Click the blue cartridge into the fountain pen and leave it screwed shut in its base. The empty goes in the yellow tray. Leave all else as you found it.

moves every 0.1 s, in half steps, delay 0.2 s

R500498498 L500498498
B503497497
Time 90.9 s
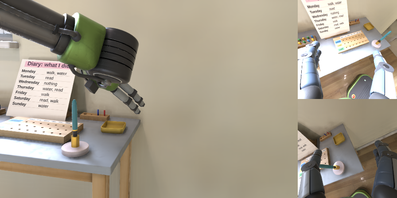C513 R480531394516557580587529461126t500425646i512574647m488574647e423465300 L367513400546560566582501442126t500575645i512426647m488426647e332467288

B510488488
B519476477
B527464467
B533457459
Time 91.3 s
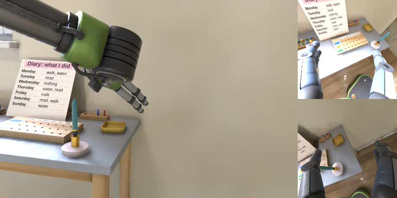C513 R484530394519557580587529459126t500425646i512574647m488574647e424465301 L371512402547560565580501440126t500575645i512426647m488426647e333467291

B536453455
B535453456
B532457460
B526466467
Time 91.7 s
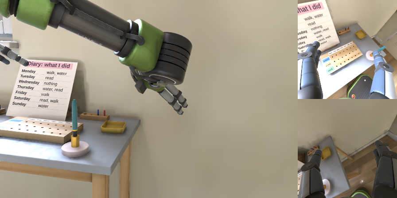C513 R514531401528558577581529449126t500425646i512574647m488574647e441465313 L403513423554561558573501431126t500575645i512426647m488426647e349467313

B518477477
B508489489
hold
hold
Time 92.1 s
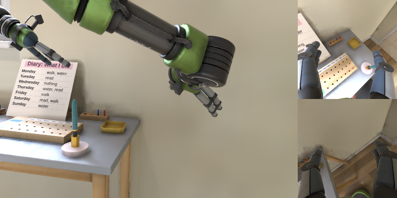C513 R535531402534558574576530443126t500425646i512574647m488574647e456465322 L426513433559561553567501425126t500575645i512426647m488426647e365467330

hold
hold
hold
hold
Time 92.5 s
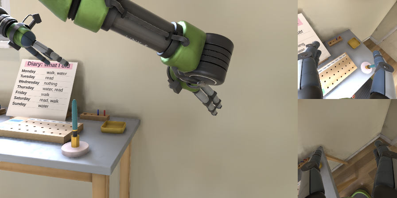C513 R534530401534557575576529442126t500425646i512574647m488574647e456465322 L425512432559560554567501425126t500575645i512426647m488426647e365467331

hold
hold
hold
hold
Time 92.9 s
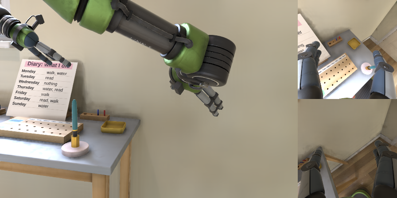C513 R535531402534558574576529442126t500425646i512574647m488574647e457465322 L426513433559560553566501425126t500575645i512426647m488426647e366467332

hold
hold
R502506500e500506500 L500506498e500506500
R500520498e500520500 L500520498e500520500
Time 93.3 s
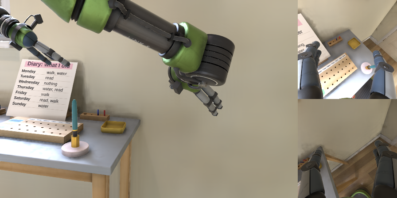C513 R534531401534557574576529442126t500425646i512574647m488574647e457465322 L425513433559560554567501425126t500575645i512426647m488426647e366467332

R500538498e500536500 L500538498e500536500
R497552496e502548502 L500554498e500548502
R500558498e504552501 L500558498e500552502
R500556498e502552502 L500556498e500552500
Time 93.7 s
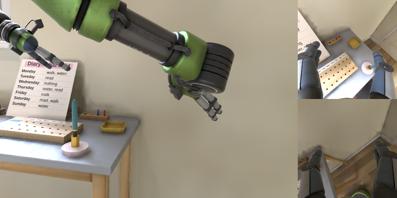C513 R535535401534557574576529442126t500425646i512574647m488574647e457468322 L425517433559560554567501425126t500575645i512426647m488426647e366470332

R500552498e502552500 L500552498e500552500
R500550498e500552500 L500550498e500552500
R500550498e500552500 L500550498e500552500
R500544498e498550498 L498544498e500552498
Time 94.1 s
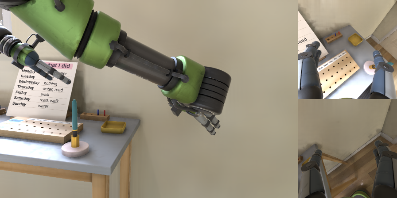C513 R535545401534557574576529442126t500425646i512574647m488574647e458477322 L426527433559560553567501425126t500575645i512426647m488426647e366479332

R500530498e493544497 L498530498e500546498
hold
hold
hold
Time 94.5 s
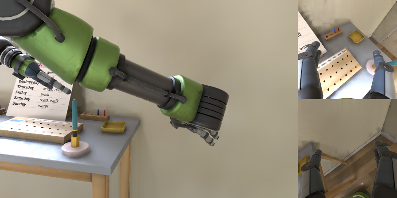C513 R535553401534557574576529442126t500425646i512574647m488574647e457486322 L425535433559560554566501425126t500575645i512426647m488426647e366488332

hold
hold
R488494504494498503500t500502501i500498501m500498501 L500504486500500498500t500498501i500502501m500502501
R475488512489494508500t500509503i500493502m500493502 L498510472501498494500t500491503i500507502m500507502
R451476525476488516500t500507500i500493500m500493500 L494522446502498486500t500495500i500505500m500505500
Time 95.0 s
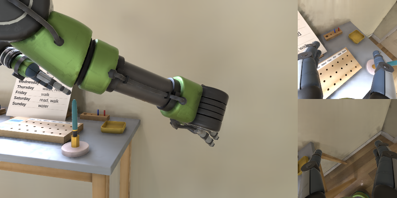C513 R535553401534557574576529442126t500425646i512574647m488574647e457487322 L425535433559560554567501425126t500575645i512426647m488426647e366489332

R430464536467484521500t500509499i500490499m500490499 L492530426501496480500t500493499i500507499m500507499
R411452545457482526500t500507498i500492499m500492499 L491538410501496478500t500493498i500509499m500509499
R401446544452480529500t500509499i500491499m500491499 L490540404503496475500t500491499i500510499m500510499
R394438539445484526500t500510499i500490499m500490499 L490542400502496473500t500489500i500511500m500511500
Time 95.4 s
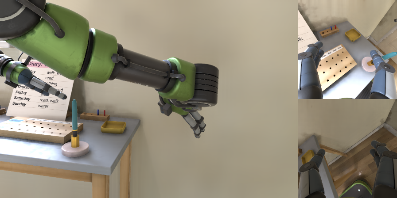C513 R525549406523571566578528443112t500435646i512563647m488563647e456487319 L425539423563555555568495426116t500567646i512434647m488434647e364489324

R391434528440490521500t500511500i500489500m500489500 L492544400502494473500t500489500i500511500m500511500
R387430514441498514500t500511500i500488500m500488500 L494544402502494473500t500489500i500512500m500512500
R387428502443504510500t500512500i500488500m500488500 L497546406502494473500t500489500i500511500m500511500
R385432488448510505500t500512500i500488500m500488500 L508548416502496471500t500489500i500511500m500511500
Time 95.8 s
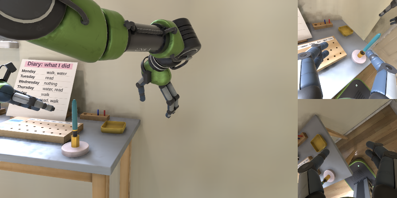C513 R506539413506592539578520441088t500447646i512552647m488552647e462487313 L423546406569544557568485428090t500554646i512447647m488447647e363487311

R384436478452516501500t500512500i500488500m500488500 L523552432502496469500t500489500i500511500m500511500
R381448473464524499500t500512500i500488500m500488500 L538552456502496471500t500496500i500503500m500503500
R379460471474528500500t500512500i500488500m500488500 L550550479502494473500t500488498i500510499m500510499
R385478472484528500500t500503500i500497500m500497500 L555542500501496478500t500499500i500501500m500501500
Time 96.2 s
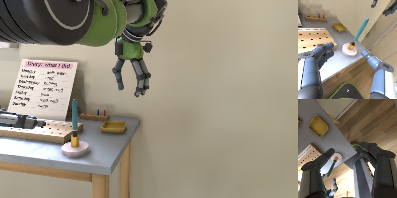C513 R486527410506599509574502432059t500461646i512538647m488538647e470488312 L425554392574530560567474430064t500541646i512460647m488460647e362486306

R395490475490526503500t500512497i500491498m500491498 L554538508501496482500t500489498i500509499m500509499
R406504477497522507500t500502500i500499500m500499500 L544526512500498488500t500501500i500499500m500499500
R412512478501520508500t500511497i500492498m500492498 L531518508501498492500t500501500
R418518479503516508500t500499501i500499501m500499501 L517508504t500504501i500498500m500498500
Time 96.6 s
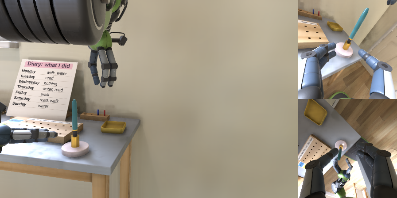C513 R466523406506600498561495421039t500472645i512528646m488528646e476487310 L434562392576519562565466432051t500534645i512466646m488466646e361489318

R425518482505514507500t500506499i500495499m500495499 Li500499500m500499500
R441514486503512508500t500497502i500501501m500501501
R460510490503508506500
R479504495
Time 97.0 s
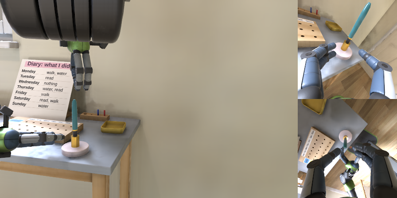C513 R452526403502600499553498415031t500476644i512524646m488524646e481487307 L437563393576517563564464432055t500537645i512464646m488464646e363489325

R492502497t500498500
hold
hold
hold
R500510500500504502500t500501500i500499500m500499500 L509500505t500499500
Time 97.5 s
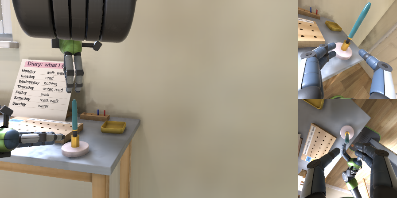C513 R448527402500600500551500414036t500473645i512526646m488526646e484486306 L437563393576518563564464432056t500537645i512464646m488464646e363489325

R500524502500506502500i500499500m500499500 L518502514500502498500
R500536502500506500500t500504499i500497499m500497499 L532502526t500494499i500504500m500504500
R502542502500504500500t500502500i500498500m500498500 L539504533t500497500i500503500m500503500
R500542500t500505499i500497499m500497499 L541502535t500496500i500505500m500505500
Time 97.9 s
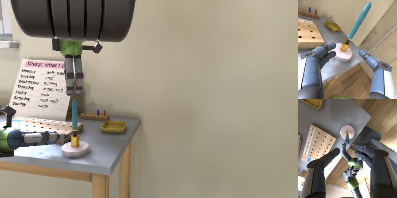C513 R448530402499600500549500413034t500474645i512525646m488525646e484486306 L439564394576517562564464432055t500537645i512464646m488464646e363489327

R500542500t500500501i500499501m500499501 L536502529t500496500
R500542498500502500500t500504499i500497500m500497500 L527500520t500487497i500509498m500509498
R500542498t500499501i500501501m500501501 L518500514t500495500i500505500m500505500
R500536498i500500501m500500501 L511498507t500497501i500504501m500504501
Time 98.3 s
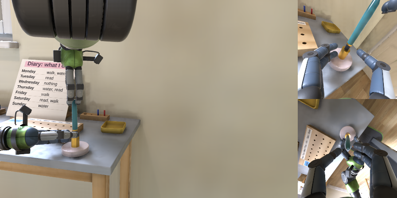C513 R448537403500600500548500412029t500477645i512523646m488523646e484486306 L446564400576517562564464432045t500531645i512469646m488469646e368489335

R500528498i500501500m500501500 Lt500498502i500503501m500503501
Li500504501m500499501
R500506498 Lt500495500i500505500m500499500
Lt500494500i500505500
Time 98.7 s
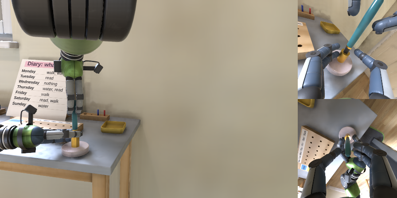C513 R448544403500600500547500412029t500476646i512523647m488523647e484486306 L448564401576517562564464432033t500525646i512475647m488473647e370489338

Lt500494500i500506500
Lt500495500i500505500
Lt500495500i500505500
Lt500495500i500505500
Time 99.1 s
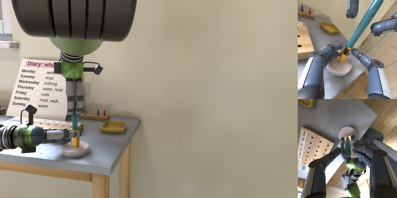C513 R448544403500600500547500412029t500476646i512523646m488523646e484486306 L448564401576517562564464432025t500518646i512481647m488472647e370489338

Lt500495500i500505500
Lt500495500i500505500
Lt500494500i500506500
Lt500498499i500502499m500501499
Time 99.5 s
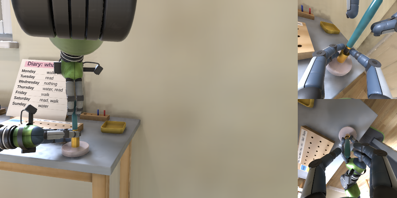C513 R448544403500600500547500412029t500476646i512523646m488523646e484486305 L448564401576517562564464432016t500513646i512486647m488472647e370489338

Lt500489495i500509496m500509498
Lt500481489i500516492m500516495
Lt500476486i500520490m500520494
hold
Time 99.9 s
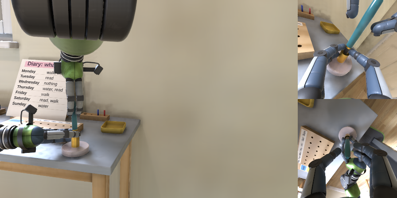C513 R448544403500600500547500412029t500476646i512523646m488523646e484486305 L448564401576517562564464432013t500510645i512488647m488473646e370489338

hold
hold
R494500499501494496500t500505500i500496500m500496500 Li500520491
R490500499503492492500t500506500i500495500m500495500
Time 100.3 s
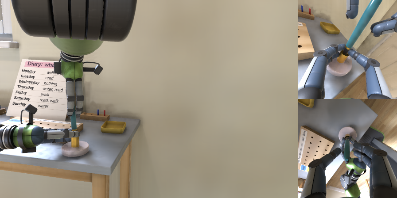C513 R448544403500600500547500412029t500476646i512523646m488523646e484486306 L448564401576517562564464432010t500509644i512488646m488474646e370489338

R490498499503492492500t500506500
R494498501t500506500i500495500m500495500
R498498500500498498500t500506500i500495500m500495500
Rt500506500i500495500m500495500
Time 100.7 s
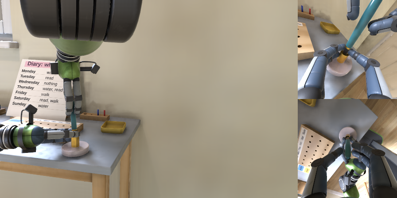C513 R447544403504600501550499414019t500482646i512518646m488518646e484486306 L448564401576517562564464432010t500509644i512488646m488474646e370489338

Rt500506500i500495500m500495500
R500500498500496500500t500506500i500495500m500495500
R499500496500478500500t500501499i500499500m500495500
R499500496498456500500t500500499i500500499m500495500
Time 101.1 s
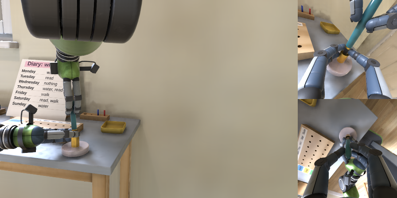C513 R447544403504600501551498414008t500488646i512514647m488513647e484486307 L448564401576517562564464432010t500509644i512488646m488474646e370489338

R499500496498438500500i500500499m500495500
R499498496498432500500m500495500
R499498496498432500500t500506498i500495499m500497499
R499498496498432500500t500515493i500487496m500491495
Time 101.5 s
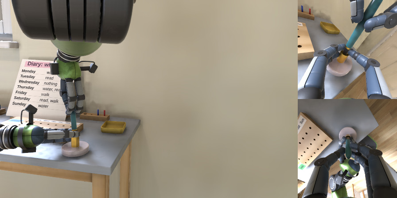C513 R447544403504600501572498431006t500488646i512515647m488507647e483487307 L448564401576517562564464432010t500509644i512488646m488474646e370489338

R499498496498432500500t500523487i500481492m500486491
R501498496496428499500t500523487i500479491m500486492
R503498495496410499500i500478490
R503498495494388499500t500520489
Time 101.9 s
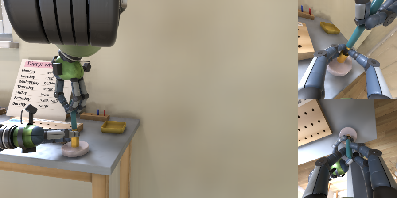C513 R447544402504600501594497466000t500492644i512514647m488499642e480487311 L448564401576517562564464432010t500509644i512488646m488474646e370489338

R505498495494372499500
R504496497494376499500 Lt500479488i500520490
R504496497494412501500
R502496498496456501500t500515493i500483493m500494497 L498500498
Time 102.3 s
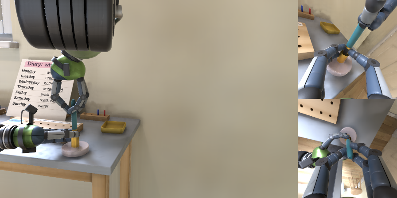C513 R448544402505600502594495533000t500493644i512514647m488498642e477489320 L449564401576517562564464432010t500509644i512488646m488474646e370489338

Rt500505498i500494498m500498499
R499498496500506500500t500499500i500501500m500501500
R498498498502546500500t500498500i500502500m500502500
R496500499504590499500t500497500i500503500m500503500
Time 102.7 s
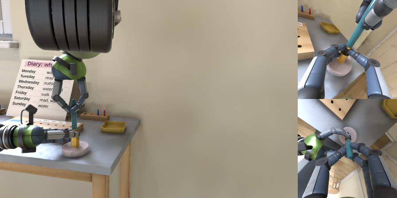C513 R448544402504600501581496558000t500492644i512514647m488499643e476489326 L448564401576517562564464432010t500509644i512489646m488474646e370489338

R494500501504622501500t500496500i500504500m500504500
R494498499506634501500t500494500i500504499m500511502
R494498501506636501500t500494500i500502499m500512503
R496498503508636501500t500496501i500498500m500511503
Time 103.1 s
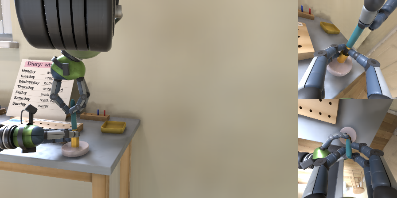C513 R448544402505600500599495509005t500488644i512518647m488502643e478489320 L448564401576517562564464432010t500509644i512488646m488474646e370489338

R497498505508628503500m500507502
R497498505508620503500t500499501i500500501m500503502
R497498505508592503500t500504500i500495500m500497501
R496498503506552501500t500505500i500494500
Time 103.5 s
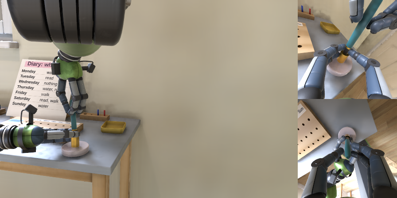C513 R447544402505600499575496434016t500483645i512518647m488514646e481487309 L448564401576517562564464432010t500509644i512488646m488474646e370489338

Rt500505500m500495500
Rt500505500i500494500m500495500
R500500498500476498500t500502500i500499499m500495500
R499500496498436498500t500499500i500499499m500495500
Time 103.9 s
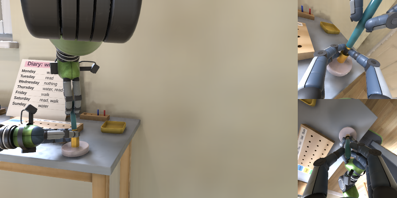C513 R447544403504600501551498414008t500487646i512513647m488511647e484486307 L448564401576517562564464432010t500509644i512488646m488474646e370489338

R499500494496400499500t500504498i500495498m500498499
R499498494496380501500t500513494i500488496m500492496
R501498496494370501500t500522488i500481492m500486492
R502496498494366501500t500524486i500479490m500485491
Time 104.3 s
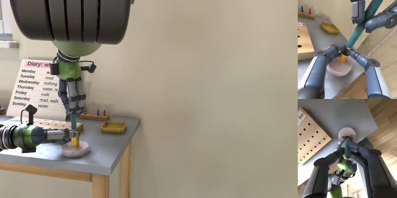C513 R447544402505600500580496440005t500488645i512513647m488506646e482487308 L448564401576517562564464432010t500509644i512488646m488474646e370489338

R504496497494364501500t500522488i500478490m500489494
R504496497494364501500t500521489i500477490m500492496
R504496497494382501500
R502496498494424501500t500520489
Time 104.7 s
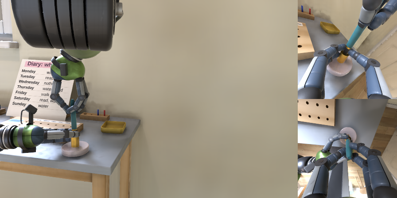C513 R448544402505600502598495518000t500492644i512513647m488498642e478489318 L448564401576517562564464432010t500509644i512489646m488474646e370489338

Rt500512494i500485494m500496497
Rt500502499i500497499m500499499
R499498496500516500500t500499500i500501500m500501500
R500498498502560500500t500498500i500502500m500502500
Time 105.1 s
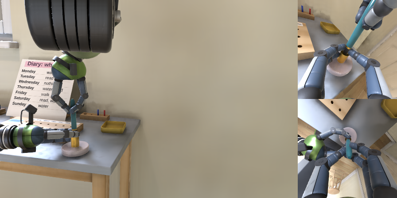C513 R448544402504600501581496558000t500491644i512513647m488498642e476489326 L448564401576517562564464432010t500509644i512489646m488474646e370489338

R498498500504602499500t500497499i500503499m500504500 Lt500479490i500521490
R496498501504626501500t500495500i500504499m500509501
R496498501506634501500t500493500m500512503
R496500501506636501500t500494501i500501500m500512504
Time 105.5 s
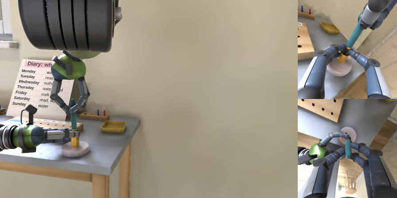C513 R448544402505600500597495523003t500488644i512516647m488501642e477489322 L448564401576517562564464432010t500509644i512489646m488474646e370489338

R496500501508634501500t500498501i500499500m500509503
R496498503508626501500t500500501m500506502
R496498503508614501500
R496498503508580501500
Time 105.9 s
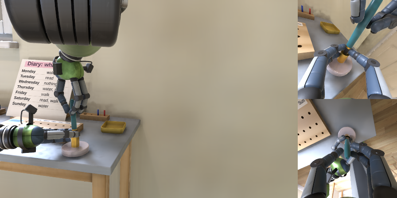C513 R448544402505600499583495445016t500482645i512518647m488513646e480487310 L448564401576517562564464432010t500509645i512489646m488475646e370489338

R496498501506542501500
R498498500m500501500
hold
hold
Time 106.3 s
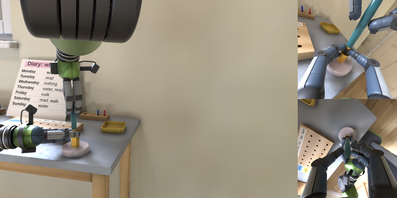C513 R447544403504600500551498414017t500483645i512517646m488515646e484486307 L448564401576517562564464432010t500509645i512489646m488475646e370489338

R498500500502496498500
R496500501t500504500i500496500m500496500
R496498501502496498500i500495500
R498498498500492498500t500505500m500496500
R499498496498460498500t500501499i500499499m500499499
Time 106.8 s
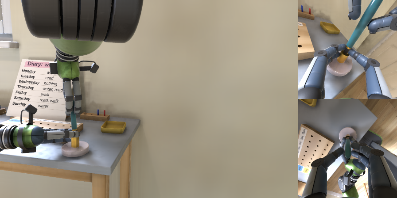C513 R447544403505600501552499414016t500483645i512516647m488516646e485486307 L448564401576517562564464432010t500509645i512489646m488475646e370489338

R501500496496422499500t500508496i500494497m500495497
R501500496494392499500t500511495i500491496m500492497
R502498498494376499500t500511495m500493497
R502496498494368499500t500512494i500488495m500492497
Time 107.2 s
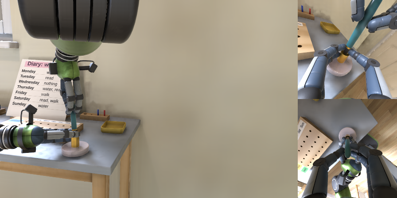C513 R447544402506600501568496427008t500488644i512514646m488512645e483487307 L448564401576517562564464432010t500509645i512489646m488475646e370489338

R502496498492366501500t500514493i500485494m500493497
R504496497492366499500t500515492i500483493m500493497
R504496499492368499500t500515492i500482492
R504496499494398499500
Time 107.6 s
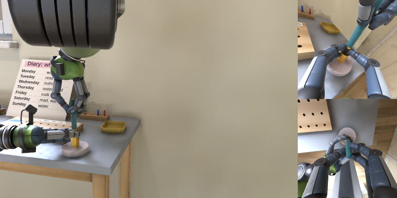C513 R447544402506600502600494496000t500491643i512513646m488503642e479488316 L448564401576517562564464432010t500510645i512489646m488475646e370489338

Rt500514494i500482493m500496499
R500498498496480499500t500506497i500492497m500498499
Rt500499500i500501500m500501500
R498498498500532500500t500498500i500502500m500502500
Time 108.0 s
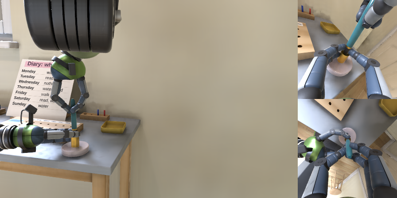C513 R448544402505600502582495557000t500492643i512513646m488500641e476489326 L448564402576517562564464432010t500510645i512489646m488475646e370489338

R498498498504578501500t500498500i500502500m500503500
R498498498506614501500
R498498498508630501500m500502500
R496500501508634501500
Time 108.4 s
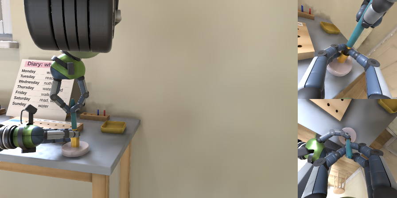C513 R448544402506600501590495543003t500489643i512516646m488502641e477489324 L448564401576517562564464432010t500510645i512489646m488475646e370489338

R496500501510634501500i500499499
R496500503510628503500t500500499i500499500
R496498503510620503500
R496498503508600503500t500495502i500497501m500507505
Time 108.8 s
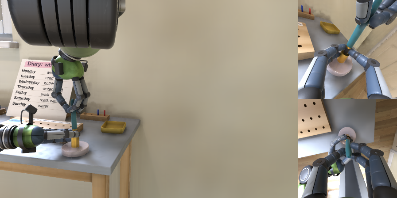C513 R447544402506600500593494465004t500488643i512516646m488504641e480488312 L448564401576517562564464432010t500510645i512489646m488475646e370489338

R496498503506562501500t500494503i500496501
R498498498504514499500i500496500
R499498496500456498500t500505499i500495498m500499500
R501500494496414499500t500516493i500489494m500490495
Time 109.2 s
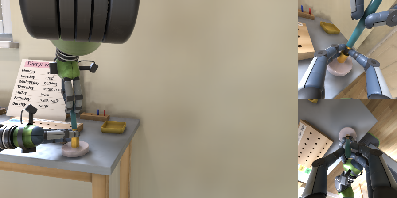C513 R447544403505600500555497417009t500485644i512514647m488508645e484486307 L448564401576517562564464432010t500510645i512489646m488475646e370489338

R501500496494386499500t500524488i500483492m500484492
R502498498494372501500t500519490i500484492
R502496498494366501500i500481492
R502496498492366501500t500515493m500495499
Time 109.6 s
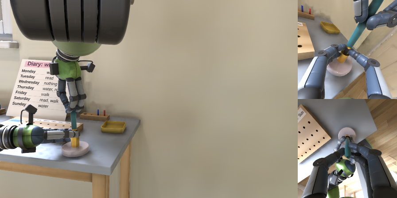C513 R447544402507600501583495444000t500490643i512512646m488502642e482487309 L448564401576517562564464432010t500510645i512489646m488475646e370489338

R502496498492366499500t500514493m500496499
R504496499492374499500
R504496499494412499500t500513494i500481492
R502496500496456499500t500510496i500486495m500498499
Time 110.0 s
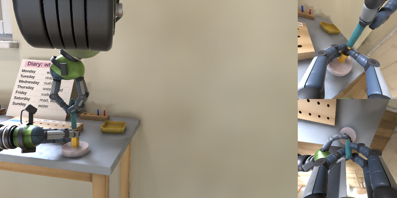C513 R448544402506600502597494523000t500491643i512513646m488498641e478489320 L448564401576517562564464432010t500510645i512489646m488475646e370489338

Rt500503499i500495499m500499500
R500498498500504500500t500499500i500501500m500501500
R498500498502546500500t500498500i500502500m500502500
R496500499504590501500t500498499i500503499m500503500
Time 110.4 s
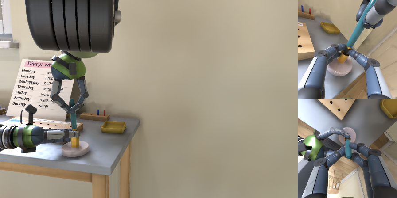C513 R448544402506600502581495558000t500490643i512513646m488499642e476489327 L448564401576517562564464432010t500510645i512489646m488475646e370489338

R496500499506620501500m500503500
R496498499507630503500
R496498499508634503500m500504501
R496498501508634503500t500498502i500500501m500510503
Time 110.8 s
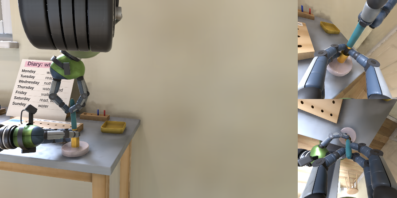C513 R448544402506600501598494519004t500487643i512515646m488501642e478489320 L448564401576517562564464432010t500510645i512489646m488475646e370489338

R496500501510628501500t500497502m500512504 Lt500478488i500521489m500517496
R498498502510618501500t500495503i500501501m500508504
R496498503508590501500t500502501i500495500m500502502
R498498502506550501500t500503501m500499501
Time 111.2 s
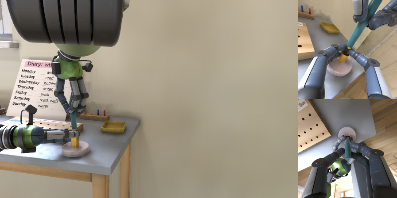C513 R447544402506600500582495442010t500485644i512516646m488509644e481487309 L448564401576517562564464432010t500510645i512489646m488475646e370489338

R500500500502494500500t500502500i500498500m500501500
R501500496498442498500t500506497i500495498m500495498
R501498496496402499500t500510495i500492497m500492497
R501498496494380499500t500507497i500494498m500494498
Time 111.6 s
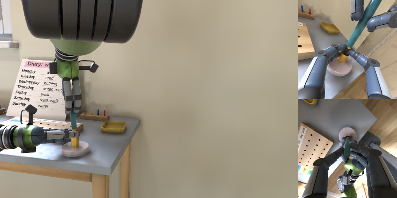C513 R447544403505600501555498417009t500486646i512513647m488512646e484486307 L448564401576517562564464432010t500510645i512489646m488475646e370489338

R500498498494370501500t500508497i500492497m500495499
R502496498494368501500t500510496i500490496m500495498
R502496498492366501500t500511495i500489495m500495498
R504496497492366499500t500511495i500488495m500496498
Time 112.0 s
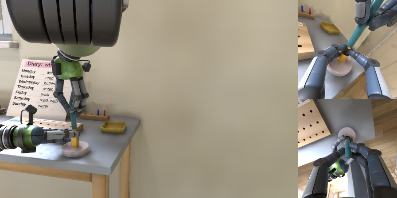C513 R447544402507600501595494468003t500489644i512513646m488506644e480488312 L448564401576517562564464432010t500510645i512489646m488475646e370489338

R504496499492382499500t500512495i500486494m500496499
R502496500494426499500t500511495
Rt500506498i500491497m500499500
R500498498t500501500i500498500m500501500
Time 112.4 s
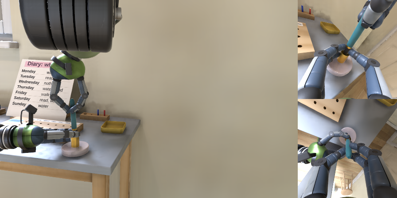C513 R448544402505600502589494546000t500491644i512513646m488501642e477489324 L448564401576517562564464432010t500510645i512489646m488475646e370489338

R500498498500516500500t500499500i500501500m500502500
R498498498504558499500t500498500i500502500m500504500
R498500498506600501500t500497499i500503499m500504500
R496500499508624501500
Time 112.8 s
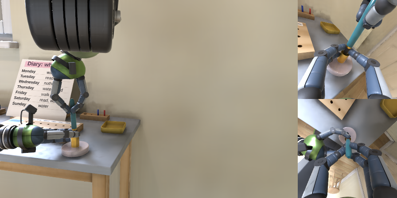C513 R448544402505600501583495556001t500489644i512514647m488501643e476489326 L448564401576517562564464432010t500510645i512489646m488475646e370489338

R496500499508632503500
R496498501508634503500t500498501i500500501m500507502
R496498503508632503500t500497502m500509503
R496498503508624503500m500509503
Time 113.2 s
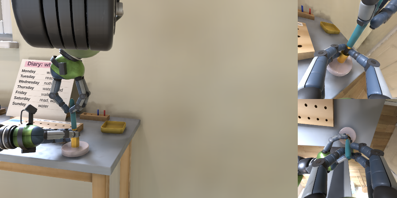C513 R447544402506600501600494493007t500487643i512516646m488505643e479488316 L448564401576517562564464432010t500510645i512489646m488475646e370489338

R496498503510614501500t500498501m500506502
R498498502508578501500m500504501
R498498502506540501500t500499500
hold
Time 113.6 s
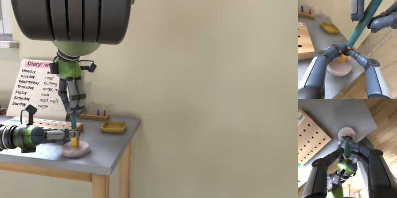C513 R447544402506600500567496425014t500484645i512516647m488514646e483487308 L448564401576517562564464432010t500510645i512489646m488475646e370489338

Rm500501501
hold
hold
R500500498500500498500
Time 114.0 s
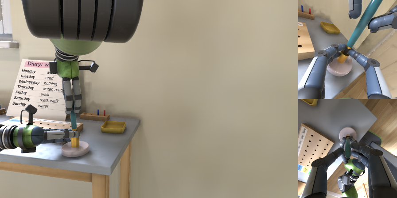C513 R447544403505600501552498415016t500483645i512516647m488517647e485486307 L448564401576517562564464432010t500510645i512489646m488475646e370489338

R498500500t500503500i500496500m500496500
Rt500505500i500495500m500495500
R498498500500496498500m500495500
R500498498498464498500t500504498i500496498m500497498
R501498496496426499500t500508496i500491496m500493497
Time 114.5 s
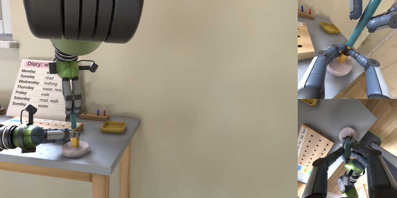C513 R447544403506600501552498415010t500486645i512514647m488513647e485486307 L448564401576517562564464432010t500510645i512489646m488475646e370489338

R501500496494394499500t500504497i500495497m500498498
R501498496492378501500t500504498i500494498m500497499
R502496498492370501500t500507498i500491497m500496499
R502496498492366501500t500512495i500487495m500493497
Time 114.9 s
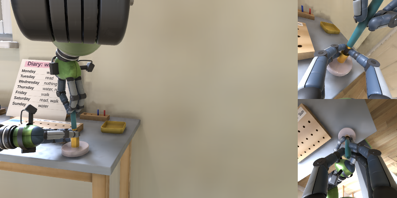C513 R447544402507600501584494446005t500488644i512512646m488508645e482487309 L448564401576517562564464432010t500510645i512489646m488475646e370489338

R502498498492366501500t500515494i500485494m500491497
R504498497490366499500t500515493i500484493m500493497
R504496499492396499500i500483493m500495498
R502496500494440499500t500511495i500485494m500498499
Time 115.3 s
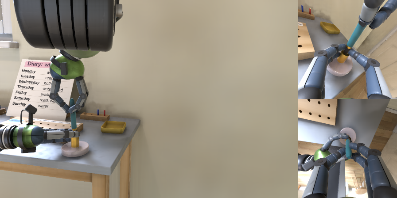C513 R447544402506600502597494524000t500491644i512513647m488502642e478489319 L448564401576517562564464432010t500510645i512489646m488475646e370489338

Rt500505498i500493498m500499500
R500498498t500499500i500499500m500501500
R500498498502528500500t500498500i500501500m500502500
R498500498504572499500t500498499i500503499m500504500
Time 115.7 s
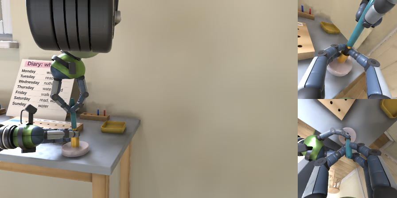C513 R448543402506600501582495558000t500490644i512513647m488501642e476489327 L448564401576517562564464432010t500510645i512489646m488475646e370489337

R497500496506610501500t500498499i500504499m500504500
R496500499508628501500t500498500
R496498499508634501500i500502500
R496498501510634501500m500505502
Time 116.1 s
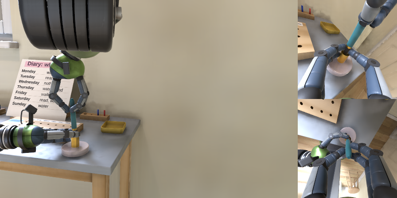C513 R447544402507600500598494517006t500487643i512516646m488504642e477489322 L448564401576517562564464432010t500510645i512489646m488475646e370489338

R496498503510630501500t500498501i500499500m500508503
R498500502510624501500t500497501m500509503
R497498505510604501500t500501501i500496500m500503503 Lt500479489m500518495
R496498503508566501500t500502501i500496500
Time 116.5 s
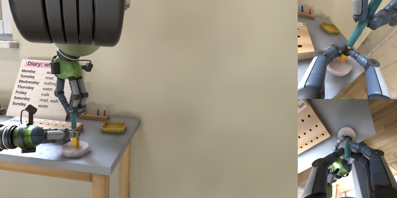C513 R447544402507600499580494440011t500486644i512517646m488510644e481487310 L448564401576517562564464432010t500510645i512489646m488475646e370489338

R498498500504514501500t500503501i500496500
R501500496500456500500t500501500i500499500m500499500
R501500496496412499500t500507497i500494498m500495498
R501500496494386499500t500510495i500492497m500493497
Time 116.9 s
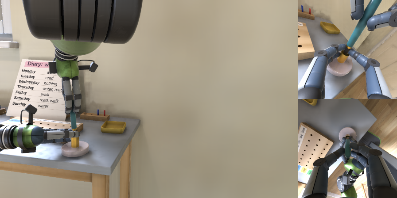C513 R447543403506600500556497417009t500487645i512514647m488512646e484487308 L448564401576517562564464432010t500510645i512489646m488475646e370489338

R501498496492374499500t500510495i500491496m500493497
R502496498492368501500t500510496i500490496m500494498
R502496498492366501500t500511495i500489495m500495498
R504496497492366501500t500512494i500487495m500495498
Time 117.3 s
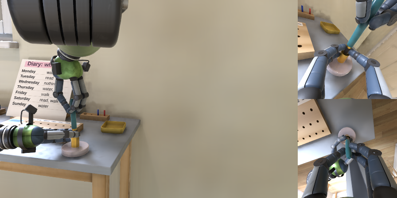C513 R447544402507600500595493471002t500490644i512513646m488505644e480488311 L448564401576517562564464432010t500510645i512489646m488475646e370489338

R504496497492374499500t500512494i500486494
R502496500494412499500t500512495i500485494m500497499
R500496500496454499500t500508496i500489496m500499499
Rt500503499i500496499m500499500
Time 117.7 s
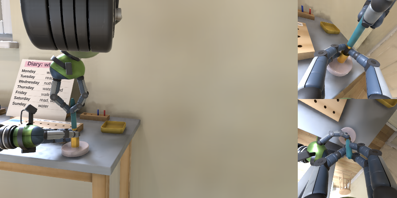C513 R448544402506600502588494548000t500491643i512513646m488501642e477489323 L448564401576517562564464432010t500510645i512489646m488475646e370489338

R500498498498506500500t500499500i500501500m500501500
R500498498502546500500t500498500i500502500m500503501
R498498498504590501500t500497500i500503500m500504501
R496500499508620501500m500504500
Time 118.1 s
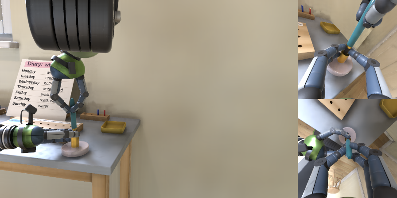C513 R448543402506600501583494556001t500489644i512514647m488501642e476489327 L448564401576517562564464432010t500510645i512489646m488475646e370489338

R496500499508632501500
R496500501510634501500i500499500
R496498501510634503500
R496498503510628503500
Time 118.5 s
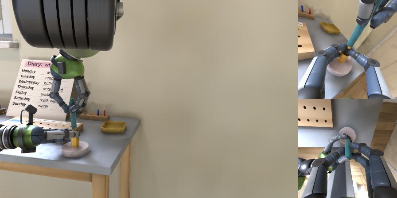C513 R447544402507600500599493488007t500487644i512517647m488505642e478489317 L448564401576517562564464432010t500510645i512489646m488475646e370489338

R498498502510620501500t500498501i500499500m500507504
R498498502508588501500
Rt500505498i500494498m500501501
R498500498502490500500t500515493i500487495m500491496
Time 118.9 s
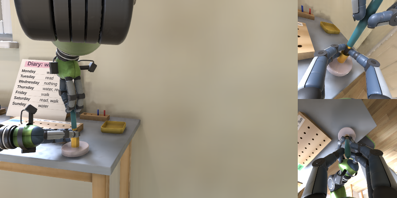C513 R447544403507600499563495422009t500486644i512515646m488509644e483487308 L448564401576517562564464432010t500510645i512489646m488475646e370489338

R499500496498438498500t500498501i500500501m500501501
R501500496496400499500t500501500i500497499m500500501
R501498496494378501500t500509497i500489496m500496499
R501498496492370501500t500520489i500482492m500486493
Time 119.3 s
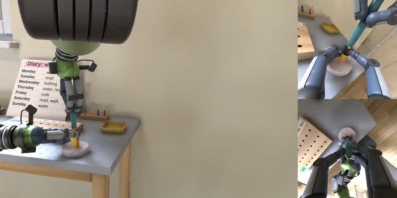C513 R447543403507600500570495429005t500488644i512513646m488507644e484487308 L448564401576517562564464432010t500510645i512489646m488475646e370489338

R502498498492366501500
R502496498492366499500t500517491i500482492m500491496
R504496499492366499500t500515493m500496498
R504496499492388499500t500514494m500497499
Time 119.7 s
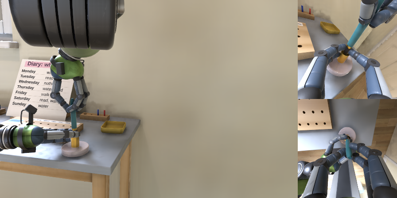C513 R448544402507600501600493500000t500491642i512513646m488499641e479488315 L448564401576517562564464432010t500510645i512489646m488475646e370489338

R502496500494430501500i500482493
Rt500508496i500490496m500498499
Rt500501500i500499500m500499500
R500498498500520500500t500499500i500501500m500501500
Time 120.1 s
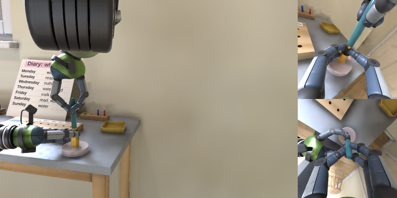C513 R448543402506600502582494557000t500491643i512513646m488499641e476489326 L448564401576517562564464432010t500510645i512489646m488475646e370489338

R498498498502564500500t500498500i500502500m500503500
R498500498506604499500t500498499i500502499
R496500499508626501500
R496500499508632501500
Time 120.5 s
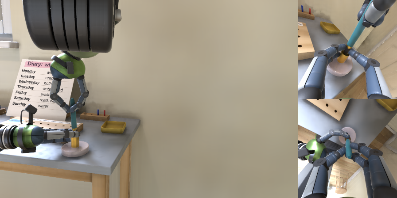C513 R448543402506600501592494539002t500489644i512515646m488501641e477489325 L448564401576517562564464432010t500510645i512489646m488475646e370489338

R496498501510634503500i500499500
R496498503510632503500
R496498503510626501500
R496498503510612501500
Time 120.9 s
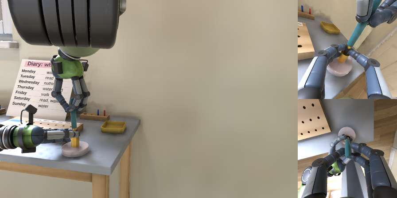C513 R447543402507600499592493461004t500487643i512516646m488502642e480488313 L448564401576517562564464432010t500510645i512489646m488475646e370489338

R496498503508574501500
hold
hold
hold
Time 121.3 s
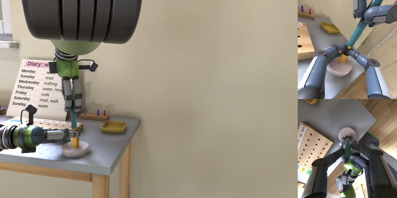C513 R447543403506600500553497415004t500487643i512515646m488502642e484487308 L448564401576517562564464432010t500510645i512489646m488475646e370489338

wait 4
R502498500t500498503i500498501m500509505
Rt500499503i500497501
R502498500500494502500t500500502i500496500m500507504
R500500498498460500500t500503499i500497499m500499500
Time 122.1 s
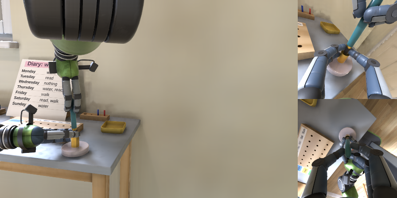C513 R447543403506600501552497415005t500487643i512515646m488504642e485486307 L448564401576517562564464432010t500510645i512489646m488475646e370489338

R501500496496422501500t500512494i500490496m500490496
R501498496496392499500t500516493i500487495m500487495
R501498496494376501500t500511495i500490496m500492497
R501496496494368501500i500490496
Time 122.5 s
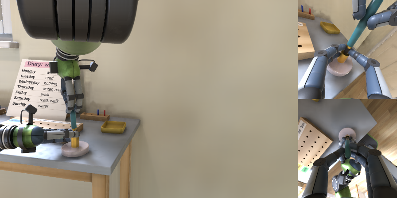C513 R447543403506600500568496427005t500488644i512512646m488507645e483487308 L448564401576517562564464432010t500510645i512489646m488475646e370489338

R502496498492366501500t500508497
R504496497492366499500m500499500
R504496499492368499500t500507498i500491497m500500501
R504498497494400499500t500506498i500492497m500501501
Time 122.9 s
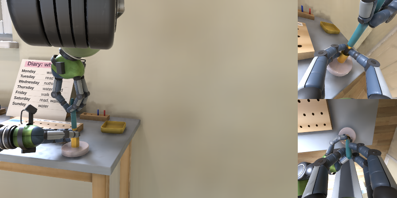C513 R448543402506600501600494496000t500490644i512512646m488500643e478488316 L448564401576517562564464432010t500510645i512489646m488475646e370489338

R502498498496444499500t500505498i500493497
R502498498498480498500t500502499i500497499
R500498498t500499500i500500499
R498498498500532500500t500498500i500501500m500502500
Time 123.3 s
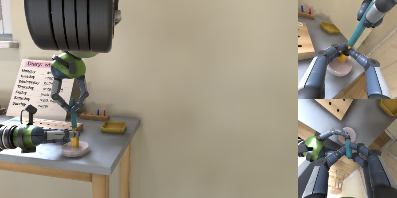C513 R448543402505600502583495556000t500490644i512512646m488501644e476489326 L448564401576517562564464432010t500510645i512489646m488475646e370489338

R498500498504578501500t500497500i500503500m500503500
R496500499506614501500t500496500i500504500m500505500
R496500499508630501500m500504500
R496498501508634501500i500501500
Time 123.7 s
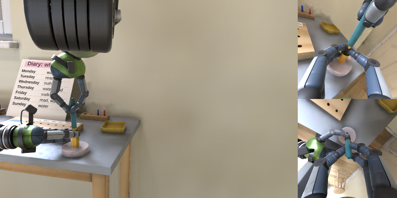C513 R448543402506600501590494543003t500487645i512514646m488502643e477489324 L448564401576517562564464432010t500510645i512489646m488475646e370489338

R496498501508634503500m500508502
R496498503510630503500t500499500m500509502
R496498503510624503500m500509502
R496498503510602501500t500503501i500495500m500501502
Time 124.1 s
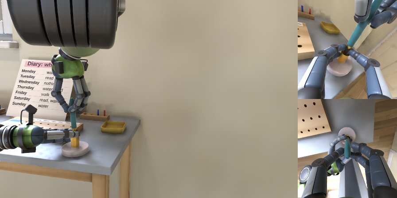C513 R447543402506600500593494465010t500484645i512516646m488507644e480488312 L448564401576517562564464432010t500510645i512489646m488475646e370489338

R496498503508562501500t500503501
R498498500502508500500t500503501
R500500498498452500500t500503499i500498499m500498499
R501498496496410499500t500508496i500493497m500494497
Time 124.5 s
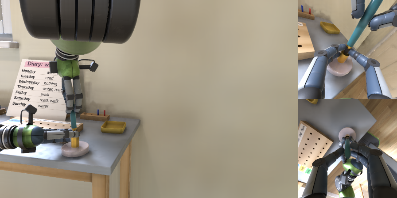C513 R447543403506600500554497416010t500486645i512513647m488513646e484486307 L448564401576517562564464432010t500510645i512489646m488475646e370489338

R501500496494384499500t500509496
R501498496494372501500i500493497m500495498
R502496498494366501500t500510496i500491497m500495499
R504496497494366501500t500512495i500489496m500495498
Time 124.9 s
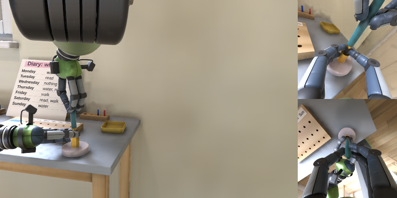C513 R447543402507600500584495446004t500488644i512512646m488508644e481487309 L448564401576517562564464432010t500510645i512489646m488475646e370489338

R504496497492366499500t500513494i500487495m500495498
R504496499492376499500t500511494
R502496500494416499500t500510496m500498500
Rt500507497i500491497m500500501 Lm500518494
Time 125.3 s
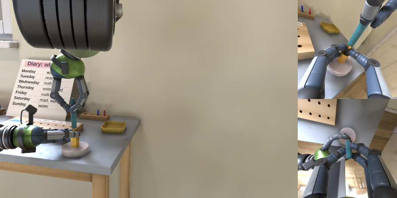C513 R448543402506600502597494524000t500491644i512512646m488503643e478489320 L448564401576517562564464432010t500510645i512489646m488475646e370489338

Rt500502499i500497499m500501500
R499498496500508500500t500499500i500501500
R500498498502550500500t500498500i500502500m500503500
R498500498504592501500t500497500i500503500m500504500
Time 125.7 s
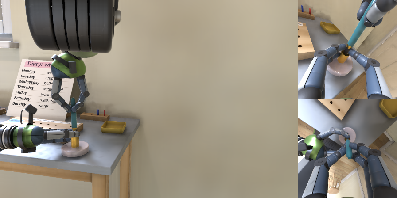C513 R448543402506600502582495558000t500490644i512513646m488502643e476489327 L448564401576517562564464432010t500510645i512489646m488475646e370489337

R496500499506622501500i500503500m500504500
R496500499508632501500t500498500
R496498501508634501500i500500499
R496498501508634503500i500499500
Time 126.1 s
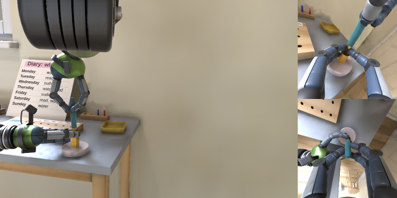C513 R448543402506600501598494517007t500487644i512515647m488506643e478489320 L448564401576517562564464432010t500510645i512489646m488475646e370489338

R496498503510628503500
R496500503510620503500t500500501m500505504
R496498503508586501500t500503501i500496500m500504504
R498498502506542501500t500501500i500498500m500505503
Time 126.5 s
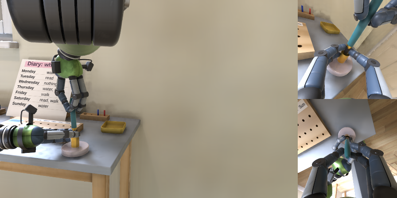C513 R447543402506600499580495440009t500486644i512516646m488507643e482487309 L448564401576517562564464432010t500510645i512489646m488475646e370489338

R500498498502482500500t500508496i500492497m500496498
R501500496498432498500t500515493i500487495m500488495
R501500496496396499500t500517492i500485494m500487494
R501498496494378499500t500518491i500484493m500488495
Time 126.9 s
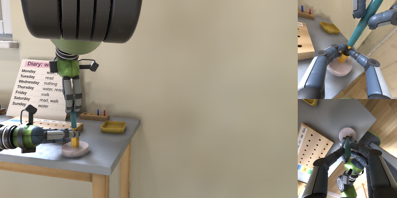C513 R447543403505600501556497417008t500487645i512513646m488511646e484486307 L448564401576517562564464432010t500510645i512489646m488475646e370489338

R501498496494370501500t500515492m500494497
R502496498492366501500t500514493m500497499
R502496498492366501500t500512495i500485494m500499500
R504496497492366499500t500511495
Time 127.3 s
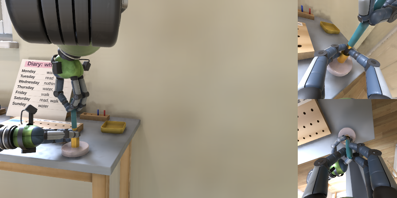C513 R448543402507600501596494472000t500491643i512512646m488499641e480488312 L448564401576517562564464432010t500510645i512490646m488475646e370489338

R504496497492392499500t500510496i500486495m500499500
R502498500494436499500t500509496i500487495m500500501
Rt500505498i500493498m500500501
R500498498500494500500t500501500i500499500m500500499
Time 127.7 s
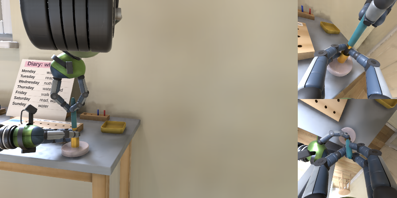C513 R448543402505600502587494548000t500491643i512513646m488500642e477489324 L448564401576517562564464432010t500510645i512490646m488475646e370489338

R500498498502524500500t500499500i500501500m500501499
R498500498504568499500t500497500i500503500m500503500
R498500498504608501500t500497499i500503499m500504500
R496500499506628501500
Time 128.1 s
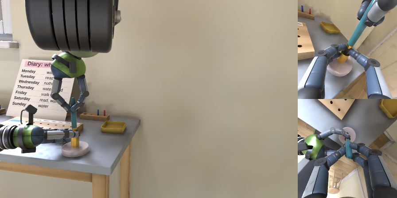C513 R448543402505600502583495555000t500490644i512514647m488501642e476489326 L448564401576517562564464432010t500510645i512490646m488475646e370489338

R496498499508634503500
R496498501510634501500t500499500i500499500
R496498503510630503500
R496498503510624503500
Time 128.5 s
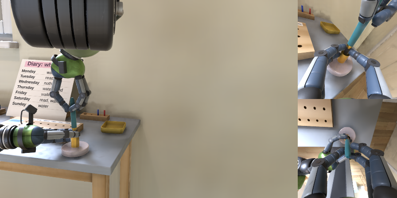C513 R448543402506600500599494488007t500487643i512516646m488504642e479488315 L448564401576517562564464432010t500510645i512490646m488476646e370489338

R496498503508608503500
R496498503508570501500
Rt500501500
hold
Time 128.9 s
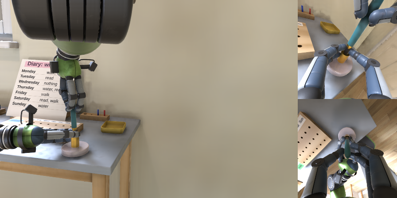C513 R447543402506600500564496423007t500486643i512515646m488505642e483487307 L448564401576517562564464432010t500510645i512490646m488475646e370489338

R500498500500502500500
hold
hold
R498500498t500496501i500503501m500508502
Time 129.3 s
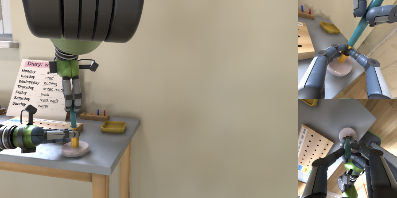C513 R447543403506600501552498415006t500487643i512515646m488505642e485486307 L448564401576517562564464432010t500510645i512490646m488475646e370489338

Rt500500502i500497501m500506505
R498498498
R500498498500492500500i500495500
R500498498498460498500t500502500i500497499m500499500
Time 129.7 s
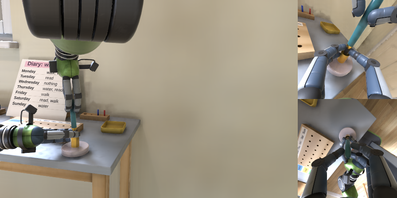C513 R447543403506600501552498415011t500485644i512516647m488509644e485486307 L448564401576517562564464432010t500510645i512490646m488475646e370489338

R501500496496422499500t500508497i500493497m500494497
R501500496494392499500i500493497m500494497
R501498496494376501500t500504498i500496499m500497499
R501498496492370501500t500504498i500495498m500499500 Li500519490
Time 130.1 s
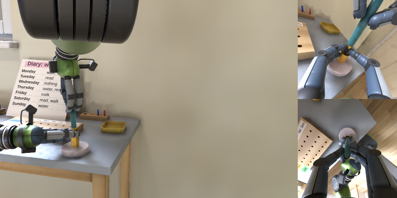C513 R447543402507600501568496427007t500487645i512512646m488509646e483487308 L448564401576517562564464432010t500510645i512490646m488475646e370489338

R502498498492366501500t500505498i500494498m500499500
R504498497492366499500t500506497m500498499
R504498499492368499500t500507497i500493497m500497499
R504498497494400499500t500508497i500492497
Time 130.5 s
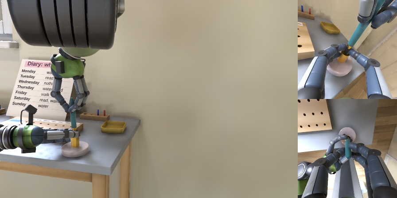C513 R448543402506600501600494496003t500488644i512512646m488506645e479488316 L448564401576517562564464432010t500510645i512490646m488475646e370489338

R502496498494444501500m500497499
R500498498t500503499i500496499m500499500
Rt500499500i500501500m500501500
R500498498502532500500t500498500i500502500m500504501
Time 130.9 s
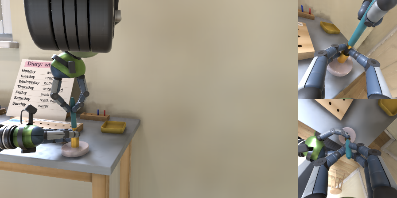C513 R448543402506600501583495556001t500489644i512512646m488504644e476489326 L448564401576517562564464432010t500510645i512490646m488476646e370489338

R498498498504576499500t500497500i500503500m500505501
R496500499506614499500t500496500i500504500m500506501
R496500499508630501500t500496500i500504500
R496498499508634501500m500506500
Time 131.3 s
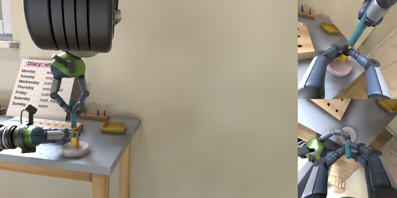C513 R448543402506600501590495542006t500487644i512514646m488506645e477489324 L448564401576517562564464432010t500510645i512490646m488476646e370489338

R496498501510634501500t500498501m500507501
R496498503510630501500t500498501
R496498503510624501500m500505501
R496498503510600503500t500504500i500495500m500497501
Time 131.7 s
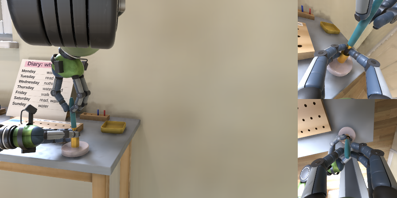C513 R447543402507600499593493464015t500483645i512517646m488513645e480488312 L448564401576517562564464432010t500510645i512490646m488476646e370489338

R496498503508562503500m500497501
R498500500504508499500t500505500m500496500
R500500498498452498500t500502500i500499500m500499500
R501498496496408499500t500509496i500493497m500493497
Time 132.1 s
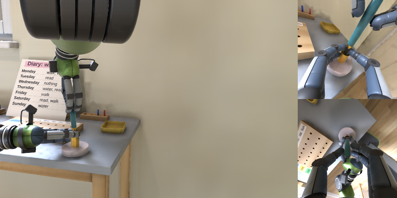C513 R447543403505600500554497416013t500485645i512515647m488514647e484486307 L448564401576517562564464432010t500510645i512490646m488476646e370489338

R501498496494382501500t500516492i500487495m500487495
R501498496494372501500t500519490i500485493m500485493
R502496498494368501500t500516492i500485494m500490496
R502496498492366499500
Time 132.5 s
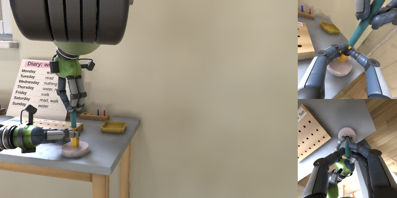C513 R447543402507600500584495446003t500489644i512512646m488508644e481487309 L448564401576517562564464432010t500510645i512490646m488475646e370489338

R504496497492366499500t500513494m500498500
R504496497492376499500t500512495i500485494
R504496497494416501500t500511496i500486495m500499500
Rt500507497i500490497
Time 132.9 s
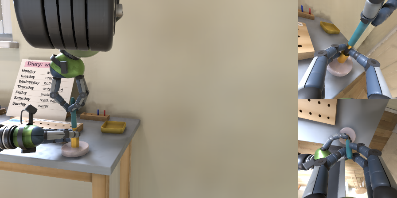C513 R448543402506600502597493524000t500491643i512512646m488500642e478489320 L448564401576517562564464432010t500510645i512490646m488476646e370489338

R500498498t500502499i500497499m500500499
R500498498498508500500t500499500i500501500m500501500
R498498498502548500500t500498499i500502499m500502500
R498500498504592499500t500497499i500503499m500504500
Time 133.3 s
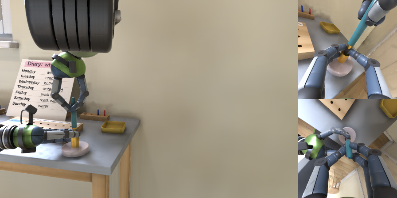C513 R448543402505600501581495558000t500491644i512513647m488501642e476489326 L448564401576517562564464432010t500510645i512490646m488476646e370489338

R496500499506620501500t500496499i500504499m500505500
R496500499508630501500t500497500i500504500
R496498501508632501500t500498500i500501500
R496498501510632501500t500499501i500500501m500506502
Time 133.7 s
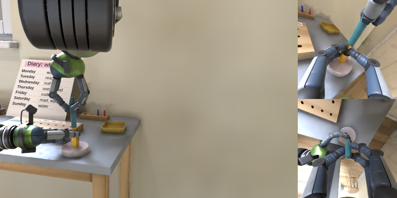C513 R448543402506600500598494518006t500487643i512516646m488504642e478489320 L448564401576517562564464432010t500510645i512490646m488476646e370489338

R496498503510628503500t500498501m500508503
R496498503510618503500t500499502i500499501m500505504
R496498503508584503500t500501501i500496500m500502503
R496498503506538501500t500502501i500495500m500499502
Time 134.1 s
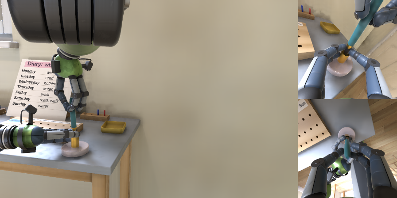C513 R447543402507600499581494442012t500485644i512517646m488510643e482487309 L448564401576517562564464432010t500510645i512490646m488476646e370489338

R500500498502478500500t500504501i500495500m500498501
R501500496498426498500t500500501i500499500m500499500
R501500496494392499500t500507497i500494498m500494498
R501498496494376499500t500515493i500488495m500488495
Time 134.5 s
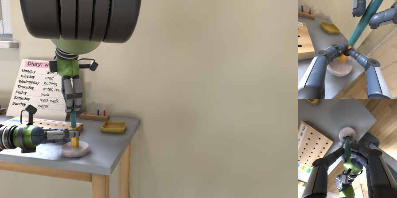C513 R447543403505600501559497420010t500486645i512513647m488512647e484486307 L448564401576517562564464432010t500510645i512490646m488476646e370489338

R502498498492370499500t500518491i500486494m500486494
R502496498492368501500t500514493m500491496
R502496500492368501500t500511495
R504498497492370499500t500509496m500498500
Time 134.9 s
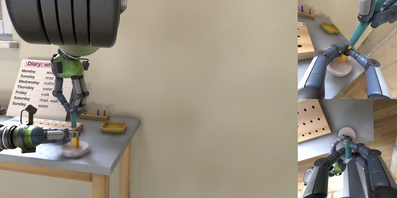C513 R447543402507600501597494477000t500491644i512512646m488502643e479488313 L448564401576517562564464432010t500510645i512490646m488476646e370489338

R504498499494402499500i500486495m500499500
R502498498494446499500t500508497i500487495
R500498498t500507497i500489496m500501500
R500496498498496500500t500502500i500493498m500504502
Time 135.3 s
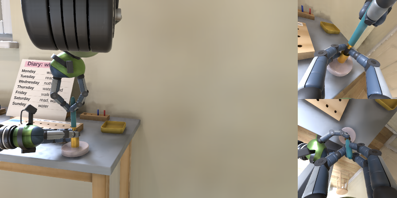C513 R448542402506600502586494551000t500491644i512513646m488500643e477489325 L448564401576517562564464432010t500510645i512490646m488476646e370489338

R500494498t500500501i500494498m500506502
R500492498
R500492498
Rt500501499i500496499m500502501
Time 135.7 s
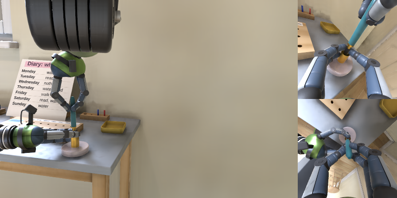C513 R448542402505600501581495558002t500489645i512513646m488503644e476489327 L448564401576517562564464432010t500510645i512490646m488476646e370489338

hold
hold
Rt500503499
Ri500495498m500499500
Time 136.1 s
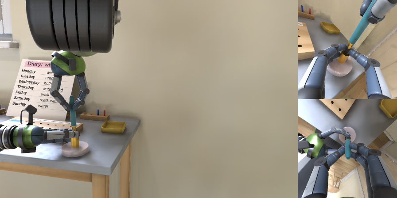C513 R448541402505600501581495558005t500488645i512512646m488507645e476489327 L448564401576517562564464432010t500510645i512490646m488476646e370489338

hold
hold
hold
R499494496502504500500 Lt500478488i500518491m500517495
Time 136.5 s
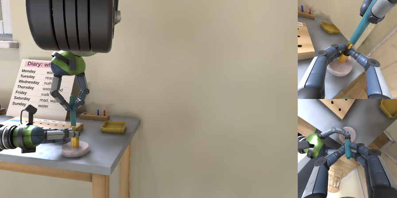C513 R448541402505600501581495558004t500488645i512512646m488506645e476489327 L448564401576517562564464432010t500510645i512490646m488476646e370489338

R497488496502510500500
R497476496502518500500
R498468498502524500500
R498464498502530500500
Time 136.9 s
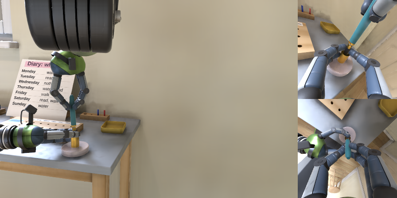C513 R448540401506600501583495556004t500488645i512512646m488506645e476489326 L448564401576517562564464432010t500510645i512490646m488476646e370489338

R496464499502532502500
R496464499502536502500
R496468503502540502500
R495480521502542502500
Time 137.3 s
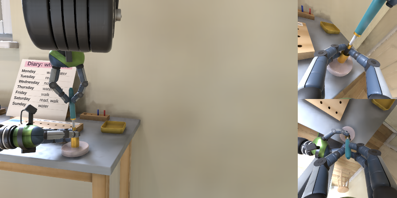C513 R448535401506600501591494541004t500488645i512512646m488506645e477489324 L448564401576517562564464432010t500510645i512490646m488476646e370489338

R494492541502544502500
R493506562501544504500
R492514570501544504500
R490518574501544504500
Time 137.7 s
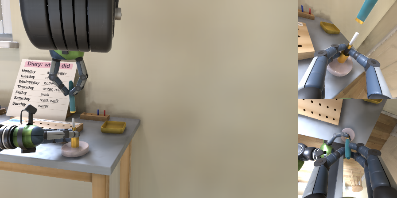C513 R447531405505600501598495517004t500488645i512512646m488506645e477489324 L448564401576517562564464432010t500510645i512490646m488476646e370489338

R490516572503544504500t500504499i500494498m500499500
R490516572503544504500t500505498m500498499
R492516572503544504500t500506498i500493497
R492518572503544504500i500492497m500498499
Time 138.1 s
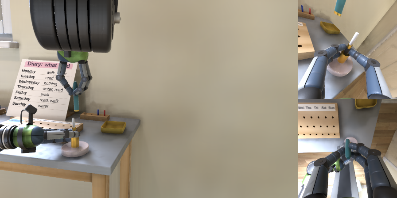C513 R445534418503600500599497490004t500488645i512512646m488506645e475489332 L448564401576517562564464432010t500510645i512490646m488476646e370489338

R492518574503544504500t500507497i500491496m500497499
R490518574503544504500i500490496
R490516574503544504500t500507497
R490516572503544504500
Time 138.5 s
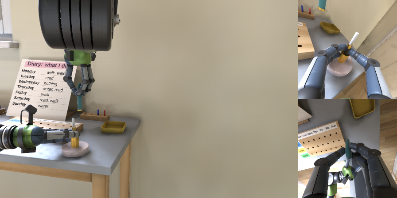C513 R444537431500600500593499463002t500489645i512512646m488504645e474489340 L448564401576517562564464432010t500510645i512490646m488476646e370489338

R492516572503544504500
R490516572503544504500
R492516572502544502500
R490516572502544502500
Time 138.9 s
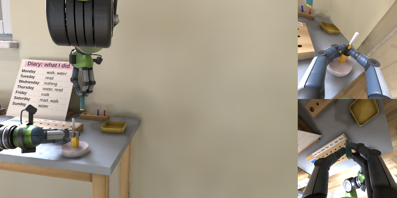C513 R443540444498600500580502440001t500489645i512512646m488502644e472487348 L448564401576517562564464432010t500510645i512490646m488476646e370489338

R492516572503544504500
R490516570503542504500
R487516566503538504500
R481518567502528502500
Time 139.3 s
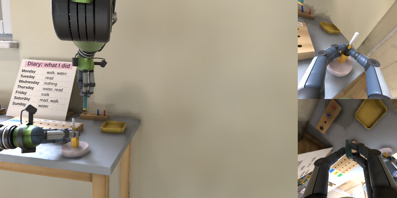C513 R441543458497600501560503420000t500489645i512512646m488502644e470485358 L448564401576517562564464432010t500510645i512490646m488476646e370489337

R477520568
R474522570502506500500
R471522567
R476524556
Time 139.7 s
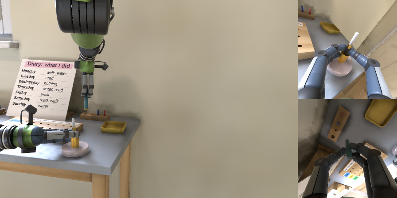C513 R438547470495600503545504411000t500490645i512512646m488502644e467480369 L448564401576517562564464432010t500510645i512490646m488476646e370489337

R480526541
R488524526
R492520515
R497512507t500505498m500501500
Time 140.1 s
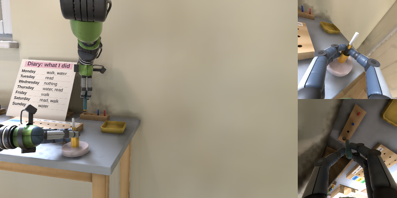C513 R434552481496600503544504410000t500490645i512512646m488502644e463472383 L448564401576517562564464432010t500510645i512490646m488476646e369489337

Rt500502500i500492497m500503501
Rt500501500i500493498
Ri500494498m500503501
Rt500503499m500501501
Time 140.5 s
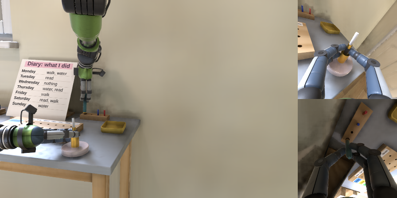C513 R433555483496600503544505410001t500489645i512512646m488503644e462468387 L448564401576517562564464432010t500510645i512490646m488476646e369489337

Rt500503499m500501501
hold
hold
R502500498
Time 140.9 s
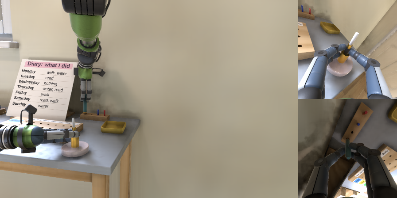C513 R433555483496600503544505410003t500488645i512511646m488505645e462468387 L448564401576517562564464432010t500510645i512490646m488476646e369489337

R502502500
R502502500
R502502500
R500504498
R499504496
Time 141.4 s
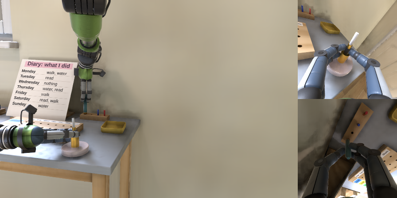C513 R433555484496600503544505410003t500488645i512511646m488505646e462468388 L448564401576517562564464432010t500510645i512490646m488476646e370489337

R500504498
R500504498
R500504498
R500504498
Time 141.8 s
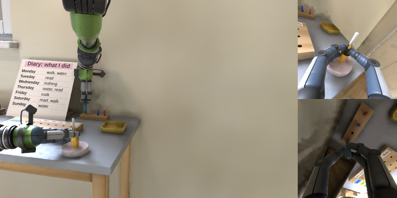C513 R433556484496600503544505410003t500488645i512511646m488505646e462467388 L448564401576517562564464432010t500510645i512490646m488476646e369489337

hold
hold
hold
R502502498
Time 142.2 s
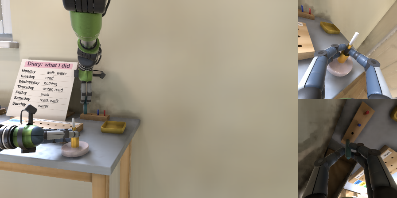C513 R433557484496600503544505410003t500488645i512511646m488505646e462467389 L448564401576517562564464432010t500510645i512490646m488476646e369489337

R502506498
R502508498
R500508498
hold
Rt500502499i500496498
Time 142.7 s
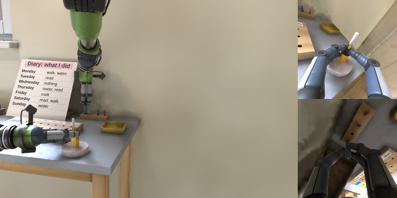C513 R433558484496600503544505410003t500488645i512511646m488505646e461466390 L448564401576517562564464432010t500510645i512490646m488476646e370489337

Rt500501500i500499500
Rt500499500i500501500m500501500
Rt500498500i500502500m500503500
Rt500496500i500503500m500504500
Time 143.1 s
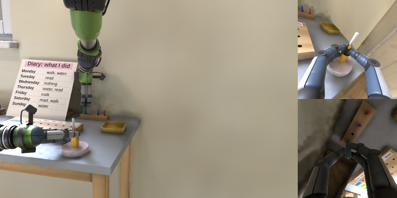C513 R433559484496600503544505410004t500488645i512512646m488505646e461465391 L448564401576517562564464432010t500510645i512490646m488476646e369489337

Rt500495500i500504500m500505500
Rt500490500i500510500m500514501
Rt500492500i500508500m500513501
hold
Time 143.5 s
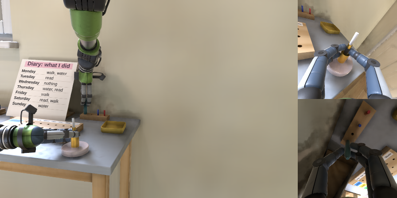C513 R433559484496600503544505410010t500484646i512515647m488509646e461465391 L448564401576517562564464432010t500510645i512490646m488476646e370489337

Rm500505500 Lt500477487i500517492
hold
R500486498
R500472498
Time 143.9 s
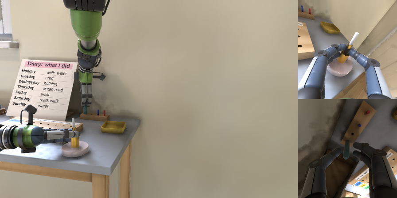C513 R433559484496600503544505410028t500476646i512522647m488521647e461465391 L448564401576517562564464432010t500510645i512490646m488476646e369489337

R501450496
R503436493
R507430481
R515436465
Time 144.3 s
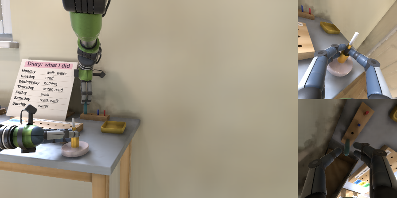C513 R433555484496600503544505410029t500476646i512523647m488522646e462468388 L448564401576517562564464432010t500510645i512489646m488476646e369489337

R524452440502494498500
R529468419503484493500t500501500i500499500
R526482411507468489500
R520492414510456484500
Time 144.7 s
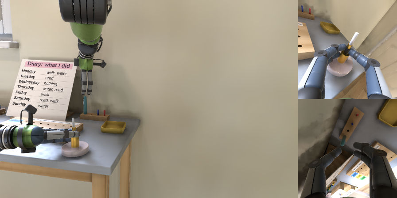C513 R435544479496600504545505411029t500476646i512523647m488522646e465476377 L448564401576517562564464432010t500510645i512489646m488476646e369489337

R513498421513448480500m500499500
R509500424515444480500m500501500
R507500424515444480500t500501500i500499500m500499500
R509502422513444480500m500501500
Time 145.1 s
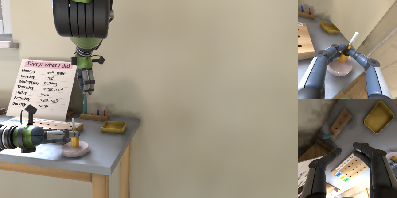C513 R439542464503599510564505424028t500477646i512522647m488522646e468484361 L448564401576517562564464432010t500510645i512489646m488476646e370489337

R509502424513444480500t500504499i500497499m500497499
R511500424515444480500t500501500i500499500m500498500
R511500424515444480500t500503499i500498499
R511500424515446478500t500499500i500500501
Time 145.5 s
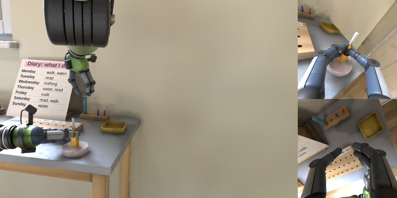C513 R441542451511597521587501451026t500478645i512521647m488522646e472488346 L448564401576517562564464432010t500510645i512489646m488476646e370489337

R509500424515446480500
R509502424515444480500i500501500
R509502424513444480500t500503499i500498499m500498499
R511502424513444480500t500501500i500499499m500499500
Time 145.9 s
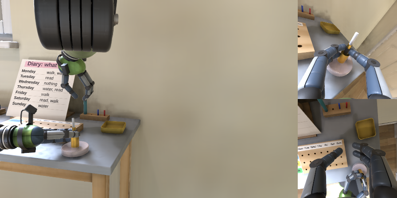C513 R443542438514593535598492482024t500479645i512520647m488520646e475489332 L448564401576517562564464432010t500510645i512489646m488476646e370489338

R511500424515446478500t500502500i500497500m500499500
R511500424515444480500t500500501i500499501m500499501
R511500424515444480500t500501500i500499500m500499500
R512500426515444480500m500499500
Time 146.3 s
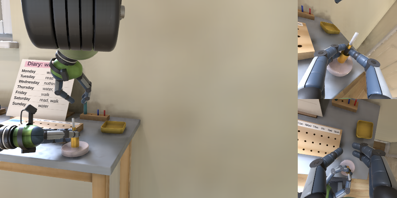C513 R444542424511588547597480515021t500481645i512519646m488519646e479489318 L448564401576517562564464432010t500510645i512489646m488476646e370489338

R512502426515446480500
R512502428513448480500
R509504438512454482500
R508508454510460484500i500499500m500498500
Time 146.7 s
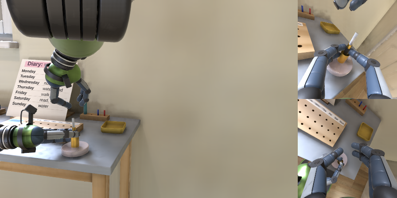C513 R446542411504581558583465544020t500481645i512518646m488518646e483486304 L448564401576517562564464432010t500510645i512489646m488476646e370489338

R506516469507472489500t500502500
R503522481505484493500t500501500
R501530492t500501500i500499500
R500534500m500499500
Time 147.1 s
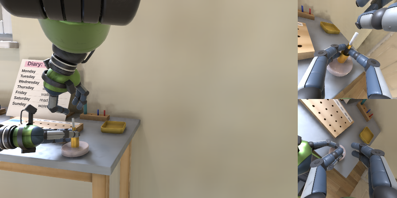C513 R447543402496578563565454560018t500482645i512517646m488517646e486483296 L448564401576517562564464432010t500510645i512489646m488475646e370489338

R499532504t500502500i500499500m500498500
R499526506t500505499i500496499m500496499
R499516504t500509497i500494498m500493498
Rt500499500i500500501m500499500
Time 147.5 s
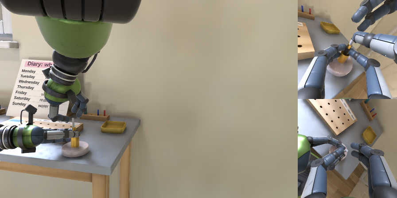C513 R448549402495577564563453561016t500483645i512516646m488516646e486483296 L448564401576517562564464432010t500510645i512489646m488475646e370489338

Rt500496501m500503501
Rt500495502
hold
Rt500501501i500497500m500497500
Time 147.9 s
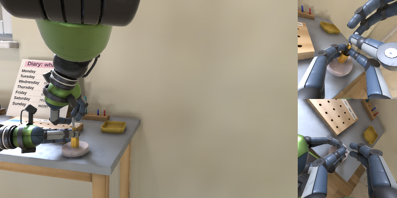C513 R447551402495577564563453561011t500486644i512514646m488513646e486483297 L448564401576517562564464432010t500510645i512489646m488475646e370489338

R498502500t500501500i500498499m500499500
Rt500504499i500495499m500496499
R496502501t500505500i500495500m500496500
R498500500500498500500
Rt500503501i500496501m500496501
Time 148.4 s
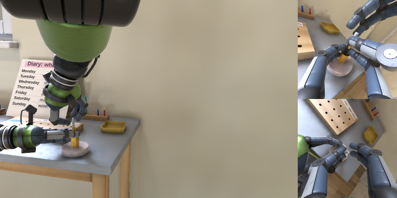C513 R447551403496577564563453561011t500485645i512513646m488513646e486483297 L448564401576517562564464432010t500510645i512489646m488475646e370489338

Rt500504500i500495500m500496500
Rt500505500i500495500m500495500
Rt500501499i500499499m500499499
Rt500504498i500497498m500496498
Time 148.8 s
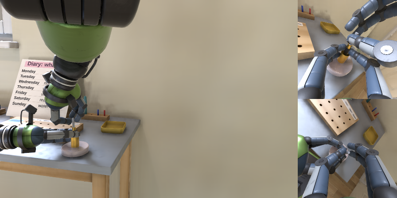C513 R447552403495577564563453562002t500490646i512508647m488509647e486483297 L448564401576517562564464432010t500510645i512489646m488475646e370489338

Rt500507496i500495497m500493497
R500498498t500510495i500493497m500491496
R500496498i500495498
R500492498
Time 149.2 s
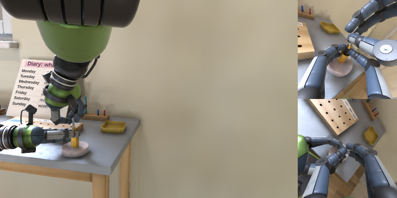C513 R447552403495577564563453562000t500492645i512504645m488508647e486483297 L448564401576517562564464432010t500510645i512489646m488475646e370489338

R498488498t500508497
R498486498
R498482498
R498478498
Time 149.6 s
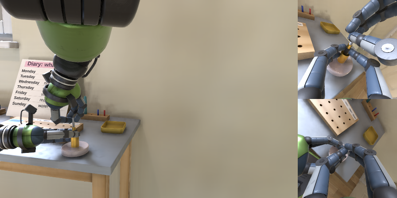C513 R447551403495577564563453562000t500493644i512502644m488508646e486483297 L448564401576517562564464432010t500510645i512489646m488475646e370489337

R498472498
R498470498t500508496i500496498
R500474498t500503499i500498500m500498500
R498482500t500504498i500497499m500498500
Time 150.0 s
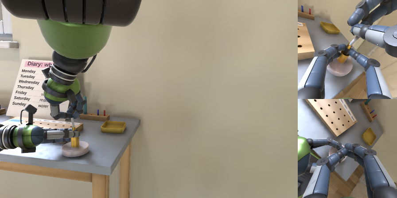C513 R447548403495577564563453562000t500495644i512502645m488504645e486483297 L448564401576517562564464432010t500510645i512489646m488475646e370489338

R500490500t500505498i500496499m500497499
Rt500507497i500494498m500495498
R500498498
hold
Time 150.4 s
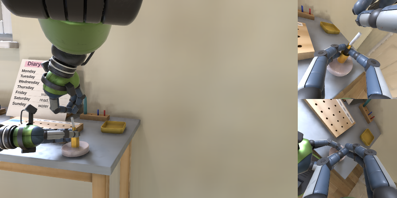C513 R447544403495577564563453562000t500495644i512503645m488504645e486483296 L448564401576517562564464432010t500510645i512489646m488475646e370489338

hold
Rt500503498i500499498m500499499
Rt500494500i500508500m500508501
Rt500487502i500514501m500513502
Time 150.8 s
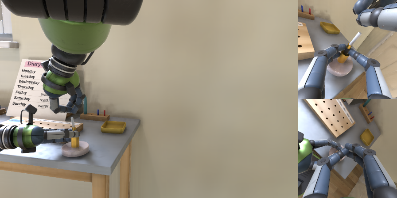C513 R447544403495577564563453562000t500496644i512502645m488503645e486483296 L448564401576517562564464432010t500510645i512489646m488475646e370489338

R500500500t500493502i500507502m500506502
R500508500t500491501i500509501m500508501
R500518500500502500500t500496500i500504500m500504500
R500528500t500497500i500503500
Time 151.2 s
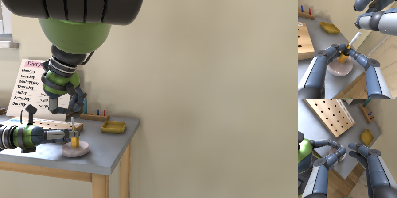C513 R447544403495577564563453562008t500487645i512512646m488512646e486483296 L448564401576517562564464432010t500510645i512489646m488475646e370489338

R502532498m500501500
R502530498
R502526498
hold
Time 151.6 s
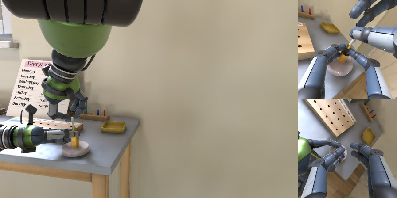C513 R447548403495577564563453561016t500483645i512516646m488516646e486483297 L448564401576517562564464432010t500510645i512489646m488476646e370489338

hold
hold
Rt500503500i500497500m500497500
R498500500t500502500i500499500m500498500
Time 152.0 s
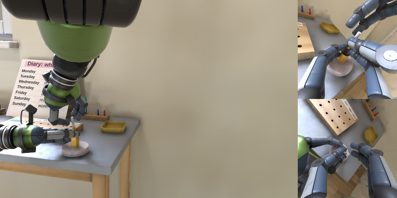C513 R447551403495577564563453561016t500483645i512516646m488515646e486483297 L448564401576517562564464432010t500510645i512489646m488476646e370489338

Rt500506497i500495498m500495498
Rt500501500i500499500m500499500
Rt500505499i500496499m500496499
Rt500509497i500493498m500493498
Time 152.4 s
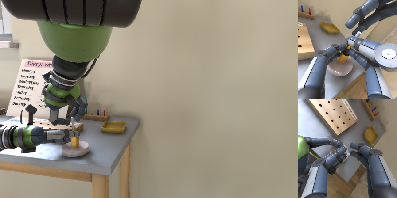C513 R447552403495577564563453561011t500486645i512514646m488513646e486483297 L448564401576517562564464432010t500510645i512489646m488476646e370489338

Rt500500501i500499501m500500501
Rt500501500i500499500m500499500
Rt500501500i500499500m500498500
Rt500497502i500502501m500502501
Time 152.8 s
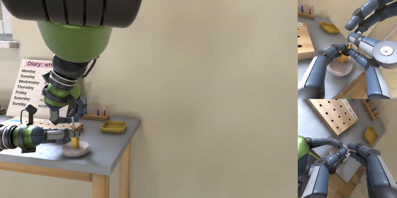C513 R447552403495577564563453561000t500492643i512509645m488509645e486483297 L448564401576517562564464432010t500510645i512489646m488475646e370489338

Rt500500502i500499501m500499501
Rt500502501i500497501m500502501
Rt500505500m500501500
Rt500505500i500495500
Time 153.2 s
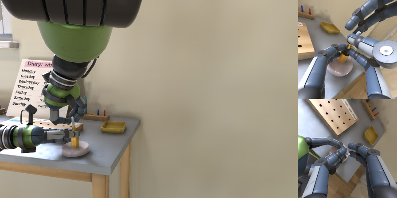C513 R447552403495577564563453561004t500489645i512510646m488510646e486483297 L448564401576517562564464432010t500510645i512489646m488476646e370489338

Rt500505498i500497499m500495499
Rt500509495i500494497m500490497
Rt500507496i500496497m500491497
Rt500504498i500497499m500493498
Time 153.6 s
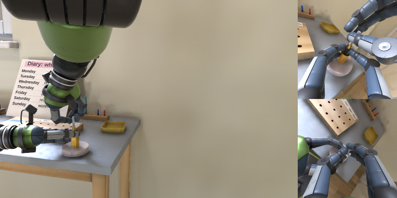C513 R447552403495577564563453561000t500494646i512505647m488511647e486483297 L448564401576517562564464432010t500510645i512489646m488475646e370489338

hold
hold
R500496498i500497499
R500494498
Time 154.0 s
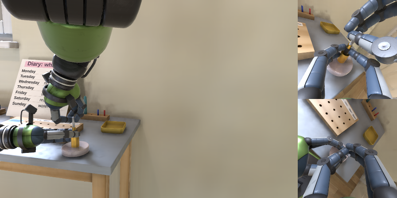C513 R447551403495577564563453561000t500496644i512504646m488508646e486483297 L448564401576517562564464432010t500510645i512489646m488475646e370489338

R498490500
R498488500t500504498
R498486498
R498482498
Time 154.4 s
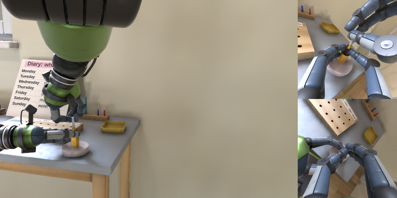C513 R447551403495577564563453561000t500495644i512504646m488506646e486483297 L448564401576517562564464432010t500510645i512489646m488475646e370489338

R498476498t500504499
R498472500
R498472498t500506498i500496498m500496498
R498480498t500507496i500494497m500494497
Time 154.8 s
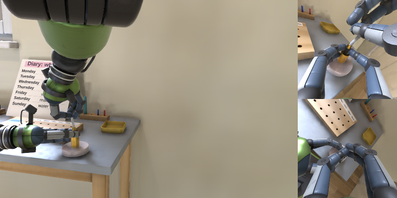C513 R446548403495577564563453561000t500496644i512504646m488505646e486483297 L448564401576517562564464432010t500510645i512489646m488476646e370489338

Rt500509496i500493497m500493497
Rt500510495i500492496m500492496
Rt500510495i500491496m500491496
Rt500510494
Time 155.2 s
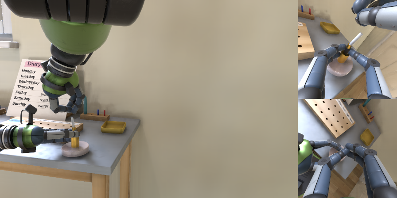C513 R446544403495577564563453561000t500497644i512504646m488504645e487483297 L448564401576517562564464432010t500510645i512489646m488476646e370489338

hold
Rt500505497i500496498m500496498
Rt500493501i500505500m500506500
Rt500485502i500513501m500513501
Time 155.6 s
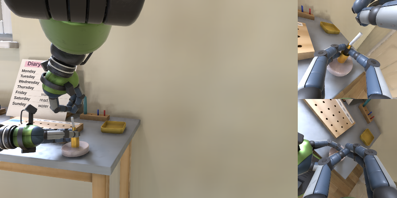C513 R446544403495577564563453561000t500498643i512504645m488504645e487483297 L448564401576517562564464432010t500510645i512489646m488476646e370489338

R500500500t500492502i500505501m500505501
R500508500t500489501i500509501m500509501
R502516500t500495501m500504501
R502526500i500504500
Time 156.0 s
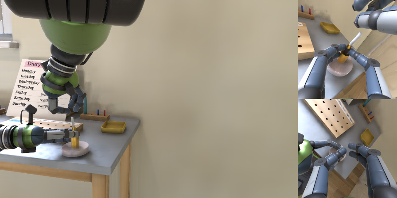C513 R446544403495577564563453561007t500488645i512512646m488512646e487483297 L448564401576517562564464432010t500510645i512489646m488476646e370489338

R504532499t500499500
R502530500
R502526498
hold
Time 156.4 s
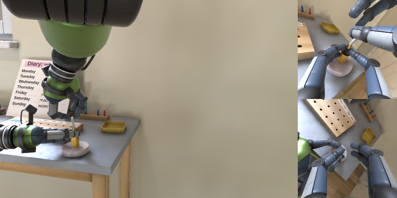C513 R447548403495577564563453561015t500483645i512516646m488515647e486483297 L448564401576517562564464432010t500510645i512489646m488476646e370489338

hold
R500500500
hold
hold
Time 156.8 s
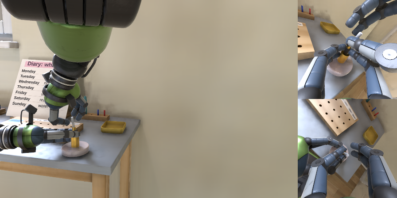C513 R447551403495577564563453561015t500483645i512516646m488515647e486483297 L448564401576517562564464432010t500510645i512489646m488476646e370489338

R498500498m500499500
R495502497t500504499i500497499m500496499
Rt500502500i500497500m500497500
Rt500504500i500496500m500495500
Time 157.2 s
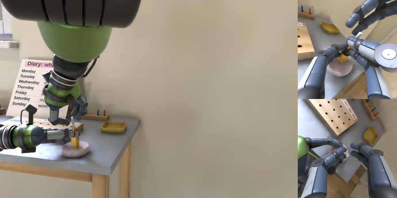C513 R447551403495577564563453561015t500483645i512516646m488515647e486483297 L448564401576517562564464432010t500510645i512489646m488476646e370489338

Rt500503501i500497501
Rt500504500i500496500m500495500
Rt500504500i500495500m500495500
Rt500505500i500495500m500495500
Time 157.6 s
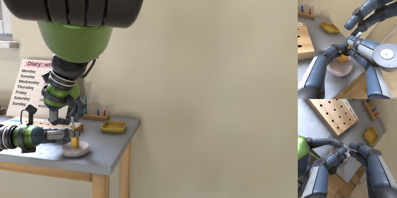C513 R446552403495577564563453561007t500487645i512512647m488510647e486483298 L448564401576517562564464432010t500510645i512489646m488476646e370489338

Ri500495500m500499500
Rt500504500i500496500
R498498500t500505497i500496498m500494497
R498496500t500510494i500493496m500489495
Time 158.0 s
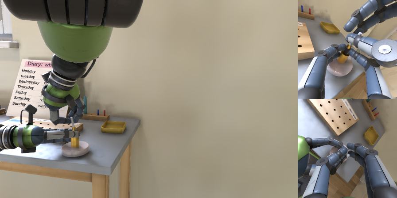C513 R446552403495577564563453561000t500492645i512506647m488508647e486483297 L448564401576517562564464432010t500510645i512489646m488476646e370489338

R498492498t500506497i500496498m500492497
R498490498m500493498
R498488498i500497499
R498486498t500505498i500496498
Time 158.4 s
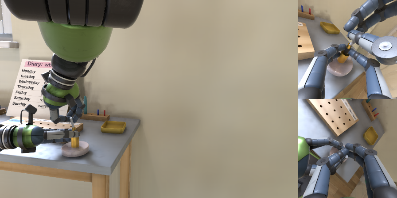C513 R446551403495577564563453561000t500496643i512504645m488504646e486483298 L448564401576517562564464432010t500510645i512489646m488476646e370489338

R497480496m500494497
R495476497
R494472499m500495498 Lt500478488i500519491
R494474499t500506497i500495498m500493497
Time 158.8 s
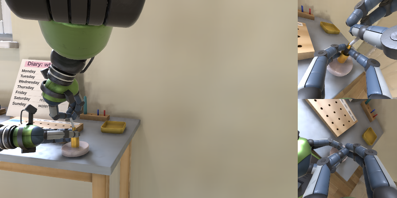C513 R446548403496577564563453561000t500496644i512504645m488503646e487483297 L448564401576517562564464432010t500510645i512489646m488476646e370489338

R496482499t500508496i500493497m500492496
Rt500510495i500492497m500491496
Rt500511494i500491496m500490495
R500498500t500513493i500490495m500489494
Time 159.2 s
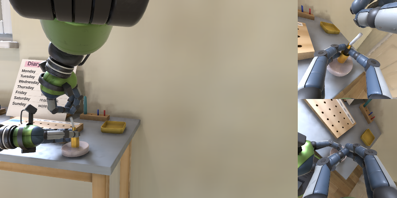C513 R445544403496577564563453561000t500496643i512503645m488502645e487483297 L448564401576517562564464432010t500510645i512489646m488476646e370489338

Rt500513493i500489495m500488494
hold
Rt500506496i500495497m500495497
Rt500494501i500507500m500507500
Rt500485502i500514501m500515501
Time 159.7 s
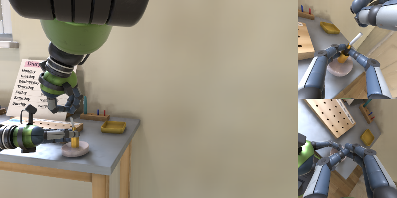C513 R445544403495577564563453561000t500497643i512502645m488502645e487483297 L448564401576517562564464432010t500510645i512489646m488476646e370489338

R500502498t500492503i500508502m500508502
R502508500t500489502i500510502m500510502
R504518499t500496501i500504501m500504501
R504526499
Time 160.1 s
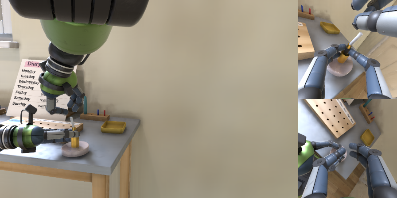C513 R445544403495577564563453561008t500487645i512512646m488512646e487483297 L448564401576517562564464432010t500510645i512489646m488476646e370489338

R504532499
R504530499
R504524499
hold
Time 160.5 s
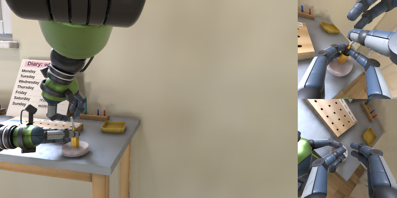C513 R446549403495577564563453561015t500483645i512516647m488516647e487483297 L448564401576517562564464432010t500510645i512489646m488476646e370489338

hold
R500500500
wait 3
R499498496
R499498494
R501498490
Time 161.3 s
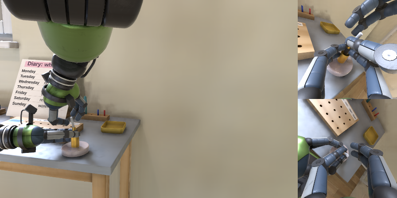C513 R446551403495577564563453561015t500483645i512516647m488516647e486483298 L448564401576517562564464432010t500510645i512489646m488476646e370489338

R501498490i500499500m500499500
Rt500503499i500497499m500496499
Rt500502500i500497500m500497500
Rt500503499i500498499m500497499
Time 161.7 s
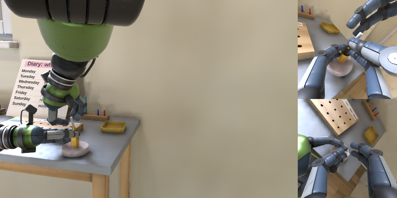C513 R447551402495577564563453561015t500483645i512516647m488516647e487483297 L448564401576517562564464432010t500510645i512489646m488476646e370489338

Rt500501500i500499500m500499500
Rm500501500
Rt500500501
Rm500501500
Rt500503500i500497500m500496500
Rt500505500i500496500m500495500
Rt500505500i500496500
Rt500505500i500496500m500495500
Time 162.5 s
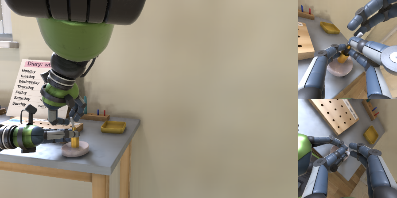C513 R447551401495577564563453561007t500487645i512512646m488512647e487483296 L448564401576517562564464432010t500510645i512489646m488476646e370489338

Rt500505500i500496500m500495500
Rt500500499i500496500m500500499
Rt500502499i500499500m500497499
Rt500505497i500498498m500494497
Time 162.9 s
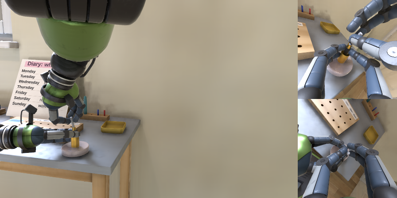C513 R447551401495577564563453561000t500492646i512507646m488509648e487483296 L448564401576517562564464432010t500510645i512489646m488476646e370489338

Rm500494498
hold
Rm500494498
R500496498
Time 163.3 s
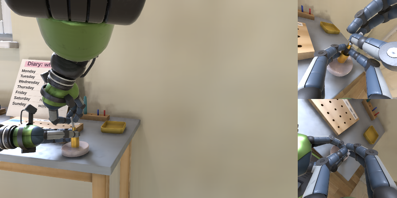C513 R447551401495577564563453561000t500493645i512505645m488509647e487483296 L448564401576517562564464432010t500510645i512489646m488476646e370489338

R498492498
R498490498
R498486498
R497484496
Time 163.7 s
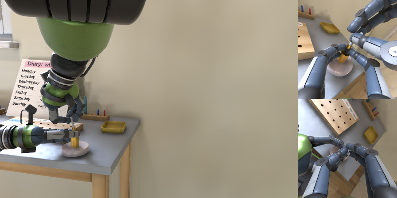C513 R446551401495577564563453561000t500493645i512505645m488509647e487483296 L448564401576517562564464432010t500510645i512489646m488476646e370489338

R497480496
R497482496
R498484498
R498490498
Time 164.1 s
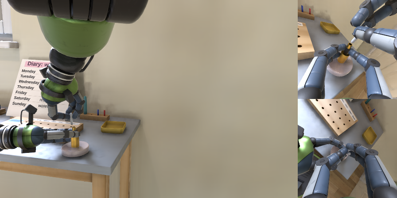C513 R446548401495577564563453561000t500493644i512505645m488509647e487482296 L448564401576517562564464432010t500510645i512489646m488476646e370489338

hold
hold
hold
R503500510500502502500
R509500523499504506500
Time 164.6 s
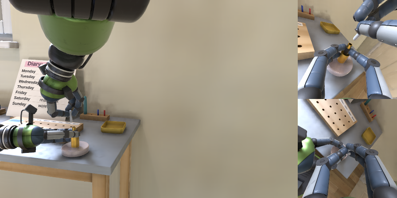C513 R446546401495577564563453561000t500493644i512505645m488509647e488482295 L448564401576517562564464432010t500510645i512489646m488476646e370489338

R521498546498506512500
R532498566497508519500t500503499m500493497
R543502587495510523500
R549508600494510527500
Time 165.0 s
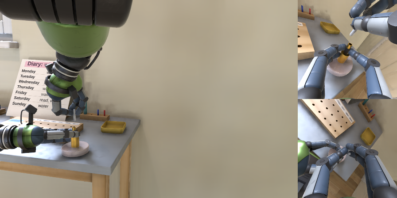C513 R448546406493577563567457560000t500493644i512505645m488509647e484483297 L448564401576517562564464432010t500510645i512489646m488476646e370489338

R549518606492510529500
R549530604492512529500
R549540600492512529500
R548546596494512529500
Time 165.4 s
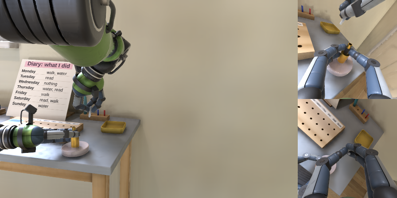C513 R456548423484578561577471557000t500493645i512505645m488508647e475488311 L448564401576517562564464432010t500510645i512489646m488476646e370489338

R546548593494512529500
R543546587494512527500
R537540576495510521500
R531532560496508517500
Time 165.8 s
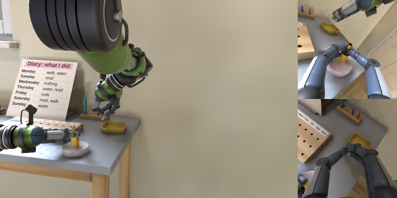C513 R465557440474576559584489552000t500493645i512505645m488508647e476489332 L448564401576517562564464432010t500510645i512489646m488476646e370489338

R520522540498504512500
R514512524497504508500
R506504511
hold
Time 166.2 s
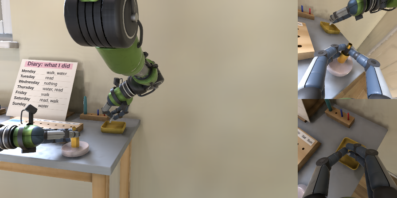C513 R470562451468574559587499549000t500493645i512505645m488508647e481487349 L448564401576517562564464432010t500510645i512489646m488476646e370489337

hold
hold
R500512502
R501524504
R501530506
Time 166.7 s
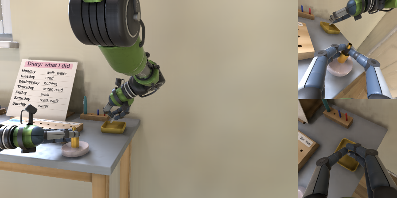C513 R471563452468574558588500548000t500493645i512505645m488508647e482487351 L448564401576517562564464432010t500510645i512489646m488476646e370489337

R499526504t500502500m500495498
R499514504t500501500m500498499
R500506500t500499500i500501500m500501500
Rt500498499i500503500m500502500
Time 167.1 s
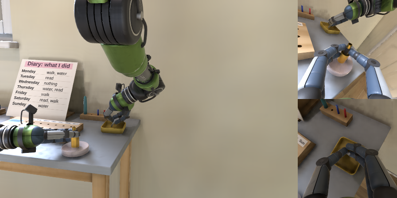C513 R471568453468574559588500548000t500492645i512505645m488508647e483486355 L448564401576517562564464432010t500510645i512489646m488476646e370489337

Rt500497499i500504500m500503499
Rt500496500i500505501m500504500
Rt500492501i500508501m500508500
Rt500492501i500508501m500506500
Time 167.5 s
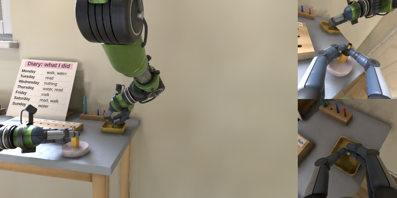C513 R471568453468574558588500548002t500490644i512507645m488511646e483485356 L448564401576517562564464432010t500510645i512489646m488476646e370489337

Ri500507501
hold
hold
hold
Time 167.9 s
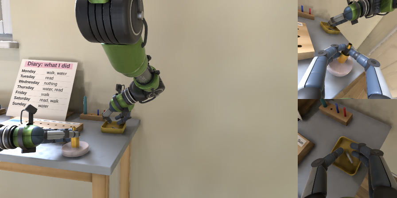C513 R471568453468574558588500548017t500482645i512516646m488517646e483485356 L448564401576517562564464432010t500510645i512489646m488476646e370489337

R496492503502496498500
R491484507503492493500
R484468514506486487500
R477456521508482483500t500501500
R468448531511478478500
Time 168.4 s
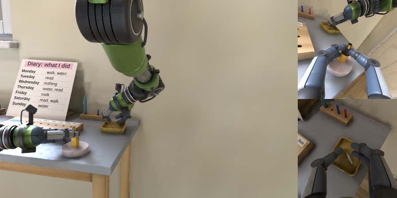C513 R470567454468574558587499550018t500481646i512517646m488517646e483485356 L448564401576517562564464432010t500510645i512489646m488476646e370489337

R461452540512474474500
R452462549512472472500m500499500
R445472554512470472500
R442480559512470472500
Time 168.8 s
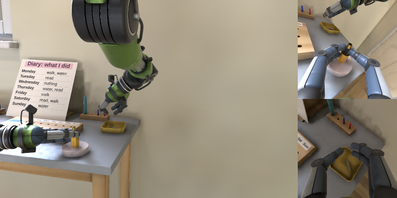C513 R466559459470575559579485560018t500482645i512517646m488517646e481485357 L448564401576517562564464432010t500510645i512489646m488476646e370489337

R442484559512470472500i500501500
R447488554512474474500i500499500
R454496547511476476500
R463510538508484483500
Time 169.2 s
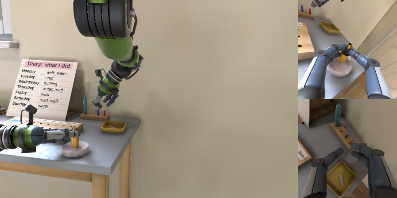C513 R456556469472576559562468571017t500482645i512517646m488516646e478482366 L448564401576517562564464432010t500510645i512489646m488476646e370489337

R472520530505490489500
R483526521
R492522513i500500501
hold
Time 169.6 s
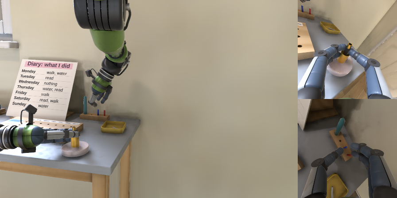C513 R449557477474576560550457576017t500482645i512516646m488516646e474477376 L448564401576517562564464432010t500510645i512489646m488476646e370489337

R498504500
hold
hold
hold
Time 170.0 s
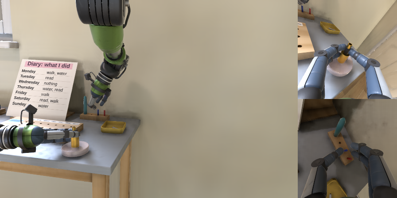C513 R448560479475576560549457576017t500482645i512516647m488516646e474475380 L448564401576517562564464432010t500510645i512489646m488476646e369489337

R498506502
R499516506t500501500i500499500
R497524508500498498500m500499500
R495528509m500501500
R495526507t500503499i500496499m500497500
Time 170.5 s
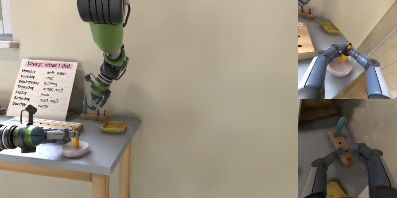C513 R448562480474576560549457576016t500483645i512516647m488516646e474474382 L448564401576517562564464432010t500510645i512489646m488476646e369489337

R498520502t500501500i500499500m500498500
R500510500t500503499i500497499
Rt500500501i500501500
hold
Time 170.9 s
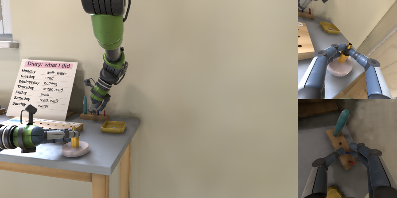C513 R447566481475576559548457576012t500485645i512514647m488514646e473467390 L448564401576517562564464432010t500510645i512489646m488476646e369489337

hold
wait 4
R499496496
hold
hold
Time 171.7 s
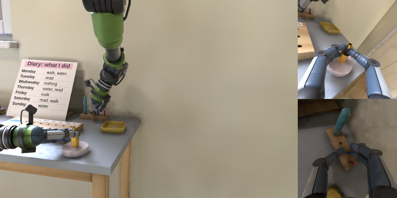C513 R447567481475576559548457576013t500485646i512514647m488514646e473466391 L448564401576517562564464432010t500510645i512489646m488476646e369489337

hold
Rt500502499
R501498496t500505499i500496500m500496500
Rt500506499i500495500
Rt500505500i500495500m500495500
Rt500504500i500495500m500495500
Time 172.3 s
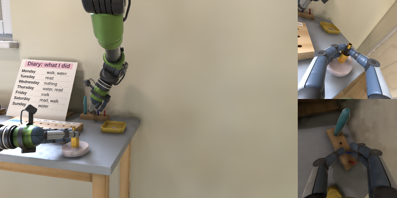C513 R447567481475576559548457576010t500486645i512514647m488514646e473467390 L448564401576517562564464432010t500510645i512489646m488476646e369489337

Rt500504500i500495500m500495500
Rt500499500i500495500m500499500
Rt500502499i500499499m500498499
Rt500505497i500498498m500496497
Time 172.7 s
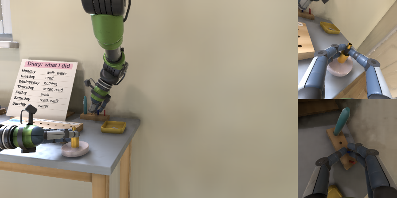C513 R448567481475576559548457576000t500491645i512508647m488509647e473467390 L448564401576517562564464432010t500510645i512489646m488476646e369489337

Rm500496498
Rt500505498i500498499m500495498
Rt500504499
hold
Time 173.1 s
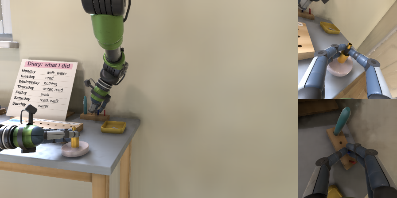C513 R448567481475576559548457576000t500493644i512505645m488509646e473468390 L448564401576517562564464432010t500510645i512489646m488476646e369489337

hold
Rm500494498
hold
R500490498
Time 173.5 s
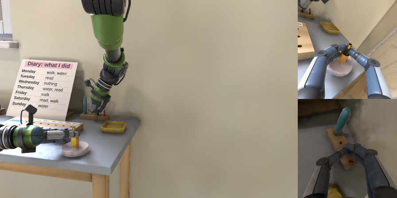C513 R448567481475576559548457576000t500493645i512504645m488509646e473468390 L448564401576517562564464432010t500510645i512489646m488476646e369489337

R500482498
R500474498
R500464498
R499448494
R500434486
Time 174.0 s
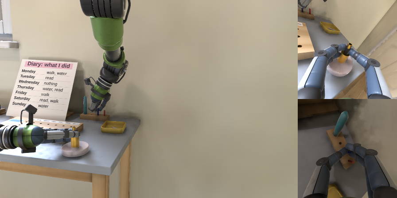C513 R448564481475576559548457576000t500493645i512504645m488509647e473470387 L448564401576517562564464432010t500510645i512489646m488476646e369489337

R498438456500504500500
R499452421500508498500
R497466391500510498500
R499474377501512496500
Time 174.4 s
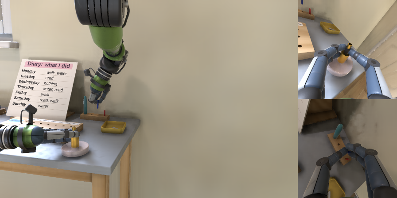C513 R448554479475577559548457576000t500493645i512504645m488509647e474477377 L448564401576517562564464432010t500510645i512489646m488476646e369489337

R498478371501512496500
R497482369501512496500
R497482369501512496500
R497482369501512496500
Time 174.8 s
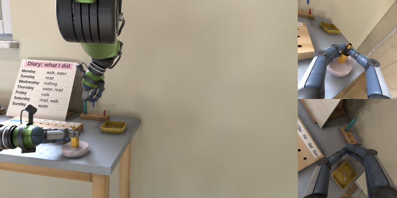C513 R447549459481577561552455573000t500493645i512504645m488509647e474487352 L448564401576517562564464432010t500510645i512489646m488476646e370489337

R497482369501512496500
R497480369501512496500
R500480371501512496500
R500482373499512496500
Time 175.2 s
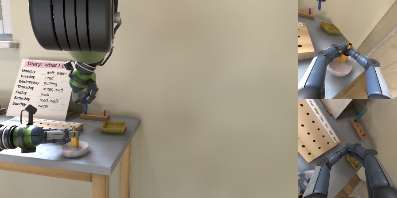C513 R447546436488577563556453568000t500493645i512504645m488509647e476489328 L448564401576517562564464432010t500510645i512489646m488476646e370489338

R499484383500510498500
R499488397500508498500
R499504423502506498500
R501518449502506498500
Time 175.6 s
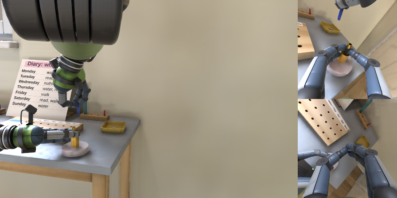C513 R446543413494577563560452564000t500493645i512504645m488509647e482486306 L448564401576517562564464432010t500510645i512489646m488476646e370489338

R502528473
R500526488
R501518496
R500508498
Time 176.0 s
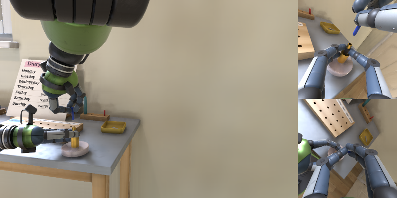C513 R446545403498577564562451561000t500493645i512504645m488509647e487483297 L448564401576517562564464432010t500510645i512489646m488476646e370489338

hold
hold
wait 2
R498500500
hold
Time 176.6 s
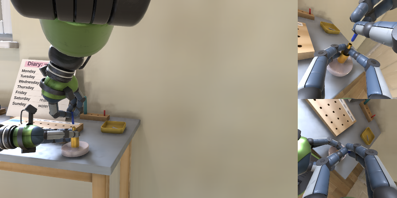C513 R446547402498577564562451561000t500493645i512504645m488509647e487483297 L448564401576517562564464432010t500510645i512489646m488476646e370489338

hold
R500500500 Lt500479489i500520490
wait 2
R502504500
R502508500
R502510500498500498500
R502508498
R500508498
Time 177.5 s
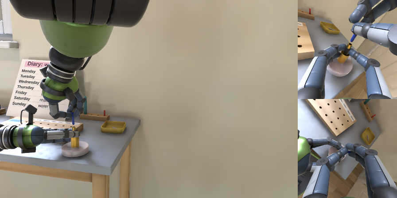C513 R447548403498577564562451561000t500493645i512504645m488509647e487483297 L448564401576517562564464432010t500510645i512489646m488476646e370489338

R500506498
R500506500
R500506500t500503499m500493497
R500506500
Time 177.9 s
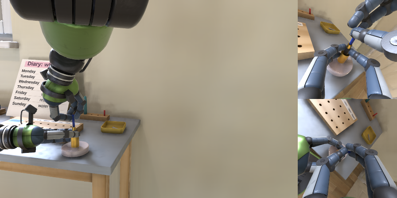C513 R447549402498578563561451562000t500493645i512504645m488509647e487483298 L448564401576517562564464432010t500510645i512489646m488476646e370489338

R500506498
hold
hold
hold
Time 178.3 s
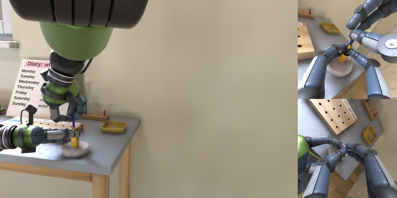C513 R447550402498577563561451562000t500493645i512504645m488509646e487483298 L448564401576517562564464432010t500510645i512489646m488476646e370489338

Rt500505498i500497499m500491497
R500502500t500508496i500495498m500489495
R500506500
R500508500
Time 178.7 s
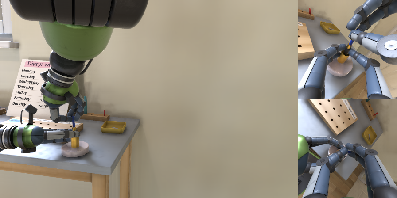C513 R447550402498577563561451562000t500493645i512504645m488509646e487483298 L448564401576517562564464432010t500510645i512489646m488476646e370489338

R500510498
R500512498m500488495
R502514498
R502514498
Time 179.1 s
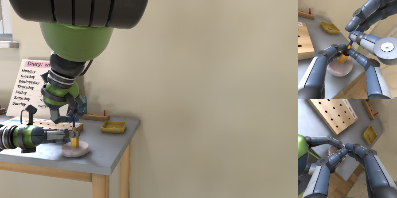C513 R447551403498577563561451562000t500494644i512503645m488509646e487483298 L448564401576517562564464432010t500510645i512489646m488476646e370489338

R502514498
R500512500
hold
hold
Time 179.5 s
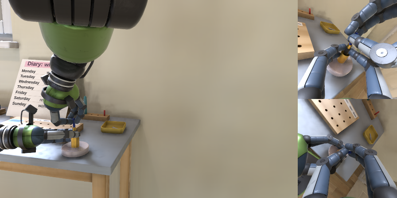C513 R447553402498577564561451562000t500495643i512503645m488509646e487483298 L448564401576517562564464432010t500510645i512489646m488476646e370489338

hold
R500502498
R500498498t500505498
R500496498
R498494500
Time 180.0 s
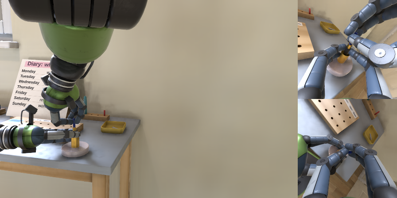C513 R447553402498577564561451562000t500495643i512503645m488509646e487484298 L448564401576517562564464432010t500510645i512489646m488476646e370489338

hold
hold
hold
hold
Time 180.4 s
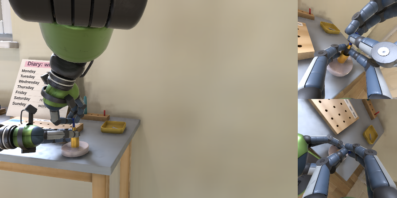C513 R447552402498578563561451562000t500494644i512502644m488508646e487484298 L448564401576517562564464432010t500510645i512489646m488476646e370489338

R500496498t500506498m500491496
Rt500502500i500499500m500497499
Rt500499500i500501500m500501500
Rt500498499i500503500m500502500
R500496500t500497499i500504500m500503500
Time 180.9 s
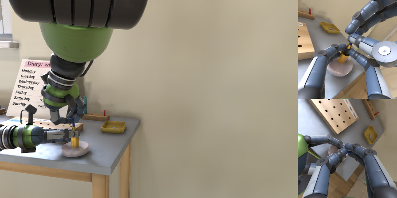C513 R447552402498578563561451562000t500493645i512502644m488508646e487483298 L448564401576517562564464432010t500510645i512489646m488476646e370489338

R499486496t500496500i500505500m500504500
R501472494t500491501i500511501m500508500
R499458494i500510502m500506500
R500450498500504502500t500495501m500503500
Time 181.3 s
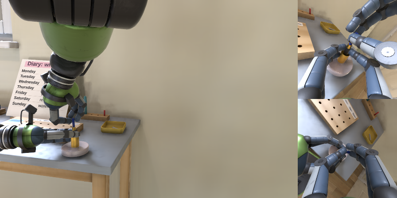C513 R447551402498577563561451562002t500490644i512506645m488511646e487483298 L448564401576517562564464432010t500510645i512489646m488476646e370489338

R496460515497518507500t500497500i500505501m500502500
R493474533492532513500t500498500i500504500
R490486554488546518500i500503500
R489494564487552520500m500501500
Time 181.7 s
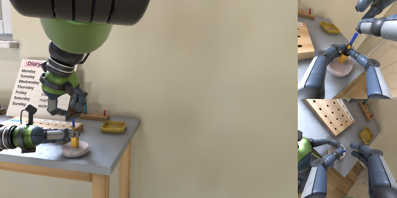C513 R447543402499578563564452560017t500482645i512515646m488517646e487483297 L448564401576517562564464432010t500510645i512489646m488476646e370489338

R488496570487554522500t500499500m500501500
R488496572487556522500i500501500m500501500
R486496575487556522500m500501500
R488496572487556522500t500499500i500502500m500501500
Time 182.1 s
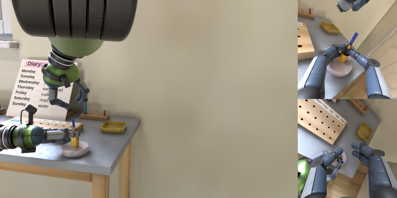C513 R446542413508583556584465541020t500481645i512518646m488518647e483486307 L448564401576517562564464432010t500510645i512489646m488476646e370489338

R488496572487556522500i500501500m500501500
R488496572487556522500t500499500i500501500m500501500
R488496572487554522500m500501500
R488496572487554522500t500499500i500501500m500501500
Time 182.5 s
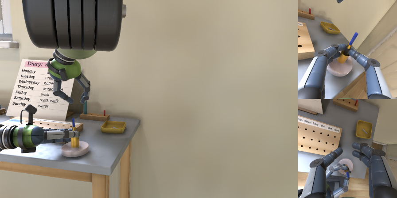C513 R444542426514588545597479511023t500480645i512519646m488519647e479489320 L448564401576517562564464432010t500510645i512489646m488476646e370489338

R490494572487556522500
R490494572487556522500t500499500i500501500m500501500
R490494572487556522500
R490496572487554522500t500499500i500501500m500501500
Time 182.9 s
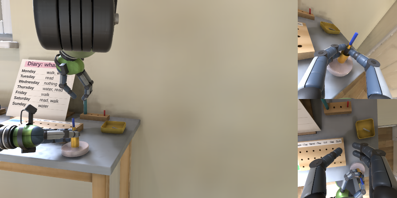C513 R442541439514594532597492479024t500479645i512520646m488520647e475489334 L448564401576517562564464432010t500510645i512489646m488476646e370489338

R490496572487556522500
R490496572487556522500t500499500i500501500m500501500
R490496572487556522500
R490496572487554522500t500499500i500501500m500501500
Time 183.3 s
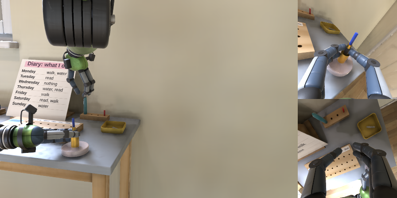C513 R440541452510598520585502447026t500478645i512521646m488521647e471488348 L448564401576517562564464432010t500510645i512489646m488476646e370489337

R490496570487554520500
R489498566489550520500
R487500563492540515500
R484504561495528511500
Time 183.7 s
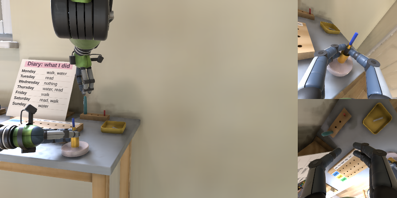C513 R439541465502600509561506421028t500477645i512522646m488522647e468483361 L448564401576517562564464432010t500510645i512489646m488476646e370489337

R478508562
R474512560
R477510548
R484506533500500500500
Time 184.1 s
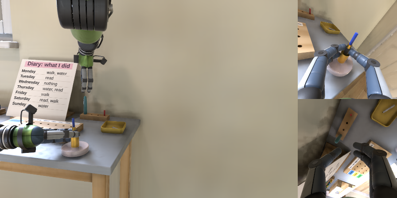C513 R436541476495600505544506410028t500477645i512522646m488522647e466478374 L448564401576517562564464432010t500510645i512489646m488476646e369489337

R492502515
hold
hold
hold
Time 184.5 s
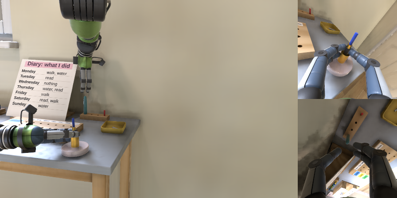C513 R433543483495600504544506410028t500477645i512522646m488522647e463472382 L448564401576517562564464432010t500510645i512489646m488476646e369489337

R500510500
R498524500m500499500
R498540502t500504499i500497499m500497499
R498550500t500503500i500497500m500497500
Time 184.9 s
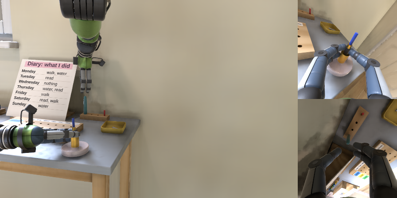C513 R433544484495600505544506410028t500477645i512522646m488522647e463472382 L448564401576517562564464432010t500510645i512489646m488476646e369489337

R500556500t500505499i500496499m500496499
R500554500t500511496i500491497m500491497
R500544500t500501500i500499500m500499500
R502530498t500506498i500496499m500495499
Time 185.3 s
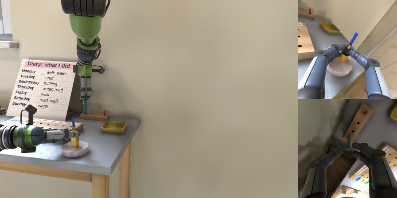C513 R432553484495600504544506410021t500481645i512519646m488519646e462469386 L448564401576517562564464432010t500510645i512489646m488476646e369489337

Rt500497503i500501502m500501502
Rt500501500i500499500m500499500
R500500498t500509497i500493498m500493498
Rt500503501i500497501m500496501
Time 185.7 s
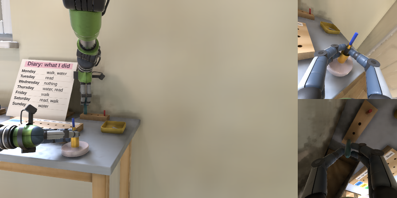C513 R433559484495600505544506410013t500485644i512516646m488515646e461466390 L448564401576517562564464432010t500510645i512489646m488476646e369489337

hold
Rt500497502i500502501m500503501
Rt500508496i500494497m500495497
Rt500516491i500487494m500488494
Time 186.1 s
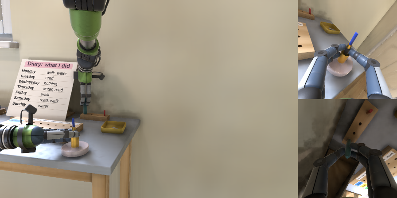C513 R432559484495600505544506410008t500487645i512514647m488511647e461465391 L448564401576517562564464432010t500510645i512489646m488476646e369489337

Rt500522488i500481492m500482492
Rt500519490i500480492
Rt500516492i500479491
Rt500515493
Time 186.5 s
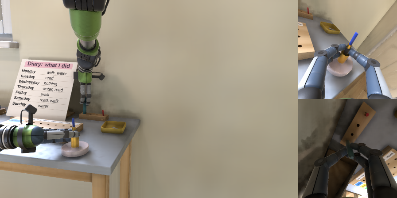C513 R432559484495600505544506410000t500493642i512514646m488501641e461465391 L448564401576517562564464432010t500510645i512489646m488476646e369489337

Rm500494498
R502496498t500512495i500481492m500496499
R501496496t500506498i500485495m500500501
Rt500501500i500490496m500505502
Rt500501500i500490497
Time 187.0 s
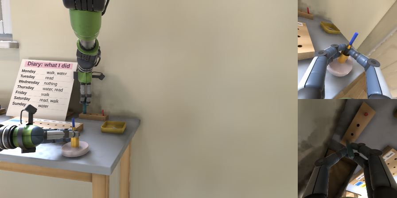C513 R433559484495600505544506410000t500493643i512514646m488500642e461465390 L448564401576517562564464432010t500510645i512489646m488476646e369489337

Rt500501500i500491497m500505502
Rt500501500i500492497m500503501
Ri500493497
R502496498
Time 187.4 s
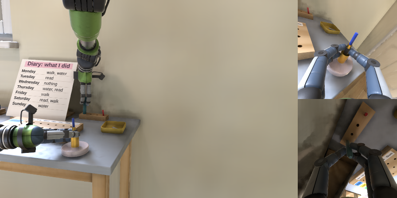C513 R433559484495600505544506410002t500490644i512513646m488505644e461466390 L448564401576517562564464432010t500510645i512489646m488476646e369489337

R502494498t500503499
R502490498i500493497
R501486496
R501484496
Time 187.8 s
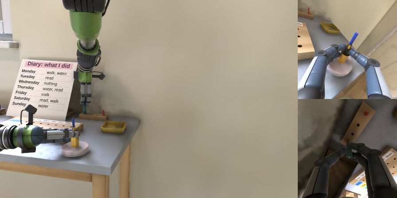C513 R433558484495600505544506410002t500490644i512513646m488506644e461466389 L448564401576517562564464432010t500510645i512489646m488476646e369489337

R501482494
R501482496t500504499i500492497m500499500
R501482496
R500484498i500491497
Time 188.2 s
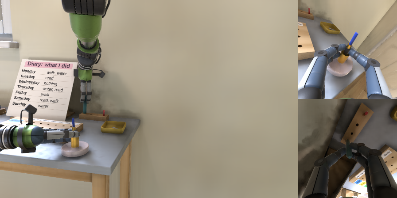C513 R433556484495600505544506410002t500490644i512513646m488506644e462468387 L448564401576517562564464432010t500510645i512489646m488476646e369489337

R501492496500500498500t500505498m500499500
hold
hold
Rt500504499i500492497
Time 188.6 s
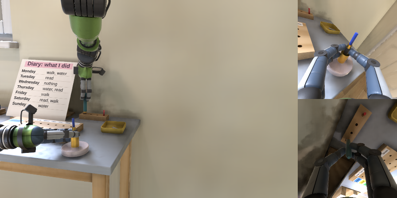C513 R433554483496600505544506410002t500490645i512512646m488505645e462470386 L448564401576517562564464432010t500510645i512489646m488476646e369489337

R500498498t500503499
Rm500501500
Ri500493497
R501492496t500503499
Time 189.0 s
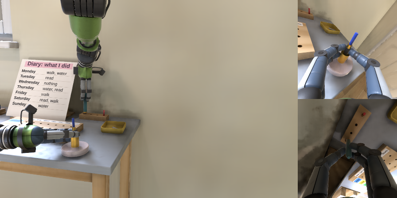C513 R433554483496600505544506410002t500490645i512513646m488505645e462470386 L448564401576517562564464432010t500510645i512489646m488476646e369489337

R505482489
R512470472
R523460448
R532456425500496500500
R533456408500486500500t500504499i500492497m500499500
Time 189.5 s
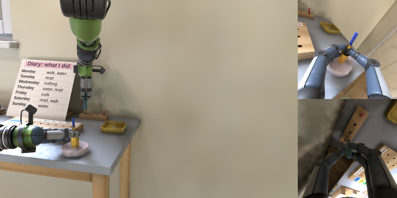C513 R434551482496600505544506410002t500490645i512512646m488506644e463472382 L448564401576517562564464432010t500510645i512489646m488476646e369489337

R529460403498472498500t500505498
R521466406497458496500
R514472411495450497500
R510474414495444497500t500504499
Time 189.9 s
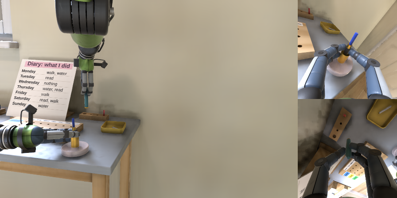C513 R439544467496600505550506414002t500490645i512512646m488505645e468482365 L448564401576517562564464432010t500510645i512489646m488476646e370489337

R510474412495444497500t500503499
R510474412495444497500
R510474412495444497500i500493497m500501500
R510474412495444497500t500503499
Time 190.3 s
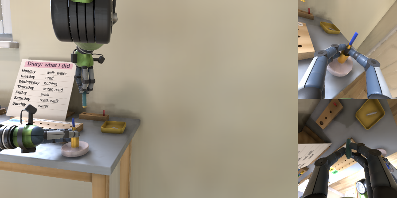C513 R441539452497600502575503433002t500490645i512512646m488505645e471486354 L448564401576517562564464432010t500510645i512489646m488476646e370489337

R510474412495442497500i500494498
R510476412495442497500
R510476412495444497500i500493498
R510476412495444497500
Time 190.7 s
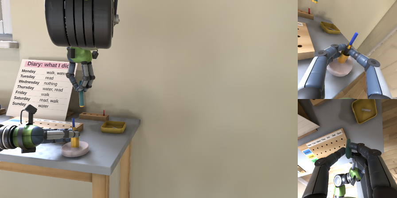C513 R443534436500600500593500462002t500489645i512512646m488506645e473488345 L448564401576517562564464432010t500510645i512489646m488476646e370489338

R510478412493444497500
R510482416495446497500
R509490420495448497500t500502499i500494497
R507498422495452497500i500494498m500501501
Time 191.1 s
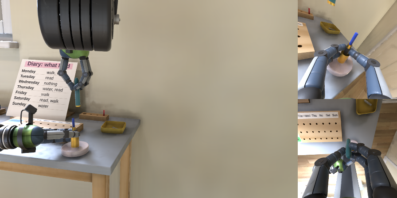C513 R444530420502600498600497495003t500489645i512512647m488506645e475489337 L448564401576517562564464432010t500510645i512489646m488476646e370489338

R507506434495458497500
R507512449495468497500t500504499i500494498
R505516467498480498500m500499500
R503518481498490500500
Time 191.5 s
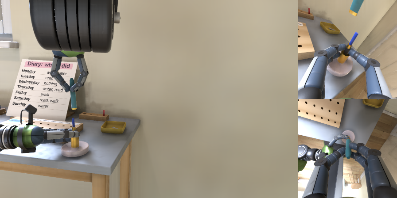C513 R446529407505600497597496525003t500489645i512512647m488506645e476489330 L448564401576517562564464432010t500510645i512489646m488476646e370489338

R501518490t500503499
Rt500502499i500495498m500501500
Ri500496499
Rt500501500i500497499m500502501
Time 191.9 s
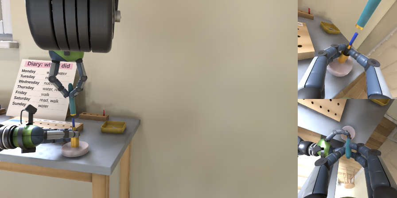C513 R447532403506600497594496534003t500489645i512512647m488506645e476489327 L448564401576517562564464432010t500510645i512489646m488476646e370489338

hold
hold
R502500500498500500500
R502502500496500503500i500498499m500501500
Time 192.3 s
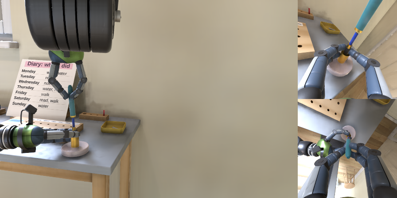C513 R447533402506600496594496534005t500488646i512513647m488508646e476489327 L448564401576517562564464432010t500510645i512489646m488476646e370489338

R502508500t500501499
R502516500
R502526498m500501500
R502532498t500502499i500497499m500499500
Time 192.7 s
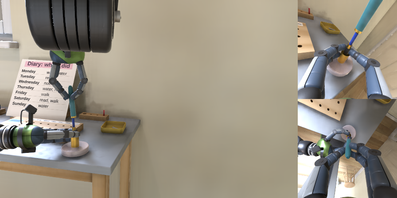C513 R447534403505600495594497534005t500488646i512513647m488508646e476489327 L448564401576517562564464432010t500510645i512489646m488476646e370489338

R502530498t500505498i500495498m500498499
R502522498t500506498i500494498m500496499
R500512498t500506498i500493498
Rt500504499i500494498m500498499
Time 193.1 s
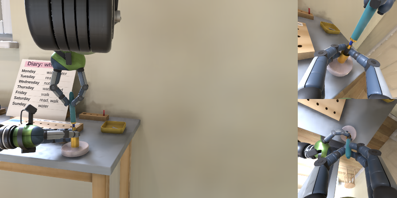C513 R447539403505600494594497534005t500489645i512513647m488508646e476489327 L448564401576517562564464432010t500510645i512489646m488476646e370489338

Rt500503499m500500499
Rt500502499i500495498m500501500
Rt500501500m500502501
Ri500496499
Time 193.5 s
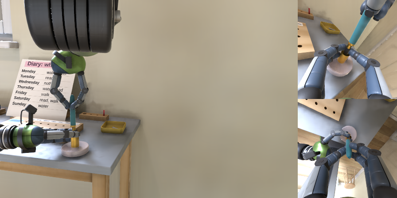C513 R447540403505600495594497534002t500490645i512513647m488506645e476489327 L448564401576517562564464432010t500510645i512489646m488476646e370489338

Ri500496498
R500500498502500500500
R500500498506500497500t500501499i500497499
R497500496507500495500m500501500
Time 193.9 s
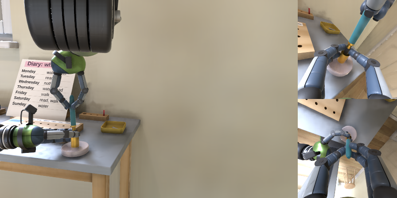C513 R447540403505600495594497534004t500489646i512513647m488507646e476489327 L448564401576517562564464432010t500510645i512489646m488476646e370489338

R497500496507500495500
Rt500502500i500496499
Rm500499500
Rt500503499
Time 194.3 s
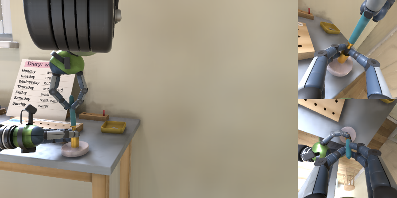C513 R447541402507600498594494534005t500489645i512513647m488508646e477489325 L448564401576517562564464432010t500510645i512489646m488476646e370489338

hold
Ri500495499
hold
Ri500496499
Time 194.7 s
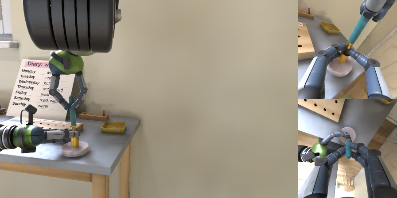C513 R447541402507600499594493534004t500489645i512512647m488508646e477489325 L448564401576517562564464432010t500510645i512489646m488476646e370489338

Rt500501500
R500500498i500497498m500501500
R500502498i500497499
Ri500498499
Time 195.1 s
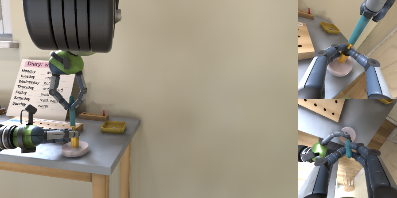C513 R447541402507600499594493534004t500489645i512512647m488508646e477489325 L448564401576517562564464432010t500510645i512489646m488476646e370489338

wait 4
R500502498
hold
R499504496
R499506496
R500506498
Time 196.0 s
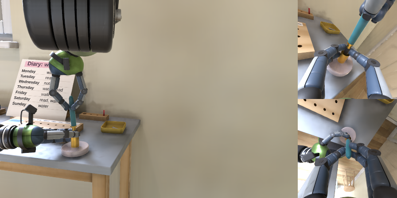C513 R447541402507600499594493534005t500489646i512512647m488508646e477489325 L448564401576517562564464432010t500510645i512489646m488476646e370489338

R500506498t500501500
hold
hold
hold
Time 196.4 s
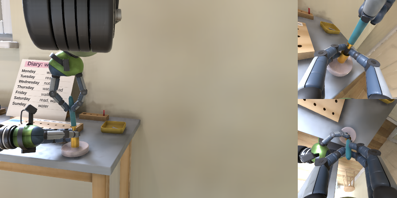C513 R447542402507600499594493534005t500489646i512512647m488508646e477489324 L448564401576517562564464432010t500510645i512489646m488476646e370489338

R500504498t500503499
R500504498500504500500t500506497i500495498m500497499
R500504498502528500500t500507497i500494498
R498504500504558499500m500496499
R498504500504580499500t500507497i500493497m500495498
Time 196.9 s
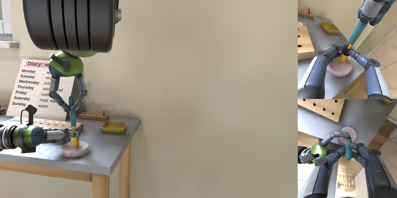C513 R447542402507600499594493532003t500490645i512512646m488508646e477489324 L448564401576517562564464432010t500510645i512489646m488476646e370489338

R498502500506588499500t500508497i500492497
R498500500506588499500
R498498500508588499500
R498498502508588499500
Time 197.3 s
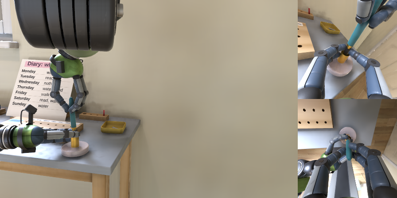C513 R447543403508600498599492486002t500490645i512512646m488507646e478489318 L448564401576517562564464432010t500510645i512489646m488476646e370489338

R498498502508588499500
R498498502508588499500t500506497m500497499
R498498502508582499500
R498498502506558499500i500493497
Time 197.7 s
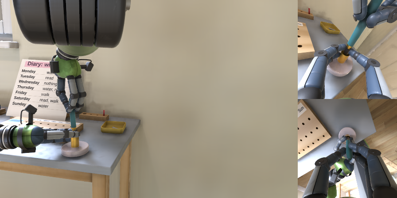C513 R447543403507600497577492437002t500490645i512512646m488507646e481488312 L448564401576517562564464432010t500510645i512489646m488476646e370489338

hold
Rt500507497i500492497
Rt500508497m500496499
Ri500491497
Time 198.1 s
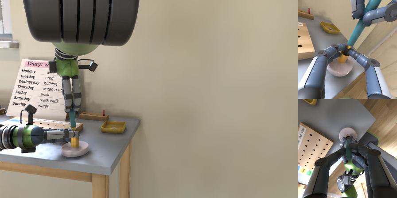C513 R446543404507600498554494416002t500490645i512511646m488507646e483487310 L448564401576517562564464432010t500510645i512489646m488476646e370489338

hold
Ri500492497
Rt500506497i500493497m500498498
Rt500505498i500494498m500498499
Rm500499499
R500496500i500493498
Ri500493497m500498499
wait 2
R500498498t500504498i500495498
R500500498t500501500i500498500m500499500
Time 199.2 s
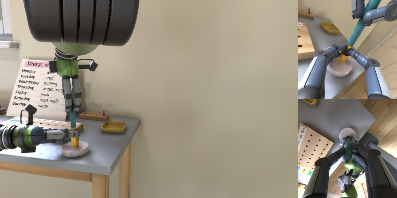C513 R446543404507600498554494416002t500490645i512512647m488507646e483487310 L448564401576517562564464432010t500510645i512489646m488476646e370489338

Rt500499500i500501500m500501500
R500500498500494500500
R499496494498458502500t500498500i500502500m500502500
R501492490496418503500t500497500i500503500m500504500
R501492490496386503500t500493500i500507500m500509500
R501494492494374503500t500492500i500506500m500509501
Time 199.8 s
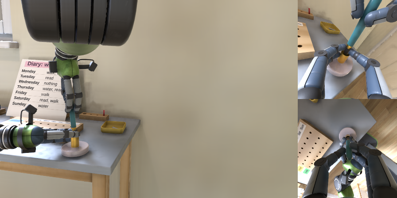C513 R446543403507600498564494424006t500488645i512514647m488508646e483487310 L448564401576517562564464432010t500510645i512489646m488476646e370489338

R501498496492370503500t500495500i500503500
R502498500492370503500
R504500499492370501500i500499500
R504500499490374501500t500503500i500496500m500497500
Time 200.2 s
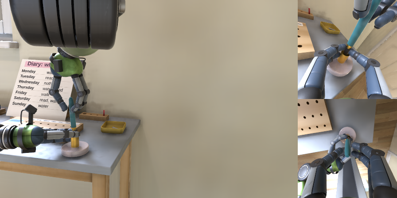C513 R447542402507600500599493489020t500481645i512519647m488517647e479488314 L448564401576517562564464432010t500510645i512489646m488476646e370489338

R504498497492408499500t500505500i500494500m500495500
R502498498494456499500i500494500m500495500
R500500498500526498500t500505500i500495500m500495500
R498500498504582499500t500503499i500497499m500497499
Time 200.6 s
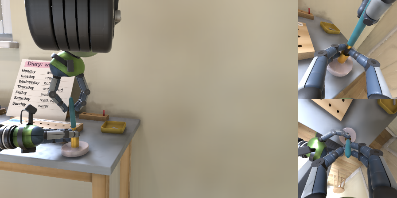C513 R447542402506600500584495554014t500484645i512515647m488515647e476489326 L448564401576517562564464432010t500510645i512489646m488476646e370489338

R497500496506618499500t500510496i500492497m500492497
R496500499508630499500t500513494i500489495m500490496
R496500501510632499500m500491496
R496498501510632499500i500489496
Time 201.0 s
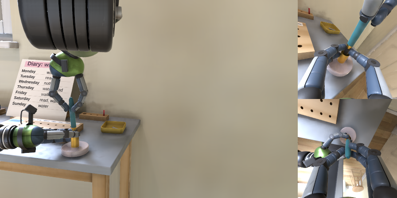C513 R447542402507600499599493510004t500489644i512512646m488509645e477489321 L448564401576517562564464432010t500510645i512489646m488476646e370489338

R496498501510630501500t500509496i500488495m500498499
R496498503510624501500m500501501
R496498503510592501500t500508497i500489496
R496498503508552501500t500507497i500490496
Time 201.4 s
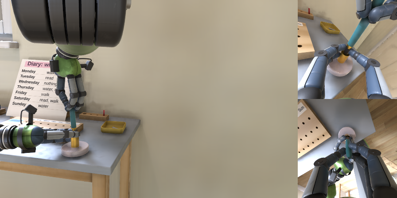C513 R447542403507600498576493435000t500490644i512511646m488503643e481487311 L448564401576517562564464432010t500510645i512490646m488476646e370489338

R498498500t500503499i500495499
R500498498502504500500t500499500i500501500m500500499
R499498496498472498500t500498500i500502500m500501500
R501500496496432499500t500497500i500503500m500503500
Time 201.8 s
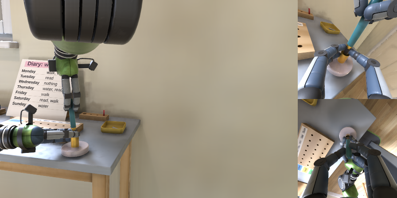C513 R446542403506600499552496415001t500490644i512512647m488503643e484487308 L448564401576517562564464432010t500510645i512489646m488476646e370489338

R501500496494396501500t500496500i500504500m500505501
R501498496492378503500
R502498498492370503500t500497500m500503500
R502498500492368503500t500499500m500505501
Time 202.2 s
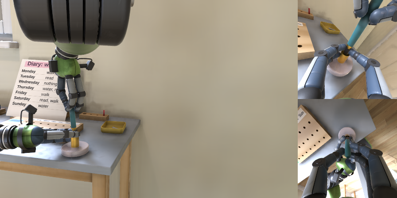C513 R447542402507600499582494444008t500486644i512515647m488506643e482487309 L448564401576517562564464432010t500510645i512489646m488476646e370489338

R502498500492366501500t500498501i500501500m500507502
R504498499490368501500t500498501i500501500m500508502
R504498497492392501500t500502501i500495500m500500502
R502498498494434501500t500503501m500498502
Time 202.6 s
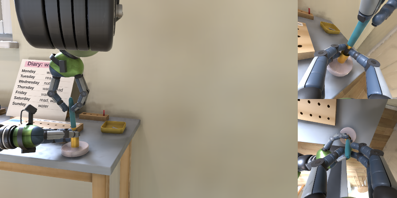C513 R447542402506600500598494521014t500483645i512517647m488512645e478489319 L448564401576517562564464432010t500510645i512489646m488476646e370489338

R500498498498498498500t500504500i500495500m500497501
R498500498502562498500i500497499
R498500498506606497500t500510496i500492497m500493497
R496500499508626499500t500514494i500489496m500490496
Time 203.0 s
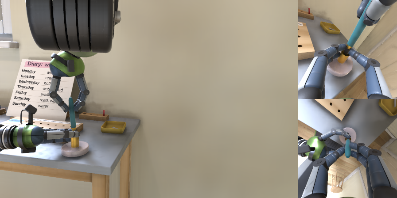C513 R447542402506600500587495550009t500486645i512513647m488512647e476489327 L448564401576517562564464432010t500510645i512489646m488476646e370489338

R496498501508632501500m500491496
R496498501510634501500t500510496i500489496
R496498503510632501500t500508497i500490497m500499500
R496498503510626499500t500506497i500491497m500502501
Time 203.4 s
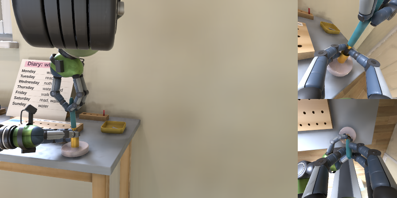C513 R447542402507600498597493478000t500491644i512512646m488504643e479489316 L448564401576517562564464432010t500510645i512490646m488476646e370489338

R496498503510608501500t500505498i500492497m500503502
R496498503508568501500t500504499i500493498m500504502 L500500500
R498498500t500502499i500496499m500502501
Rt500501500i500499500m500500499
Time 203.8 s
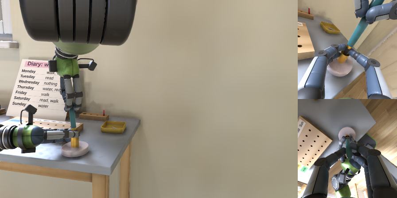C513 R446542403506600498558495419001t500490644i512512647m488504644e483487309 L448564401576517562564464432010t500510645i512490646m488476646e370489338

R500500498500486500500t500499500i500501500m500500499
R501500496498448498500t500498500i500502500m500502500
R501500496494410499500t500497499i500504499m500504500
R501498496494384501500t500495500i500506500m500508501
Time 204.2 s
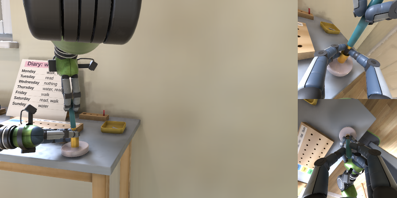C513 R446542403506600499556496417003t500489645i512513647m488505644e484487308 L448564401576517562564464432010t500510645i512490646m488476646e370489338

R500498498492372503500t500493500i500505500m500510502
R502498498492368503500t500494501i500502500
R502498500492368501500t500497501m500506502
R504498499492368501500
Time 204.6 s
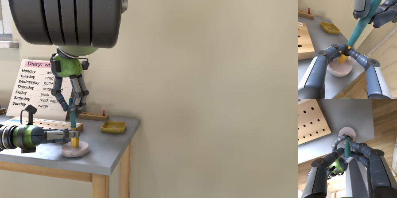C513 R447542402507600500596493472016t500483645i512518647m488513645e480488312 L448564401576517562564464432010t500510645i512489646m488476646e370489338

R504498499490378501500t500504500i500495500m500497501
R502498500492416501500t500505500
R502498500496470501500t500505500i500495500m500495500
R500498498502538498500t500504500i500496500m500496500
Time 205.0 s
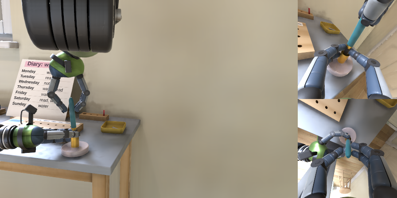C513 R447542402506600500588495548016t500483645i512516647m488515647e477489324 L448564401576517562564464432010t500510645i512490646m488476646e370489338

R497500496504590497500t500506498i500495498m500495498
R495500497506620499500t500501500i500499500m500499500
R496500499508630501500t500505498i500496498m500496498
R496498501510634499500t500510496i500492497m500493497
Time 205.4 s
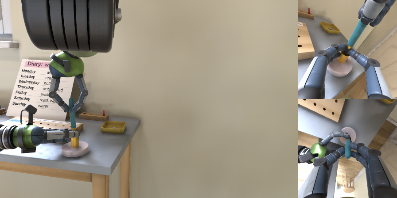C513 R447542402507600499597494525006t500488645i512512646m488510646e477489324 L448564401576517562564464432010t500510645i512490646m488476646e370489338

R496500501510632499500t500512494i500490496m500491496
R496498503510628499500t500510495
R496498503510620501500t500508496i500489496m500497499
R496498503510586501500m500500501
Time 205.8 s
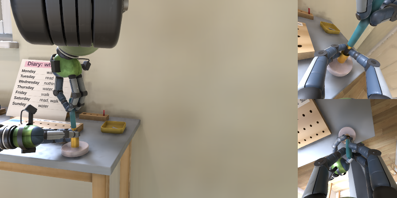C513 R447543402507600498585493448000t500490644i512512646m488504643e480488312 L448564401576517562564464432010t500510645i512490646m488476646e370489338

Rt500506498i500491497m500501501
Rt500502499i500497499
R500498498502498500500t500499500i500501500m500500499
R499498496498464500500t500498500i500502500m500502500
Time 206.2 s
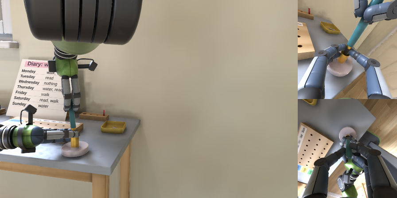C513 R446543403506600499552496415000t500490644i512512646m488504644e484487308 L448564401576517562564464432010t500510645i512490646m488476646e370489338

R501498496494424501500t500497500i500503500m500504500
R501498496492392501500t500496500i500504500m500505501
R502498498492376501500i500504500m500505500
R502498498494370503500i500502500m500503500
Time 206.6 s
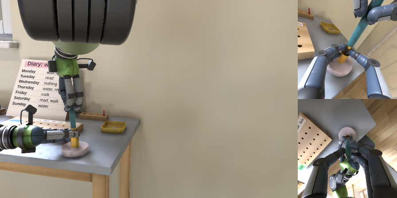C513 R446543402507600499573494432006t500487644i512514646m488505643e483487309 L448564401576517562564464432010t500510645i512490646m488476646e370489338

R502498500492368503500t500498500i500501500m500506501
R504498499492368501500t500498501i500501500m500507502
R504498499490368501500t500497501m500507502
R504498497492400501500m500505502
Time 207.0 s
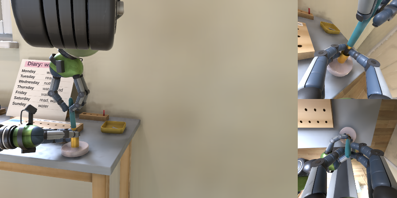C513 R447542402507600500600493504013t500484644i512517646m488511644e479489316 L448564401576517562564464432010t500510645i512490646m488476646e370489338

R502498498494444501500m500503501
Rm500502501
Rt500499500
hold
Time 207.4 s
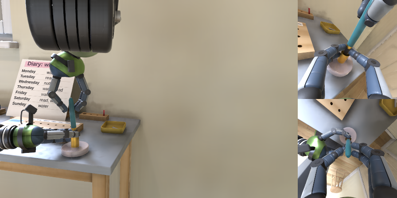C513 R447542402505600500583495556018t500482645i512518646m488517646e476489327 L448564401576517562564464432010t500510645i512490646m488476646e370489338

R500500500500500498500
Rm500501500
hold
R502500498
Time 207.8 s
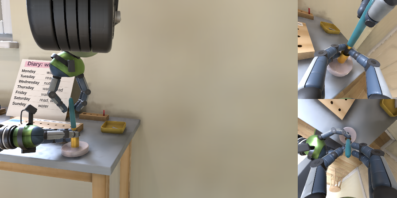C513 R447542402506600500583495556019t500481645i512518646m488517646e476489328 L448564401576517562564464432010t500510645i512490646m488476646e370489338

R502502498t500504500i500496500m500495500
Rm500495500
R500500500502512500500t500504500i500496500
R498500500504552499500t500504500i500495500m500496500
R498500498506594499500t500503499i500498499m500497499
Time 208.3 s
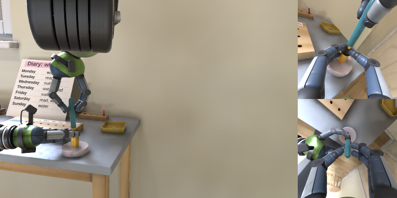C513 R448543402506600499583495556015t500484645i512515646m488515647e476489328 L448564401576517562564464432010t500510645i512490646m488476646e370489338

R495500497508622499500t500511496i500491497m500491497
R496498499510630499500t500518491i500486494m500486494
R496498501510632501500t500519491i500485494m500486494
R496498501510632501500t500516492i500484493
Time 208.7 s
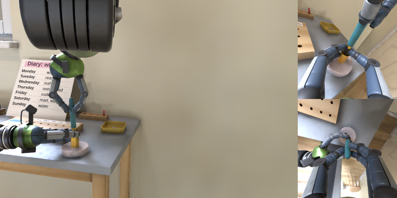C513 R447543402507600499599493514006t500488644i512512646m488510646e478489321 L448564401576517562564464432010t500510645i512490646m488476646e370489338

R496498503510628501500t500513494i500485494m500498500
R496498503512616500500t500510496i500487495m500499500
R496496503510580501500t500509497i500488496m500500501
Rt500506497i500491497
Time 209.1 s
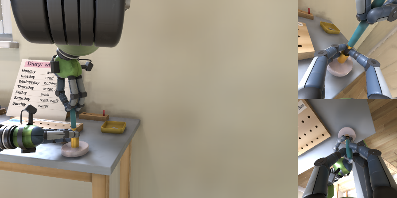C513 R447543402507600498578493438000t500491643i512512646m488500642e482487310 L448564401576517562564464432010t500510645i512490646m488476646e370489338

Rt500502499i500497499
R500498498500496500500t500500499i500500499m500501499
R501500496498460498500t500498500i500502500m500502500
R501500496494420499500t500497500i500503500m500504500
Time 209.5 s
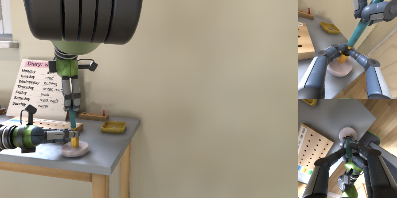C513 R446543403506600500552496415000t500490644i512512646m488501643e484487308 L448564401576517562564464432010t500510645i512490646m488476646e370489338

R501498496492388501500t500496500i500504500m500506501
R502498498492374501500t500494501i500505500m500514503
R502498498492370503500t500493501i500502500
R502498498492368503500t500496501i500501500m500510503
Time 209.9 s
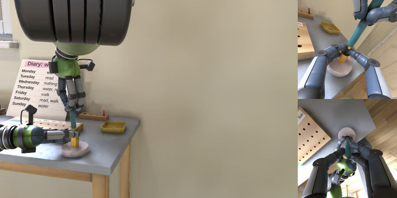C513 R447543402508600499580493441006t500487644i512515646m488504642e482487310 L448564401576517562564464432010t500510645i512490646m488476646e370489338

R504498497490368501500
R504498499490370501500t500501500i500498500m500501501
R502498500492404501500t500504500i500495500m500497501
hold
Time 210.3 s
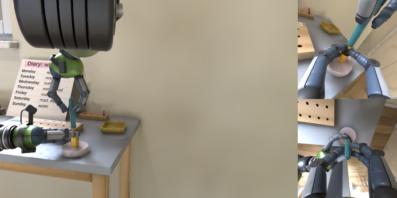C513 R447543402507600501598493517019t500481645i512518646m488516646e478489320 L448564401576517562564464432010t500510645i512490646m488476646e370489338

R500498498500518498500t500504500i500495500m500496500
R499500496504576497500t500504500i500496500m500497500
R497500496506614499500t500504499i500497499m500496499
R496500499508630499500t500512495i500490496m500490496
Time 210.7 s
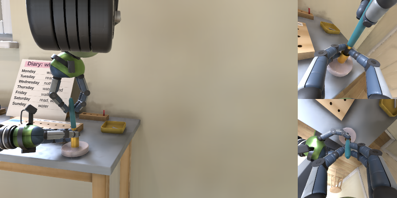C513 R447543402506600500585495552011t500485645i512513646m488513647e476489327 L448564401576517562564464432010t500510645i512490646m488476646e370489338

R496500501510634501500t500519490i500485493m500484493
R496498503510634501500t500516492i500486494m500488495
R496498503510630501500t500513494i500485494m500494498
R496498503510624501500t500511495i500487495m500501501
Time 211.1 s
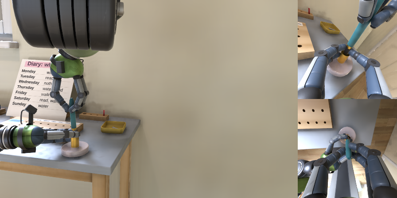C513 R447543402508600499598492482001t500490643i512511646m488505644e479488315 L448564401576517562564464432010t500510645i512490646m488476646e370489338

R496498503510596501500t500510496i500489496m500502502
R496498503508554499500t500508497i500490497m500503502
R498498500t500504498i500495498m500501500
Rt500500499i500499500m500499499
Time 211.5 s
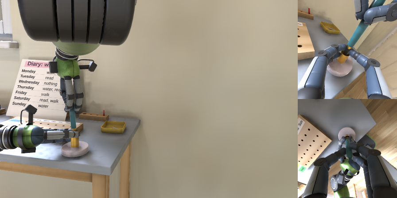C513 R447543403506600498560495420000t500491643i512511646m488502643e483487309 L448564401576517562564464432010t500510645i512490646m488476646e370489338

R500498498500478500500t500498499i500501499m500501499
R501498496496440501500t500497500i500502500m500503500
R501498494494404501500t500497500i500504499m500505500
R501498496492382501500t500494501i500505500m500512502
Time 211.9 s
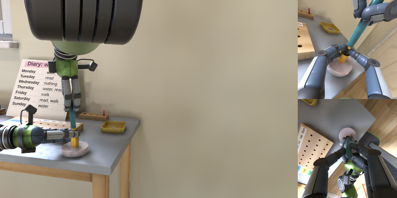C513 R446543403507600499555496417001t500489643i512512646m488501643e484487308 L448564401576517562564464432010t500510645i512490646m488476646e370489338

R502498498492372503500t500493501m500515503
R502498500490368503500t500494502m500511504
R502498500490366501500t500498501
R504498499490366501500
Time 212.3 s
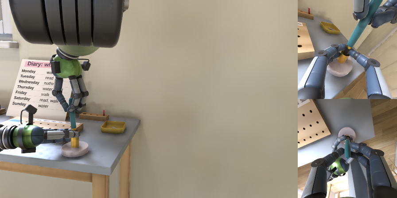C513 R447543402508600500594493467013t500484644i512517646m488511644e480488313 L448564401576517562564464432010t500510645i512490646m488476646e370489338

R504498497492384501500t500504500i500496500m500496500
R504498497494426501500m500495500
R502500498496484499500t500504501m500495500
R498500500502550498500t500504500i500496500m500496500
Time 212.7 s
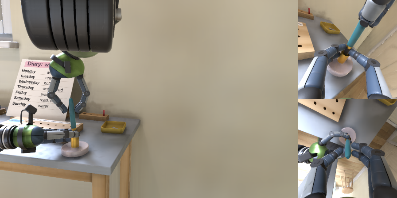C513 R447543402506600501589494544018t500482645i512518646m488516647e477489325 L448564401576517562564464432010t500510645i512490646m488476646e370489338

R496500499506598497500t500501500i500499500m500498500
R496500499508624499500t500508496i500493498m500493497
R496500499508632501500t500515493i500488496m500487495
R496500501510634501500t500517492i500487495m500486494
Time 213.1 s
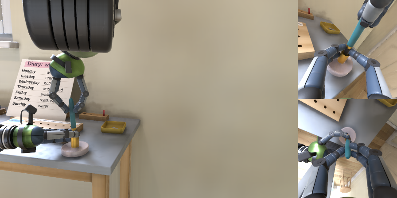C513 R447543402507600500595493531009t500486645i512513646m488511647e477489323 L448564401576517562564464432010t500510645i512490646m488476646e370489338

R496498501510632501500i500486494
R498498502512628498500t500512495i500485494m500497499
R496498503512614500500t500510496i500488495
R496498503510576501500t500508497i500489496m500499500
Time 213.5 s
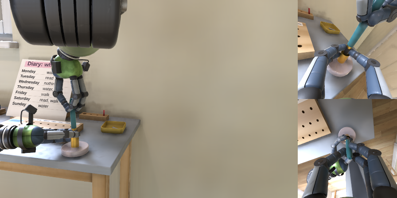C513 R447543402507600498588493453000t500491643i512512646m488500642e480488312 L448564401576517562564464432010t500510645i512490646m488476646e370489338

R498498500506538501500t500505498i500493498m500499500
R500498500t500502499i500498499m500499500
R500498498500492500500t500499500i500501500m500501500
R499498496498456498500t500498500i500502500m500503500
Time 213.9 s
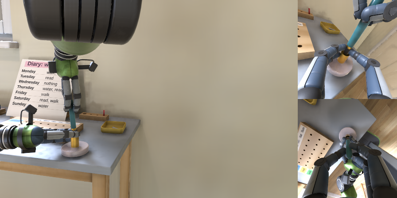C513 R446543403506600499553496415000t500491644i512512646m488501643e484487308 L448564401576517562564464432010t500510645i512490646m488476646e370489338

R501498496494420499500t500497500i500503500m500504500
R501500496492392501500t500496500i500504500m500507501
R502498498492376503500t500493500i500505500m500514502
R502498498492370503500t500492501i500502500m500512503
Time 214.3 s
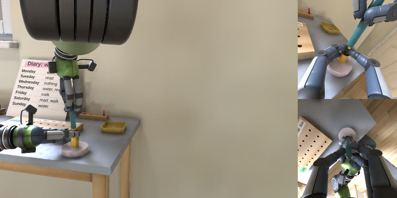C513 R447543402508600499569494428003t500488644i512514646m488502643e483487309 L448564401576517562564464432010t500510645i512490646m488476646e370489338

R502498498492368503500t500496501i500501500m500510502
R502498500490368501500m500505502
R504498499490370501500m500503501
R504498499492404501500
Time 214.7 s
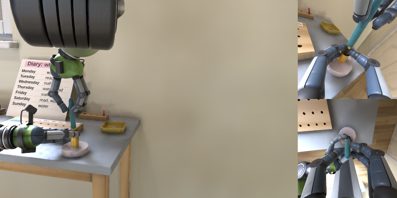C513 R447543402507600500600493497019t500480645i512518646m488515645e478489317 L448564401576517562564464432010t500510645i512490646m488476646e370489338

R502498498494448501500
R500498498498482498500
hold
hold
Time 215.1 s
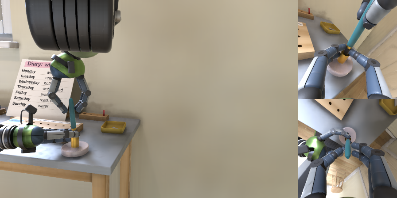C513 R448543402506600500583495555020t500481645i512518646m488517646e476489327 L448564401576517562564464432010t500510645i512490646m488476646e370489338

hold
R502498498t500503500i500496500m500497500
Rt500504500m500496500
R502498498502508500500i500495500m500496500
R500500498504546499500t500504500i500495500m500496500
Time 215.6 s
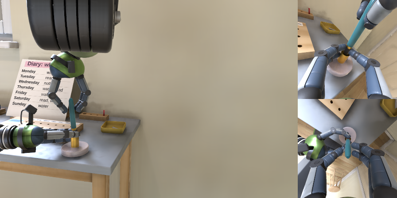C513 R448543402507600500582495557019t500481645i512517646m488517646e476489328 L448564401576517562564464432010t500510645i512490646m488476646e370489338

R498500498506588499500t500504500m500496500
R496500499508620499500t500505499i500496499m500496499
R496500499510630501500t500513494i500490496m500490496
R496500501510632501500t500520489i500484492m500485493
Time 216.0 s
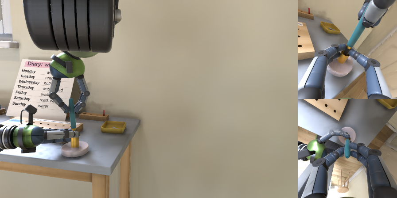C513 R448543402507600500593493536009t500486645i512512647m488512646e477489324 L448564401576517562564464432010t500510645i512490646m488476646e370489338

R496500501510632501500t500516492i500485493m500489495
R496498503510626501500t500513494i500484493m500494498
R496496503512620500500t500511496i500485494m500499500
R496496503510588501500t500510496
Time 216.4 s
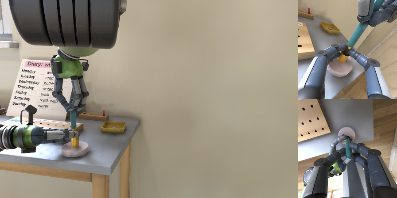C513 R447543402508600498590492458000t500491643i512512646m488501641e480488312 L448564401576517562564464432010t500510645i512490646m488476646e370489338

R496496503508550501500t500509496i500487495
R498498500t500504498i500494498
R500498498502502500500t500500499i500500499m500501500
R500498498498472500500t500498500i500502500m500502500
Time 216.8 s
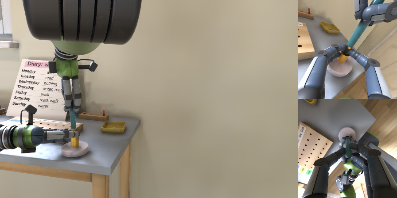C513 R447543403506600499553496415000t500490644i512512646m488500642e484487308 L448564401576517562564464432010t500510645i512490646m488476646e370489338

R501498496496434499500t500498500i500503500m500503500
R501498496494400499500t500497500i500504500m500505501
R501500496492380501500t500497500
R502498498492372501500i500502500
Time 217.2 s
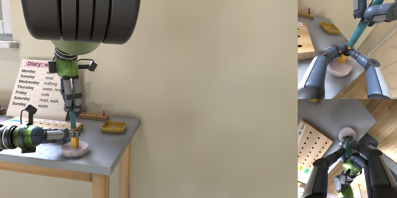C513 R447543403507600500564495423003t500488644i512514646m488502642e483487308 L448564401576517562564464432010t500510645i512490646m488476646e370489338

R502498498490368501500
R504498497490366501500t500499500m500505501
R504498499490366501500t500498501m500508502
R504498499490388501500t500501501i500495500m500504503
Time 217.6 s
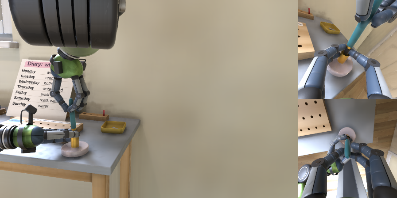C513 R447543402508600500599493488009t500485644i512517646m488506643e479488315 L448564401576517562564464432010t500510645i512490646m488476646e370489338

R502498500494432501500m500502503
R500500498498492498500t500503501
R498500498502556498500t500499501i500499500m500502501
R497500496506602499500t500505498i500495498m500496498
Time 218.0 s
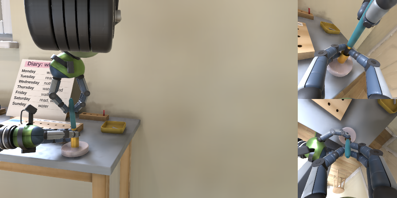C513 R448543402506600500584495554011t500485645i512514647m488511646e476489326 L448564401576517562564464432010t500510645i512490646m488476646e370489338

R498500498508624499500t500513494i500489496m500490496
R498500498510630501500t500519491i500485494m500485494
R496498501510632501500i500485494
R496498503510630501500t500514493m500494497
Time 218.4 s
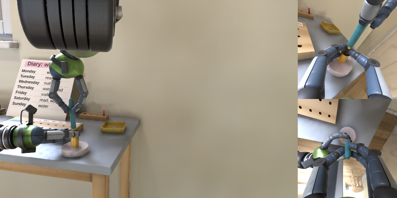C513 R447543402507600499599493509004t500488644i512511646m488508645e478489319 L448564401576517562564464432010t500510645i512490646m488476646e370489338

R496498503510626501500t500511495i500487495m500498499
R496498503510610501500t500509496i500488495m500499500
R496496503508574501500t500508497i500489496m500501501
Rt500505498i500493497
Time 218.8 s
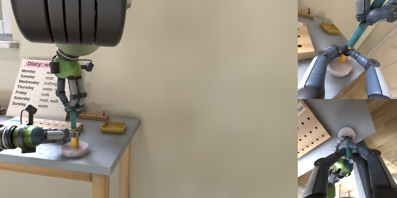C513 R447543402507600498576493436000t500491643i512511646m488500642e482487310 L448564401576517562564464432010t500510645i512490646m488476646e370489338

Rt500502499i500498499m500500499
R500498498502494500500t500499500i500501500
R501498496498458498500t500498500i500502500m500502500
R501500494496420499500t500497500i500503500m500504501
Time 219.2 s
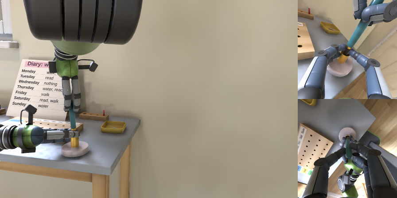C513 R446543403506600499552496415000t500490644i512512646m488501642e484487308 L448564401576517562564464432010t500510645i512490646m488476646e370489338

R501500496494390499500t500496500i500504500m500507501
R501500496492376501500t500494500i500504500m500513503
R502498498492370503500t500493501m500512503
R502498498490368503500t500496501m500510503
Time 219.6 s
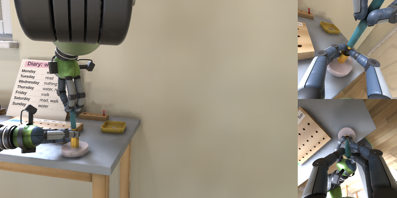C513 R447543402508600499580493441006t500486644i512515646m488504643e482487309 L448564401576517562564464432010t500510645i512490646m488476646e370489338

R504498499490368501500
R504498499490370499500t500501500i500498500m500501501
R504498499492404499500t500504500i500495500m500497501
hold
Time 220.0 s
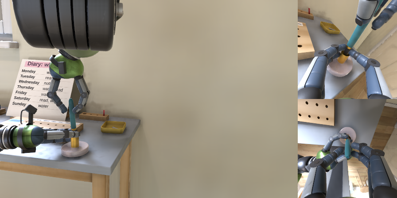C513 R447543402507600501598493516019t500481645i512518646m488516646e478489320 L448564401576517562564464432010t500510645i512490646m488476646e370489338

R500498498500518500500t500504500i500495500m500496500
R498500498504576499500t500504500m500496500
R496500499506616499500t500502500i500501500m500499500
R496500499508630499500t500504498i500496498m500496498
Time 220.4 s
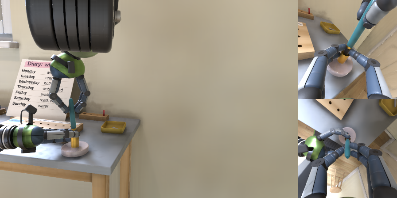C513 R448543402507600500585494552012t500484645i512513646m488513647e476489326 L448564401576517562564464432010t500510645i512490646m488476646e370489338

R496498501510632501500t500512494i500489495m500490495
R496498501510632501500t500519490i500483493m500484493
R496498503510628501500t500519490i500483493m500486494
R496498503512622500500i500482492m500492496
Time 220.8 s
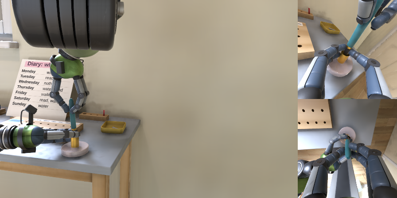C513 R447543402508600499598492482005t500488644i512511646m488508645e479488315 L448564401576517562564464432010t500510645i512490646m488476646e370489338

R496498503510598501500t500515493m500495498
R496496503508558501500t500514494i500483493m500497499
Rt500507497i500491497m500498499
Rt500500499i500499500m500500499
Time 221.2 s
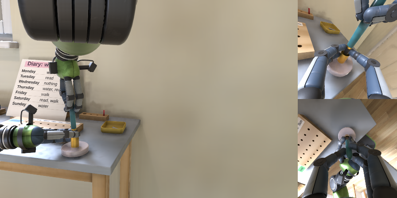C513 R447543403507600499560495420000t500491643i512511646m488499641e484487308 L448564401576517562564464432010t500510645i512490646m488476646e370489338

R500498498500480498500t500499500i500501500m500501500
R501498496496442499500t500498500i500503500m500503500
R503500493494406499500t500497500i500504500m500505501
R501500496492384501500
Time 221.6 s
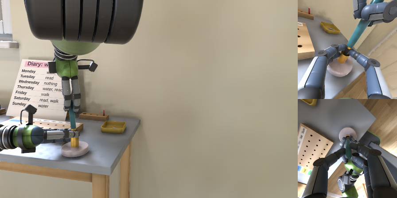C513 R446543403507600500554496416000t500489643i512513646m488500641e484487308 L448564401576517562564464432010t500510645i512490646m488476646e370489338

R502498498492374503500t500498499
R502498500492368503500m500501500
R502498500492368501500
R504498499490368501500
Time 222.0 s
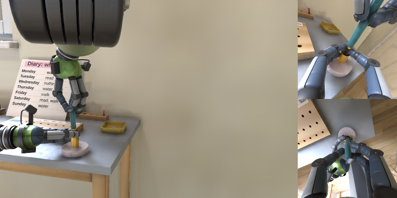C513 R447543402508600500593493465007t500486643i512516646m488504642e480488312 L448564401576517562564464432010t500510645i512490646m488476646e370489338

R504498499490380499500t500499501m500507502
R502498500492420501500t500498502i500501500m500510503
Rt500497502m500511503
R500498498t500497502m500508503
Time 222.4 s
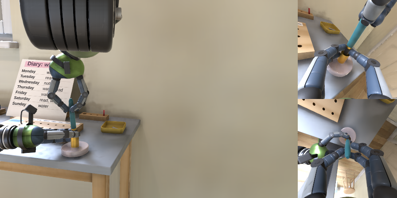C513 R448543402506600501591494542008t500485643i512517646m488505642e477489324 L448564401576517562564464432010t500510645i512490646m488476646e370489338

Ri500501500m500505502
R502498498500500498500t500498501
R500500498
R500500498m500501500
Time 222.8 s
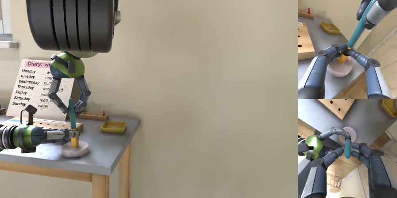C513 R448543402506600500582495556018t500482645i512517646m488516646e476489327 L448564401576517562564464432010t500510645i512490646m488476646e370489338

Rt500501500i500499500
hold
R502498498502500502500t500505500i500495500m500496500
Rt500505500
R500498498502514502500t500505500i500495500
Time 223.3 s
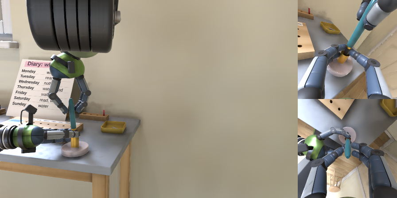C513 R448543402507600500582495556018t500482645i512517646m488517646e476489327 L448564401576517562564464432010t500510645i512490646m488476646e370489338

R498500498504554499500t500504500i500495500m500496500
R498500498506596499500t500501500i500499500m500500501
R496500499508622501500t500510496i500493497m500493498
R496500499508630501500t500518490i500486493m500487494 Lt500478488m500516496
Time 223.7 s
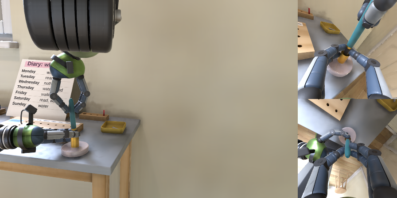C513 R448543402507600501591494541008t500487646i512512647m488513646e477489325 L448564401576517562564464432010t500510645i512490646m488476646e370489338

R496500499508632501500t500519490i500485493m500486494
R496498501510630501500t500516492i500483493
R496498503510626501500
R496498503510616501500t500514494m500498499
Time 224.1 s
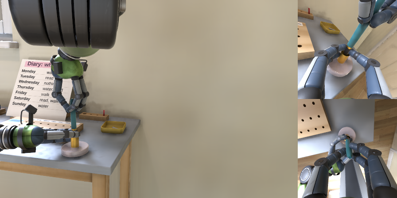C513 R447543402507600499593493464000t500491643i512513646m488502642e479488314 L448564401576517562564464432010t500510645i512490646m488475646e370489338

R496496503508580503500t500513494i500483493m500499500
R498498500506542501500t500510496i500487495
Rt500504498i500495498m500499500
R500498498502498498500t500499500i500501500m500500499
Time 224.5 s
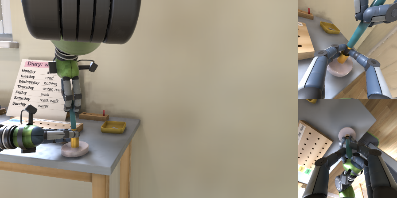C513 R447543403506600500554497416000t500491644i512513646m488501642e484487308 L448564401576517562564464432010t500510645i512490646m488475646e370489338

R500498498500464498500t500498500i500502500m500502500
R501498496496426499500t500497500i500503500m500504500
R501500496494394501500t500497499i500504499m500505500
R501498496492378501500i500503500
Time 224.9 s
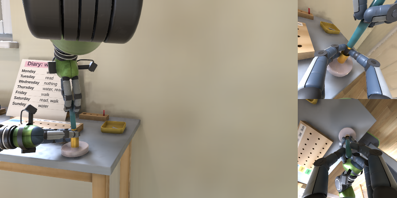C513 R447543402507600500561496421003t500488644i512515647m488502642e484486307 L448564401576517562564464432010t500510645i512490646m488475646e370489338

R502498498492370501500i500501500m500502500
R502498498492366501500
R504498499492364501500
R504498499490366499500t500497501m500505503
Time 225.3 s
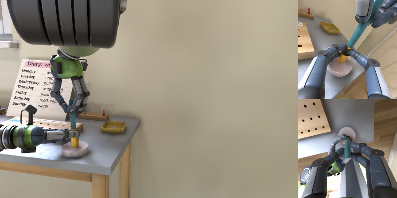C513 R447543402507600501598493483009t500486644i512517646m488506642e480488312 L448564401576517562564464432010t500510645i512490646m488475646e370489338

R504498499492394499500t500501502i500496500m500505505
R502498500494440499500t500501502m500504504
R500500498498506498500i500496500m500501502
R498500498502568500500t500503500i500496500
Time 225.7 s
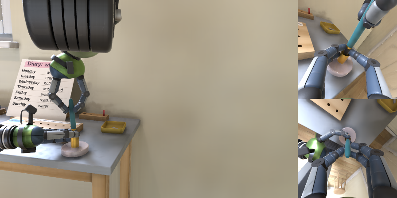C513 R448543402506600501584494553011t500485645i512516646m488510645e477489325 L448564401576517562564464432010t500510645i512490646m488476646e370489338

R497500496506610499500t500504499i500498500m500498500
R498498498508628501500t500512495i500492497m500491497
R496498501510634501500t500519490i500486493m500486493
R496500503510634501500t500517491i500485493
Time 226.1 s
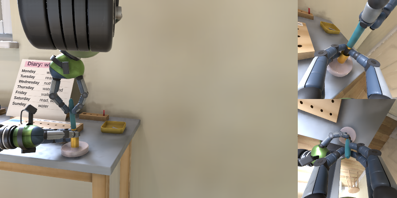C513 R447543402507600500598493517006t500488645i512513647m488510646e477489321 L448564401576517562564464432010t500510645i512490646m488475646e370489338

R496498503510630501500t500513494i500485494m500493497
R496498503510624501500t500511495m500497500
R496498503510604501500
R498496502508566501500t500511495i500486494m500498499
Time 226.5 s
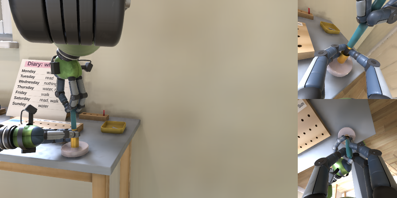C513 R447544402507600499580494440000t500491644i512513646m488500642e481487310 L448564401576517562564464432010t500510645i512490646m488475646e370489338

Rt500507497i500491497m500499499
R500498498t500501500i500498500m500500499
R500498498500488500500t500499500i500501500m500501500
R499498496498450500500t500498500i500502500m500503501
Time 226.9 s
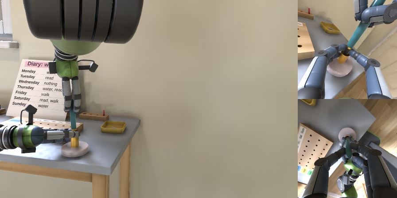C513 R447543403506600500552497415000t500491644i512513646m488500642e485486307 L448564401576517562564464432010t500510645i512490646m488475646e370489338

R501498496496412499500t500497499i500504499m500504500
R501500496494386499500t500496499i500505499m500509501
R501500496492374501500t500494500i500503500m500511502
R502498498492368501500t500494501i500501500m500511503
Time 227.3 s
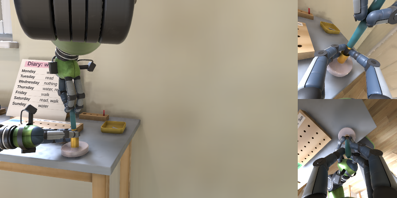C513 R447543402507600500577495437005t500487644i512516646m488503643e483487308 L448564401576517562564464432010t500510645i512490646m488475646e370489338

R504498499492366501500t500497502i500499501m500508503
R504498499492366501500t500499501m500505502
R504498499490372499500t500503500i500497500m500499501
R502498500492410499500t500505500i500495500m500497501
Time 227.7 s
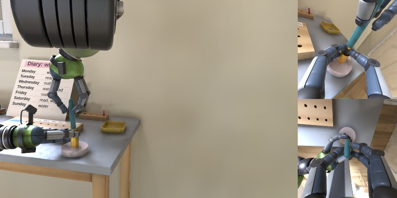C513 R448543401507600502599493512018t500481645i512518647m488514646e478489316 L448564401576517562564464432010t500510645i512490646m488475646e370489338

R502498500496462499500t500505500i500495500m500496500
R500500498500532498500t500504500i500495500m500496500
R498500498504588499500t500502499i500498499m500498499
R496500499506620501500t500511495i500491496m500491496
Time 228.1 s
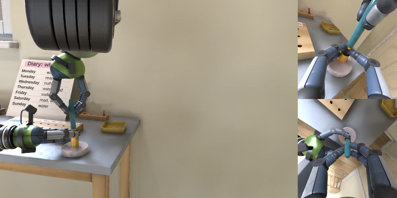C513 R448543402506600501583495555010t500486645i512513647m488512647e476489326 L448564401576517562564464432010t500510645i512490646m488476646e370489338

R496500499508632501500t500519490i500485493m500485493
R496498501508634501500t500521489i500483492m500484493
R496498501510634501500i500482492
R498498500510628501500t500517492i500481492m500494498
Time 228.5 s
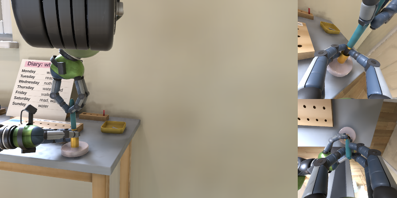C513 R447544402507600499599493489000t500491643i512512646m488502642e478489317 L448564401576517562564464432010t500510645i512490646m488475646e370489338

R498498500510622501500t500515493i500482493m500497499 Li500518491m500517495
R498496502510590501500t500514493i500483493
R496496503508550501500t500512494i500485494m500498499
Rt500506497i500493497m500499499
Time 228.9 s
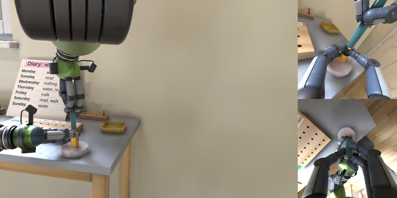C513 R447544402506600499563495423000t500491643i512511646m488499641e483487308 L448564401576517562564464432010t500510645i512490646m488475646e370489338

Rt500500499i500501500m500501500
R501498496498472498500t500499500i500502500m500502500
R501498494496434499500t500498500i500503500m500503500
R501498496494400499500t500497500i500504500m500504501
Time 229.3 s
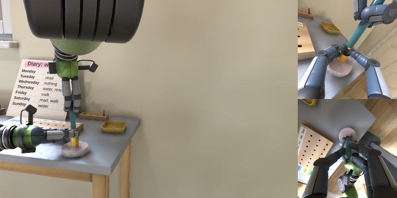C513 R447543403506600501553497415000t500489644i512513647m488499642e485486307 L448564401576517562564464432010t500510645i512490646m488476646e370489338

R501498496492380501500t500497500m500504501
R502498498492370501500i500501500
R502498500492366501500
R504498499492366501500
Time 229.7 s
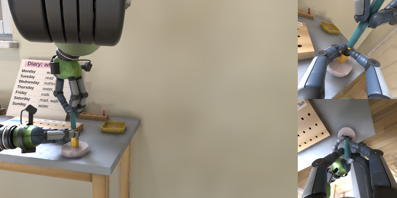C513 R447543401507600500591493460007t500485644i512516647m488503642e481487310 L448564401576517562564464432010t500510645i512490646m488476646e370489338

R504500499490366501500m500504501
R504498499492386499500t500499501i500501500m500509503
R502498500494430499500t500498501m500510503
R502498498496470499500t500498501m500509503
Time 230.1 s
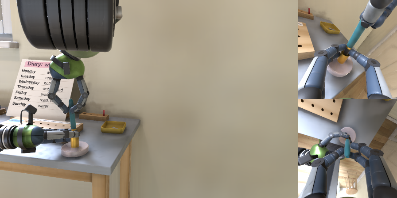C513 R448543401506600501592494539009t500485644i512516647m488506643e477489321 L448564401576517562564464432010t500510645i512490646m488476646e370489338

Rt500498501m500506502
hold
hold
Rt500499500m500501500
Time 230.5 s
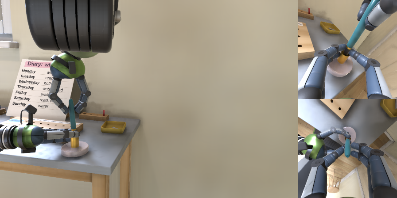C513 R448543401506600501581495558016t500483645i512517647m488515646e476489327 L448564401576517562564464432010t500510645i512490646m488476646e370489338

Rm500501500
R498500500
Rt500503500i500497500m500497500
Rt500505500i500495500m500495500
R500500500500506500500
R498500498504542501500t500505500i500495500m500495500
R498500498506584501500t500505499i500496499m500496499
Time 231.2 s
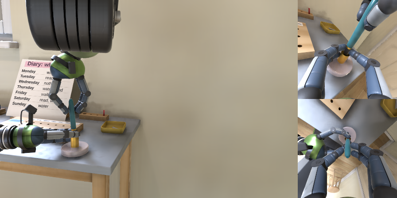C513 R448543402506600500581495558014t500484645i512515647m488515647e476489327 L448564401576517562564464432010t500510645i512490646m488476646e370489338

R495500497508618501500t500513494i500490496m500490496
R496498499508630501500t500520489i500483492m500485493
R496498501508634501500t500516491i500485493m500489495
R496498503508634501500t500514494i500484493
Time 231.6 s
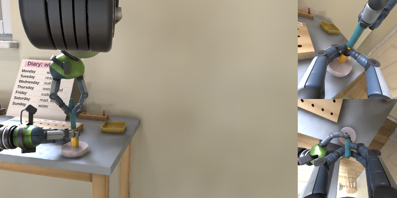C513 R447544402506600500598494521005t500489645i512512647m488509645e478489320 L448564401576517562564464432010t500510645i512490646m488476646e370489338

R496498503510628501500t500512495m500498500
R496498503510622501500t500511495m500499500
R496498503510592501500t500511495i500485494
R498496502508554501500t500509496i500488495m500500499
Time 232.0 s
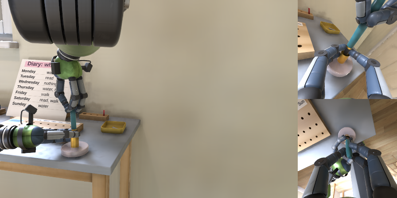C513 R447544402507600499582494443000t500491644i512512647m488500642e481487310 L448564401576517562564464432010t500510645i512490646m488476646e370489338

Rt500504498i500494498m500500499
Rt500499500i500499500m500500501
R500498498498476500500t500499500i500501500m500501501
R499498496496436499500t500498500i500503500m500503501
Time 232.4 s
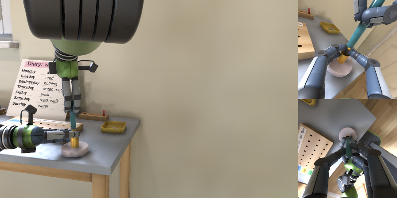C513 R447544403506600500552497415000t500490644i512513647m488501642e485486307 L448564401576517562564464432010t500510645i512490646m488476646e370489338

R501500496494402499500t500497500i500504500m500504500
R501500496494380501500t500495500i500505499m500510501
R501498496492372501500t500494501i500502500m500511503
R502498498492366501500t500495501m500510503
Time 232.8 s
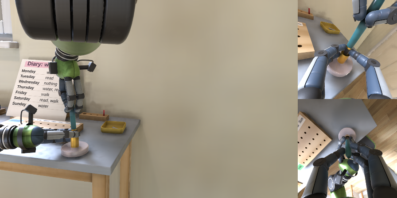C513 R447544402507600500575495434005t500487644i512515647m488503643e483487308 L448564401576517562564464432010t500510645i512490646m488476646e370489338

R504498499492366501500t500498500m500507502
R504498499492366501500
R504498499492382501500t500504500i500494500m500497501
R502498500494424499500m500497501
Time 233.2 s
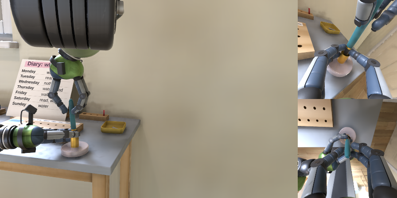C513 R447544401506600501599493508017t500481645i512518647m488514646e478489318 L448564401576517562564464432010t500510645i512490646m488476646e370489338

R502498498496484499500i500494500m500496501
R498500498502552498500t500504501i500496500m500496500
R498500498504600499500t500501500i500498499m500498499
R496500499506624499500t500508497i500493497m500493497
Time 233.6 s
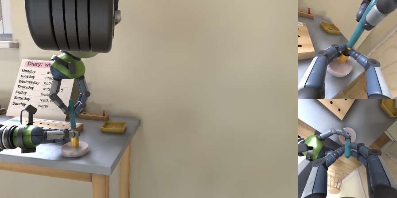C513 R448543402505600501583495556011t500485645i512513647m488513647e476489326 L448564401576517562564464432010t500510645i512490646m488476646e370489338

R496500499508632501500t500515492i500487494m500488494
R496500501510634501500t500517492i500486494m500488495
R496498501510634501500i500485494
R498498500510628501500i500484493m500497499
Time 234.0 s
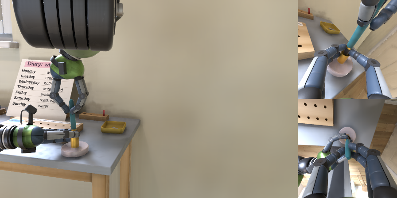C513 R447544402507600499600493493002t500489644i512510646m488506644e478489316 L448564401576517562564464432010t500510645i512490646m488476646e370489338

R496498503510616501500t500512494m500500501
R496498503508578501500t500511495i500487495m500501501
Rt500508497i500490497
R498498498504512501500t500503499i500497499
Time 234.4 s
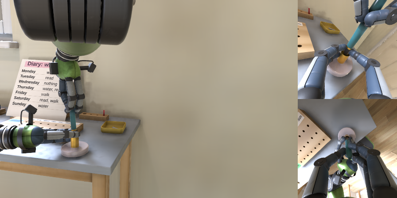C513 R447544402507600499566495425000t500490644i512510646m488501643e483487308 L448564401576517562564464432010t500510645i512490646m488476646e370489338

R500498498502496502500t500499500i500501500m500500499
R501498496498462500500t500498500i500502500m500502500
R501498494496424499500t500497500i500503500m500504500
R501498494494396499500t500496500i500504500m500506501 Li500517492m500517494
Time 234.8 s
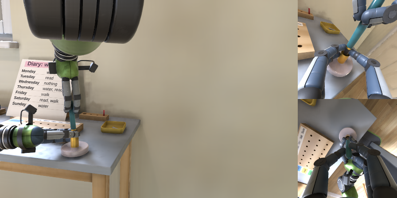C513 R447544403506600500553497415000t500489644i512512647m488501643e485486307 L448564401576517562564464432010t500510645i512490646m488476646e370489338

R501498496494384501500t500497499
R502498498494380501500
R502498500494378501500m500501500
R502498500492378501500t500500501i500501500m500506502
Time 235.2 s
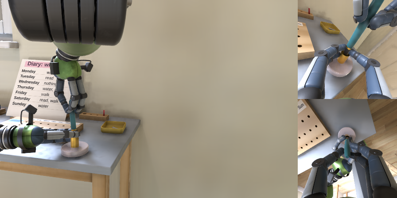C513 R447544401507600500589494454009t500485644i512515647m488506643e481487310 L448564401576517562564464432010t500510645i512490646m488476646e370489338

R504498499492384499500t500499502i500496500m500504503
R502498500494416499500t500501502i500495500m500503503
R502500500496460499500t500503501i500495500m500500502
R500500500500522500500t500504501i500496500
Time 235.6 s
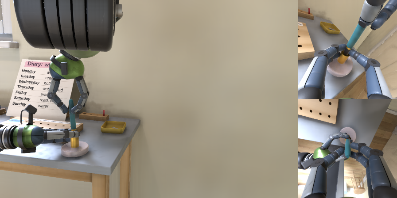C513 R447544401506600501596494526012t500484644i512516647m488510645e478489320 L448564401576517562564464432010t500510645i512490646m488476646e370489338

R498500498502574500500t500501499i500498499m500499500
R498500498506608499500t500506497i500494497m500495498
R496500499506620501500t500511494i500490495m500491496
R496500501508622501500t500514493i500489495m500490495
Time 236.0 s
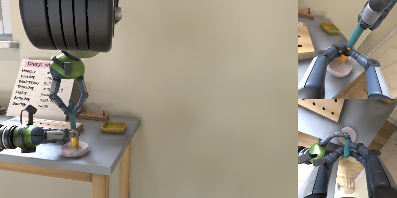C513 R448544402506600501596494526008t500486646i512512647m488510647e477489321 L448564401576517562564464432010t500510645i512490646m488476646e370489338

R496498501508622501500t500516492i500486494m500490495
R496498503510620501500i500484493m500493496
R496498503510614501500t500516492i500482492m500494497
R496496503508584501500
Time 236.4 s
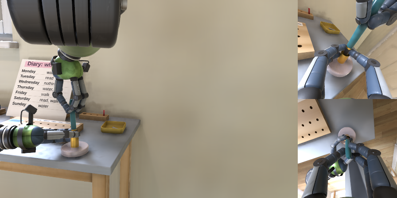C513 R447544402507600499589494455000t500490643i512511646m488501642e481488311 L448564401576517562564464432010t500510645i512490646m488476646e370489338

R498496500506546501500t500513494i500485494m500497499
Rt500505498i500494498m500499500
R500498498502500500500t500499500i500501500m500501500
R498498498500468500500t500498500i500502500m500502500
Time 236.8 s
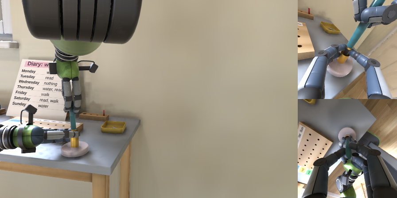C513 R447544402506600500553497415000t500490643i512511646m488498641e484486307 L448564401576517562564464432010t500510645i512490646m488476646e370489338

R497498496496430499500t500497500i500503500m500504500
R499498496494396499500t500497500i500503500m500504501
R499498496494378501500
R501498496494370501500m500502500
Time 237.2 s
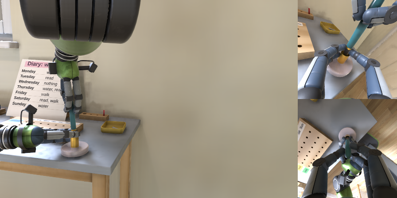C513 R447544402506600500565496425003t500487644i512513646m488500641e484487308 L448564401576517562564464432010t500510645i512490646m488476646e370489338

R502498498492366501500i500501500m500505501
R504498497492366501500t500499501i500501500m500510503
R504498497490366499500t500498501i500502500m500511504
R504498497492390499500t500498501m500509503
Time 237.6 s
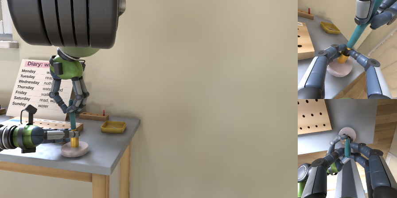C513 R447544401507600501599493491008t500485644i512515646m488504642e479488315 L448564401576517562564464432010t500510645i512490646m488476646e370489338

R502498498494434499500t500498501m500506502
R502500498
hold
hold
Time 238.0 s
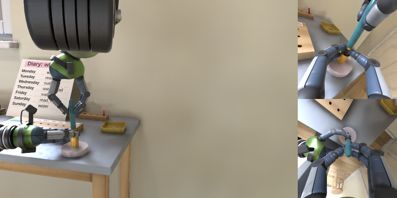C513 R448544401506600501583495556016t500483645i512517646m488515646e477489326 L448564401576517562564464432010t500510645i512490646m488476645e370489338

Rm500501500
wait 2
R500498500498502498500
R498498502t500505500i500495500m500496500
hold
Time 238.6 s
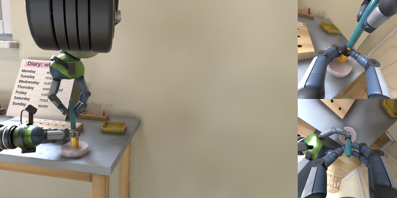C513 R448544401506600501582495558018t500482645i512517646m488517646e476489327 L448564401576517562564464432010t500510645i512490646m488476645e370489338

Rt500505500m500496500
Rt500505500i500495500m500496500
R500500498500518500500t500505500i500499500m500496500
R498500498502546500500t500500499m500496500
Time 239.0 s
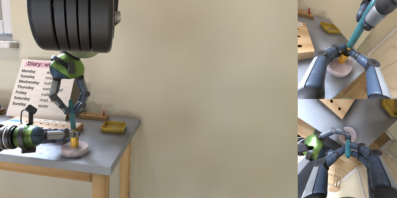C513 R447544402507600499582495557010t500487645i512514647m488513646e476489328 L448564401576517562564464432010t500510645i512490646m488476645e370489338

R498500498504572499500t500499499i500500499m500496500
R498500498506584499500m500496500
R496498499508586499500m500496500
R496500499508588499500t500503499i500497499m500498499
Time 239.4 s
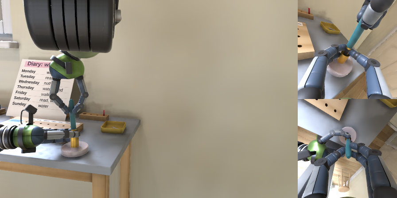C513 R447544402507600499593494537007t500488645i512514647m488509646e477489324 L448564401576517562564464432010t500510645i512490646m488476645e370489338

R496500501508588499500t500512495i500490496m500492496
R498500500506588501500t500521489i500483493m500486492
R498498502506586501500t500522488i500481492m500485492
R498498502508586499500t500519489i500480491
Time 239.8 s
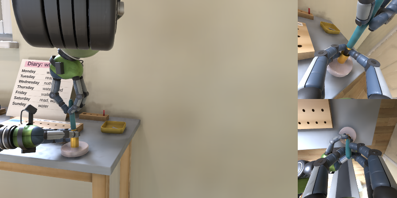C513 R447544402507600499598493484002t500489644i512512646m488505645e479488316 L448564401576517562564464432010t500510645i512490646m488476645e370489338

R498498502508588499500t500518490
R498498502508588499500
R498498500506572499500
R498498500504542499500
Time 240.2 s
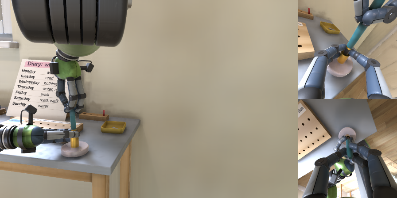C513 R447544403507600499576494436000t500492643i512512646m488499642e482487310 L448564401576517562564464432010t500510645i512490646m488476645e370489338

Rt500509496i500490496m500496498
R500498498502504500500t500499500i500499500m500499500
R499498496500480500500t500498500i500502500m500501500
R501500494496440501500t500498500i500503500m500503500
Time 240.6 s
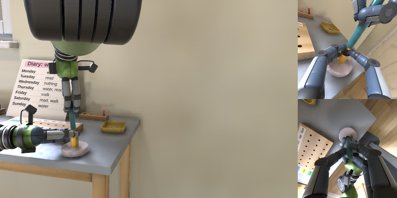C513 R446544403506600499553496415000t500492643i512512646m488499642e484487309 L448564401576517562564464432010t500510645i512490646m488475645e370489338

R501500494494406501500t500497500i500504500m500504500
R501498494492386501500t500494501i500506500m500513502
R499498496492382501500t500492501i500506500m500515503
R501498496492380503500t500493501i500502500m500513503
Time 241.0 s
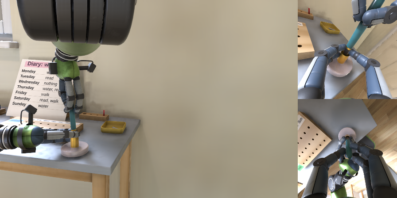C513 R447544402507600499574494433002t500488644i512515646m488501642e482487309 L448564401576517562564464432010t500510645i512490646m488475645e370489338

R502498498492380503500t500497501m500508502
R504498497492380501500
R504498499492402501500m500503501
R504498499494440501500
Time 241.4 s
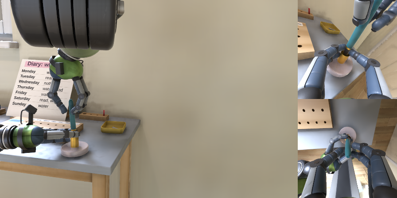C513 R447544401507600500600493500019t500481645i512519646m488515645e478489317 L448564401576517562564464432010t500510645i512490646m488476645e370489338

hold
hold
R500500498
hold
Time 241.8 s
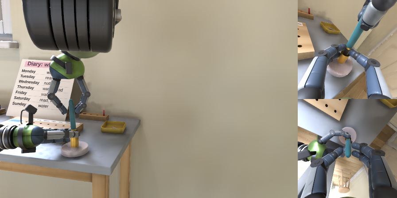C513 R447544402506600499590495543020t500481645i512518646m488518646e477489325 L448564401576517562564464432010t500510645i512490646m488476645e370489338

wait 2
R498498500502500498500t500504500i500497500m500497500
Ri500496500m500496500
Rt500504500m500496500
R498498498500500500500t500505500i500496500m500496500
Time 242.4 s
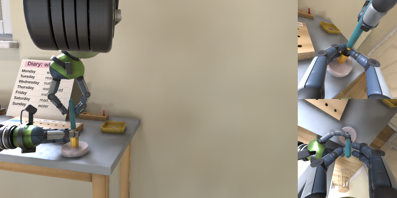C513 R447544402506600499590495543019t500482645i512518646m488518646e477489325 L448564401576517562564464432010t500510645i512490646m488476645e370489338

R500500498500504500500i500496500m500496500
R498500498500518500500t500505500m500496500
R498500498502534500500t500502500i500501500m500496500
R498500498504546499500t500499500m500495500
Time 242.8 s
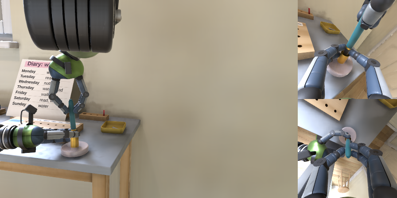C513 R447544402507600500590494543009t500487645i512514646m488513646e477489325 L448564401576517562564464432010t500510645i512490646m488476645e370489338

R498500498504550499500
R498500498504550499500m500495500
R498500498504550501500t500505498i500497499m500498499
R498500500504550501500t500515493i500489496m500492495
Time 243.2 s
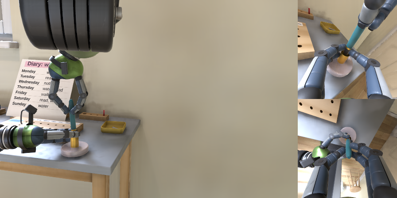C513 R447544402507600499598493520007t500488646i512515646m488508646e477489321 L448564401576517562564464432010t500510645i512490646m488476645e370489338

R498498500504552499500t500522489i500483493m500486492
R498498500504552499500t500513494i500488495m500492496
R498498500504550499500t500509496m500497499
R500498500506550499500t500511494i500486494m500496498
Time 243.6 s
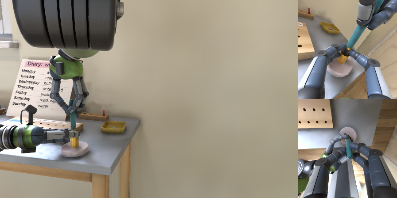C513 R447544402507600499599493489000t500493643i512514646m488501643e479489316 L448564401576517562564464432010t500510645i512490646m488476645e370489338

R498498500506550499500t500514493i500484493m500494497
R500498500504550499500t500516492i500482493m500492496
R500498500504550501500t500518491i500481492m500490495
R500498500504552499500t500518490i500480491
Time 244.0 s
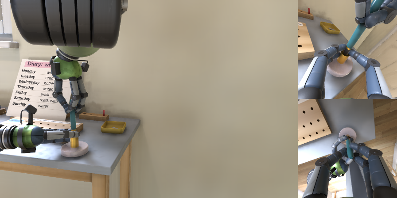C513 R446544402507600499591493459000t500493643i512514646m488501643e480488312 L448564401576517562564464432010t500510645i512490646m488475645e370489338

R498498500504548499500m500490495
R498498498504534499500
Li500518491
hold
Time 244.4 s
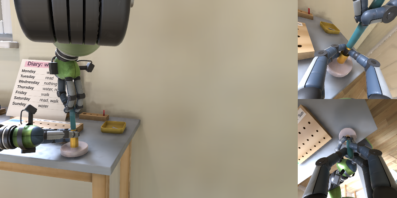C513 R446544403507600499574494433000t500494643i512513646m488499643e482487310 L448564401577517562564464432010t500509644i512490646m488475645e370489338

hold
hold
Rt500509496i500490496m500495498
Rt500501500i500499500m500499500
Rt500498500i500502500m500501500
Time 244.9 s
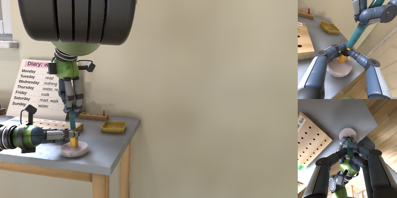C513 R446544403507600500569495427000t500494643i512513646m488499643e483487309 L448564401576517562564464432010t500509644i512490646m488475645e370489338

Rt500497500i500503500m500503500 Lt500484492i500514493m500514496
Rt500497500i500504500m500504500 Lt500495498i500505498m500505499
R500498498t500492500i500509500m500515501 Lt500501500i500499500m500499500
R500488498t500484501i500517500m500524502 Lt500502500i500498500m500498500
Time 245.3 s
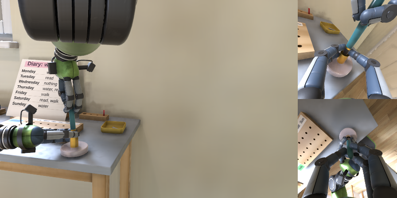C513 R446544403507600500569495427000t500491644i512514646m488500643e483487309 L448564401576517562564464432010t500509644i512489646m488475645e370489338

R500474500t500485501i500513500m500521502 Lt500502500i500497500m500496500
R500452500i500506500m500513502 Lt500503499i500496500m500496500
R502436498i500499500m500506501 Lt500518500i500484500m500487501
R506426501502498498500t500498500i500497500m500503501 Lt500526500i500478500m500482501
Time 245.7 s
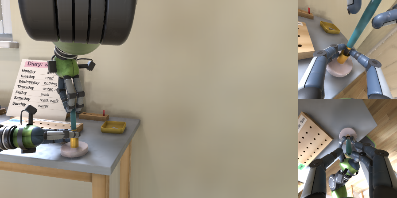C513 R446542403507600500569495428029t500478645i512528646m488520645e483487309 L448564401576517562564464432015t500513645i512487646m488473646e370489338

R513426504506496497500t500496500i500501500m500505500 L498498498t500521501m500486501
R528434514515488492500 L493498491t500511500m500494500
R541444520524478486500t500495500i500504500m500505500 L484498484m500502500
R554452525532472481500t500495500i500504500m500505500 L474500475m500505500
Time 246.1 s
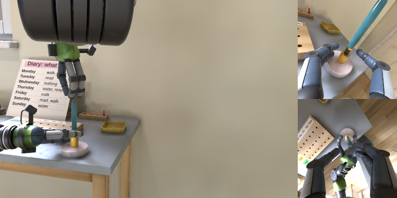C513 R447530403508600501569496428037t500473645i512527646m488526646e483487309 L448564401576517562564464432054t500534645i512469647m488457647e370489338

R559456528533468479500t500495500i500504500 L466500471m500506500
R561458528533470479500t500495500i500505500m500505500 L459498467m500506500
R559458528533470479500t500496500i500505500 L459496467
R552464523530474484500t500496500i500505500m500505500 L466496473
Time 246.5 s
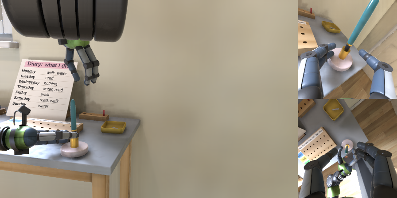C513 R456521408515597519579500439048t500467645i512532646m488532646e482486305 L444564398576517562563464432058t500538645i512464646m488460647e367489334

R543470520524480486500t500497500 L477496479
R530480514517486490500 L486498488
R520488509511492492500
R511494505
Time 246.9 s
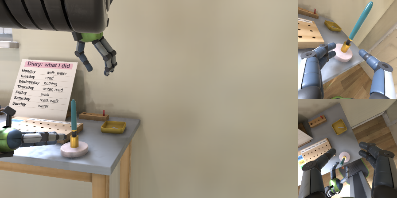C513 R466514413521590539588500453057t500462645i512537646m488537646e479485299 L438564393577517562563463432056t500538645i512464646m488464647e364489327

hold
R500498500502498500500
hold
hold
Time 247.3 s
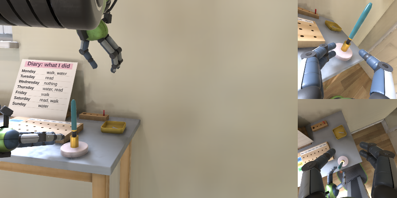C513 R468513415522587544590500456059t500461645i512537646m488537646e478484298 L437564393576517562563464432056t500538645i512464646m488464647e363489326

hold
R500500498 L495496497500500502500
L491490493501504508500i500499500
L482478484504508516500
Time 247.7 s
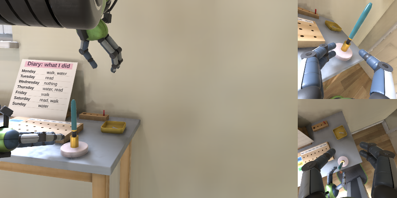C513 R468512415522587545590500457059t500461645i512537646m488537646e478484298 L437564393576517562563464432056t500538645i512464646m488464647e363489326

L473468480507512523500m500499500
L466460473508514531500i500499500
L462454471509516535500t500501501
L459454469509516537500i500499500
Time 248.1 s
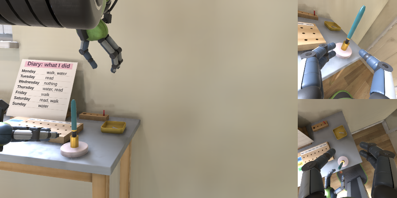C513 R468513415522587545590500457059t500461645i512537646m488537646e478484298 L434560390578523559563472428057t500538645i512464646m488463647e361488318

L462456471511516535500t500501500i500499500m500499500
L466462475508512531500
L473468480508510525500
L480478485505508518500
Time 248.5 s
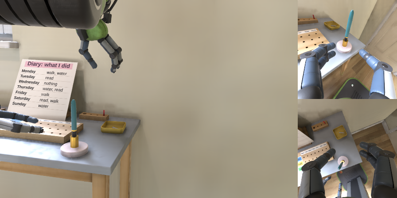C513 R468512415522587545590500457059t500461645i512537646m488537646e478484298 L427552385576537553560490420058t500539646i512463646m488463647e359485302

L488486490504506512500
hold
L498496498
hold
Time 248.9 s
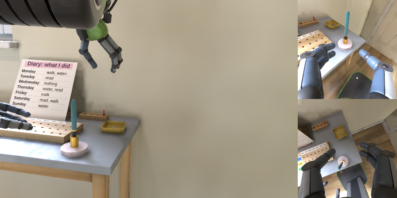C513 R468512415522587545590500457059t500461645i512537646m488537646e478484298 L423549383574543551557499418059t500539645i512463646m488462647e359482295

hold
hold
hold
hold
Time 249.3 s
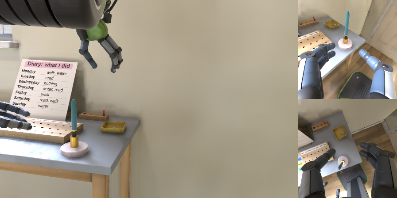C513 R468512415522587545590500457059t500461645i512537646m488537646e478484298 L423548383574544551556500417059t500539645i512463646m488462647e359482295

hold
hold
hold
hold
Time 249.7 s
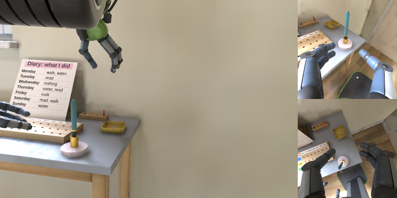C513 R468512415522587545590500457059t500461645i512537646m488537646e478484298 L423548383574544551556500417059t500539645i512463646m488462647e359482295

done
